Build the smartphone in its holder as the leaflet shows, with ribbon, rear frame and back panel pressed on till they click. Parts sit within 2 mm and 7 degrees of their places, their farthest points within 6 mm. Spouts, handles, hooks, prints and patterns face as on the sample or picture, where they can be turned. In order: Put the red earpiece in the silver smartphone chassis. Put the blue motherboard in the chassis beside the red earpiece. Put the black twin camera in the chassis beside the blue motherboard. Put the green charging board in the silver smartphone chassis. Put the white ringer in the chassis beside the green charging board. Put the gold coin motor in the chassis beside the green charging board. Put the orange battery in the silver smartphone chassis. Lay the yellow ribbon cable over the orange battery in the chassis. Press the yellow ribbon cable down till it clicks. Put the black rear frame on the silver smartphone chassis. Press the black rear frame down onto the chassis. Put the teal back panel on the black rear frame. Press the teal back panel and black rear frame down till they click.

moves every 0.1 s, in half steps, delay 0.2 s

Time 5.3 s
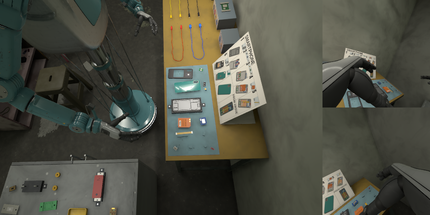C565 R448688321575545548555496417096t515488623i521606624m504606625e350620335 L455686454488535407405525521096t515512623i521394624m504394625e389635530

hold
B500496500
B501487500
B502474500
B504462500
B505452500
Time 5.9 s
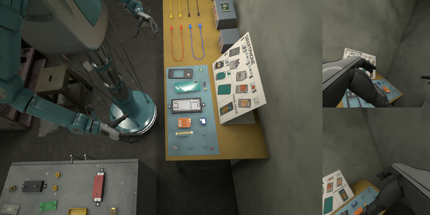C565 R448687318575545548555496417096t515488623i521606624m504606625e350620333 L456686451489534407405525521096t515512623i521394624m504394625e389635527

B505444500
B505439500
B505438499
B505440499
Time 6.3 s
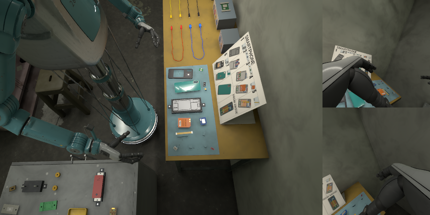C565 R451688292575545548555496417096t515488623i521606624m504606625e354620306 L459686425488535407405525521096t515512623i521394624m504394625e392635500

B505444500
B504450500
B503459500
B503470500
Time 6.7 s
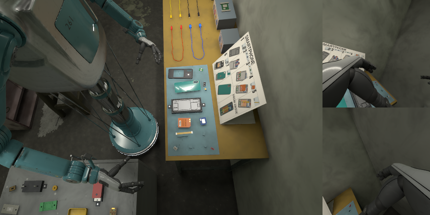C565 R453688269575545548555497417096t515488623i521606624m504606625e356620286 L461686402488535407405525521096t515512623i521394624m504394625e394635481

B502482500
hold
hold
hold
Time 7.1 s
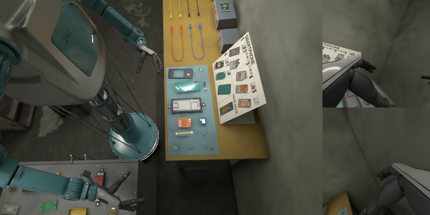C565 R454688257575545548555497417096t515488623i521606624m504606625e357620272 L462686390488535407405525521096t515512623i521394624m504394625e396635466

hold
hold
hold
hold
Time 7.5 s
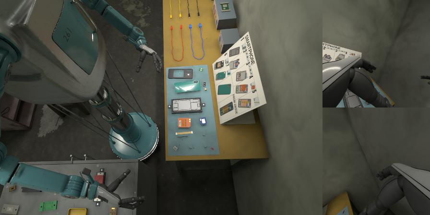C565 R454688258575545548555496417096t515488623i521606624m504606625e357620273 L462686391488535407405525521096t515512623i521394624m504394625e396635467

hold
hold
Li499500500m500510500
Li497500500m500534493
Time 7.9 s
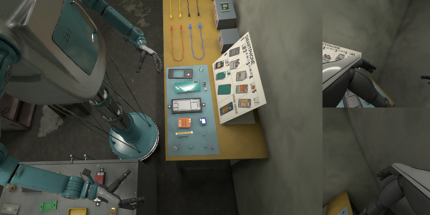C565 R454688258575545548555496417096t515488623i521606624m504606625e357620272 L462686391488535407405525521096t515512623i521394624m504394625e396635467

Li495500500m501555471
Li495500500m502549457
Lm502528461
hold
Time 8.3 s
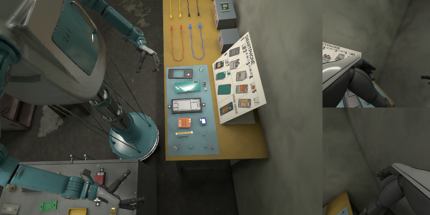C565 R454688258575545548555496417096t515488623i521606624m504606625e357620272 L462686391488535407405525521080t515512623i517395624m504440609e396635467

hold
Lm500500494
Lm500500496
Ri499500500m500491500
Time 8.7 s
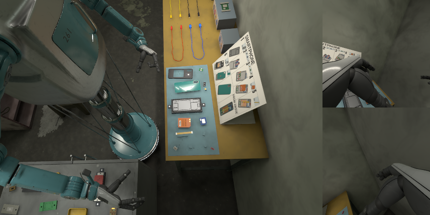C565 R454688258575545548555496417096t515488623i521606624m504606625e357620272 L462686391488535407405525521072t515512623i515395624m506457577e396635467

Ri497500500m500470494
Ri495500500m501447474
Ri495500500m502449453
Rm502469457
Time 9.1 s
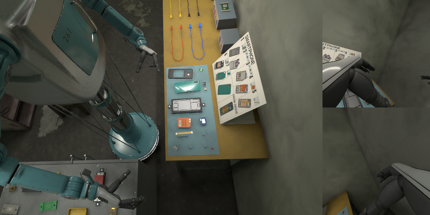C565 R454688258575545548555496417087t515488623i518605624m505574618e357620272 L462686391488535407405525521072t515512623i515395624m506457575e396635467

Rm501490474
hold
hold
hold
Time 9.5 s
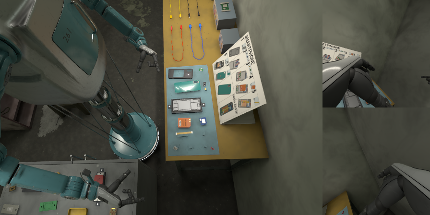C565 R454688258575545548555496417072t515488623i515605624m506544576e357620272 L462686391488535407405525521072t515512623i515395624m506457575e396635467

L506498502501498498500
L520492504503496493500
L542486509508490486500e512496507
L563478516514484478500e519492512
L578468525518480473500e524490515
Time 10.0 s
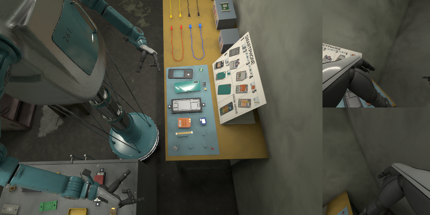C565 R454688258575545548555496417072t515488623i515605624m506544575e357620272 L465685391492537407406528519072t515512623i515395624m506457575e397635467

L593460531524476469500e528488516
L603452538529474467500e531484520
L608444542536474467500e534482521
L608440548539474469500e536478522
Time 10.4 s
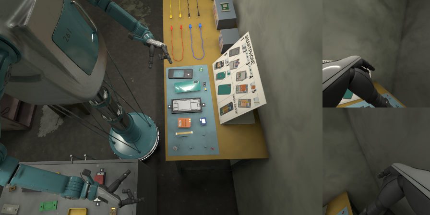C565 R454688258575545548555496417072t515488623i515605624m506544575e357620272 L481680396511548413410542512072t515512623i515395624m506457575e401633470

L601436550544476473500e538476523
L590434549549478477500
L575434548553484484500e536470527
L557436544555492489500e538464527
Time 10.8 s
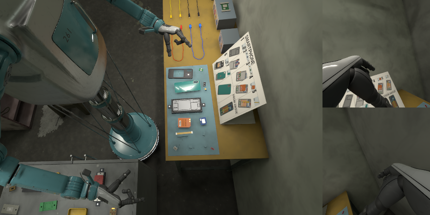C565 R454688258575545548555496417072t515488623i515605624m506544575e357620272 L507666408540567437420559512072t515512623i515395624m506457575e411627476

L537440535556502496500e534462528
L520440528555510498500e531462524
L505440519552518501500e528460525
L491438511547526503500e526460526
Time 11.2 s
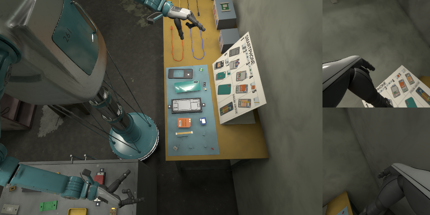C565 R454688258575545548555496417072t515488623i515605624m506544575e357620272 L518655417547581465423557529072t515512623i515395624m506457575e417621480

L478436506540532502500e521460527
L471438501535536500500e516460524
L467442497531538498500e513462521
L464448493527538498500e512466518
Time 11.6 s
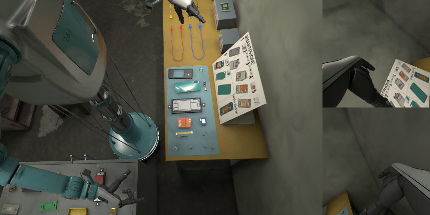C565 R454688258575545548555496417072t515488623i515605624m506544575e357620272 L515640421543590488433540563072t515512623i515395624m506457575e423610487

L466458494520534498500e508472517
L469466496516528498500e506478511
L477476497512520498500
L486484498506514501500
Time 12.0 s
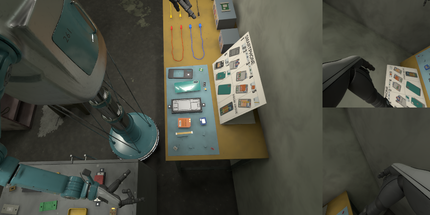C565 R454688258575545548555496417072t515488623i515605624m506544575e357620272 L508630420542591494453527584072t515512623i515395624m506457575e425604490

hold
hold
hold
hold
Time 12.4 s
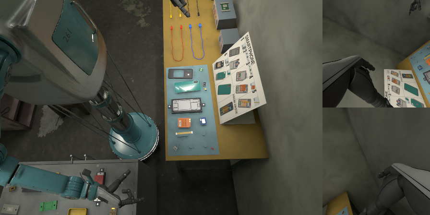C565 R454688258575545548555496417072t515488623i515605624m506544575e357620272 L505627420542591494460524589072t515512623i515395624m506457575e425602491

hold
R507498503500498500500
R522496514498496499500
R547490527496490498500
R569482543495486496500 L500500500
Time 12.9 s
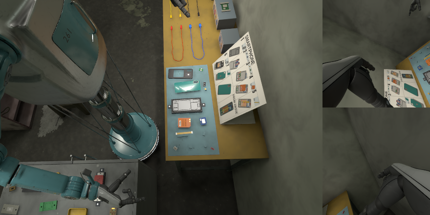C565 R455688258575545549556496417072t515488623i515605624m506544575e357620272 L505627420542591494460524589072t515512623i515395624m506457575e425602491

R589474556492480494500
R604464571487474494500e559512475
R612452583483470493500e570508469
R615438593481466494500
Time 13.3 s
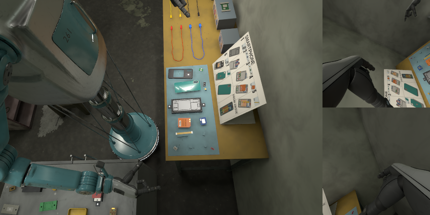C565 R474682271569546556567489427072t515488623i515605624m506544575e367623269 L505627420542591494460524589072t515512623i515395624m506457575e425602491

R613426601475464492500
R605418604469462491500
R592412605464460489500
R576408602459458489500
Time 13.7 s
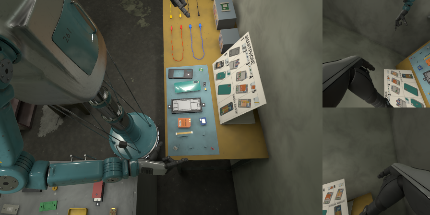C565 R495670289558551563581476446072t515488623i515605624m506544575e380625265 L505627420542591494460524589072t515512623i515395624m506457575e425602491

R559408595455458489500e592464463
R543412582451460488500
R526420570447462486500
R512428553445466487500
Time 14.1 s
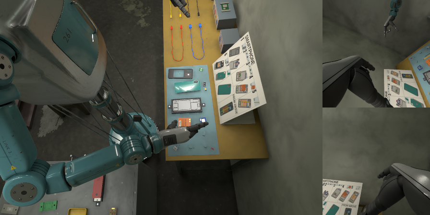C565 R509652310544567560589457482072t515488623i515605624m506544575e399620258 L505627420542591494460524589072t515512623i515395624m506457575e425602491

R502438536445470487500
R496446520448474489500
R490454509449478491500
R487462499451482492500
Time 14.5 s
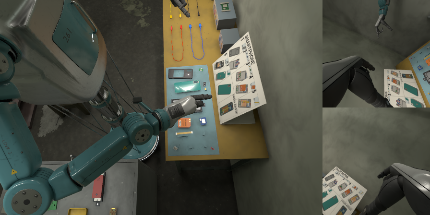C565 R512638319539583539584450523072t515488623i515605624m506544575e414608251 L505627420542591494460524589072t515512623i515395624m506457575e425602491

R486468492457484493500
R486474487463488495500e513456484
R488480486469490496500e510460487
R491484485477494497500e506470492
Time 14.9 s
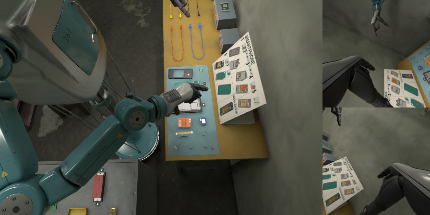C565 R509630318541590512576459551072t515488623i515605624m506544575e420596247 L505627420542591494460524589072t515512623i515395624m506457575e425602491

R494490489485496500500e502482494
R496494494491498501500e502490496
hold
hold
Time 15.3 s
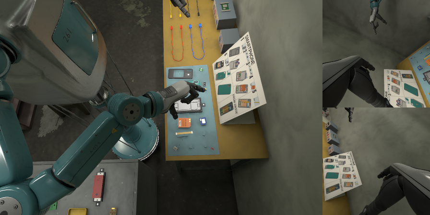C565 R507627315542591501573465558072t515488623i515605624m506544575e421591245 L505627420542591494460524589072t515512623i515395624m506457575e425602491

R500500500500500500500
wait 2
R500504500 L500504500
R500510500e500512500 L500510500e501512498
R500516500e499522502 L500516500e501520498
R500522500e499530502 L500522500e500526500
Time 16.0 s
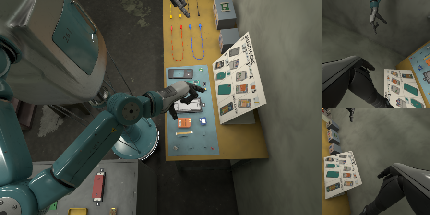C565 R507628315542591501573465558072t515488623i515605624m506544575e421591245 L505628420542591494460524589072t515512623i515395624m506457575e425602491

R500528500e499534502 L500528500501500498500e500530500
R500536500e499542502 L500536500e500536500
R500542500e499546502 L500542500e500540500
R500548500e499550502 L500548500e500544500
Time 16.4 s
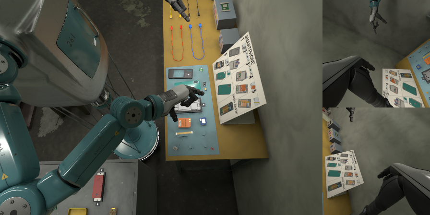C565 R507633315542591501573465558072t515488623i515605624m506544575e421597245 L505633420542591495460524589072t515512623i515395624m506457575e425608491

R500554500e499552502 L500554500e498548499
R500554500e499552502 L500554500e498548499
R500546500e499548502 L500546500e500546500
R500544500e499548502 L500544500e500544500
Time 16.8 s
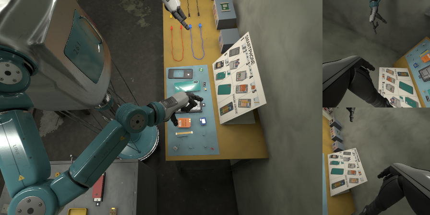C565 R507646315542591501573465558072t515488623i515605624m506544575e420610246 L505645420542591495460524589072t515512623i515395624m506457575e424620491

R499544502e499546502 L500542500e500542500
R500540500e500542500 L500540500e502540501
R500538500e500542500 L500540500e502542501
R500542500e500544500 L500544500e502544501
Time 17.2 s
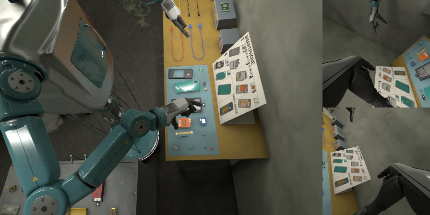C565 R507655315542591501573465558072t515488623i515605624m506544575e420620246 L505654420542590495460524589072t515512623i515395624m506457575e425629491

R500544500e500546500 L500542500e502544501
R500544500e500546500 L500544500e502544501
R500546500e500546500 L500546500e502544501
R500544500e500546500 L500544500e502544501
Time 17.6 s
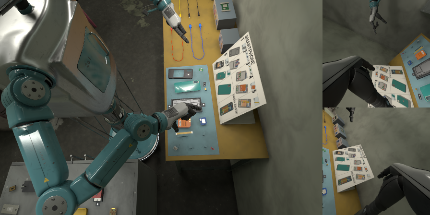C565 R507664315542591501573465558072t515488623i515605624m506544575e420630246 L505664420542590495460524589072t515512623i515395624m506457575e425638491

R500544500e500546500 L500544500e502544501
R500544500e500544500 L500542500e502544501
R500542500e500544500 L500542500e502542501
R501540498e501542498 L500540500e504540502
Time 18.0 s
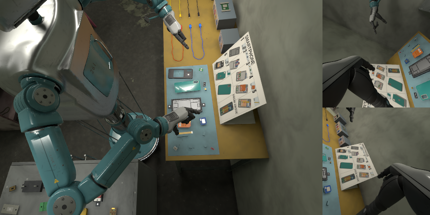C565 R507672315542591501573465558072t515488623i515605624m506544575e420637246 L505672420542591495460524589072t515512623i515395624m506457575e425645491

R500544500e503544499 L500544500e504544502
R502546501e503548499 L500548500e502546501
R502546501e502548501 L500548500e502546501
R500542500e500544500 L500544500e504544502
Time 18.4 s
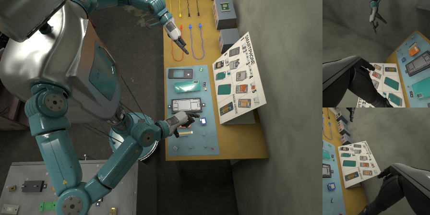C565 R507682315542591501573465558072t515488623i515605624m506544575e421646246 L505681420542591495460524589072t515512623i515395624m506457575e425655492

R500544500e501544498 L500544500499500502500e504544502
R500546500e501546498 L500544500e504544502
R500546500e501546498 L500544500e504544502
R500544500e501544498 L500544500e503544503
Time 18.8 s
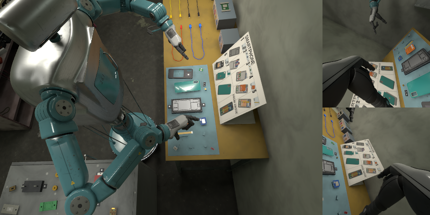C565 R507692315542591501573465558072t515488623i515605624m506544575e421659246 L505692420541591494460524589072t515512623i515395624m506457575e426667492

R500542500e503544499 L500542500e503544503
R500544500e503544499 L500544500e503544503
R500546500e503544499 L500546500e503544503
R500544500e503544499 L500544500e503544503
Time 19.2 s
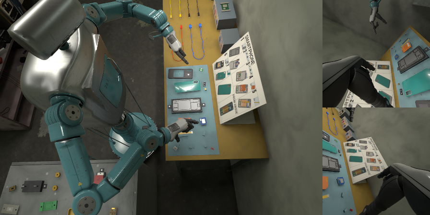C565 R507700315542591501573465558072t515488623i515605624m506544575e421666245 L505700420542591494460524589072t515512623i515395624m506457575e426674493

R500544500e503544499 L500544500e503544503
R500544500e503544499 L500544500e503544503
R500544500e503544499 L500544500e503542503
R500540500e503540497 L500540500e505540504
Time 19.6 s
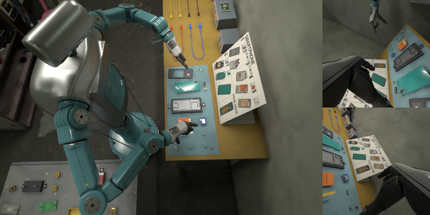C565 R507711315542591501573465558072t515488623i515605624m506544575e422678245 L505711420542591494460524589072t515512623i515395624m506457575e427685494

R500536500e503540497 L500536500e505540504
R500532500e503538497 L500532500e507538505
R500528500e503532497 L500528500e507534505
R500520500e502524496 L500520500e505524504
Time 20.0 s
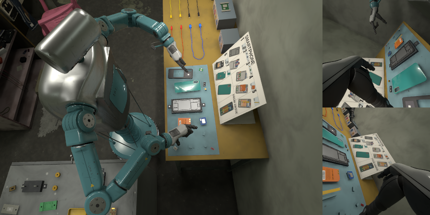C565 R507719315542591501573465558072t515488623i515605624m506544575e423686244 L505719420541591494460524589072t515512623i515395624m506457575e428694494

R500512500e500516500 L500512500e501512503
Re497508501 L500506500501500498500e502504501
L500502500e500502500
hold
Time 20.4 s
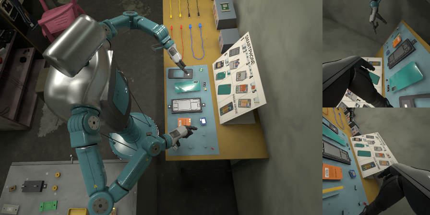C565 R507722315542591501573465558072t515488623i515605624m506544575e423690244 L505722420542591495460524589072t515512623i515395624m506457575e429697495

hold
hold
hold
hold
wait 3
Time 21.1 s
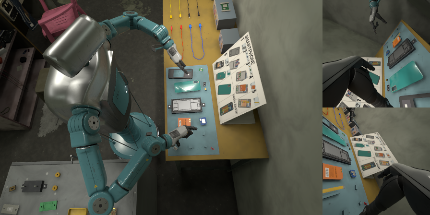C565 R507722315542591501573465558072t515488623i515605624m506544575e423690244 L505722420542591495460524589072t515512623i515395624m506457575e429697495

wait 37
Lt503498501i500498499
Lt530479502i502488495m499498514
Lt555449491i506479489m498475543
Lt556421471i509468478m498424546
Lt522411454i509477482m499395512
Lt487428459i506484486m500415484
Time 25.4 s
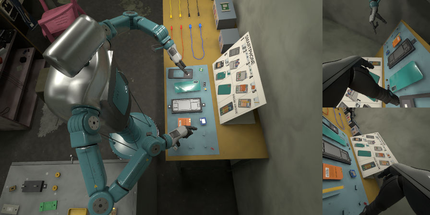C565 R507722315542591501573465558072t515488623i515605624m506544575e423690244 L505722420542591495460524589054t558482622i519380617m505447606e429697495

Li503493493
Lt489488494i500496496m500493495
Lt495505505i495514512m500515511
Lt494520512i491550526m499570519
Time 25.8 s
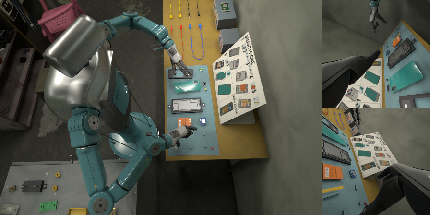C565 R507722315542591501573465558072t515488623i515605624m506544575e423690244 L505722420542591495460524589029t561399576i526361603m504349604e429697495

Lt482532511i492578523m501599487
Lt468541502i496570510m502584458
Lt467542495i500549497
Lt468544494i501521496
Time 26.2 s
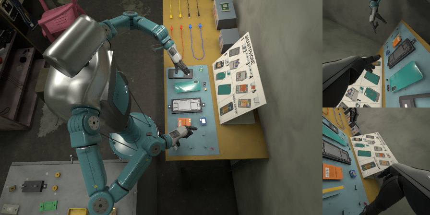C565 R507722315542591501573465558072t515488623i515605624m506544575e423690244 L505722420542591495460524589000t557412587i517405627m504416622e429697495

Lt473542492i501511498
Lt473543490i500508498m501501498
Rt500501501i500494502 Lt476541491i499507498m501501498
Rt500507502i500490502 L509510495497496501500t474543489i499510497m500500498
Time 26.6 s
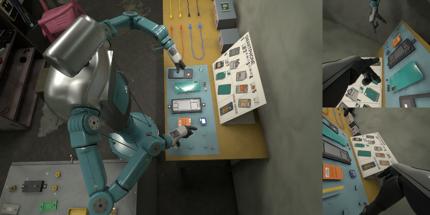C565 R507722315542591501573465558072t515488623i515605624m506544575e423690244 L505722420542591495460524589000t551413591i515441627m506457578e429697495

Rt500511501 L525520487496490505500t476541491i498509497m500499497
Rt500512501i500495500 L542534479491480507500t477542490i498507498
R500500500t500509500i500497500 L556542472485470509500t478542490i497506498
Rt500503500i500496500 L562548468481464509500t477544489
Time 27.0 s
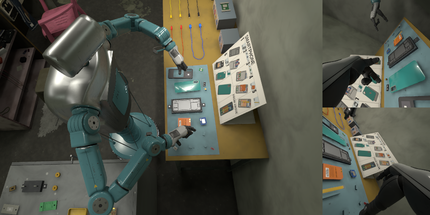C565 R507722315542591501573465558058t515496625i515596626m506544575e423690244 L509725418540591495455525586000t551413590i516443627m506457575e430700493

Ri500498500 L564548469479460508500t479542490i497507498
Rt500510501i500489501m500500498 L561546470478458506500t480543489i496507498
Rt500501500i500499500m500500499 L558546472477456503500t478544489i496507498
Rt500509500i500491500m500500499 L552544475478458501500t478544488i497510497
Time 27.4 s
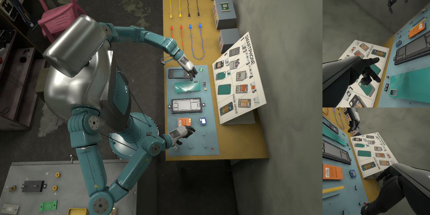C565 R507722315542591501573465558049t515503625i515590626m506544574e423690244 L523736410536593491430533564000t551413590i515440627m506456575e436715477

Rt500495499i500504499m500500501 L547542477478460499500t478544489i497510497
Rt500497499 L538538482481466498500t480542490
L527532488486474496500t480543489i496507498
L514520493493486497500t478544488
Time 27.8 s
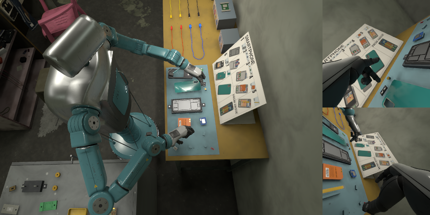C565 R507722315542591501573465558047t515505625i515589626m506544574e423690244 L533745405538592487416540536000t551413590i515441627m506456574e436725461

Lt480543489
Lt480542490
Lt478544489
Ri500498498 L502500501t480542490i497509497
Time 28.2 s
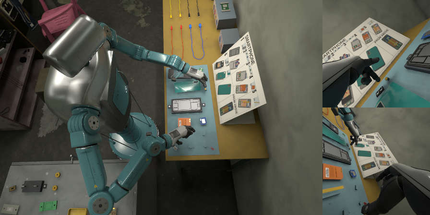C565 R507722315542591501573465558049t515503624i515591625m506544574e423690244 L535747404540591486414542529000t551413590i515439628m506456574e435727456

Rt500504495i500492489 L507508499t480543489
Rt501510488i501488483 L515518496t478544489
Rt501511483i501490485 L516522494t478544489i496507498
Rt500510487i501491492 L511522494t479544489
Rt500510493i500497498 L505516498t480542490
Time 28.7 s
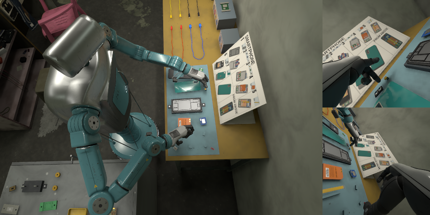C565 R507722315542591501573465558033t517513614i516578610m506544574e423690244 L537750404540591486414542529000t551413590i515441627m506456574e436727455

Rt500506498i500495500 L502512501t480542490
Rt500505499 L500506504t478544488i497510497
Rt500502499 L501502509t480543489i497509498
L502500516t480542490
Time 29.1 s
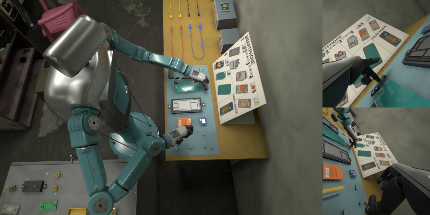C565 R507722315542591501573465558022t516521607i516573608m506544574e423690244 L538753403540591486414542529000t551413590i515439627m506456574e436727454

Rt500498499i500498499 L502500520t479544489i496508498
Rt500502499i501494498m500500498 L503500523t478542490i497510497
Rt500500501i500499500m501500500 L503500523t477542491i498510497
Rt501503500i501497499m500500499 L502500520t476541491i499510497
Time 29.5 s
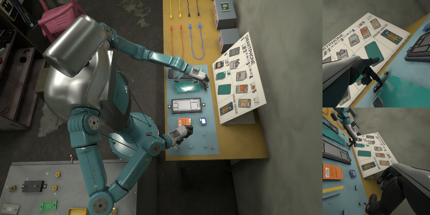C565 R507722315542591501573465558019t516522606i517569607m506544574e423690244 L539753407540591486414542529000t551413590i515439628m506456574e436727457

Rt501500501i500503501m500500501 L502498516t474543490i499509498
L502492505t474542490
Rt500499500i499503501 L500482496t474541491i500509498
L499472493t474540491
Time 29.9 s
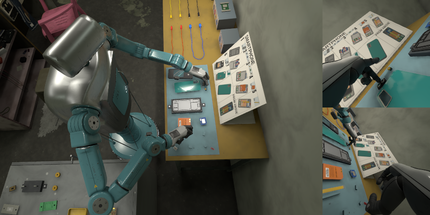C565 R507722315542591501573465558018t517524607i517569607m506544574e423690244 L539753411540591486414542529000t551413590i515440627m506456574e436726459

L501466494t472542490
L499476497t473540492i501510498
L499490497t473541491
L500500500t473540492
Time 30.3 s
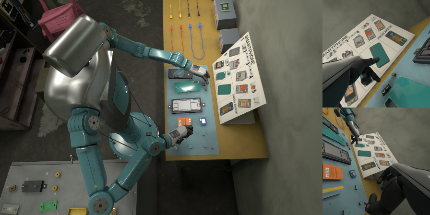C565 R507722315542591501573465558019t517523606i517571608m506544574e423690244 L539747409540591486414542529000t551413590i515440628m506456574e437725459

Lt472542490
Lt474541491i500509498
Lt475541491i499509498
Rt500504500i500496500 L496502498t474542490
Ri501496499 L492506492t475542490i498508498
Rt500501500i500499500 L487512486t475542490
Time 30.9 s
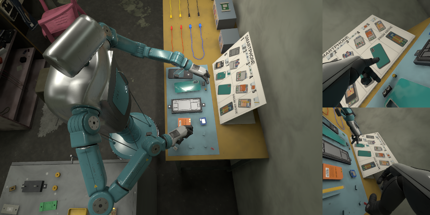C565 R507722315542591501573465558019t517523606i517571608m506544574e423690244 L539747409540591486414542529000t552413590i515441627m506456574e437725459

Rt500500499i500498500 L481516479t477541491i497508498
Rt500506498i501493498m500500498 L481518479t478541490
Rt500501500i500499500m500500501 L485520485t477543489
Rt501504499i501495498m500500499 L492518492t479542490i497509497
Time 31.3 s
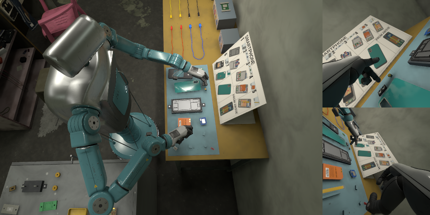C565 R507722315542591501573465558014t517526606i517567608m506544574e423690244 L536749406540591486414542529000t551413590i515439628m506456574e434727457

Rt500498501i499503501m500500501 L497514497t480541490
L501510498t478543489
Lt479541490i495507497
Lt480542489
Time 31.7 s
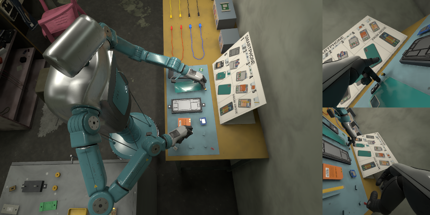C565 R507722315542591501573465558010t517529605i518565607m506543574e423690244 L534753404540591486414542529000t552413590i515441627m506456574e433728456

Lt478543489
Lt478543489
Lt478543489
L499500502t479541490
L499500506t480541489
L502500512t478543489
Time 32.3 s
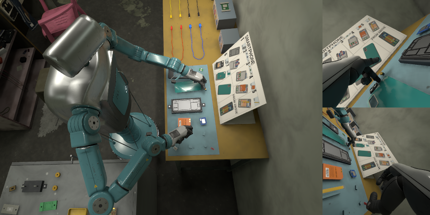C565 R507722315542591501573465558013t517527606i517567608m506543574e423690244 L534753404540591486414542529000t552413590i515441627m506456574e433728456

L502500516t479541490
L502500520t478541490i496507497
L502500520t475542490i497507497
L503500519t476541491i498508498
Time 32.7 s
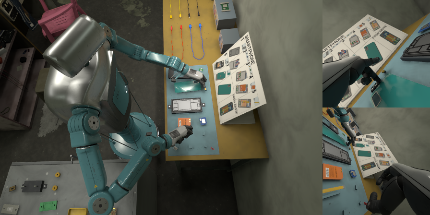C565 R507722315542591501573465558013t517527606i517567608m506543574e423690244 L534753407540591486414542529000t552413590i515441627m506456574e433728457

L501496513t475541491i499508498
L499490502t473542490
L500482496t473542490i500509498
L501474494t474541491
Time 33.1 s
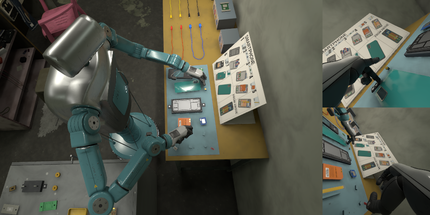C565 R507722315542591501573465558013t517527606i517567608m506543574e423690244 L535752410540591486414542529000t552413590i515441627m506456574e433727460

L501474494t473540492
Lt473540491i501510498
L498496499t471542491
Lt473540492
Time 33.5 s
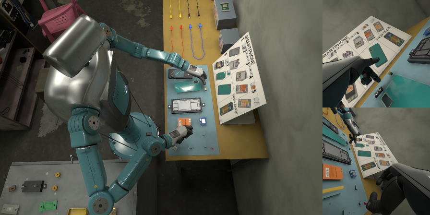C565 R507722315542591501573465558013t517527606i517567608m506543574e423690244 L535748409540591486414542529000t552413590i515441627m506456574e434726460

L500500500t474540491i500508498
R507506499500498500500t501504500i501496500 L500496500t473542490i500508498
R524518495500494504500i501495500 L500486500t475540491i499508498
R546532489500490511500t500504500 L498474506502502501500t475541491i499509498
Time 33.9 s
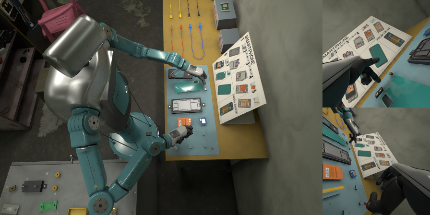C565 R508722315542591501573466559012t517528606i517566608m506543574e423690244 L535747409540591486414542529000t551413590i515441627m506456574e434726460

R569548482497484518500t500502499i500498499 L491462511506508501500t476540491i498509498
R586558478495478526500t500498500i500499500 L482454523513516501500t475543489
R595562478494474530500t500499500i500499500 L469456537522528501500t476543489i497508498
R593562481494472530500t500505498i501493497m500500498 L459462545527538498500t478542490i497508498
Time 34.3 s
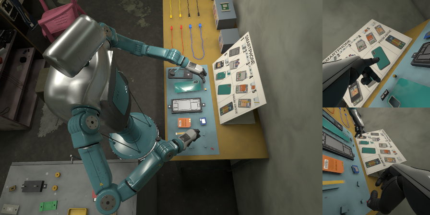C565 R518731312532595503571474566006t518532606i518562607m506543574e429692247 L533741411539591488415541534000t552413590i515441627m506456574e435725463

R581558485494474530500t500502500i499500500m500500501 L455470548528540497500t479541490i497508498
R569552486493476527500t500504499i500497499m500500499 L455476550528540495500t478543488i497508497
R550546489491480520500t500499502i499503502m500500501 L450478555528540490500t479542490
R532538492494486515500 L446478560526540490500t479542489
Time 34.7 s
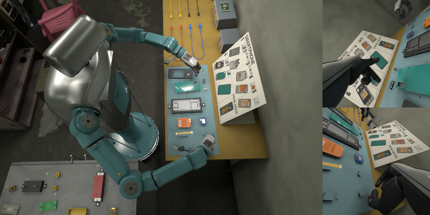C565 R537745308507600503559494581003t518534605i518560607m506543574e454696265 L524733422539592497431532565000t552413590i515440627m506456574e433710484

R514524493495492507500t500498501 L448478554522536490500t478543489i495507497
L460478544517526492500t479541490i495506497
Ri500501500 L476486525509514495500t479541490
R501500498500502500500 Lt480541490
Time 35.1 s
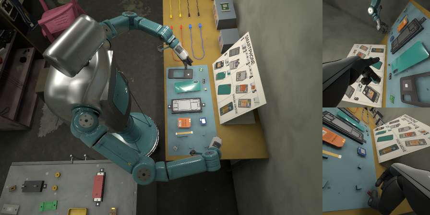C565 R541750307500600500552500585005t518533606i518561608m506543574e462695273 L514728433546589501452524584000t552413590i515441627m506456574e425695498

Lt478543489
Lt478543489
R500502500 Lt479541490
R501514498500504500500 Lt480541490
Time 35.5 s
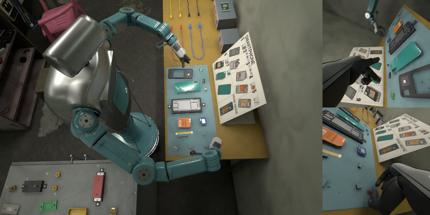C565 R541750307500600500553500585005t518532606i518562608m506543574e461695273 L513727434547588501454524586000t552413590i515441627m506456574e424694499

R503526497500508500500 Lt478543488
R503528497 Lt479541490
R502522501 Lt479541490
R499516502 Lt478543489
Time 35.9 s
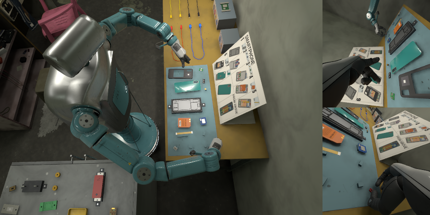C565 R542753306500600500556500583005t518532606i518562608m506543574e461696274 L513727434547588501454523586000t552413590i515441627m506456574e424694499

R500510500 Lt479541490
Lt480541489
R500502500 Lt478543489
Rt500503500i500497500 Lt478543489
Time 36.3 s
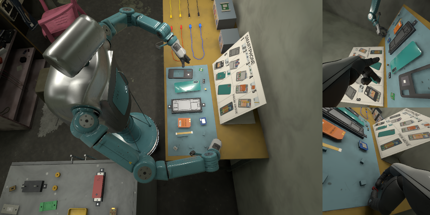C565 R542756307500600500556500583005t518532606i518562608m506543574e461698275 L513727434547588501454524586000t552413590i515441627m506456574e424694499

Rt500505500i500495500 Lt478543489
Lt479541490
Ri501495500 Lt480541489
Ri501495500 Lt478543489
Rt500501500i501495500 Lt479541490
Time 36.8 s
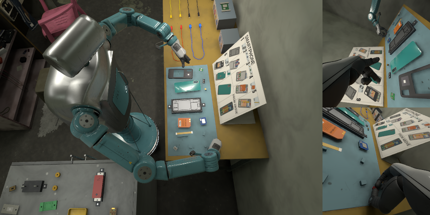C565 R542757307500600500556500583000t518537606i518558608m506543574e461698275 L513727434547588501454524586000t552413590i515441627m506456574e424694499

Rt500498499i500499499 Lt479541490
Rt500501497i500498497m500500497 Lt478543489
Rt501502498 Lt479541490
Rt501504499i501497499m500500497 Lt480541489
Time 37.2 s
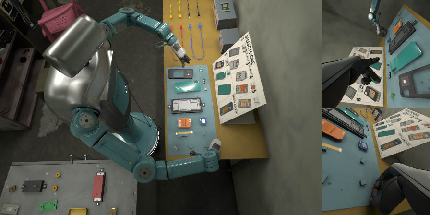C565 R542756307500600500556500583000t517536606i519555608m506543574e461698275 L513727434547588501454524586000t552413590i515441627m506456574e424694499

Rm500500497 Lt478543489i495507497
Ri500497499m500500497 Lt478543489
Rm500500497 Lt479541489
R500500500m500500497 Lt479541490
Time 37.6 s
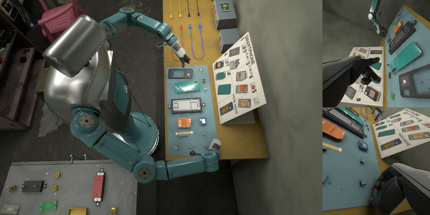C565 R542756307500600500556500583000t518536606i519555608m506544569e461698275 L513727434547588501454524586000t552413590i515441627m506456574e424694499

R502494501 Lt480541489
R500486504m500500497 Lt479541490
R497478512 Lt479541489
R494474524499502502500 Lt479541490
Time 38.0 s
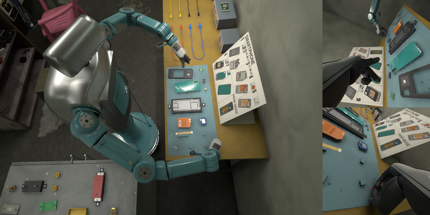C565 R542756307500600500556500583000t518536606i519555608m506544566e461697275 L513727434547588501454524586000t552413590i515441627m506456574e424694499

R490470548499514502500 Lt478543489
R484470572500526500500 Lt479541490
R479474589501538498500 Lt480541490
R476480601502544501500 Lt478543489
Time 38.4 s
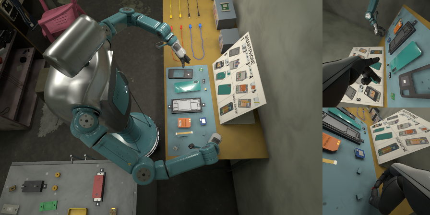C565 R540749316500600499564501577000t518536606i519555608m507544565e460697272 L513727434547588501454524586000t552413590i515441627m506456574e424694499

R476486607502548501500 Lt478543489
R475492609502550501500 Lt479541489
R476496607502552501500 Lt480541490
R478500608500552500500 Lt478543489
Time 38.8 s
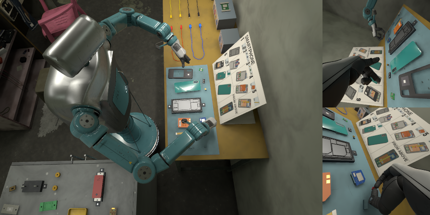C565 R535746335500600500583500556000t518536606i519555608m507544565e460699274 L513727434547588501454523586000t552413590i515441627m506456574e424694499

R478504606501552498500 Lt479541490
R478510602501550498500 Lt479541489
R482514582500542500500e511516590 Lt478542489
R487514562500530500500e507508570 Lt479541490
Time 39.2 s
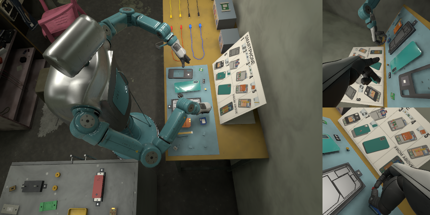C565 R530746358500600500598500521000t518536606i519555608m507544565e464706291 L513727434547588501454523586000t552413590i515441627m506456574e424694499

R492516538500518500500e501506544 Lt479541490
R495518522 Lt480541490
R499512508 Lt478543489
Lt478543489
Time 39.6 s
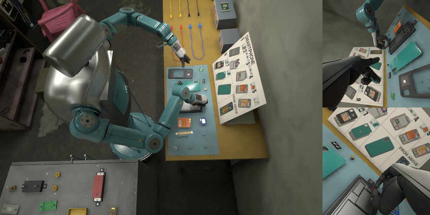C565 R528750370500600500600500502000t518536606i519555608m507544565e465709307 L513727434547588501454523586000t552413590i515441627m506456574e424693499

Lt479541490
Lt480541490
Lt478543489
R500504500 Lt479541490
R500508500501502498500 Lt479541490
R500508500 Lt478542489
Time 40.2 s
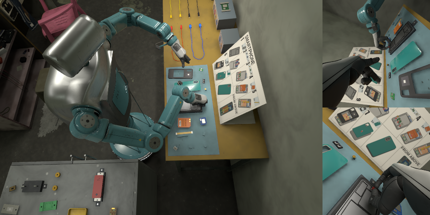C565 R528751371500600500600500502000t518536606i519555608m507544565e465709307 L513727434547588501454524586000t552413590i515441627m506456574e424693499

R500506500 Lt479541490
R500506500 Lt480541489
Rt500503498i500498499m500501500 Lt478543489
Rt500501500i500499500 Lt478543489
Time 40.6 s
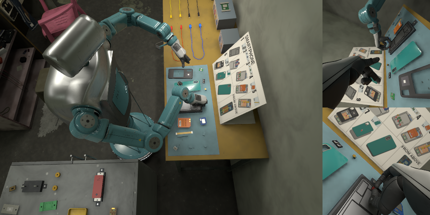C565 R528752371501600501600499501000t518536606i519555608m507544565e464710307 L513727434547588501454524586000t552413590i515441627m506456574e424693499

Rt500499500i500501500m500499500 Lt478543489
Rt500498500m500499500 Lt479541490
Rt500497500i500503500 Lt480541489
Rt500497500i499503500 Lt478543489
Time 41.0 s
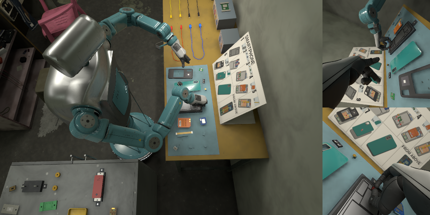C565 R528752371501600501600499501000t518536607i519555608m507544565e464710307 L513727434547588501454524586000t552413590i515441627m506456574e424693499

Ri499504500 Lt479541490
Ri499504500 Lt479541490
Ri499504500m500500502 Lt478543489
Ri500502500m500500506 Lt479541490
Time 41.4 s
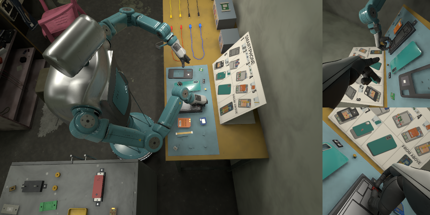C565 R528753371501600501600499501003t518533606i518558608m507543565e464710307 L513727434547588501454524586000t552413590i515441627m506456574e424693499

Rm500500506 Lt480541489
Rm500500506 Lt478543489
Rm500501504 Lt478543489
R500498500t500497500i500503500 Lt479541489
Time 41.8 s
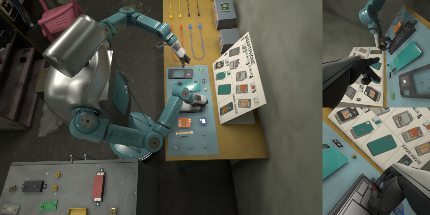C565 R528753371501600501600499501005t518533606i518561608m507543569e464710307 L513727434547588501454524586000t552413590i515441627m506456574e424693499

R501490498t499492501i499508500m500500502 Lt479541490
R501480494500498500500t498487501i498513500 Lt480541489
R501470487498486499500t498488502i498514500 Lt479541490
R504466480498470499500t498491501 Lt479541489
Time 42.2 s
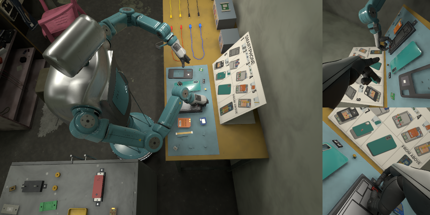C565 R528751370501600501600499501012t517528607i518567608m507543574e465709307 L513727434547588501454524586000t552413590i515441627m506456574e424693499

R507472475499456502500t498495500 Lt479541490
R507482473499450502500t499497499 Lt478543489
R506488472500446500500t500498499 Lt479541490
R506492470502446501500 Lt480541490
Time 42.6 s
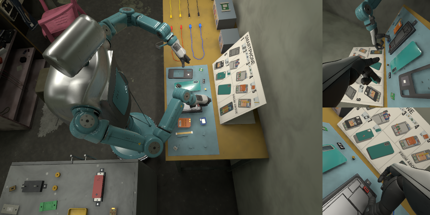C565 R529745366500600500597500525029t515517608i516578608m507543574e466706297 L513727434547588501454524586000t552413590i515441627m506456574e424693499

R506496470502446501500t501500500 Lt478543489
R506498472500446500500 Lt478543489
R506500472500446500500 Lt479541489
R506502472499446502500 Lt480541490
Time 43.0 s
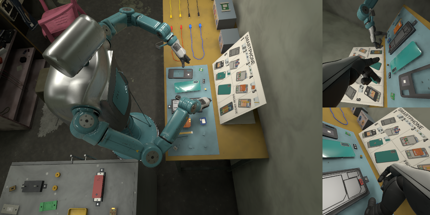C565 R530744360500600500580500561030t515515607i516578608m507543574e466702288 L513727434547588501454524586000t552413590i515441627m506456574e424693499

R507504473499446502500 Lt478543489
R507502475500444500500 Lt479541490
R504506476500444500500 Lt479541489
R504508476500444500500 Lt478542489
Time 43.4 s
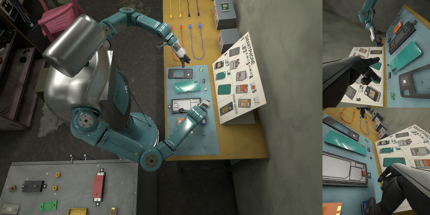C565 R531744355500600500554500584030t516516607i516578608m507543574e467698286 L513727434547588501454524586000t552413590i515441627m506456574e424693499

R506510476500446500500 Lt479541490
R505510478498446499500 Lt479541490
R503514482498448499500 Lt480541490
R504518486500454500500 Lt478543489
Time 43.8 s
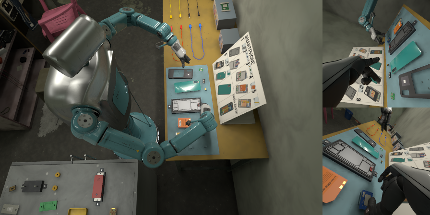C565 R532746349500600500517500599030t516516607i516578608m507543574e470696290 L513727434547588501454523586000t552413590i515441627m506456574e424693499

R501512492500472500500 Lt478542489
Lt479541490
R499502497498498499500 Lt480541490
Lt478543489
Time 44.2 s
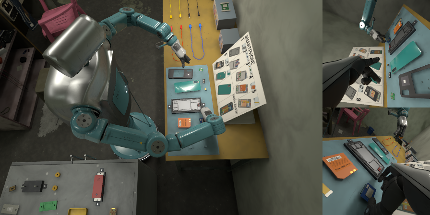C565 R533748346500600500485500599030t516516607i516578608m507543574e474692300 L513727434547588501454524586000t552413590i515441627m506456574e424693499

Lt479541490
R502502501 Lt479541490
R502514501 Lt478542489
R502526501 Lt479541490
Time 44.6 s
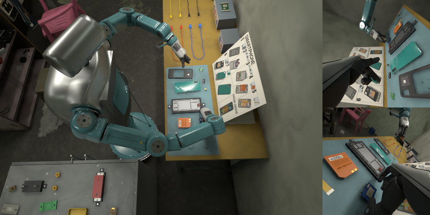C565 R533749346500600500485500599030t516516607i516578608m507543574e474692300 L513727434547588501454524586000t552413590i515441627m506456574e424693499

R500528500 Lt480541489
R500522500t500502499i500498500 Lt478543489
R500514500t500501500 Lt478543489
R500510500t500501500 Lt478543489
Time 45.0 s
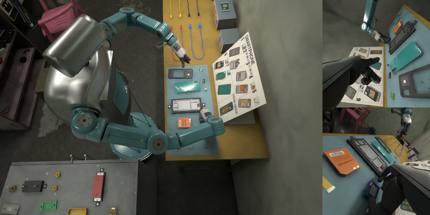C565 R533754346500600500485500599030t516516607i516578608m507543574e474693303 L513727434547588501454524586000t552413590i515441627m506456574e424693499

Lt479541490
Lt480541489
Lt478543489
Rt501506499i501495500 Lt479541490
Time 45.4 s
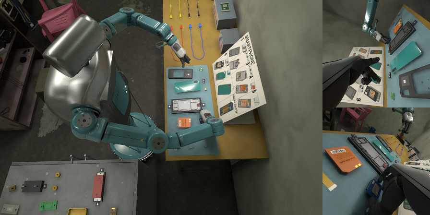C565 R533755346500600500485500599028t516517607i516577608m507543574e474693303 L513727434547588501454524586000t552413590i515441627m506456574e424693499

Lt479541490
Ri501495500 Lt478543489
Rt500499500i500499500 Lt479541490
Rt500501499i500497498m500500498 Lt480541489
Rt500502499i500496498m500500497 Lt478543489
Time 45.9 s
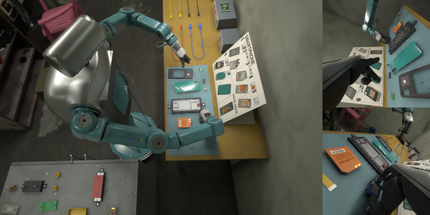C565 R533755346500600500485500599023t516520607i517574608m507543574e474693303 L513727434547588501454524586000t552413590i515441627m506456574e424693499

Rt500504499m500500497 Lt478543489
Rm500500497 Lt479541489
Rt500503499m500500497 Lt479541490
Rm500500497 Lt480541489
Rm500500497 Lt479541490
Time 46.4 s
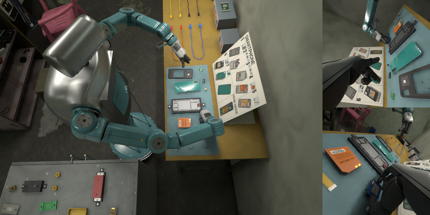C565 R533755346500600500485500599024t516520607i516573607m507543571e474693303 L513727434547588501454524586000t552413590i515441627m506456574e424693499

R500498500 Lt479541489
R500490500m500500497 Lt479541490
R498482504 Lt478543489
R496472509 Lt479541490
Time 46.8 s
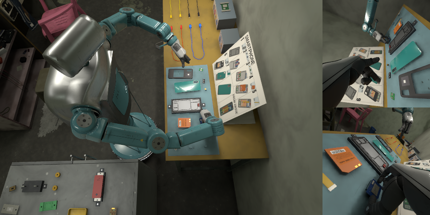C565 R533755346500600500485500599024t517520607i516573607m507543567e474693303 L513727434547588501454524586000t552413590i515441627m506456574e424693499

R489466521500502500500m500501499e498496475 Lt480541490
R479462543500506500500 Lt478543489
R468470565502510501500 Lt478543489
R458486582502514501500 Lt479541489
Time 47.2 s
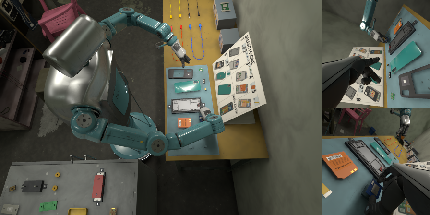C565 R531748350501600499486501599024t517520607i516573607m507544565e474693298 L513727434547588501454524586000t552413590i515441627m506456574e424694499

R462502579502514501500 Lt480541490
R469516561502512501500 Lt478543489
R481524540500508500500 Lt479541490
R489524521 Lt479541489
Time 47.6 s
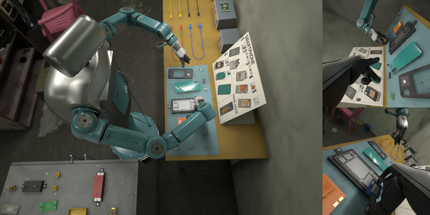C565 R524746364500600500494500600024t517520607i516573607m507544564e472696298 L513727434547588501454524586000t552413590i515441627m506456574e424694499

R496516509 Lt478542489
R499508502 Lt479541490
Lt479541490
Lt480541490
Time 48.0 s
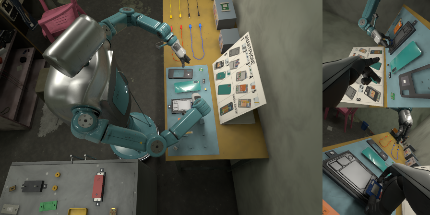C565 R522750370500600500498500600024t517520607i516573607m507544564e471699300 L513727434547588501454524586000t552413590i515441627m506456574e424694499

Lt478543489
R500502500 Lt478542489
R500506500 Lt479541490
R500510500 Lt480541490
R500510500 Lt478543489
R500506500 Lt479541490
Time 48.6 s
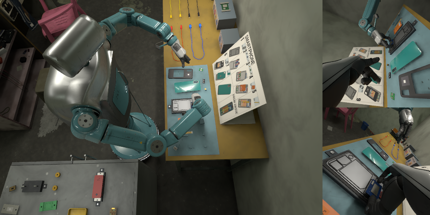C565 R522751370500600500498500600024t517520607i516573607m507544564e471699301 L513727434547588501454524586000t552413590i515441627m506456574e424694499

R502504501 Lt479541490
Rt499502500i500498500 Lt478542489
R500502500t499500500i500500501 Lt479541490
Rt500499500i500501500 Lt480541489
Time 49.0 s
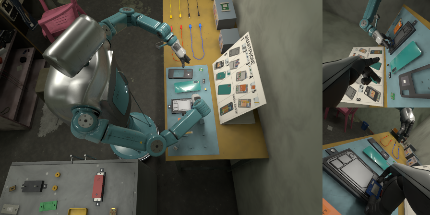C565 R522752370500600500498500600024t517519607i517573607m507544564e471700301 L513727434547588501454524586000t552413590i515441627m506456574e424694499

Rt499498500i500502500 Lt478543489
Rt499497501i499503500 Lt478543489
Rt499496502i499504500 Lt478543489
Ri499504500 Lt479541490
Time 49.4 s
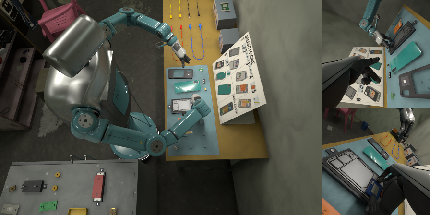C565 R522753370500600500498500600026t516518607i517574607m507544564e470700301 L513727434547588501454524586000t552413590i515441627m506456574e424694499

Rt500496502i500504500 Lt480541489
Ri500501500 Lt478543489
Lt479541490
Rt501496502 Lt479541490
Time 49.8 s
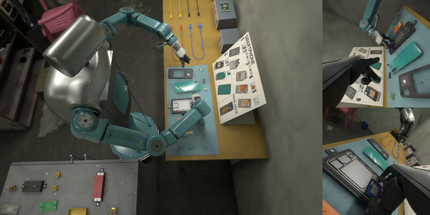C565 R522752370500600500498500600030t515516608i516579607m507544564e471700301 L513727434547588501454524586000t552413590i515441627m506456574e424694499

Lt478543489
Lt479541490
Lt480541489
L500500500t478543489
Rt501496502 Lt481538491i495503498
Lt481539497i494498499
Lt478547516i493483500
Lt476560528i494471499
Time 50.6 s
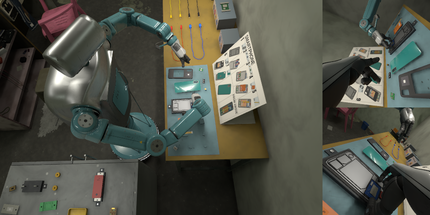C565 R522752370501600500498500600030t516516608i516578607m507544564e471700301 L512727434547588501454524586000t552413590i515439628m506456574e424693499

Lt473581534i495463495
Lt469600536i495473495
Rt501495501 Lt471602538
Lt463599531i498488496
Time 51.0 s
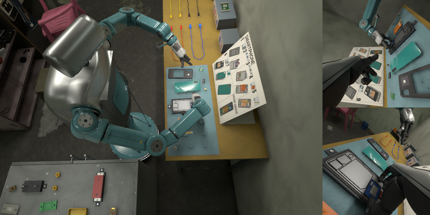C565 R522752370501600500498500600030t516516609i516578607m507544564e471700301 L512727434547588501454524586000t556409584i511410627m506456574e424693499

Lt448555512
Rt500500499i500500501m500500502 Lt483516499
R501500498t500501499 L503504497499494502500t491494501i499502501
R500492496t500502499 L514512488500478504500t494487500i500509502
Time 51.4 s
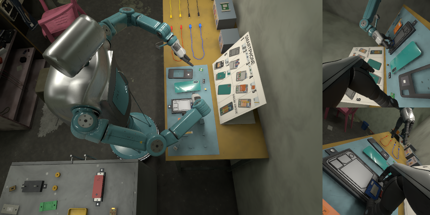C565 R522752370500600500498500600033t516513609i516578607m507544565e471700301 L513727434547588501454524586068t524510623i510397624m506456574e424693499

R499480493503502499500t500502499m500500501 L525520478501460509500t494485495i501511502
R498468484m500499504 L528520475498450510500t497486488i501510498
R496460468502506494500m500500505e494488447 L527518477496446509500t499487484i501507496
R493454445506516487500m500500506e477492412 L527516479497446507500t500488487i502507490
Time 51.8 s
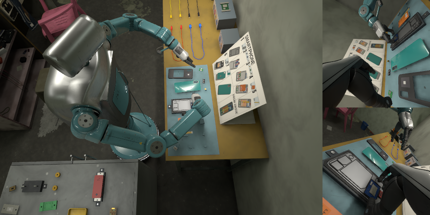C565 R521750369501600500499500600031t516515608i516578608m507544567e470700300 L516730432542590510437521575049t518495621i511407626m506456574e427700494

R488456421509524480500 L527514479497446507500t499494493i502510484
R486462407509526478500m500500503 L524514480496446509500t499497497i502510486
R485470402508526475500 L521516481494448508500t500496499i502509492
R488474401508526475500 L522516483495448507500t500495499i499500503m500500499
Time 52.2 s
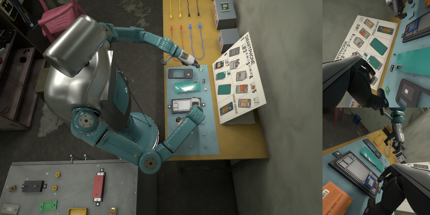C565 R520740353514599504513494599031t516515607i516578608m507544573e462698277 L521734427527594522410517539028t517482606i515422610m506456574e438715476

R486476400506526476500 L522516483493448506500t500498500i499500500m499500500
R486478400505526478500 L522514483493448506500i500504498m499500500
R485478402503524477500 L520514485491448505500t500495499i502512493m500500498
R487478403502522479500 L522514485491446505500t499503501i500502499m501500500
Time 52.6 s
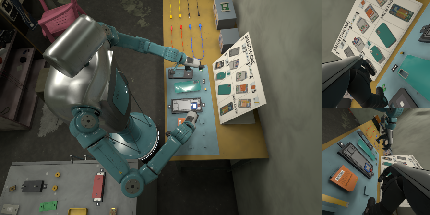C565 R518734332533594504531485594031t516515607i516578608m507544574e445695257 L526738424514596524401514501024t517479606i516425609m506456574e445720460

R489478410502520481500 L521514487492446503500t500501500
R490480426501516487500 L519512486491448501500t500502501i499496502e531490439
R494484447499510491500 L519514486489448500500i500499500
R498490475 L518514488489448500500
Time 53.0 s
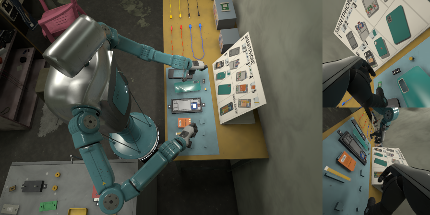C565 R516729313546589500542479588031t516515607i516578608m507544574e430687245 L529741421502598521408510462023t517479606i517428608m507456574e452719445

L518514488492448499500
L517514490492448499500
L516514489491448496500
L516514489491448496500e529466462
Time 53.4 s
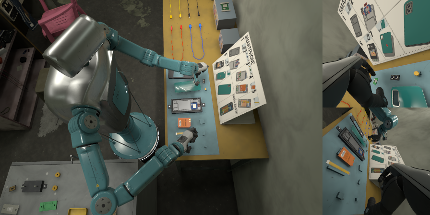C565 R515728309547588499543478588031t516515607i516578608m507544574e428685244 L533743418496599514426507433022t517479607i517428608m507456574e456717435

L514514488492448494500e534456476
L514514493492448492500e534452477
L511516494492450492500e529452473
L509518493492452492500e527452472
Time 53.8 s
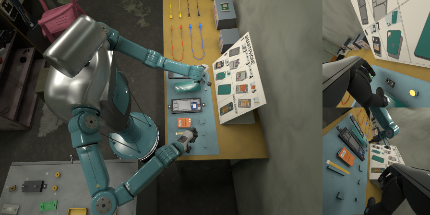C565 R515728309547588499543479588031t516515607i516578608m507544574e428685244 L536747416496600505462503408022t517479607i517428608m507456574e464707425

L507518494494460493500e524456475
L503510497497476497500
hold
hold
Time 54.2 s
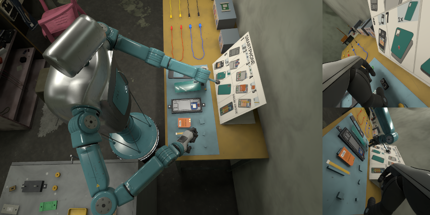C565 R515728309547588499543479588031t516515607i516578608m507544574e428685244 L538750414500600501488501401022t517479607i517428608m507456574e468699421

L500514500
R501500498 L500528500500500500500e502498501
L500528500e502496501
L501520503t500498500i500502500e503496499
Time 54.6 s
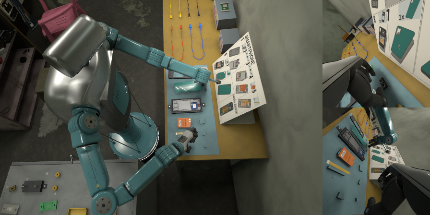C565 R515728310547588499543479588031t516515607i516578608m507544574e428685244 L537752414500600500489500401022t517479607i517428608m507456574e469698419

L500516500t500497499m500500499e501496498
L500510500t500498500m499500500
Lt500498500i500501500
L500502500t500499500m500500501
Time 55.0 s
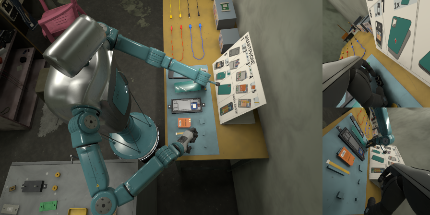C565 R515728309547588499543479588031t516515607i516578608m507544574e428685244 L538756414500600500490500401019t517477606i517430607m506456574e469697419

Lt500499500i500503500
Lt501496500i501505500
L500500500
Lt501496500i501505500
Lt500500499i500501499
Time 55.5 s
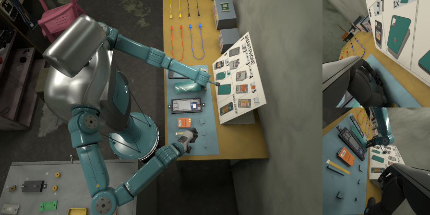C565 R515728309547588499543479588031t516515607i516578608m507544574e428685244 L538757414500600500490500401015t517474607i518433608m506456574e469697419

Lt500498499i500503499m500500497
Lt500498498i500503498
Lt500496499i500504499m500500497
Lm500500497
Lm500500497
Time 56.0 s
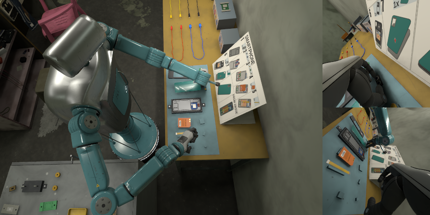C565 R515728309547588499543479588031t516515607i516578608m507544574e428685244 L538757414500600500490500401014t517474606i517434607m506456572e469697419

Lm500500497
L500500500m500500497
L500494500
L499486497m500500497
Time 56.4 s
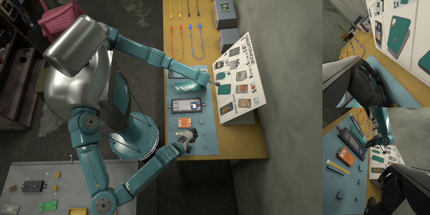C565 R515728309547588499543478588031t516515607i516578608m507544574e428685244 L538756414500600500490500401014t517474607i517433608m506456568e469697419

L496476489e502496516
L493468482500506500500e505498524
L488466471500526500500e499512539
L484472461500544500500e492524544
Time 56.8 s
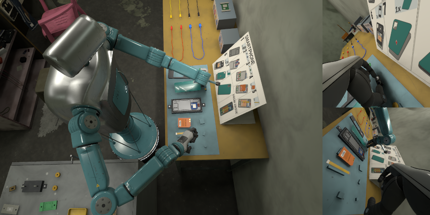C565 R515728309547588499543478588031t516515607i516578608m507544574e428685244 L537754413500600500490500401014t517474607i517434608m506456565e470697420

L481478457499554502500
L480484455499556502500
L482488455500556500500
L483494458500554500500
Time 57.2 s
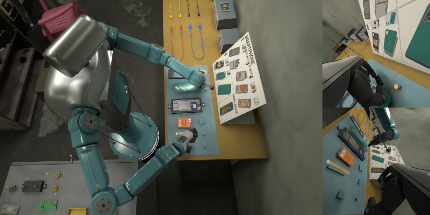C565 R515728309547588499543478588031t516515607i516578608m507544574e428685244 L534747405500600500458500409014t517474607i517434608m506456565e468702431

L482496460500554500500
L483498458499554502500
L483498458499554502500
L484500461500554500500e496500529
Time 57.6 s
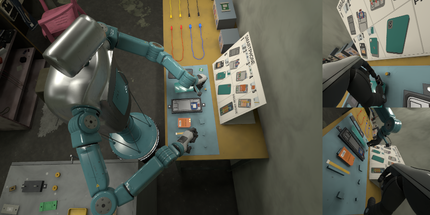C565 R515728309547588499543478588031t516515607i516578608m507544574e428685244 L530746397500600501429501430014t517474607i517434608m506456565e466704436

L484504461498554499500e498498530
L484506461498554499500
L484512461499554502500
L485516463499550502500
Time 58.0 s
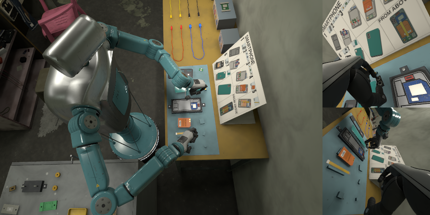C565 R515728309547588499543478588031t516515607i516578608m507544574e428685244 L526746387500600501405501468014t517474607i517434608m506456565e465705443

L490518474498534499500
L494518484498514499500
L497514492500504500500
hold
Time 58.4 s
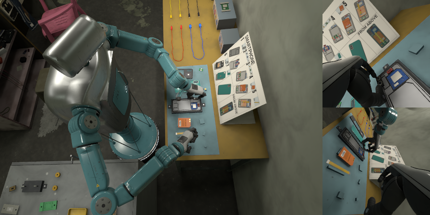C565 R515728309547588499543478588031t516515607i516578608m507544574e428685244 L524749381500600500400500497014t517474607i517434608m506456565e464706445

hold
hold
L500502500500490500500
L502506501500484500500
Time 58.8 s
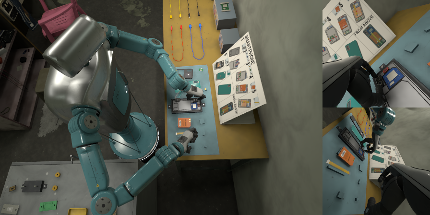C565 R515728309547588499543479588031t516515607i516578608m507544574e428685244 L523751380500600500400500499014t517474607i517434608m506456565e464707444

L502506501500488500500
L501506503
Lt500498499m500499500
L500504500t500499499i501502499
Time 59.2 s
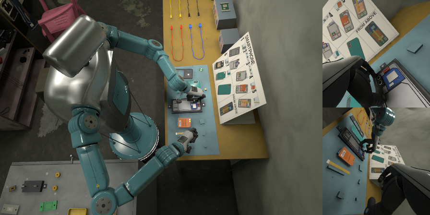C565 R515728309547588499543479588031t516515607i516578608m507544574e428685244 L524752380500600500400500491014t517474607i517434608m506456565e463707442

Lt500499500i500501500m500500501
Lt500501500i500499500m500501500
Lt500502500i500497500
Lt499504500i499495500m500500501
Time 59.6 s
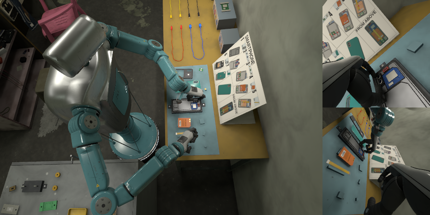C565 R515728309547588499543479588031t516515607i516578608m507544574e428685244 L524752380500600501400500491013t517473606i518435607m506456565e463708442

Li499495500m500500505
Lt500502500m500500506
Lm500500506
Lm500500504
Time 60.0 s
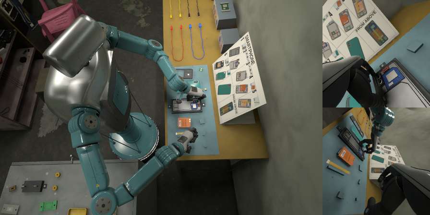C565 R515728309547588499543479588031t516515607i516578608m507544574e428685244 L524752380500600500400500491019t516477606i517429608m506457569e463708442

Lm500500503
hold
hold
L500492500t500502500i500499500
L500486500
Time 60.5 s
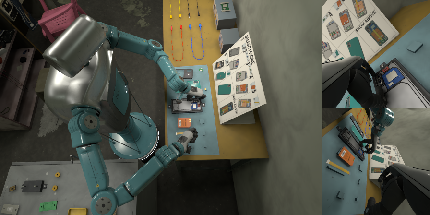C565 R515728309547588499543479588031t516515607i516578608m507544574e428685244 L524752380500600500400500491020t517477606i517429608m506457574e463708442

L500482500t500501500
L500484500
L500490500
L500496500
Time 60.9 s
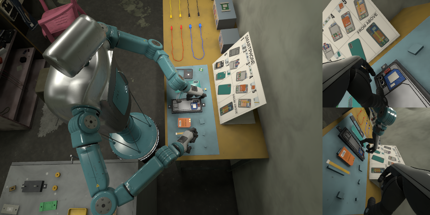C565 R515728309547588499543479588031t516515607i516578608m507544574e428685244 L524749380500600500400500491022t517479606i517428608m506457574e464707442

hold
hold
L501506494499510502500
L502514486497520501500
L503516488500516500500
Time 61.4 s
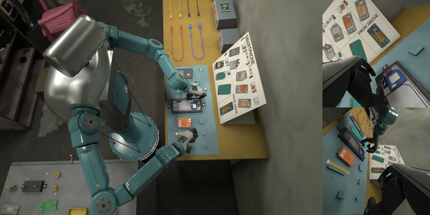C565 R515728309547588499543479588031t516515607i516578608m507544574e428685244 L524749380500600500400500492022t517479606i517428608m506457574e464706442

L501514494500508500500t500499500
L499510497t500497499i500503499m500500499
L500508500t500498500i500502500m500500501
Lt500498500i500502500m500500499
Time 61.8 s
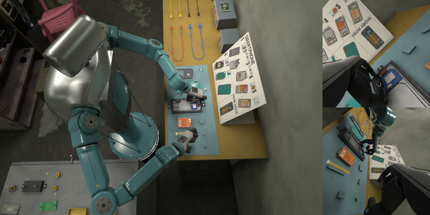C565 R515728309547588499543479588031t516515607i516578608m507544574e428685244 L524752377500600500400500501021t517478606i517428608m506457574e464707443

L500502500t500500501i500500501m500500501
Lt500499500i500503500e504494502
Lt501494500i501505500
L500500500t501496500i501505500
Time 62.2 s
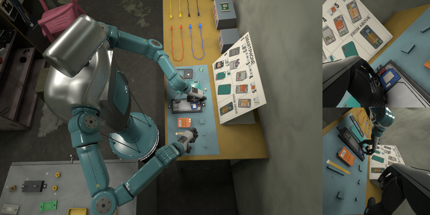C565 R515728309547588499543479588031t516515607i516578608m507544574e428685244 L524752378500600500400500501018t517476606i517430608m506457574e463707443

Lt501496500i501505500
Lt499500499i500502499m500500499
Lt499498498i500504498m500500497
hold
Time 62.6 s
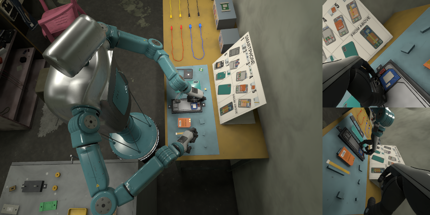C565 R515728309547588499543479588031t516515607i516578608m507544574e428685244 L524752377500600500400500501014t518474607i517433609m506457574e464706443

Lt501496499i501504499m500500497
Lm500500497
Lm500500497
Lm500500497
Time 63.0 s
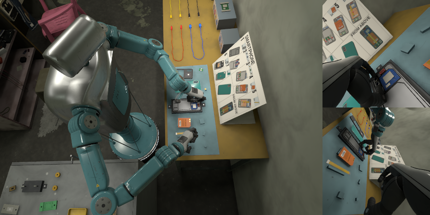C565 R515728309547588499543479588031t516515607i516578608m507544574e428685244 L524752377500600500400500501014t517474607i517433608m506456571e464706443

hold
L500498500i500504498m500500497
L499494502500498500500
L499490506500496500500
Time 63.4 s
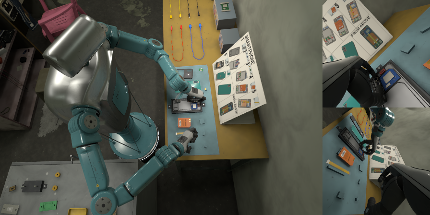C565 R515728309547588499543479588031t516515607i516578608m507544574e428685244 L524752377500600500400500501014t518474607i518434608m506456567e464706443

L501492509500494500500m500499498
hold
L499498502
hold
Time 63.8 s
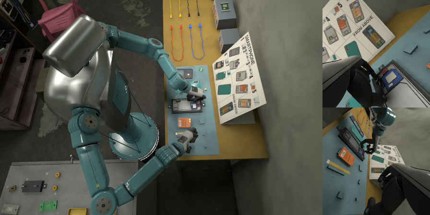C565 R515728309547588499543479588031t516515607i516578608m507544574e428685244 L524751379500600499400500498015t518474607i517434608m506456565e464706443

L500500500
hold
L500504500501502498500
L500508500
L500510500500502500500
L500508500
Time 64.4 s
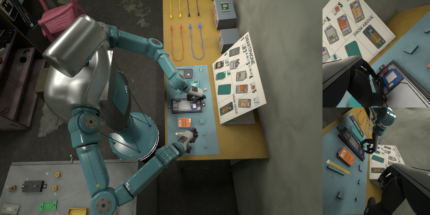C565 R515728309547588499543479588031t516515607i516578608m507544574e428685244 L524751379500600500400500499015t518474607i517434608m506455564e464706443

hold
L500504500t499497499i500503499
Lt500499500i500501500
Lt500501500i500499500
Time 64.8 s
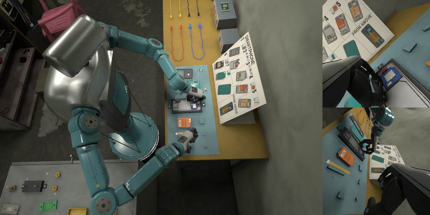C565 R515728309547588499543479588031t516515607i516578608m507544574e428685244 L524752379500600500400500500015t518474607i517434608m506455564e463707444

L500502500t500502500
Lt500503500i500497500
Lt500503500
Lt499503500i499496500
Lt500502500i499496500
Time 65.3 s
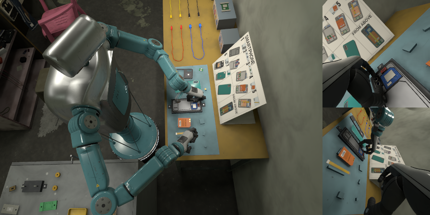C565 R515728309547588499543479588031t516515607i516578608m507544574e428685244 L524752379500600500400500500017t518476607i517433607m506455564e463707444

Lt500501500
hold
Li499498501
hold
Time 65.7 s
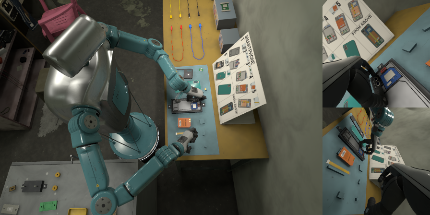C565 R515728309547588499543478588031t516515607i516578608m507544574e428685244 L524752379500600500400500500022t517478607i517429607m506455564e463707444

hold
L501492503i500499501
L500482504499500497500t499499500m500501510
L502470512497500481500t499497499i500503499m500501509
L500466520493500465500t500496499i501504499m500500504
L498468534493502451500t500499499i500502499m500500503
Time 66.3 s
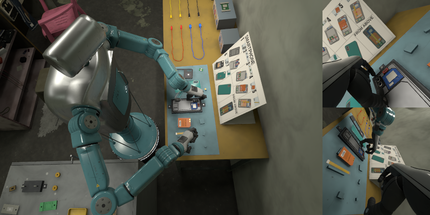C565 R515728309547588499543478588031t516515607i516578608m507544574e428685244 L524750379503600499400503500021t517478607i517428608m507457569e464707444

L500472546492506447500t500501500i500499500e461514577
L508474569494510454500e459500591
L516478590496512468500e458484597
L520486600503512484500e460470594
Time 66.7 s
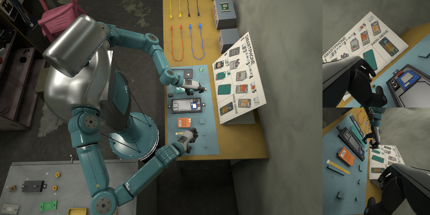C565 R515728309547588499543478588031t516515607i516578608m507544574e428685244 L525743387536593493407537501018t517476606i517430607m507457574e458709457

L521494603505512493500e466460585
L524502602507514499500e468454575
L526510602509514504500e472452566
L526516601510514517500e484442552
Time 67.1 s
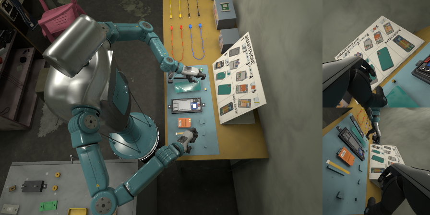C565 R515728309547588499543478588031t516515607i516578608m507544574e428685244 L530740408546588491412547510019t517477606i517429607m507457574e449704476

L526522596511514531500e503432538
R500500500 L526524581512512542500e528426516
L521528561513510551500
L517526538510508548500
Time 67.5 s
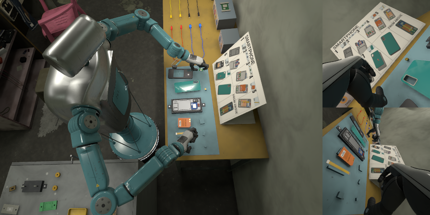C565 R515728309547588499543478588031t516515607i516578608m507544574e428685244 L535744429531595494408531523019t517477606i517429607m507457574e446692488

L511526520507506535500
L503518508504502521500
hold
hold
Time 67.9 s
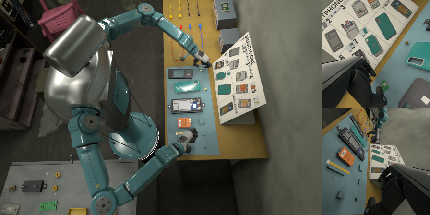C565 R515728309547588499543479588031t516515607i516578608m507544574e428685244 L537750437502600500404502529019t517477606i517429607m507457574e455681484

hold
L500514500
L500528500500502500500
L498530499
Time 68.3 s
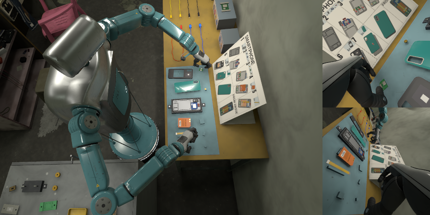C565 R515728309547588499543478588031t516515607i516578608m507544574e428685244 L537751437500600500404500529019t517477606i517429607m507457574e456682483

L498522499t500498500i500502500
L500514500m500500499
L500510500m499500500
L500506500i500501500
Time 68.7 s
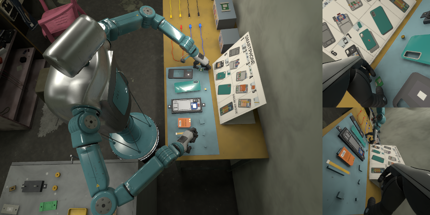C565 R515728309547588499543479588031t516515607i516578608m507544574e428685244 L537756437500600500405500530018t517476606i517430607m507457574e456684482

Lt500497499i500503499m500500497
Li500502500
Li500503500m501500497
Lt500498500i500502500m500500497
Li500502500m500500497
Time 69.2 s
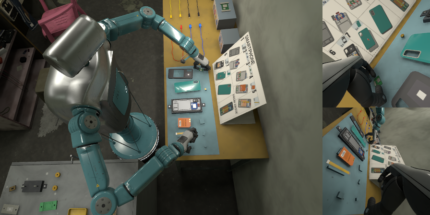C565 R515728309547588499543479588031t516515607i516578608m507544574e428685244 L537757437500600500405500530013t517473605i517433607m506457571e456684482

Lt500498500i500502500m500500497
Li500502500m500500497
Lt501498500i501503500m500500497
Lt501497499
Lm500499498
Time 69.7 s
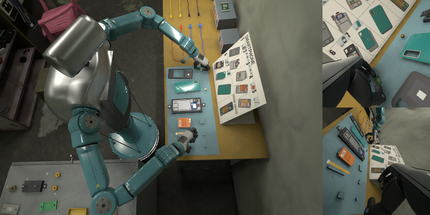C565 R515728309547588499543478588031t516515607i516578608m507544574e428685244 L537757437500600500405500530011t517472606i517434607m506457567e456684482

Li500504499
hold
Lt500497499
L498496499
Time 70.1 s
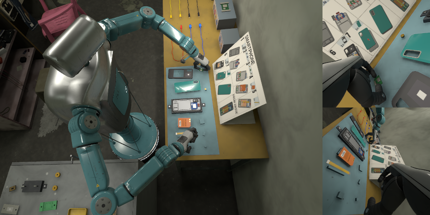C565 R515728309547588499543478588031t516515607i516578608m507544574e428685244 L537757437500600500405500530011t518471606i518434607m506456565e456684482

L497488497
L494478489
L486472477498502499500
L471470455500514500500
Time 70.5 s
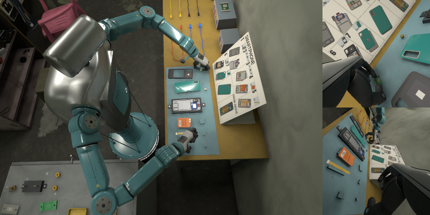C565 R515728309547588499543479588031t516515607i516578608m507544574e428685244 L536756437500600500405500530011t518471606i517435608m506456565e456684482

L458470436500530500500e502480505
L448474419500544500500
L443478410500550500500
L440484407500554500500
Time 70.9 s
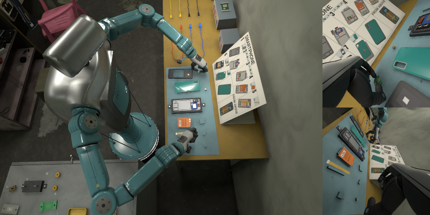C565 R515728309547588499543478588031t516515607i516578608m507544574e428685244 L529749426500600500410500544011t518471606i517435608m506456565e456680484

L441490409499554502500
L441494409499554502500
L441496409500554500500e527496468
L441498409500554500500
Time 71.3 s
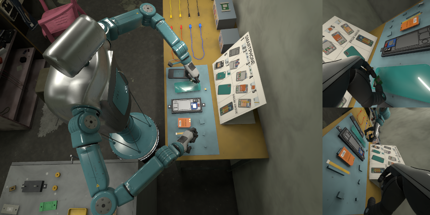C565 R515728309547588499543479588031t516515607i516578608m507544574e428685244 L518746409500600500430500571011t518471606i517435608m506456565e459680481

L442502412499554502500
L444506413499554502500
L447510416500554500500
L454512430500546500500
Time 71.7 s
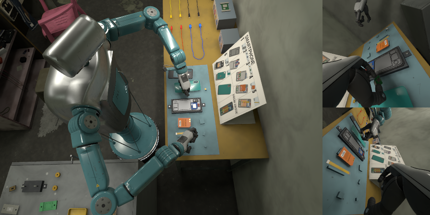C565 R515728309547588499543479588031t516515607i516578608m507544574e428685244 L506746389500600500463500593011t518471606i517435608m506456565e465680473

L465514446500534500500
L476516464498518499500
L487516479e505504483
L494510493e503500493
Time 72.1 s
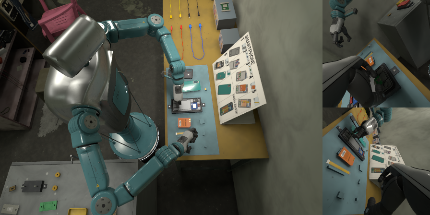C565 R515728309547588499543479588031t516515607i516578608m507544574e428685244 L495749373500600500498500600011t518471606i517435608m506456565e470684461

hold
L500502500
L500500500
hold
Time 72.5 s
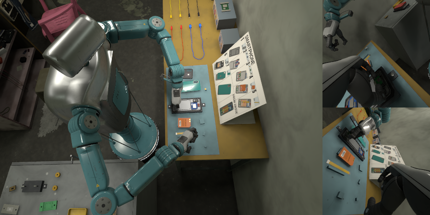C565 R515728309547588499543479588031t516515607i516578608m507544574e428685244 L494750372501600500498500600011t518471606i517435608m506456565e470684460

L500504500502504501500
L500508500502506501500
L500508500
L499508502500502500500
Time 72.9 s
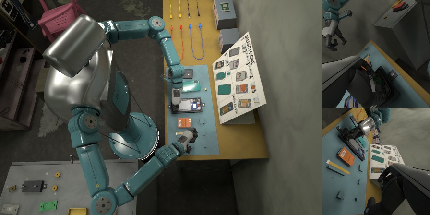C565 R515728309547588499543479588031t516515607i516578608m507544574e428685244 L494751372500600500501500600011t518471606i517435608m506456565e470685459

L499506502
L500504500t499498499i501503498
Lt500499500i500501500
Lt500501500i500499500
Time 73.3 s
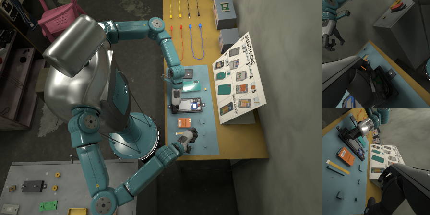C565 R515728309547588499543479588031t516515607i516578608m507544574e428685244 L494752372500600500502500600011t518471606i518435608m506456565e470685459

Lt500502500
Lt500503500i500497500
Lt500503500i500496500
Li499496500
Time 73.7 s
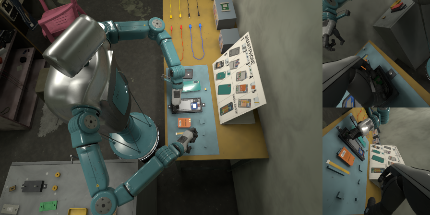C565 R515728309547588499543479588031t516515607i516578608m507544574e428685244 L494752372500600500502500600014t517473606i518434607m506456565e470685459

hold
Lm500500502
Lt500501500m500501505
Lm500501507
Lm500500506
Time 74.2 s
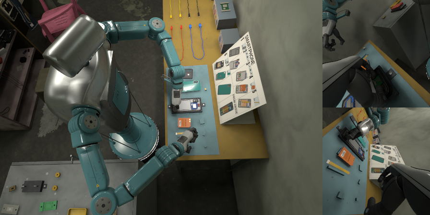C565 R515728309547588499543479588031t516515607i516578608m507544574e428685244 L494753372500600500502500600018t517475606i517430607m506456566e470685459

Lm500500505
R498502499500498500500t500502499i500498499 L500498500
R484514497497484501500t501508499i501492500 L501490503
R468526493495470502500t500507500i500497500 L502480505
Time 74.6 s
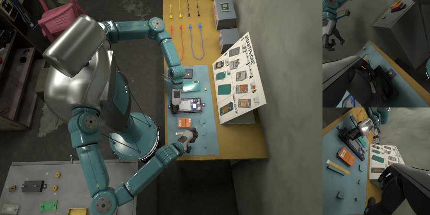C565 R515728309547588499543478588031t516515607i516578608m507544574e428685243 L494753372500600500502500600018t517476606i517430607m506457573e470685459

R459530489493458501500t500503499i501497499m500500499 L504468517499496497500
R456534490493452501500t499499500i500498500m499500500 L508460532496492494500
R458530491494448499500t500501500i500495500 L517456557492484488500
R459528493494446499500m500500501 L523456579490478483500
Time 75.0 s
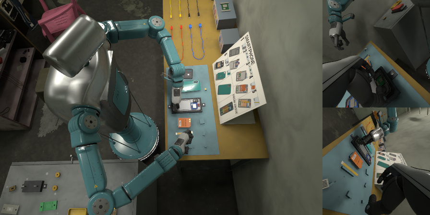C565 R510732308546589505525482595022t517522607i517573608m507544574e426682242 L494749373501600500501500600018t517476606i517430607m506457574e470683461

R461526494492444499500t501503500i501496500 L524462595492472479500e445472594
R464524493492446499500t501504500i500498500 L526468601492470477500
R468526493493446497500t500501499i500498499m500500499 L526474601492472477500
R470526494493446497500i500499500m500500499 L526478601493472475500
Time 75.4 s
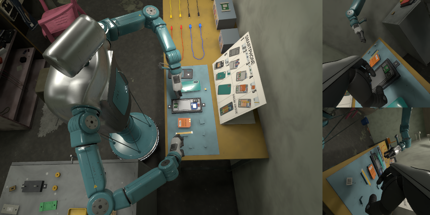C565 R501739307542589517487487598018t517523607i517569608m506544574e425684242 L499739389514599495486507599018t517476606i517430607m506457574e461678478

R472526494493446497500e524516515 L526480601495474476500
R474528495493448497500t500502499i500497499m500500498e526514516 L528478601496474479500
R481530498493452495500t500500501i500500501m500500501 L528478601498476480500
R488528502495458496500t500502500i500498499m500499500 L528478597499478482500
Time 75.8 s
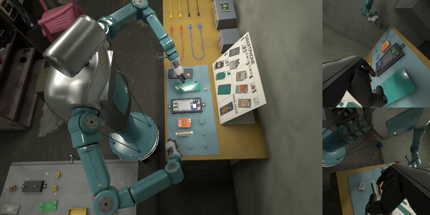C565 R493745306534589530446493584016t517524606i517567608m506544574e431689246 L506733413534594495466517592018t517476606i517430607m506457574e442675497

R495518502496474498500t501501501i500502501m500500502 L523478579500484485500
Rm500500501 L518480560500488489500
L510488533
hold
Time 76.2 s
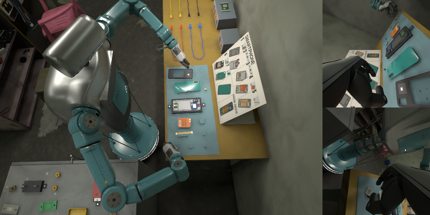C565 R490749306528589535426497568014t517526606i517566608m506543574e435692249 L512728432546589500456523587018t517476606i517430607m506457574e431672502

hold
L500502500
R500502500501500498500
R503512503505498489500
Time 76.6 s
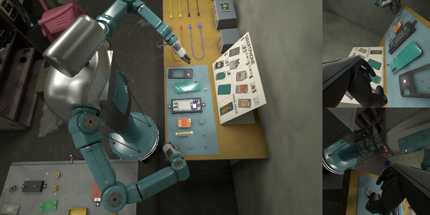C565 R491749306528590535427497568014t518526607i517568608m506543574e434692249 L513727434547588501454523586018t517476606i517430607m506457574e430672503

R504524506510498482500
R505524509508498486500
R506520507t500501500i500499500
R506514507t500503499i500497499m500500499
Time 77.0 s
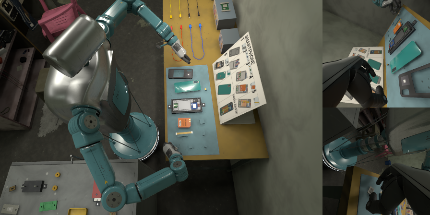C565 R491752307534586538426499567014t518526607i517568608m506543574e433693249 L513728434547588501454523586018t517476606i517430607m506457574e430672503

R503510503t500502500i500498500m500501500
R501504503t500502499i500498499m500500499
Rt499500500i500499500m500500501
Ri499500500
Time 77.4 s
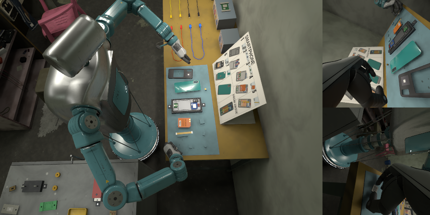C565 R492755308536585539425500567011t518528606i517566608m506543574e433695250 L513728434547589501454523586018t517476606i517430607m506457574e430672503

Rt500501500i500498500
Rt501504500i501495500
hold
Rt500504500i500495500
Rt500499500i500499500
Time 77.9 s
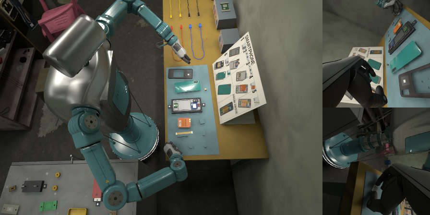C565 R492755309535585539425500567007t518530606i518562608m506543575e433695250 L513728434547589501454523586018t517476606i517430607m506457574e430672503

Rt500501499i500497498m500500498
Rt501502498m500500497
Rt501504498i501496498m500500497
Rt500504499m500500497
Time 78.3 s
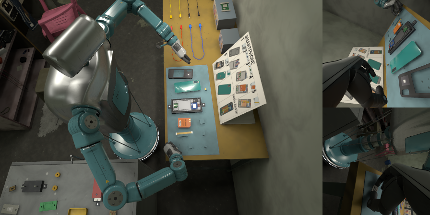C565 R492755309535585539425500567007t518531606i518561608m506543573e433695250 L513728434547589501454523586018t517476606i517430607m506457574e430672503

Rt500503499m500500497
Rm500500497
R500500500m500500497
R500494500
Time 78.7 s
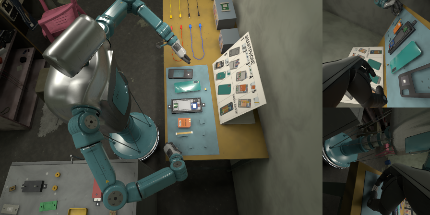C565 R492755308536585539425500567007t518531607i518562608m506544569e433695250 L513728434547588501454523586018t517476606i517430607m506457574e430672503

R497486503m500500497
R497476512
R497470527497496501500
R500466555490482509500m500501498
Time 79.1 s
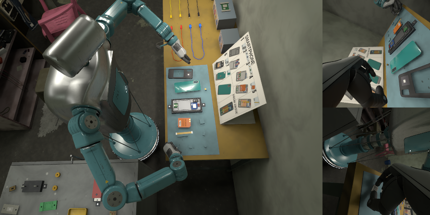C565 R492753309535585539425500567007t518531607i518561608m506544567e433694249 L513728434547589501454523586018t517476606i517430607m506457574e430672503

R503468584483468514500
R508474603476460516500
R508484612471458516500e615510606
R509490617468456514500
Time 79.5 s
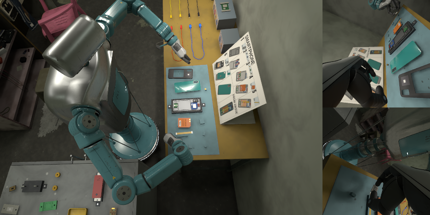C565 R492747322523590536416500554007t518531607i518561608m506544564e442696255 L513728434547589501454523586018t517476606i517430607m506457574e430672503

R509496617467456512500
R509504617468456508500
R506508613469456506500e569474663
R504512597472462503500e551460646
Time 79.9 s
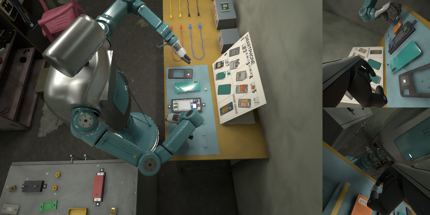C565 R493746349504599516402500520007t518531607i518561608m506545564e469696289 L513728434546589501454523586018t517476606i517430607m506457574e430672503

R505516574478472499500e529458619
R502518546489484500500e511478576
R501518524
R500514511
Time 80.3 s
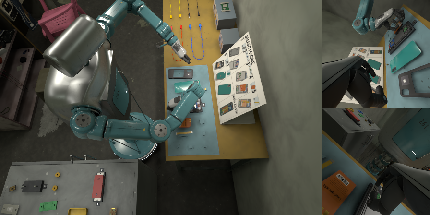C565 R494749365500600500400500499007t518531607i518561608m506545564e476689315 L513727435547588501454523586018t517476606i517430607m506457574e430672503

hold
hold
hold
R500504500
R500508500
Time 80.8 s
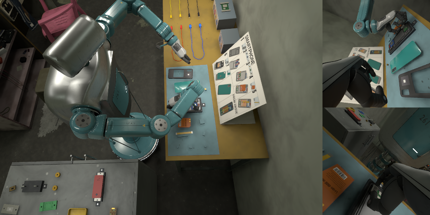C565 R494751366500600500400500498007t518531607i518561608m506545564e476690317 L513728434547589501454523586018t517476606i517430607m506457574e430672503

R499508502
R499506502
R500506500
Rt500503498i500497499
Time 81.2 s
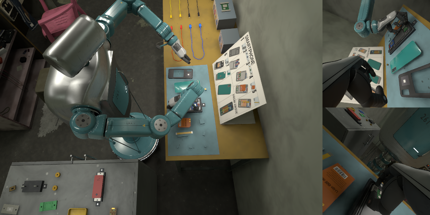C565 R494752366500600500400500498007t518531607i518561608m506545564e476691317 L513728434547589501454523586018t517476606i517430607m506457574e430672503

Rt500501500i500499500
Rt500499500i500501500
Rt500498500
Rt500497500i500503500
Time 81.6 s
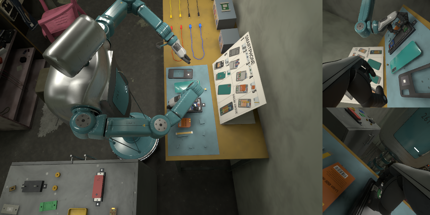C565 R494752366500600501400500498007t518531607i518562608m506545564e476691317 L513728434547588501454523586018t517476606i517430607m506457574e430672503

Rt500497500i500503500
Ri500504500
hold
hold
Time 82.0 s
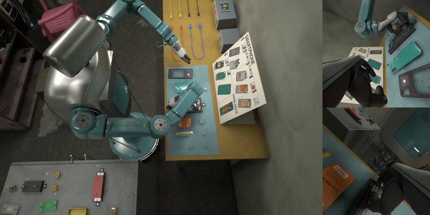C565 R494752366500600500400500498011t518528607i518564608m506545564e476691317 L513728434547589501454523586018t517476606i517430607m506457574e430672503

hold
R501490498 L511508485501500503500t500497500i500502500
R502478494500502500500 L524516469499502506500t500495500i501505500
R507466483502512501500i499500500m500499504 L541524450499506513500
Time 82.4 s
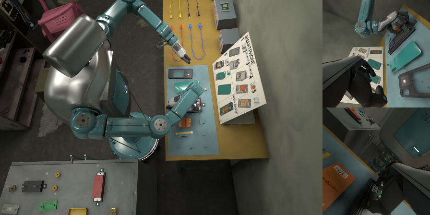C565 R494752366500600500400500498013t518527607i518566608m506545564e476691317 L514728433546589501454523586017t517476606i517430607m506457574e431673502

R512460472506526502500m500500506 L551530437500508520500i501505500e590506447
R515464461509540504500m500500506 L558532427502508525500
R516472457512550503500m500500506 L561534424502508527500t500499500
R515478454512554503500 L562536422503510528500t500498500
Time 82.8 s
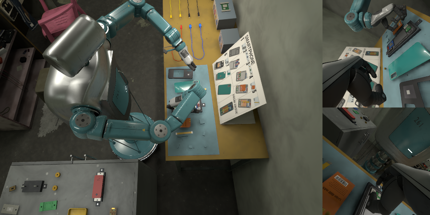C565 R496744361499600504401499516013t518527607i517566608m506544569e476689307 L523734421534594499456516588010t517471606i518436607m506457574e449675492

R515480454513554501500e478502405 L563536425503512529500t500500499i500502500
R515482454513554499500m500500501 L559534429503512529500t500499500i499500500
R515484454513554499500m500500501 L548536438502510527500i500501500
R513486454513554499500 L534532456502508520500t500497499i500503499m500500498
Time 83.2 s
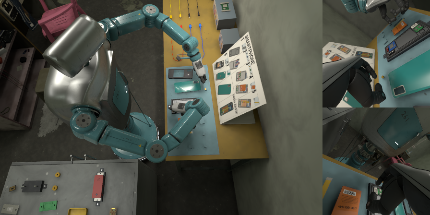C565 R499740352503599513415495553013t518527607i517566608m506544573e471690287 L536742405512599499461506592008t517470606i518437607m506457574e467679470

R514488452512554497500 L522528475503504514500t500499500i500500501m500500501
R514488452513556495500 L511516490501502507500i500499500m500500501
R516488452513556495500 L505506498501500503500t500501501
R516488452511554494500 Li500499500
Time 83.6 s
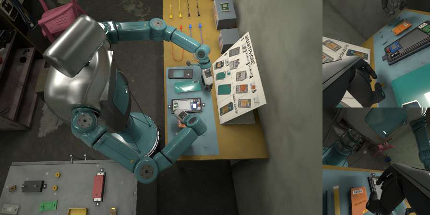C565 R503737342512597520443490582013t518527607i517566608m506544574e461691269 L540748398500600500465500594006t517468606i518438608m506457574e473684453

R514490452510554491500e439484435
R514490452509554489500
R517488451507554488500
R518488449507554490500
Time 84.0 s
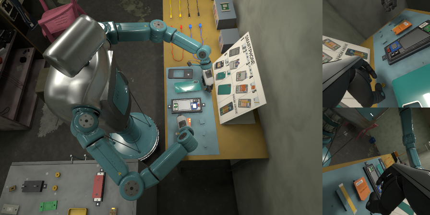C565 R507734331526595519479486597013t518527607i517566608m506544574e448689255 L540748398500600500465500594007t517469606i518437608m506457574e473683453

R518488447507554490500
R519486445506554487500
R520484443504554486500
R519482445503548488500
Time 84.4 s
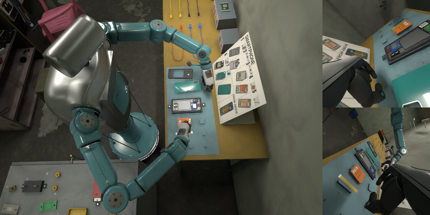C565 R511731320540591510517482597013t518527607i517566608m506544574e436683246 L540748398500600500465500594007t517469606i518437608m506457574e473683453

R519480451502540490500
R511486470502524494500
R505494489501510498500
hold
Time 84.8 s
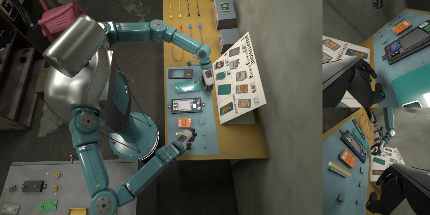C565 R515728310547588500541478588013t518527607i517566608m506544574e430680243 L540748398500600500465500594007t517469606i518437608m506457574e473683453

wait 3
R500502500
hold
R498502499
hold
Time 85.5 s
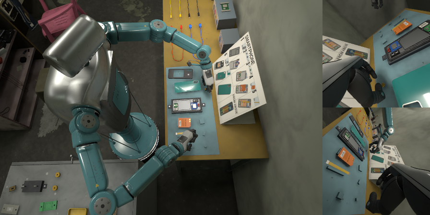C565 R515728309547588499543478588013t518527607i517566608m506544574e429680243 L540748398500600500465500594007t517469606i518437608m506457574e473683453

hold
hold
L498514499
L497526501
L499528502
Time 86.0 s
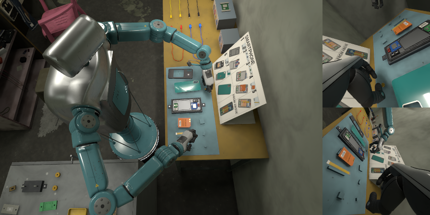C565 R515728309547588499543478588013t518527607i517566608m506544574e429680242 L540748398500600500465500594007t517469606i518437608m506457574e473683453

L502522501
L500514500
L498510499
hold
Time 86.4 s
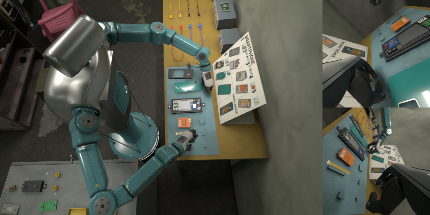C565 R515728309547588499543478588013t518527607i517566608m506544574e429680242 L540753398500600500465500594007t517469606i518437608m506457574e473687451

hold
Lt500497500i500503500
Lt500495500i500505500
hold
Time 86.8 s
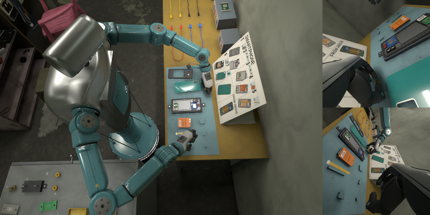C565 R515728309547588499543478588013t518527607i517566608m506544574e429680242 L540754398500600500465500594007t517469606i518437608m506457574e472687450

Li501505500
Li501505500
Lt500499500i501505500
Lt500502499i500501499
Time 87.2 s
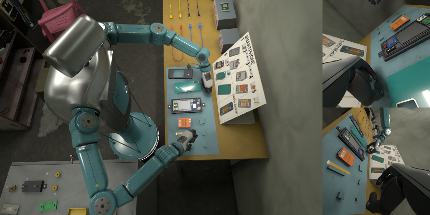C565 R515728309547588499543478588013t518527607i517566608m506544574e429680242 L540754398500600500465500594000t517464607i519442608m506457574e472687450

Lt500499498i500502498m500500498
Lt501498498m500500497
Lt501497499i501503499m500500497
Lm500500497
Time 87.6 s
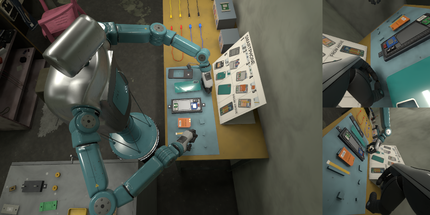C565 R515728309547588499543478588013t518527607i517566608m506544574e429680242 L540754398500600500465500594000t517465606i519444607m506457573e472687451

Li500504499m500500497
Lt500496498i500504498m500500497
Lm500500497
L500494500m500500497
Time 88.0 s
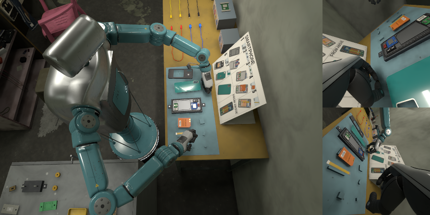C565 R515728309547588499543478588013t518527607i517566608m506544574e429680242 L540754398500600500465500594000t518466606i519445608m506457570e472687451

L498486499
L491478496m500499497
L482474492
L463470484500494500500e494470545
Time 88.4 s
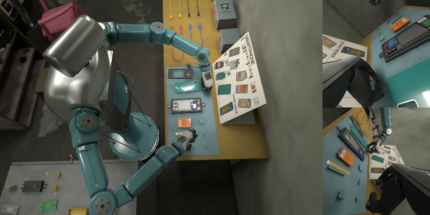C565 R515728309547588499543478588013t518527607i517566608m506544574e429680242 L540752398500600500465500594000t518465606i519445608m507456566e472686451

L444470474500488500500
L421476466500484500500
L409482459500480500500
L402490456499476502500
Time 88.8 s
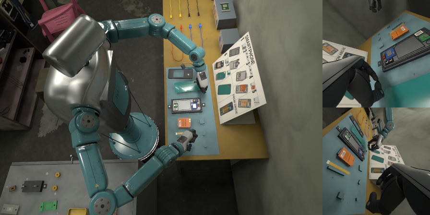C565 R515728309547588499543478588013t518527607i517566608m506544574e429679242 L530746394501600501459500591000t518465606i519445608m507456564e471681460

L400500455499476502500
L402508456499476502500
L410512457499476502500
L430516466497480501500
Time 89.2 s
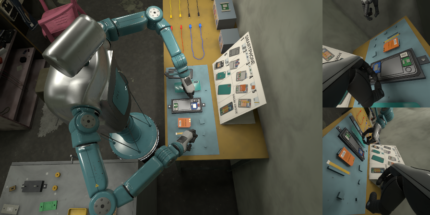C565 R515728309547588499543478588013t518527607i517566608m506544574e429680242 L510745385501600501445499584000t518465606i519445608m507456564e469675468

L449518476497486501500
L470518485
L484518491500498500500
L493512497
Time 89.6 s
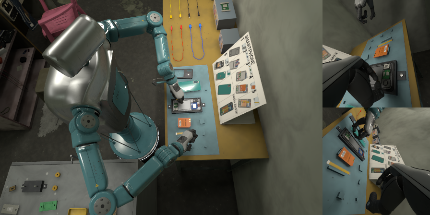C565 R515728309547588499543478588013t518527607i517566608m506544574e429680242 L495749378500600500435500576000t518465606i519445608m507456564e467683467

hold
hold
hold
L501504498
L501508498
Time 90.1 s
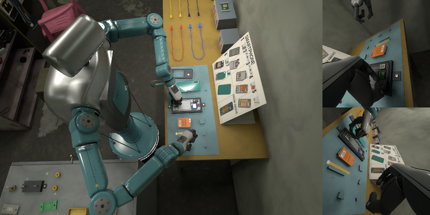C565 R515728309547588499543478588013t518527607i517566608m506544574e429679242 L494750378500600500435500576000t518465606i519445608m507456564e467685466

L500508500
L500506500e503498499
L500506500
Lt500497499i501503498
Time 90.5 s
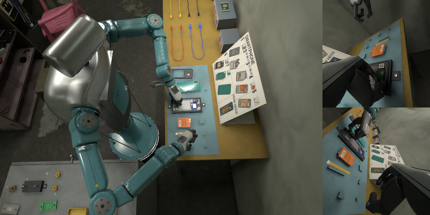C565 R515728309547588499543478588013t518527607i517566608m506544574e429680242 L495752378500600500435500576000t518465606i519445608m507456564e467685466

L500502500t500499500i500501500
Lt500501500i500499500
Lt500502500i499498500
Lt500503500i499497500
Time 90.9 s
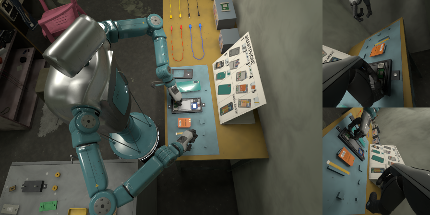C565 R515728309547588499543478588013t518527607i517566608m506544574e429680242 L495752377500600500435500576000t518466607i519445608m507456564e467685466

Lt500503500i499496500
hold
Lt500499500i499497501
Lt500499500
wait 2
L501490498i500499500
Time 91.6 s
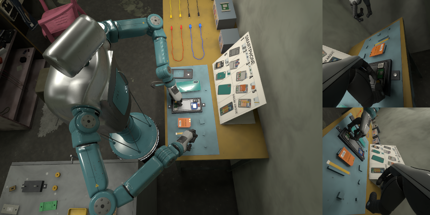C565 R515728309547588499543478588013t518527607i517566608m506544574e429680242 L495752377500600500435500576005t518468606i518440608m507456564e467685466

L502478496
L504464485500504496500i500498500m500501503
L508458471498510490500i500499500m500501506
L508458460492520477500m500501507
L509466454488530467500m500500506
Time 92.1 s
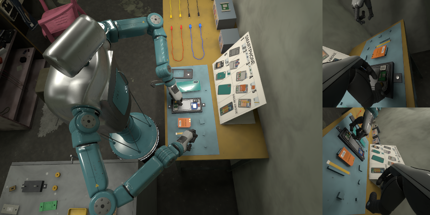C565 R515728309547588499543478588013t518527607i517566608m506544574e429680242 L495747375502600500436502577005t518468606i518439608m507456566e469682464

L510470452483536462500
L512474453483536464500m500500502
L513474455483532469500m500500502
L511474459482528475500
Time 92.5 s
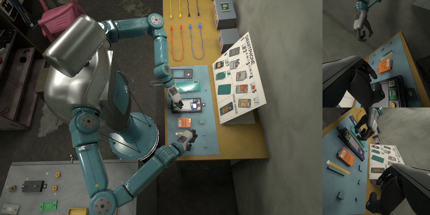C565 R515728309547588499543478588013t518527607i517566608m506544574e429680242 L498740365524596487458522588005t518468606i518438608m507457573e469684463

L507484475488516486500
L501494492495506496500
hold
hold
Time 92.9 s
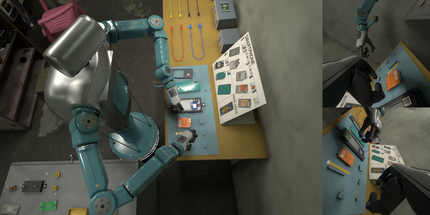C565 R515728309547588499543478588013t518527607i517566608m506544574e429680242 L500735357535590474476535590005t517468606i518438608m507457574e469685463

hold
Lt500503505i499496506m499500504
Lt500514514i499482515m499498519
Lt500530518i501466517m497478542
Lt499538512i503466510m497445545
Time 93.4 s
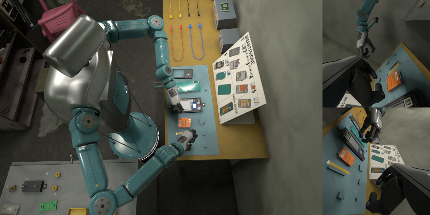C565 R515728309547588499543478588013t518527607i517566608m506544574e429680242 L500735358535590473477536590012t518472612i517432616m506457581e469685463

Lt500528504i504476501m499446530
Lt498516498i503489497m501462509
Lt498507498m501481500
hold
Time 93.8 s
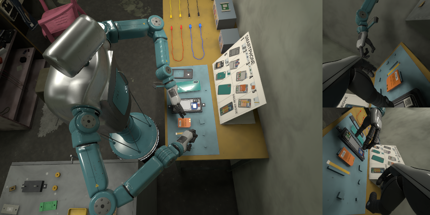C565 R515728309547588499543478588013t518527607i517566608m506544574e429680242 L500735358535590474476536590094t517508624i520396625m504403626e469685463

hold
L506510485508508508500t500490501i500502500m500507500e523458471
L511516470514518517500t500484502i500508500m500512500e543418440
L512514466517520520500t500484501i500508499m500512500e544396423
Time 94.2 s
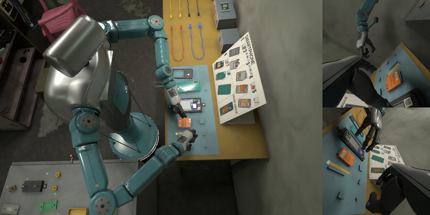C565 R515728309547588499543478588013t518527607i517566608m506544574e429680242 L501736357532591475478533592096t515510623i521400626m504396625e471682461

L507512473518518519500t500495500m500512500e534384410
L505512478516518518500t500496500i501506499m500505500e521358376
L509510480513514514500m500505500e499358351
L517502486511508509500t500494500i500502500m500499500
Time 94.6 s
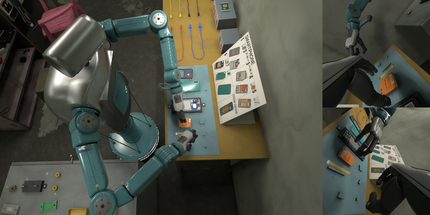C565 R515728309547588498543478588013t518527607i517566608m506544574e429680242 L501740351515597483488519597072t516497624i521409625m504411625e478657440

R500500500 L510502491511508509500t499500500i500501500m500501500e480444400
L506504492511510509500t500499500i500502500m500501500e491488446
Re498502499 L505508489511510509500t500501500i500501500e498514475
L506512485513510510500e499524476
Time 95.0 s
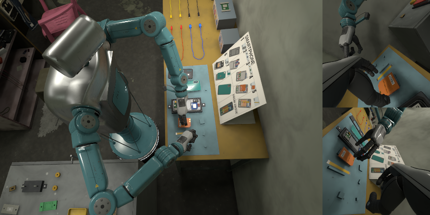C565 R515728309547588499543478588013t518527607i517566608m506544574e429680242 L504740348508599490495511599067t515494625i521413625m504411625e475643418

L508514477513510510500e497528466
L505516478513510510500e498534460
L506510487508506506500e498522480
hold
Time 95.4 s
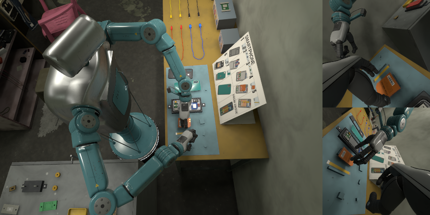C565 R515728309547588499543478588013t518527607i517566608m506544574e429680243 L505743344501600499502501600066t515494625i521413625m504412626e474649412

hold
hold
L498512499t500497500i500505500m500505500
L498526499t500496500e505524504
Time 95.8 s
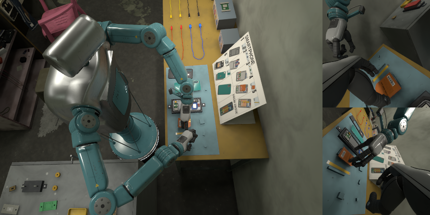C565 R515728309547588499543478588013t518527607i517566608m506544574e429680243 L505743344500600500503500600066t515494625i521413625m504412626e474650411

L500528500m500505500e507530505
L500522500t500501500i500501500m500501500e504522506
L498514499t500496500i500503500m500502500e504516502
L500510500t500499500i500501500m500501500e502512505
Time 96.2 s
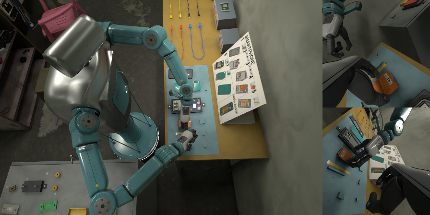C565 R515728309547588499543478588013t518527607i517566608m506544574e429680242 L505748344500600500503500600058t515491625i521418625m504417626e475655412

Lt500498500i500502500
Lt500499500i500499500
hold
Lt500495500i500506500m500506500
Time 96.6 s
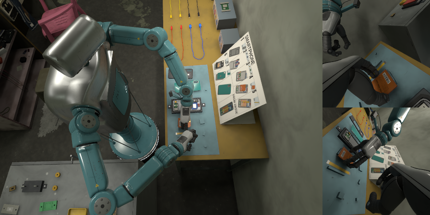C565 R515728309547588499543478588013t518527607i517566608m506544574e429680242 L505750344500600500503500600055t515488625i521419625m504418626e476657412

L500500500t500490500i500512500m500512500
Lt500488500m500512500
Li500505500m500506500
Lt500499500m500502499
Lt500495498i500503499m500503498
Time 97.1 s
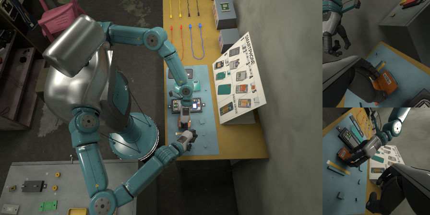C565 R515728309547588499543478588013t518527607i517566608m506544574e429680242 L505749344500600500503500600041t515483625i521428626m504426626e476657412

Lt500494498i500504499
hold
hold
hold
L500494500
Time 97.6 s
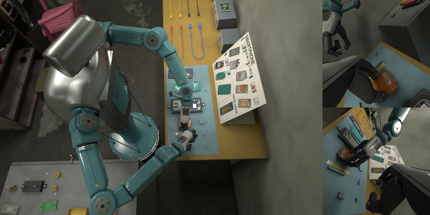C565 R515728309547588499543478588013t518527607i517566608m506544574e429680243 L505749344500600500503500600041t515483624i521428625m504425625e476657412

L499486502
L501476507e502482516
L502468516e505480528
L502462540500498500500e507468551
L501462564500496500500e507464570
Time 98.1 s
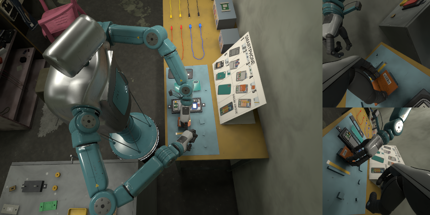C565 R515728309547588499543478588013t518527607i517566608m506544574e429680242 L505746345500600500503500600041t515483624i521428625m504425625e476653416

L503476584500496500500e505478594
L504492593500496500500e505496596
L504510582e501512583
L503520560502496501500e501522559
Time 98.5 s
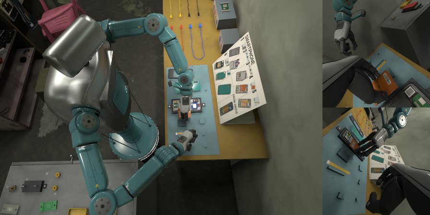C565 R515728309547588499543478588013t518527607i517566608m506544574e429680242 L506740357501600500500500600041t515483624i521428625m504425625e477648428

L501524533502498501500e500524535
L499522517e502518512
L501514507
hold
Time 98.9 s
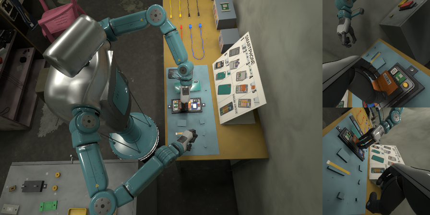C565 R515728309547588499543478588013t518527607i517566608m506544574e429680242 L506744371500600500498500600041t515483624i521428625m504425625e477653442

hold
hold
L501504498
L501510498499500502500
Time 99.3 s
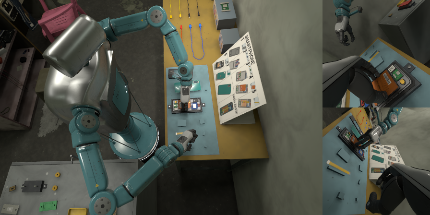C565 R515728309547588499543478588013t518527607i517566608m506544574e429680243 L506745371500600500498500600041t515483624i521428625m504425625e477653442

L500512500e501520507
L500510500e501518509
Le500510504
L500504500
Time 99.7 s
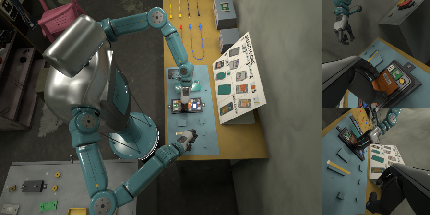C565 R515728309547588499543478588013t518527607i517566608m506544574e429680242 L506747371499600500498500600041t515483624i521428625m504425625e478656443

Le500508504
L502502501
L500500500e500508504
L497500501e499506506
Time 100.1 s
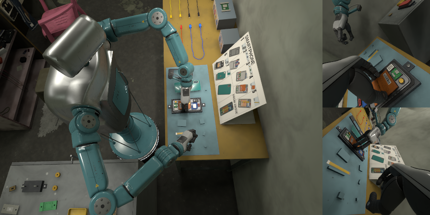C565 R515728309547588499543478588013t518527607i517566608m506544574e429680242 L506748371500600500498500600041t515483624i521428625m504425625e478657443

Lt501495500i500502500m500502500e500506504
L500500500t500499500i500497500m500499500
Lt500501500i500494500m500497500
Lt500502500i500494500m500496500
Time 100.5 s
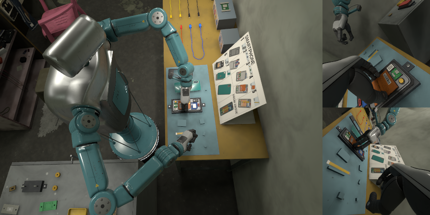C565 R515728309547588499543478588013t518527607i517566608m506544574e429680242 L506748371500600500498500600041t515483624i521428625m504425625e478659445

Lm500497500
Lm500499500
R501502503t499503499i500497500
R499512513496494498500i500498500 L501492503
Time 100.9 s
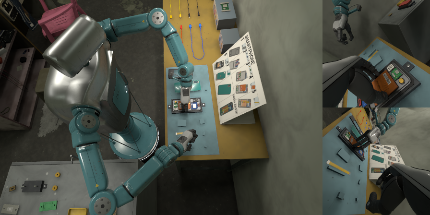C565 R515728309547588499543478588013t518527607i517566608m506544574e429680242 L506748371500600500498500600047t515484624i521422625m504422625e478659445

R496526524493488497500t500504499i501497499m500500497 L502480505
R492540540490478493500t501500500i500499500m499500500 L502470516499496497500
R489550550485470489500t500501499i500498499m500500499 L503464529498494495500
R487554555484464487500t500500501i500500501m500500502e528526521 L506460557494486489500
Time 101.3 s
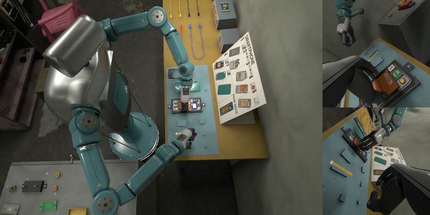C565 R514733314550587499535481592008t518530606i518564607m506544572e432683244 L506744373500600500497500600048t515485624i521422625m504422625e477656446

R488554554483462484500t500501500i500499500m500500501e528522521 L506460581493478482500
R490552548484462482500t500502499i500497499m500500498 L505468596491474476500
R493548541486464483500t500501500i500499500m500500501 L505476596492474477500
R498532525491476490500t500500501m500500501 L503486573494480484500
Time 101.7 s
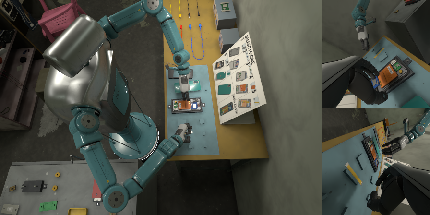C565 R513743324558582502510490599008t518531606i518563608m506543574e436687248 L508737385511599496486505599048t515485624i521422625m504422625e473647457

R502516512496488494500t500499501i500501501 L504492547496488489500
R502510505499494497500 L503496534499492493500
R503510503499494497500 L504496532499492493500e484492522
R503508503499494497500 L504494532499492491500e483504530
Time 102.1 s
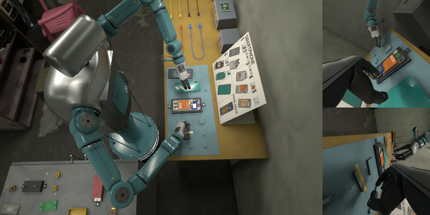C565 R512749329563577507494495600007t518531606i518563608m506543574e440690251 L509734399523597494474512596048t515485624i521422625m504422625e466641469

R505508504497494497500 L502496531499492491500e478506536
R503506503 L503494554498486488500e466518553
L504492582498480484500e442524580
L508484597498478480500e425528589
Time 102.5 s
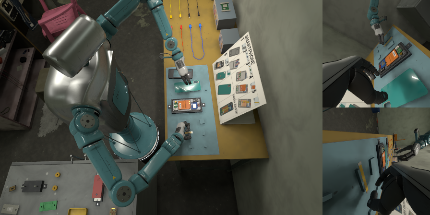C565 R513751330564576509490497599007t518531606i518563608m506543574e441691252 L510733406529596495469515594048t515485624i521422625m504422625e462640474

L507486601498480480500e419534583
L508484588499484482500e427528562
L507486570501486487500e438524547
L503490543501492492500e460516528
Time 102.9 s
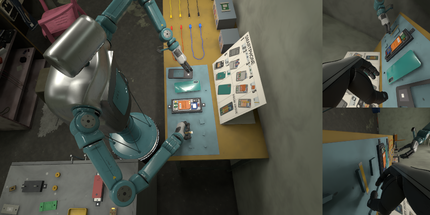C565 R513750330564576509490497599007t518531606i518563608m506543574e441691252 L512729427543590498458522588048t515485624i521422625m504422625e448647492

L501496518
hold
hold
hold
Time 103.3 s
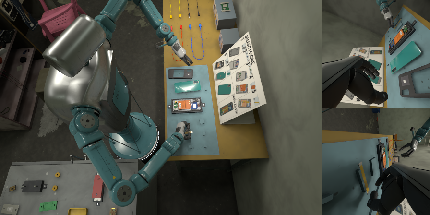C565 R513751330564576509490497599007t518531606i518563608m506543574e441691252 L513728434547588501455524586048t515485624i521422625m504422625e439650498

hold
hold
R500498500
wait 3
R510510502
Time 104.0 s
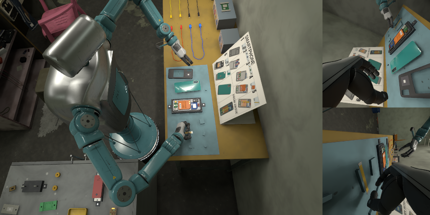C565 R513750330564576509490497599007t518531606i518563608m506543574e441691252 L513728434547588501455524586048t515485624i521422625m504422625e439650498

R518520503
R518522503
R513518501
R508512501
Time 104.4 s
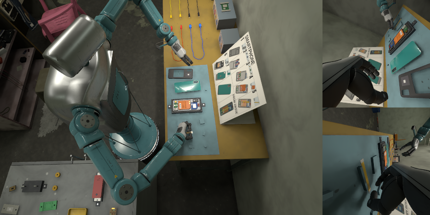C565 R516753331564576509490497599007t518531606i518563608m506543574e443693254 L513728434547588501455524586048t515485624i521422625m504422625e439650498

R506508501499500502500
hold
hold
hold
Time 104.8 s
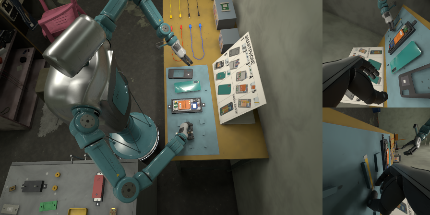C565 R517755331564577509490497599007t518531606i518563608m506543574e444693255 L513728434547588501455524586048t515485624i521422625m504422625e439650498

Rt500505500i500495500
hold
Ri501495500
Rt500502500i501495500
Ri501495500
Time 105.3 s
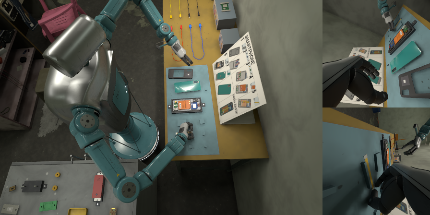C565 R517755331564577509490497599001t518535606i518559608m506543574e444693255 L513728434547588501455524586048t515485624i521422625m504422625e439650498

Rt500498499i500499499
Rt500501498i500497497m500500498
Rm500500497
Rt501504498i501497498m500500497
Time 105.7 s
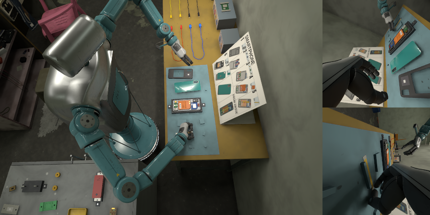C565 R517755331564577509490497599001t518534606i519557608m506543574e444693255 L513728434547588501455524586048t515485624i521422625m504422625e439650498

Ri501497499m500500497
Rm500500497
Rm500500497
Rm500500497
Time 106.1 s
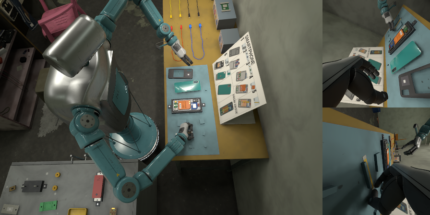C565 R517755331564577509490497599001t518534606i519557608m506544570e444693255 L513728434547588501455524586048t515485624i521422625m504422625e439650498

R500498500
R500492500m500500497
R501482503
R500472504
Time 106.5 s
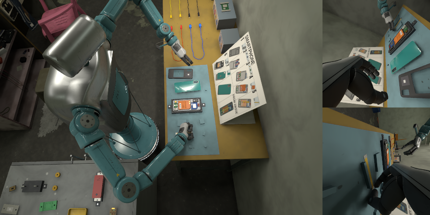C565 R517755331564577509490497599001t518534606i519557608m506544567e444693255 L513728434547588501455524586048t515485624i521422625m504422625e439650498

R501462513
R502450527
R500446550
R498452575500502500500
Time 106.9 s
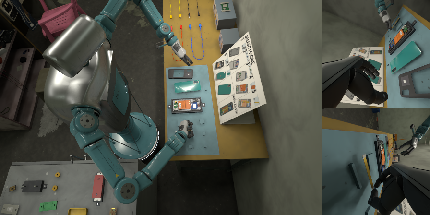C565 R517748333564577509490497599001t518535606i519557608m506544565e445692254 L513728434547588501455524586048t515485624i521422625m504422625e439650498

R501468594500504500500
R500486600500506500500
R500504600
R499516598503504499500
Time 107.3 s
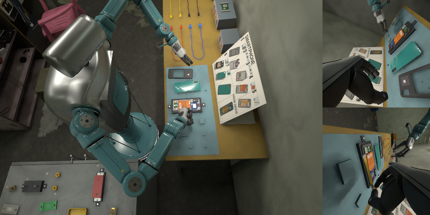C565 R517740352564577507492497600001t518535606i519557608m506544565e453697264 L513728434547588501454524586048t515485624i521422625m504422625e439650498

R499526584503504499500
R500528561500504500500
R499526539
R499522522
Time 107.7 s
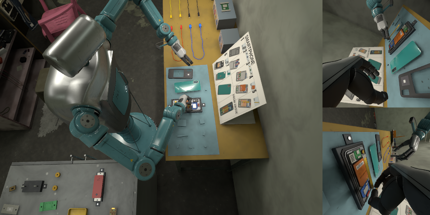C565 R517744368564577506495496600001t518535606i519557608m506544565e457704276 L513728434547588501454524586048t515485624i521422625m504422625e439650498

R499518508
R499508502
hold
hold
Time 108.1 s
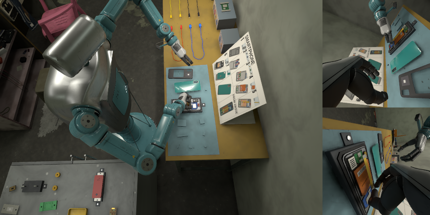C565 R517748372564577505496497600001t518535606i519557608m506544565e458708282 L513728434547588501455524586048t515485624i521422625m504422625e439650498

R500500500
hold
R504504500502500501500
R509506499505500504500
R509506499505500504500t500503499i500495497m500501499
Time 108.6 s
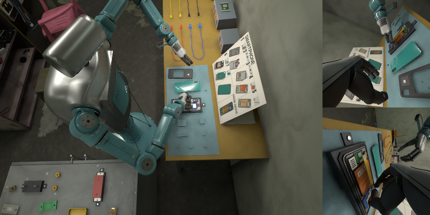C565 R518748373564577506496496600001t518535606i519557608m506544565e458708282 L513728434547588501455524586048t515485624i521422625m504422625e439650498

R509506499505500504500
R507508499
R504506500
R502504501i501496499
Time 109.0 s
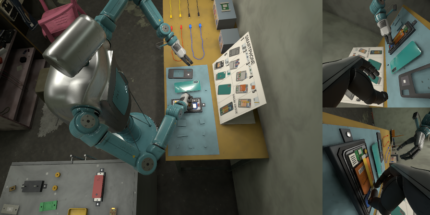C565 R519749373562578508496493600001t518534606i519556608m506544564e458708282 L513728434547588501455524586048t515485624i521422625m504422625e439650498

R500504500
Rt500499500i500502501m500500502
Rt500496501i499507501m500500504
Rt499495501i498510501m500501507
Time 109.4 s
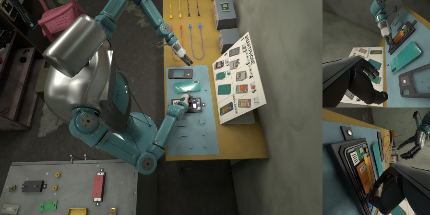C565 R520750373562578508496493600000t518537605i520552606m506544564e458708282 L513728434547588501455524586048t515485624i521422625m504422625e439650498

Rt499495501m500500506
hold
Rm500500502
Rm500500502
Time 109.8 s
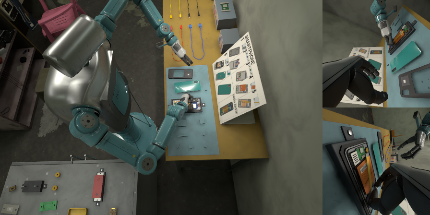C565 R520750373562578508496493600006t517532606i518561607m506545571e458708282 L513728434547588501455524586048t515485624i521422625m504422625e439650498

hold
hold
R497494501499504502500t500494501i499506500m500499501
R493488501500514504500t500493500i499507500
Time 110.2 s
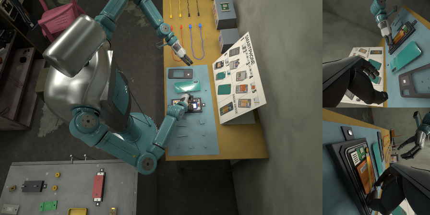C565 R520750373562578508496493600007t517531606i518562608m506544573e458708282 L513728434547588501455524586048t515485624i521422625m504422625e439650498

R489488504500536515500t500494500
R489492504502560527500
R489494504504574530500
R488496502509576530500
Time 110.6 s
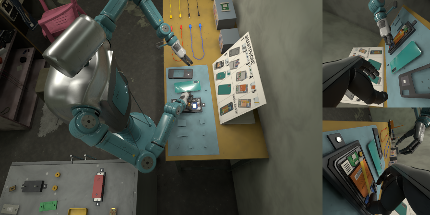C565 R518749372556583497514494599016t517525606i517569608m506543574e457711285 L513728434547588501455524586048t515485624i521422625m504422625e439650498

R488498502513574530500
R487500499517574527500e490524559
R487500499520576524500e486522553
R486500498524576521500
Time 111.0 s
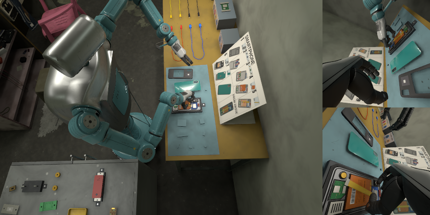C565 R514748372528594481565496576017t517525606i517569608m506543574e454719298 L513728434547588501455524586048t515485624i521422625m504422625e439650498

R484502497525574517500
R481502494527572514500
R479500493525560508500
R480500496518546503500
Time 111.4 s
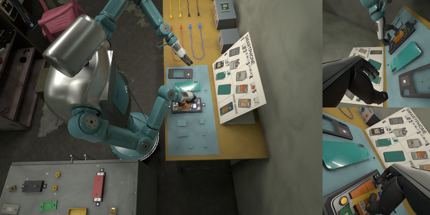C565 R510749372505599489595498530017t517525606i517569608m506543574e450724309 L513728434547588501455524586048t515485624i521422625m504422625e439650498

R487500499510526502500
R496500500
hold
hold
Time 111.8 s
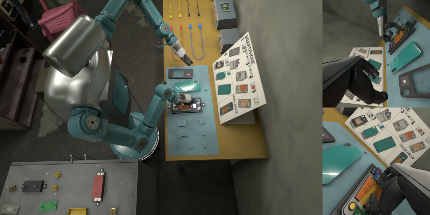C565 R507749371500600501600500501017t517525606i517569608m506543574e444728314 L513728434547588501455524586048t515485624i521422625m504422625e439650498

R500492500
R500486500
R500482500
R500484500
R500490500
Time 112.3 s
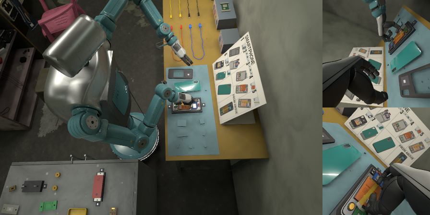C565 R507747371500600500600500502017t517525606i517569608m506543574e445727314 L513728434547588501455524586048t515485624i521422625m504422625e439650498

hold
hold
R500508500500518500500
R500518500500536500500
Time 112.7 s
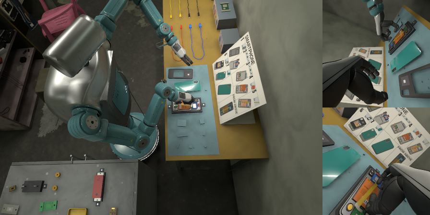C565 R507745371500600500600500502017t517525606i517569608m506543574e445727315 L513728434547588501455524586048t515485624i521422625m504422625e439650498

R497522501498538499500e494502530
R497520501498530499500
R500516500500518500500
R500514500
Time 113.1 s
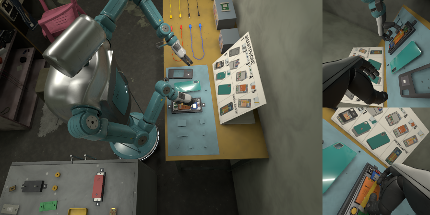C565 R506748371500600500598500482017t517525606i517569608m506543574e444728319 L513728434547588501455524586048t515485624i521422625m504422625e439650498

R500510500
R500508500500498500500
R500504500500488500500
R500502500500480500500
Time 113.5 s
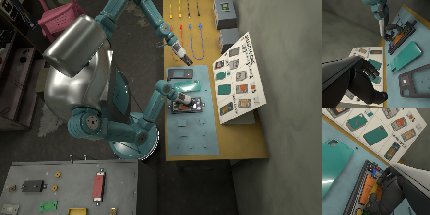C565 R506751371500600500597500475017t517525606i517569608m506543574e443728321 L513728434547588501455524586048t515485624i521422625m504422625e439650498

R501500498500476500500
R502500501500476500500
R502500501500476500500
R500500500500478500500
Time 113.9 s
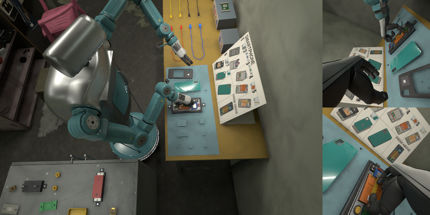C565 R506751371500600500599500486017t517525606i517569607m506543574e443728317 L513728434547588501455524586048t515485624i521422625m504422625e439650498

R501500498500486500500
R500500500500494500500
hold
hold
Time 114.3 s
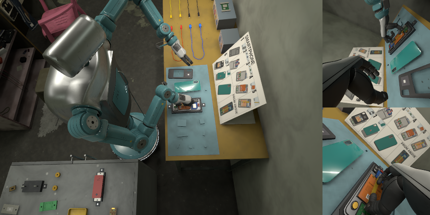C565 R507751371500600500600500501017t517525606i517569607m506543574e444728314 L513728434547588501455524586048t515485624i521422625m504422625e439650498

R500504500
R500508500
R500512500
R500514500 L502500501
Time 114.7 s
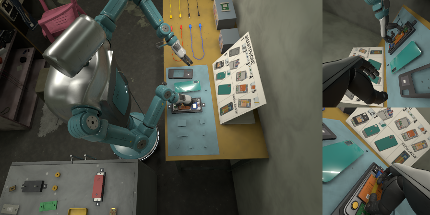C565 R507752371500600500600500502017t517524606i517569607m506543574e443728313 L513727434547588501455524586048t515485624i521422625m504422625e439650498

R500516500i500501501
R500518500t500500501
hold
R498518499i500501502
hold
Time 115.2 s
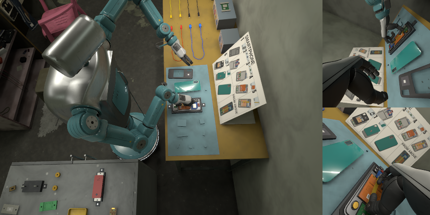C565 R507752372501600500600499502017t517525606i517569606m506543574e443728313 L513727434547588501455524586048t515485624i521422625m504422625e439650498

hold
Rt500499502i499502503
Le496510505
hold
Le492514509
Le492518509
Re500502496 Le490522509
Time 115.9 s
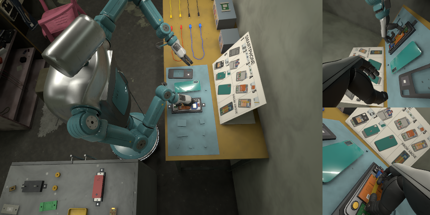C565 R507752372501600500600499502017t517525606i517569607m506543574e443728313 L513727434547588501455524586048t515485624i521422625m504422625e438652499

Ri499503503 Le491520507
Le491524505
Le491528505
Le488522508
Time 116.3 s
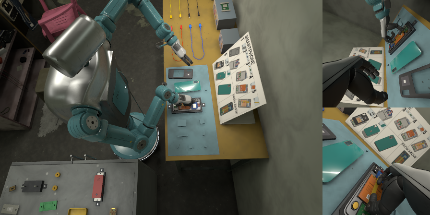C565 R507752372501600500600499502017t517525606i517569607m506543574e444728313 L513727434547588501455524586048t515485624i521422625m504422625e436655500

Rt501499502 Le489526506
Le489526506
Ri499504503 Le489528504
Le490532502
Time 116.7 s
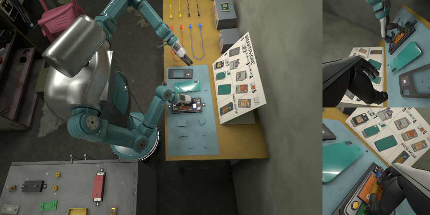C565 R507752372501600500600499502017t517525606i517569607m506543574e444728313 L513727434547588501454524586048t515485624i521422625m504422625e434661502

Rt501498502 Le490528502
Le490528502
Le488528503
Le488530502
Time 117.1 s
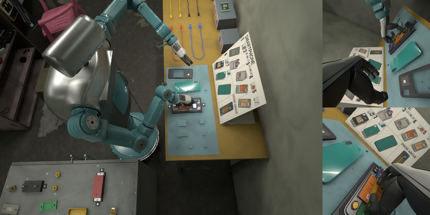C565 R507752372501600500600499502016t517525606i517569607m506543574e444728313 L513727434547588501455524586048t515485624i521422625m504422625e432667503

Ri499505503 Le489532500
Le492530499
Le492528499
L503500499e490530498
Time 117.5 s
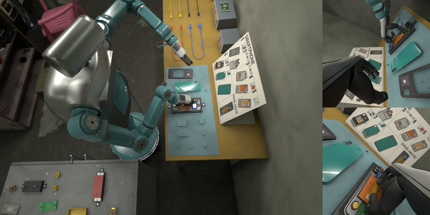C565 R507752372501600500600499502017t517525606i517569607m506543574e444728313 L513727434547588501455524586048t515485624i521422625m504422625e429675503

Ri499505504 Le491532496
L502502501t500502500i500498500m500498500e492532494
R499510497t501497502 L496514500501510509500t500508500i500492500m500493500e499524493
R499500493 L488528497503522519500t500512500i500488500m500488500
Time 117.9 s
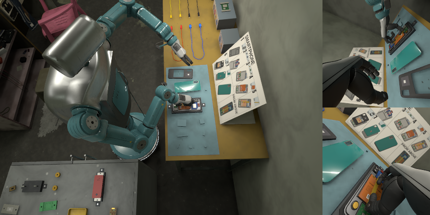C565 R507752372501600500600499502016t517525606i517569607m506543574e444728313 L513727434547588501455524586048t515485624i521422625m504422625e428679502

R502482481496494500500i499505503 L485532494502532525500
R506466466493486497500t499500499 L485530494504536530500
R508454445490472493500t499502498i500499498 L484528491506538531500
R507456427485458489500i501496497 L484528491507540529500
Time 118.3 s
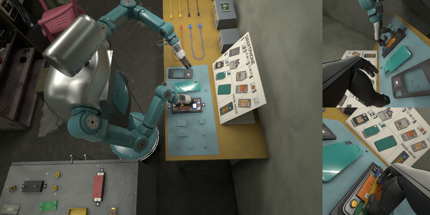C565 R507750370501600499600499504021t518522608i516573611m506543574e444728312 L510732434536593496464518592068t515495624i521411626m504411626e429683501

R510462417482452486500i501496497 L485528489510540528500
R509468413483450484500 L485530489512538527500
R510472411486450483500 L484532491512532523500
R509476408486450481500 L483530493510524517500
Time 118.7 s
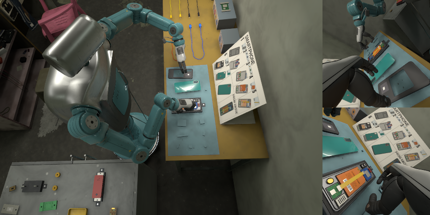C565 R509740353512599489593492535018t517524606i517570608m506543574e445723289 L506739431511599495493506600072t515497624i521410625m504410625e442687493

R509478404489450480500 L487520494507512509500
R511478398491450481500
R511476394493452480500
R511472394496454479500
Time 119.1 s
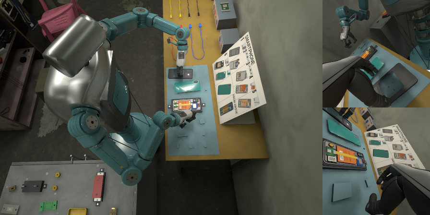C565 R512735336528595488575486564017t517524606i517570608m506543574e440715270 L502744430500600499507501600072t515497624i521410625m504410625e446689489

R511472409498464484500
R511476429500476489500
R507486459501488494500
hold
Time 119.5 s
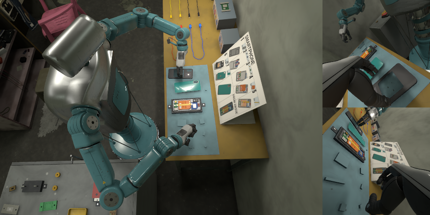C565 R514729315544590496549480585017t517524606i517570608m506543574e429696249 L502744430500600500507500600072t515497624i521410625m504410625e446689489

hold
hold
hold
R500500500 L500514500
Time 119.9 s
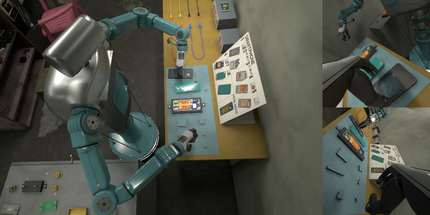C565 R515727309547588498543478587017t517524606i517570608m506543574e427691245 L502744430500600500507500600072t515497624i521410625m504410625e446689489

L500528500
L500530500
L499522502
L500514500
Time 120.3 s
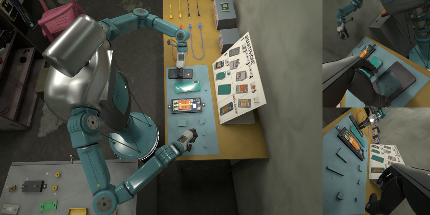C565 R515727309547588498544479587017t517524606i517570608m506543574e427691245 L502748430500600500507500600072t515497624i521410625m504410625e446690488

L500510500
L500506500
hold
hold
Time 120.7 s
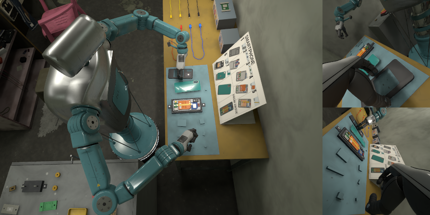C565 R515727309547588498544479587017t517524606i517570608m506543574e427691246 L502751430500600500507500600072t515497624i521410625m504410625e446692488

Lt500494500i500505500m500506500
Lt500488500i500511500m500511500
Lt500488500i500512500m500512500
Lt500497500i500501500m500501500
Lt501493500i500501500m500501500
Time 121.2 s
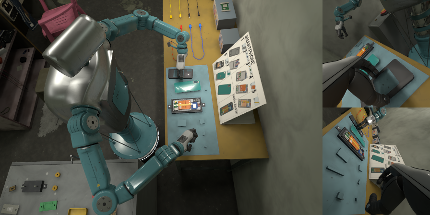C565 R515727309547588498544479587017t517524606i517570608m506543574e427691246 L502751430501600500507500600059t515490624i521417626m504416626e446692488

Lm500501499
hold
hold
L501494498
L501486494
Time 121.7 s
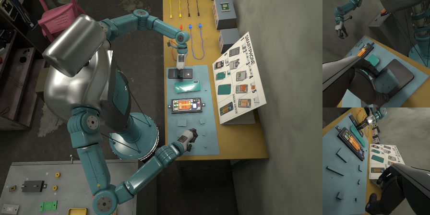C565 R515727309547588498544479587017t517524606i517570608m506543574e427691246 L502751430500600500507500600057t515489625i521418626m504416625e446692488

L502476486
L504470471
L508466445
L511466418499498502500
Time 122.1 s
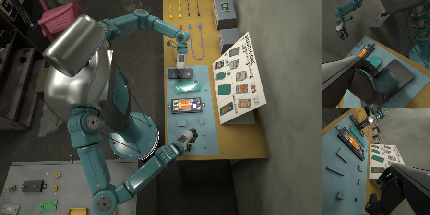C565 R515727310547588498544479587017t517524606i517570608m506543574e427691246 L502747428500600500507500600057t515488625i521418626m504415625e447691487

L513470399499496502500e549498456
L512480390500494500500e551498448
L512488386500494500500
L513492384500494500500
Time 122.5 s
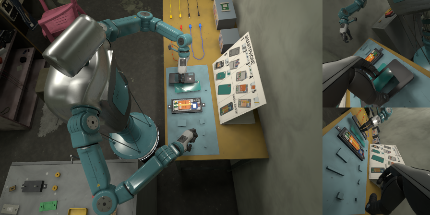C565 R515728309547588498544479587017t517524606i517570608m506543574e427691245 L504741413500600500505500600057t515488625i521418626m504415625e454691481

L515500384500494500500
L513506388501494498500
L512512407499496497500
L508516430498496499500
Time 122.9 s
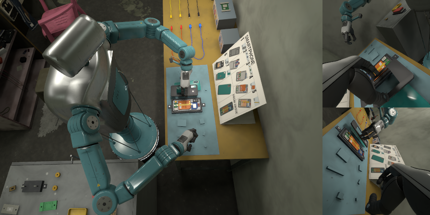C565 R515727309547588498544479587017t517524606i517570608m506543574e427691246 L507740389499600500501500600057t515488625i521418626m504415625e464692466

L506518457
L502518475
L502512490
hold
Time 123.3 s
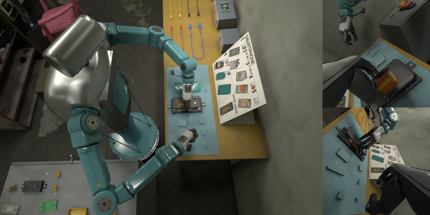C565 R515727309547588498544479587017t517524606i517570608m506543574e427691246 L509743373499600500498500600057t515488625i521418626m504415625e469694453

L500500500
hold
hold
L501504503
L501508503502502501500
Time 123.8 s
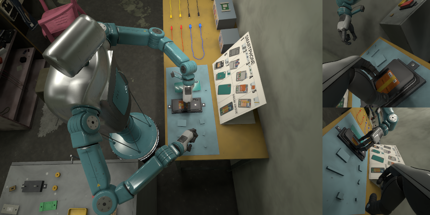C565 R515727309547588498544479587017t517524606i517570608m506543574e427691245 L509744371500600500498500600057t515488625i521418626m504415625e469695452

L499510502
L500508500
L500506500
L500504500
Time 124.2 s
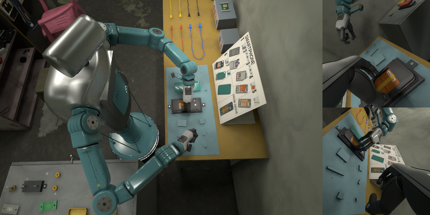C565 R515727309547588498544479587017t517524606i517570608m506543574e427691245 L509746372499600501499499600057t515488625i521418626m504415625e469695451

Lt500497500i499500500m500502500
Lt500501500i500498500m500499500
Lt500504500i500496500m500498500
Lt500505500
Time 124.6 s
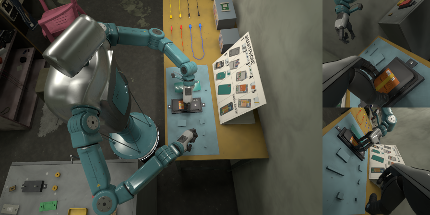C565 R515727309547588498544479587017t517524606i517570608m506543574e427691245 L509746372499600501499499600057t515488625i521418626m504415625e468696451

hold
Lt500502500
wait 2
L500494500
L500490500t500498500i500502500m500503500
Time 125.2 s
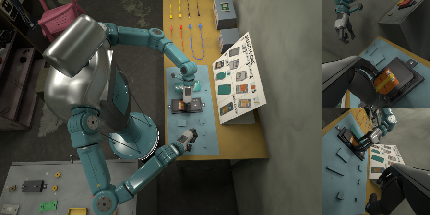C565 R515727309547588498544479587017t517524606i517570608m506543574e427691245 L509746372499600501499499600064t515493625i521414626m504414625e468696451

Lt500496500i500504500m500505500e502492505
L498500499498500499500i500504500m500505500
Lt500497500i500504500m500505500
L500502500498498499500t500497500i500505500m500504500
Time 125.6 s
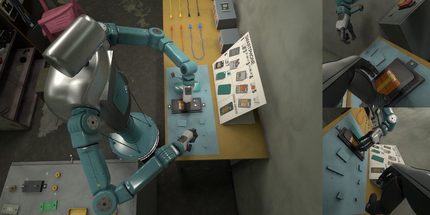C565 R515728309547588498544479587017t517524606i517570608m506543574e427691245 L509745372499600501499499600059t515491625i521417626m504417625e469695452

L500502500t500497500
Lt500496500m500502500
L501506498t500501500m500501500
L500510500t500497500i500503500m500502500
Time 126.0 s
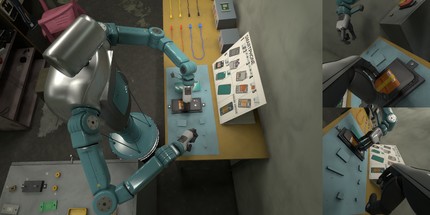C565 R515727309547588498544479587017t517524606i517570608m506543574e427691245 L509746372500600499498501600052t515488625i521421626m504421625e468695452

L500514500t500498500i500500499m500501500
L499516502i500502500
L499520502t500492499i500504499m500502499
L499524502
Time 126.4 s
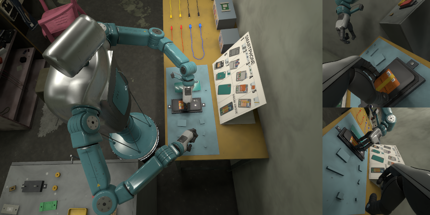C565 R515727309547588498544479587017t517524606i517570608m506543574e427691245 L509746371500600499498501600049t516487625i521423625m504423625e468696452

Li500503500
hold
Lt500493499i500502500
Lt499493500i500501500m500499501
L497522501t499494500
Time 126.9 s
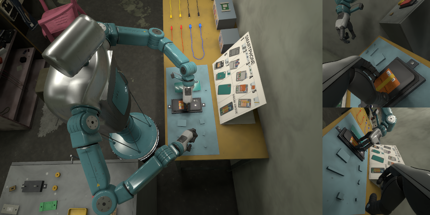C565 R515727310547588498544479587017t517524606i517570608m506543574e427691246 L509747371500600499498501600048t516487624i521424625m504425624e468696452

L497514501t499501502i500494502m500493502
L498506504498502499500t499512502i500482502m500484502
L498492506495502496500t500517501i500476501m500477501
L498480510494500489500t500523498i500480499m500479500
L497468512490498474500t500515497i500488498m500486499
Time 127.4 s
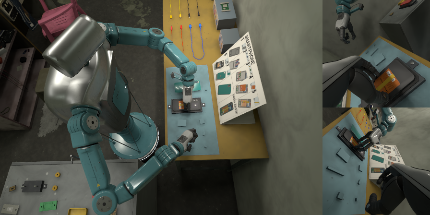C565 R515728309547588498544479587017t517524606i517570608m506543574e427691245 L509746371500600499498501600054t516488626i521419627m504419626e468696452

L495470517484500461500t500507498m500494499
L494472524480500455500i500497499
L497474533480498456500
L499474554484498467500e452498575
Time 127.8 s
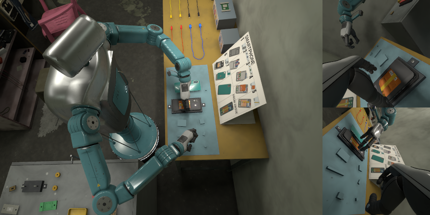C565 R515727309547588498544478587017t517524606i517570608m506543574e427691245 L509740374522597490499510599096t515510624i521397625m504397626e462697465

L503480575490498478500e453484573
L507492586495496491500
L509508585500496504500
L512522573508496523500
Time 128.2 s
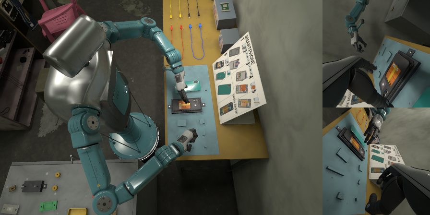C565 R515727309547588498544478587017t517524606i517570608m506543574e427691245 L510735387543588481501520598096t516510624i521397625m504397626e452695481

L514528558514496539500
L511528540517498546500
L509526525519498547500
L507524514517500538500
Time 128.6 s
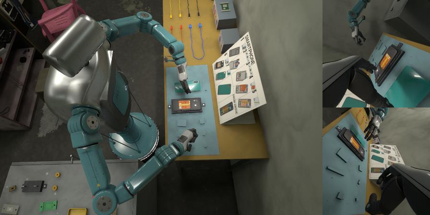C565 R515727309547588498544479587017t517524606i517570608m506543574e427691245 L512740401526596488495513599096t516510624i521397625m504397626e453692481

L506524507512500527500
L503518503507500514500
hold
hold
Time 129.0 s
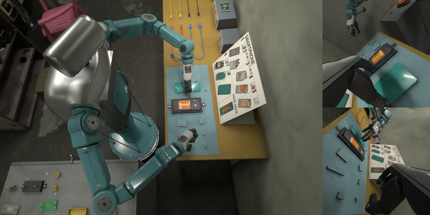C565 R515727309547588498544479587017t517524606i517570608m506543574e427691245 L512745405502600498493502600096t516510624i521397625m504397626e458691475

hold
L500514500
L500528500
L500530500501498503500
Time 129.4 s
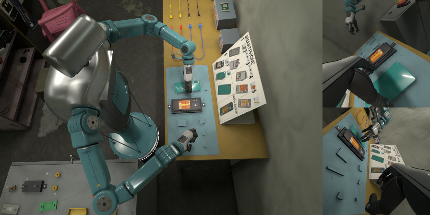C565 R515727309547588498544479587017t517524606i517570608m506543574e427691245 L512746405501600499493501600096t516510624i521397625m504397626e459692474

L500522500
L500514500500500500500
L500510500
hold
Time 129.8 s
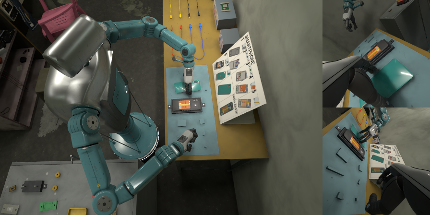C565 R515727309547588498544479587017t517524606i517570608m506543574e427691245 L512752405499600499492501600096t516510624i521397625m504397626e459694473

hold
Lt500495501i500504501m500502500
Lt500489501i500510501m500508500
Lt499486501i500513500m500511500
Lt499489500m500512500
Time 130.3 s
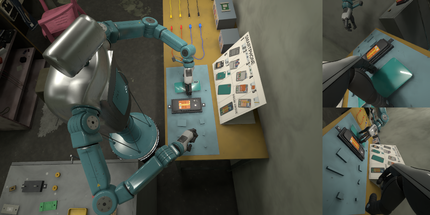C565 R515727309547588498544479587017t517524606i517570608m506543574e427691245 L512752405500600499492501600090t516505625i521401626m504399625e459694473

Lt500491500i500508500m500512500
Lt500501500i500499500m500499500
Lt500498501i500500501
hold
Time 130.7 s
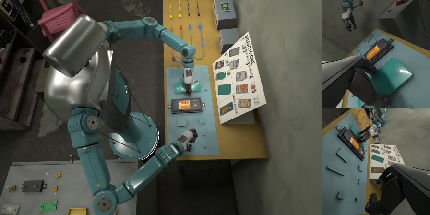C565 R515727309547588498544479587017t517524606i517570608m506543574e427691245 L512752405500600499492501600072t515496625i521410626m504410626e459694473

Lt500494500i500504500m500502500
hold
hold
L500494500m500501500
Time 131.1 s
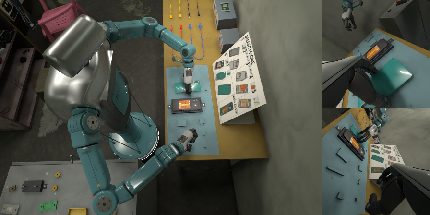C565 R515727309547588498544479587017t517524606i517570608m506543574e427691245 L512752405500600499492501600073t515496625i521409626m504408625e459694473

L501488498
L500478496
L498470488
L497462472e513480495
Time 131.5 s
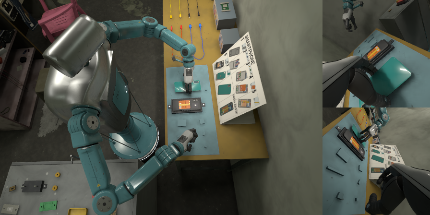C565 R515727309547588498544479587017t517524606i517570608m506543574e427691245 L512750404500600499492501600072t515496625i521410626m504408625e459693473

L496460453500502500500e522480483
L494464428500504500500
L490476411502506501500
L491490405500506500500
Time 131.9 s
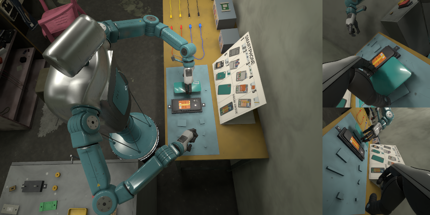C565 R515728310547588498544479587017t517524606i517570608m506543574e427691245 L512742395500600499493501600072t515496625i521410626m504408625e463690470

L491506409500506500500
L492516427500504500500
L494520447
L497522471501502498500
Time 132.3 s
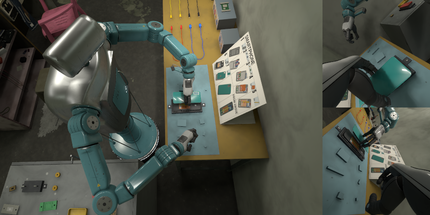C565 R515727309547588498544479587017t517524606i517570608m506543574e427691245 L510741378499600500497500600072t515496625i521410626m504408625e468691460

L499520487
L500512496
hold
hold
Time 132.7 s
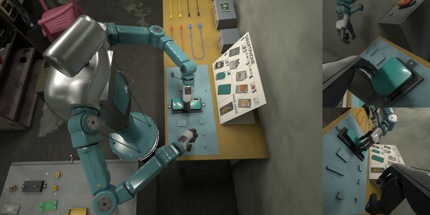C565 R515727309547588498544479587017t517524606i517570608m506543574e427691245 L509746372500600501498499600072t515496625i521410626m504408625e469693453

hold
L500504500501498498500
L499508502
L499510502
L500508500
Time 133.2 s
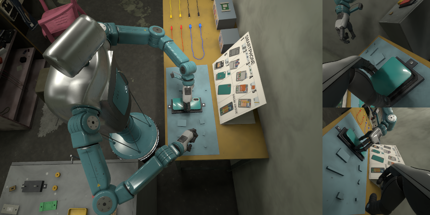C565 R515727309547588498544479587017t517524606i517570608m506543574e427691245 L509746372501600501498499600072t515496625i521410626m504408625e469693453

L500506500
L500506500t501497500i500502500
Lt500499500i500501500e502494501
Lt500501500i500499500m500499500
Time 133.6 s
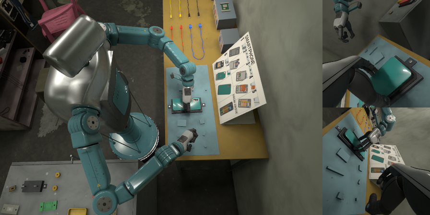C565 R515727309547588498544479587017t517524606i517570608m506543574e427691245 L509748372501600501498499600072t515496625i521409625m504408625e469694453

Lt500501500m500498500
Lt500502500i500498500m500497500
Lt500502500i500498500
Lt500502500i500498500
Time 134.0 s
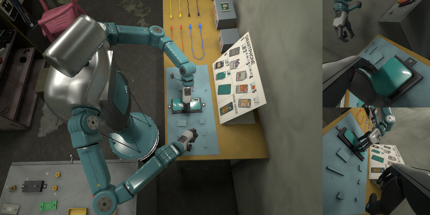C565 R515727309547588498544479587017t517524606i517570608m506543574e427691245 L509748372501600501498499600075t515497625i521408625m504407625e469693453

Lt500502500
Lt500502500i500499500
Lt500502500
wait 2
L500486500
L500474500t500498500i500502500m500503500
L500480500t500492500i500508500m500508500
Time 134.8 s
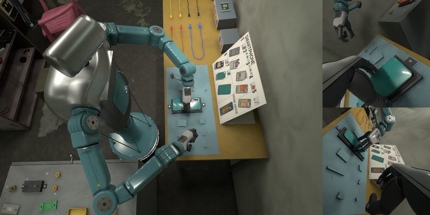C565 R515727309547588498544479587017t517524606i517570608m506543574e427691245 L509748372501600501498499600081t515501625i521406626m504405625e469693453

Lt500489500i500512500m500512500
L501502498t500489500i500511500m500512500
Lt500491500i500504500m500505500
L499502497497500501500t500497500i500504500m500504500
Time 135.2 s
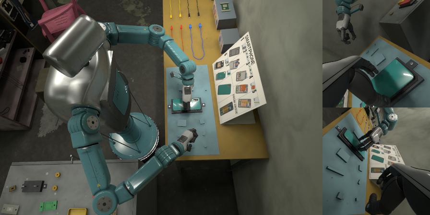C565 R515727309547588498544479587017t517524606i517570608m506543574e427691245 L509745372501600501498499600060t515491625i521417626m504417625e470692454

Lt500497500
Lt500499500
L501500498t500496500i500504500m500503500
L501502498499502502500t500500499i500501500m500501500
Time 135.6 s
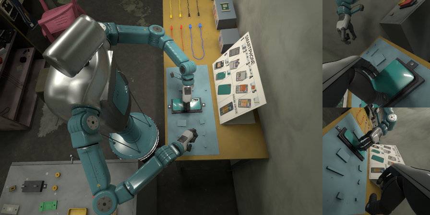C565 R515727309547588498544479587017t517524606i517570608m506543574e427691245 L509745372501600500497500600052t515487625i521420626m504420626e469692454

Lt500499500
Lt500501500m500499500
L501500498498500499500i500499500
L501504498
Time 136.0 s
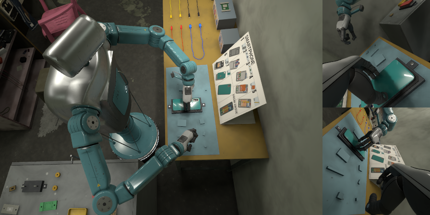C565 R515727309547588498544479587017t517524606i517570608m506543574e427691245 L509745372500600499498501600049t515486624i521422626m504421626e470693453

L500510500
L499514502
L499518502
L499522502
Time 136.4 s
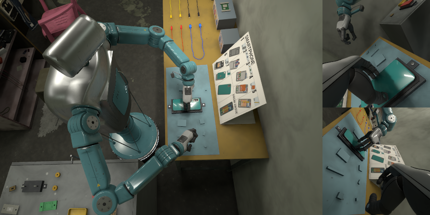C565 R515727309547588498544479587017t517524606i517570608m506543574e427691245 L509746371500600498498502600050t515486624i521421626m504421625e469693453

L499524502
Lt500499500m499499500
L498524504
Li499498500
L498524504t499498500
Rt500496500i500504500 L498522504t499501500i499495500m500495500
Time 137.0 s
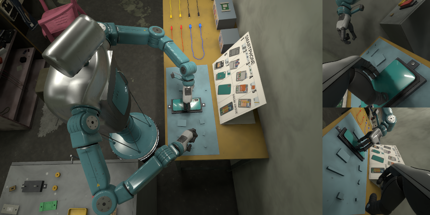C565 R515727310547588498544479587017t517524606i517570608m506543574e427691245 L509746371500600498498502600050t515487624i521421625m504421625e469693452

Rt499491502i499509501 L498514506t499508500i499488500m500489500
Rt498486509i498514509 L499504508t499516500i500480499m501481500
Rt498485515i498517517 L501488518498496499500t500525499i500480499m501475499
Rt499485515i499510514 L501470533498492495500t501523499i501489500m500487500
Rt501492509 L502458557495486487500t501508500i500497501m500497500
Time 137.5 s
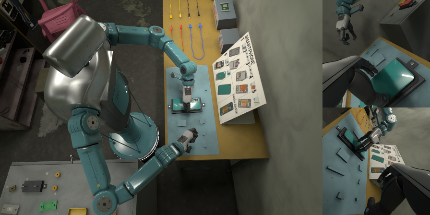C565 R515728309547588498544479587038t515511615i515585618m506543574e427691245 L509745373500600499497501600082t514500624i521403625m504403625e469693454

Rt502496504i501502502 L502460581493478482500t500498501i500502501m500504501
L502466597490474478500t500495501
Rt501499500 L502474601491474476500e434482602
Rt499499500 L502478601493474475500
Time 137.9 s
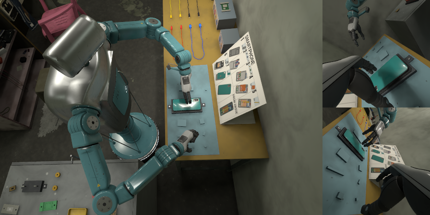C565 R515727309547588498544478587049t516503625i515590625m506543574e427691245 L510738385511599495486506599093t515508624i521400626m504400625e464691467

L501482603495472476500
L503484604496474479500
Rt499500500 L504484602496476479500
L505484600498478480500
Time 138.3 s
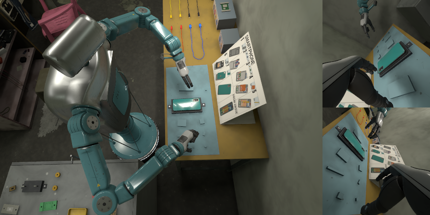C565 R515727309547588498544478587051t516502625i515592625m506543574e427691245 L511733407530595494468515594090t515506624i521401626m504401626e449687487

L504482597500480480500
L502482581502484486500
L503486560500488489500
L503492534
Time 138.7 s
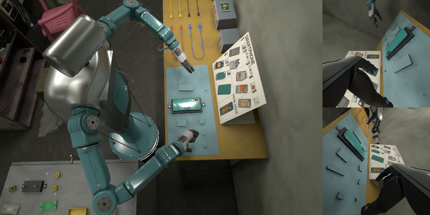C565 R515727310547588498544478587051t515502625i515592625m506543574e427691245 L513729428544590499457522587090t515506624i521401626m504401626e433682499

hold
hold
hold
L499506478500504504500t500494500i500504500m500505500
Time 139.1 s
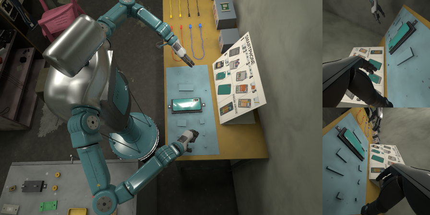C565 R515727309547588498544479587051t515502625i515592625m506543574e427691245 L513727435547588500454524586090t515506624i521401626m504401626e427679502

L499512452501508509500t500488500i500510500m500511500
L498518423503516514500t500488500i500511500m500511500
L497520405502522520500t500489500i500510500m500512500e573524457
L496520394502526525500t500490500i500510500m500511500e585520445
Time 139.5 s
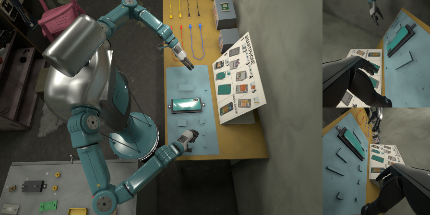C565 R515727309547588498544479587051t515502625i515592625m506543574e427691245 L513730425542591499458520589071t515496624i521410626m504410626e434683499

L497520390503530528500t500495500i500504500m500505500
L496520387505532528500t500496500i500503500m500504500
L497520385505532528500t499500500
L498524388508530527500t500496500i500503500m500503500
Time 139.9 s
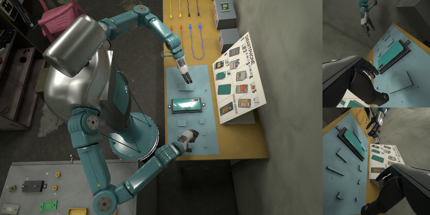C565 R515727309547588498544479587051t515502625i515592625m506543574e427691245 L511734405525597494473513595055t515488624i521418626m504419626e448686489

L499526391509530525500t500501500i500499500m500501500
L496526403508524521500t500496499i500502499m500502499
L495526421505516513500t500499500m500499500
L496526448502508505500t500499500m500499500
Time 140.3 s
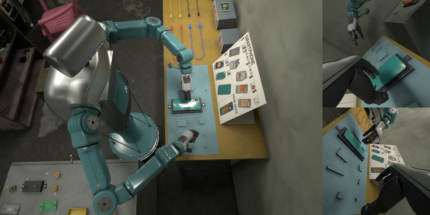C565 R515728309547588498544479587051t515502625i515592625m506543574e427691245 L510740379502600498495502600051t515486624i521419626m504421625e467690461

L499524471t500501500
L500520485t500501500
L501516494
L501512498
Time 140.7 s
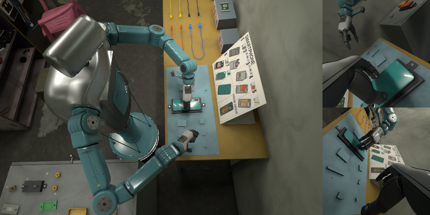C565 R515727310547588498544479587051t515502625i515592625m506543574e427691245 L509744372500600499498501600050t515485624i521421625m504421625e469692454

L500510500
L500514500
L499522502e501502498
L499528502
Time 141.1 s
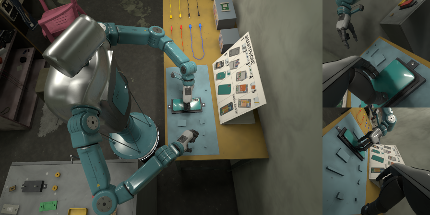C565 R515727309547588498544479587051t515502625i515592625m506543574e427691245 L509746371500600499498501600050t515486624i521421625m504421625e469693452

L498532504i501499501
L498536504
L498538504t500497501m499498501
L498540506m499497501
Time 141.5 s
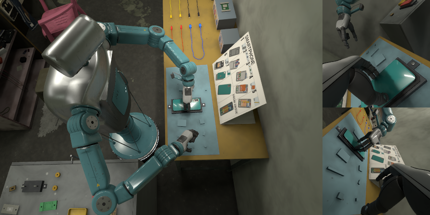C565 R515727310547588498544478587051t515502625i515592625m506543574e427691246 L509746371501600499498501600052t516488624i521421625m504422625e470693452

Lt499495501
L499540508499500502500t499494501
Lm499496502
L499538508t499494501m499495502
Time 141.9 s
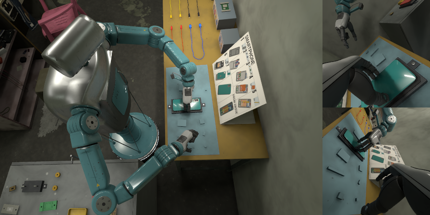C565 R515727309547588498544478587051t515502625i515592625m506543574e427691245 L509746370501600500498500600052t516488624i522420626m504422624e470692452

L499528508t499493500i499501500
L500514511
L500490515
L501466524496498500500t499498499i500498499m500494501
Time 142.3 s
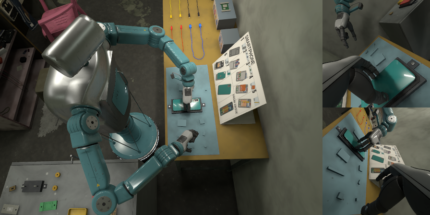C565 R515728309547588498544479587051t515502625i515592625m506543574e427691245 L509746371500600501498499600051t515485625i521420626m504420625e470692452

L504442547493492495500t500509500i500492500m500491500
L503436575494486489500t500517500i500486500m501489499
L503450595493480482500t501519500i500485500m500489499
L502468601491474476500
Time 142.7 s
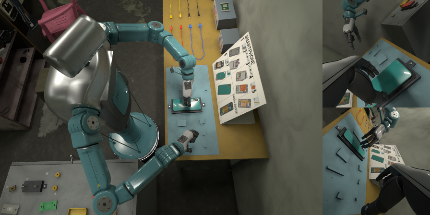C565 R515727309547588498544478587051t515502625i515592625m506543574e427691245 L510738378503600498495502600058t515487625i521415626m504412626e469690459

L503484606491470475500e425486605
L502490607491470475500m500499500
L502494607494470473500t500501500
L502496607496472474500
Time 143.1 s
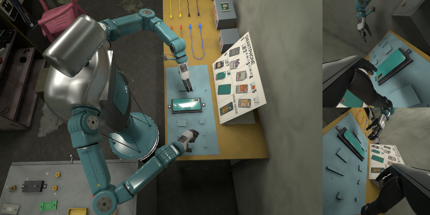C565 R515727309547588498544478587051t515502625i515592625m506543574e427691245 L511731403524597494474512596085t515503624i521403625m504403625e452686486

L503494606498474475500
L504492602499476478500
L503488584501480483500
L504488563500486489500
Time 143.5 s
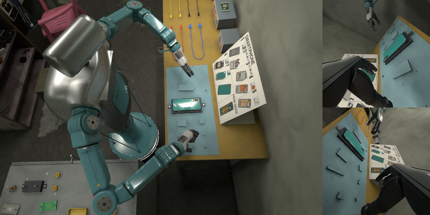C565 R515727310547588498544478587051t515502625i515592625m506543574e427691245 L513729426542591498459521589085t515503625i521403625m504403625e434682499

L503492534
L501498513501498498500
hold
hold
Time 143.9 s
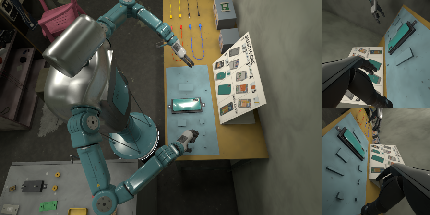C565 R515727309547588498544479587051t515502625i515592625m506543574e427691245 L513727434546589501454523586085t515503625i521403625m504403625e428679502

hold
hold
hold
hold
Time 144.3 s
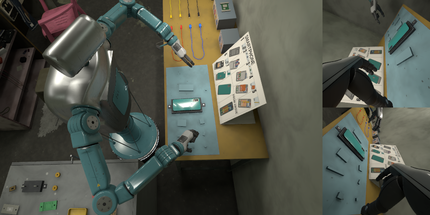C565 R515727309547588498544479587051t515502625i515592625m506543574e427691245 L513727434547588501454523586085t515503625i521403625m504403625e428679502

hold
hold
hold
hold
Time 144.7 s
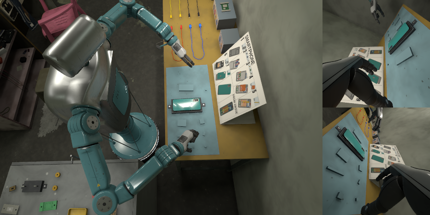C565 R515727309547588498544479587051t515502625i515592625m506543574e427691245 L513727434547588501454523586085t515503625i521403625m504403625e428679502

done
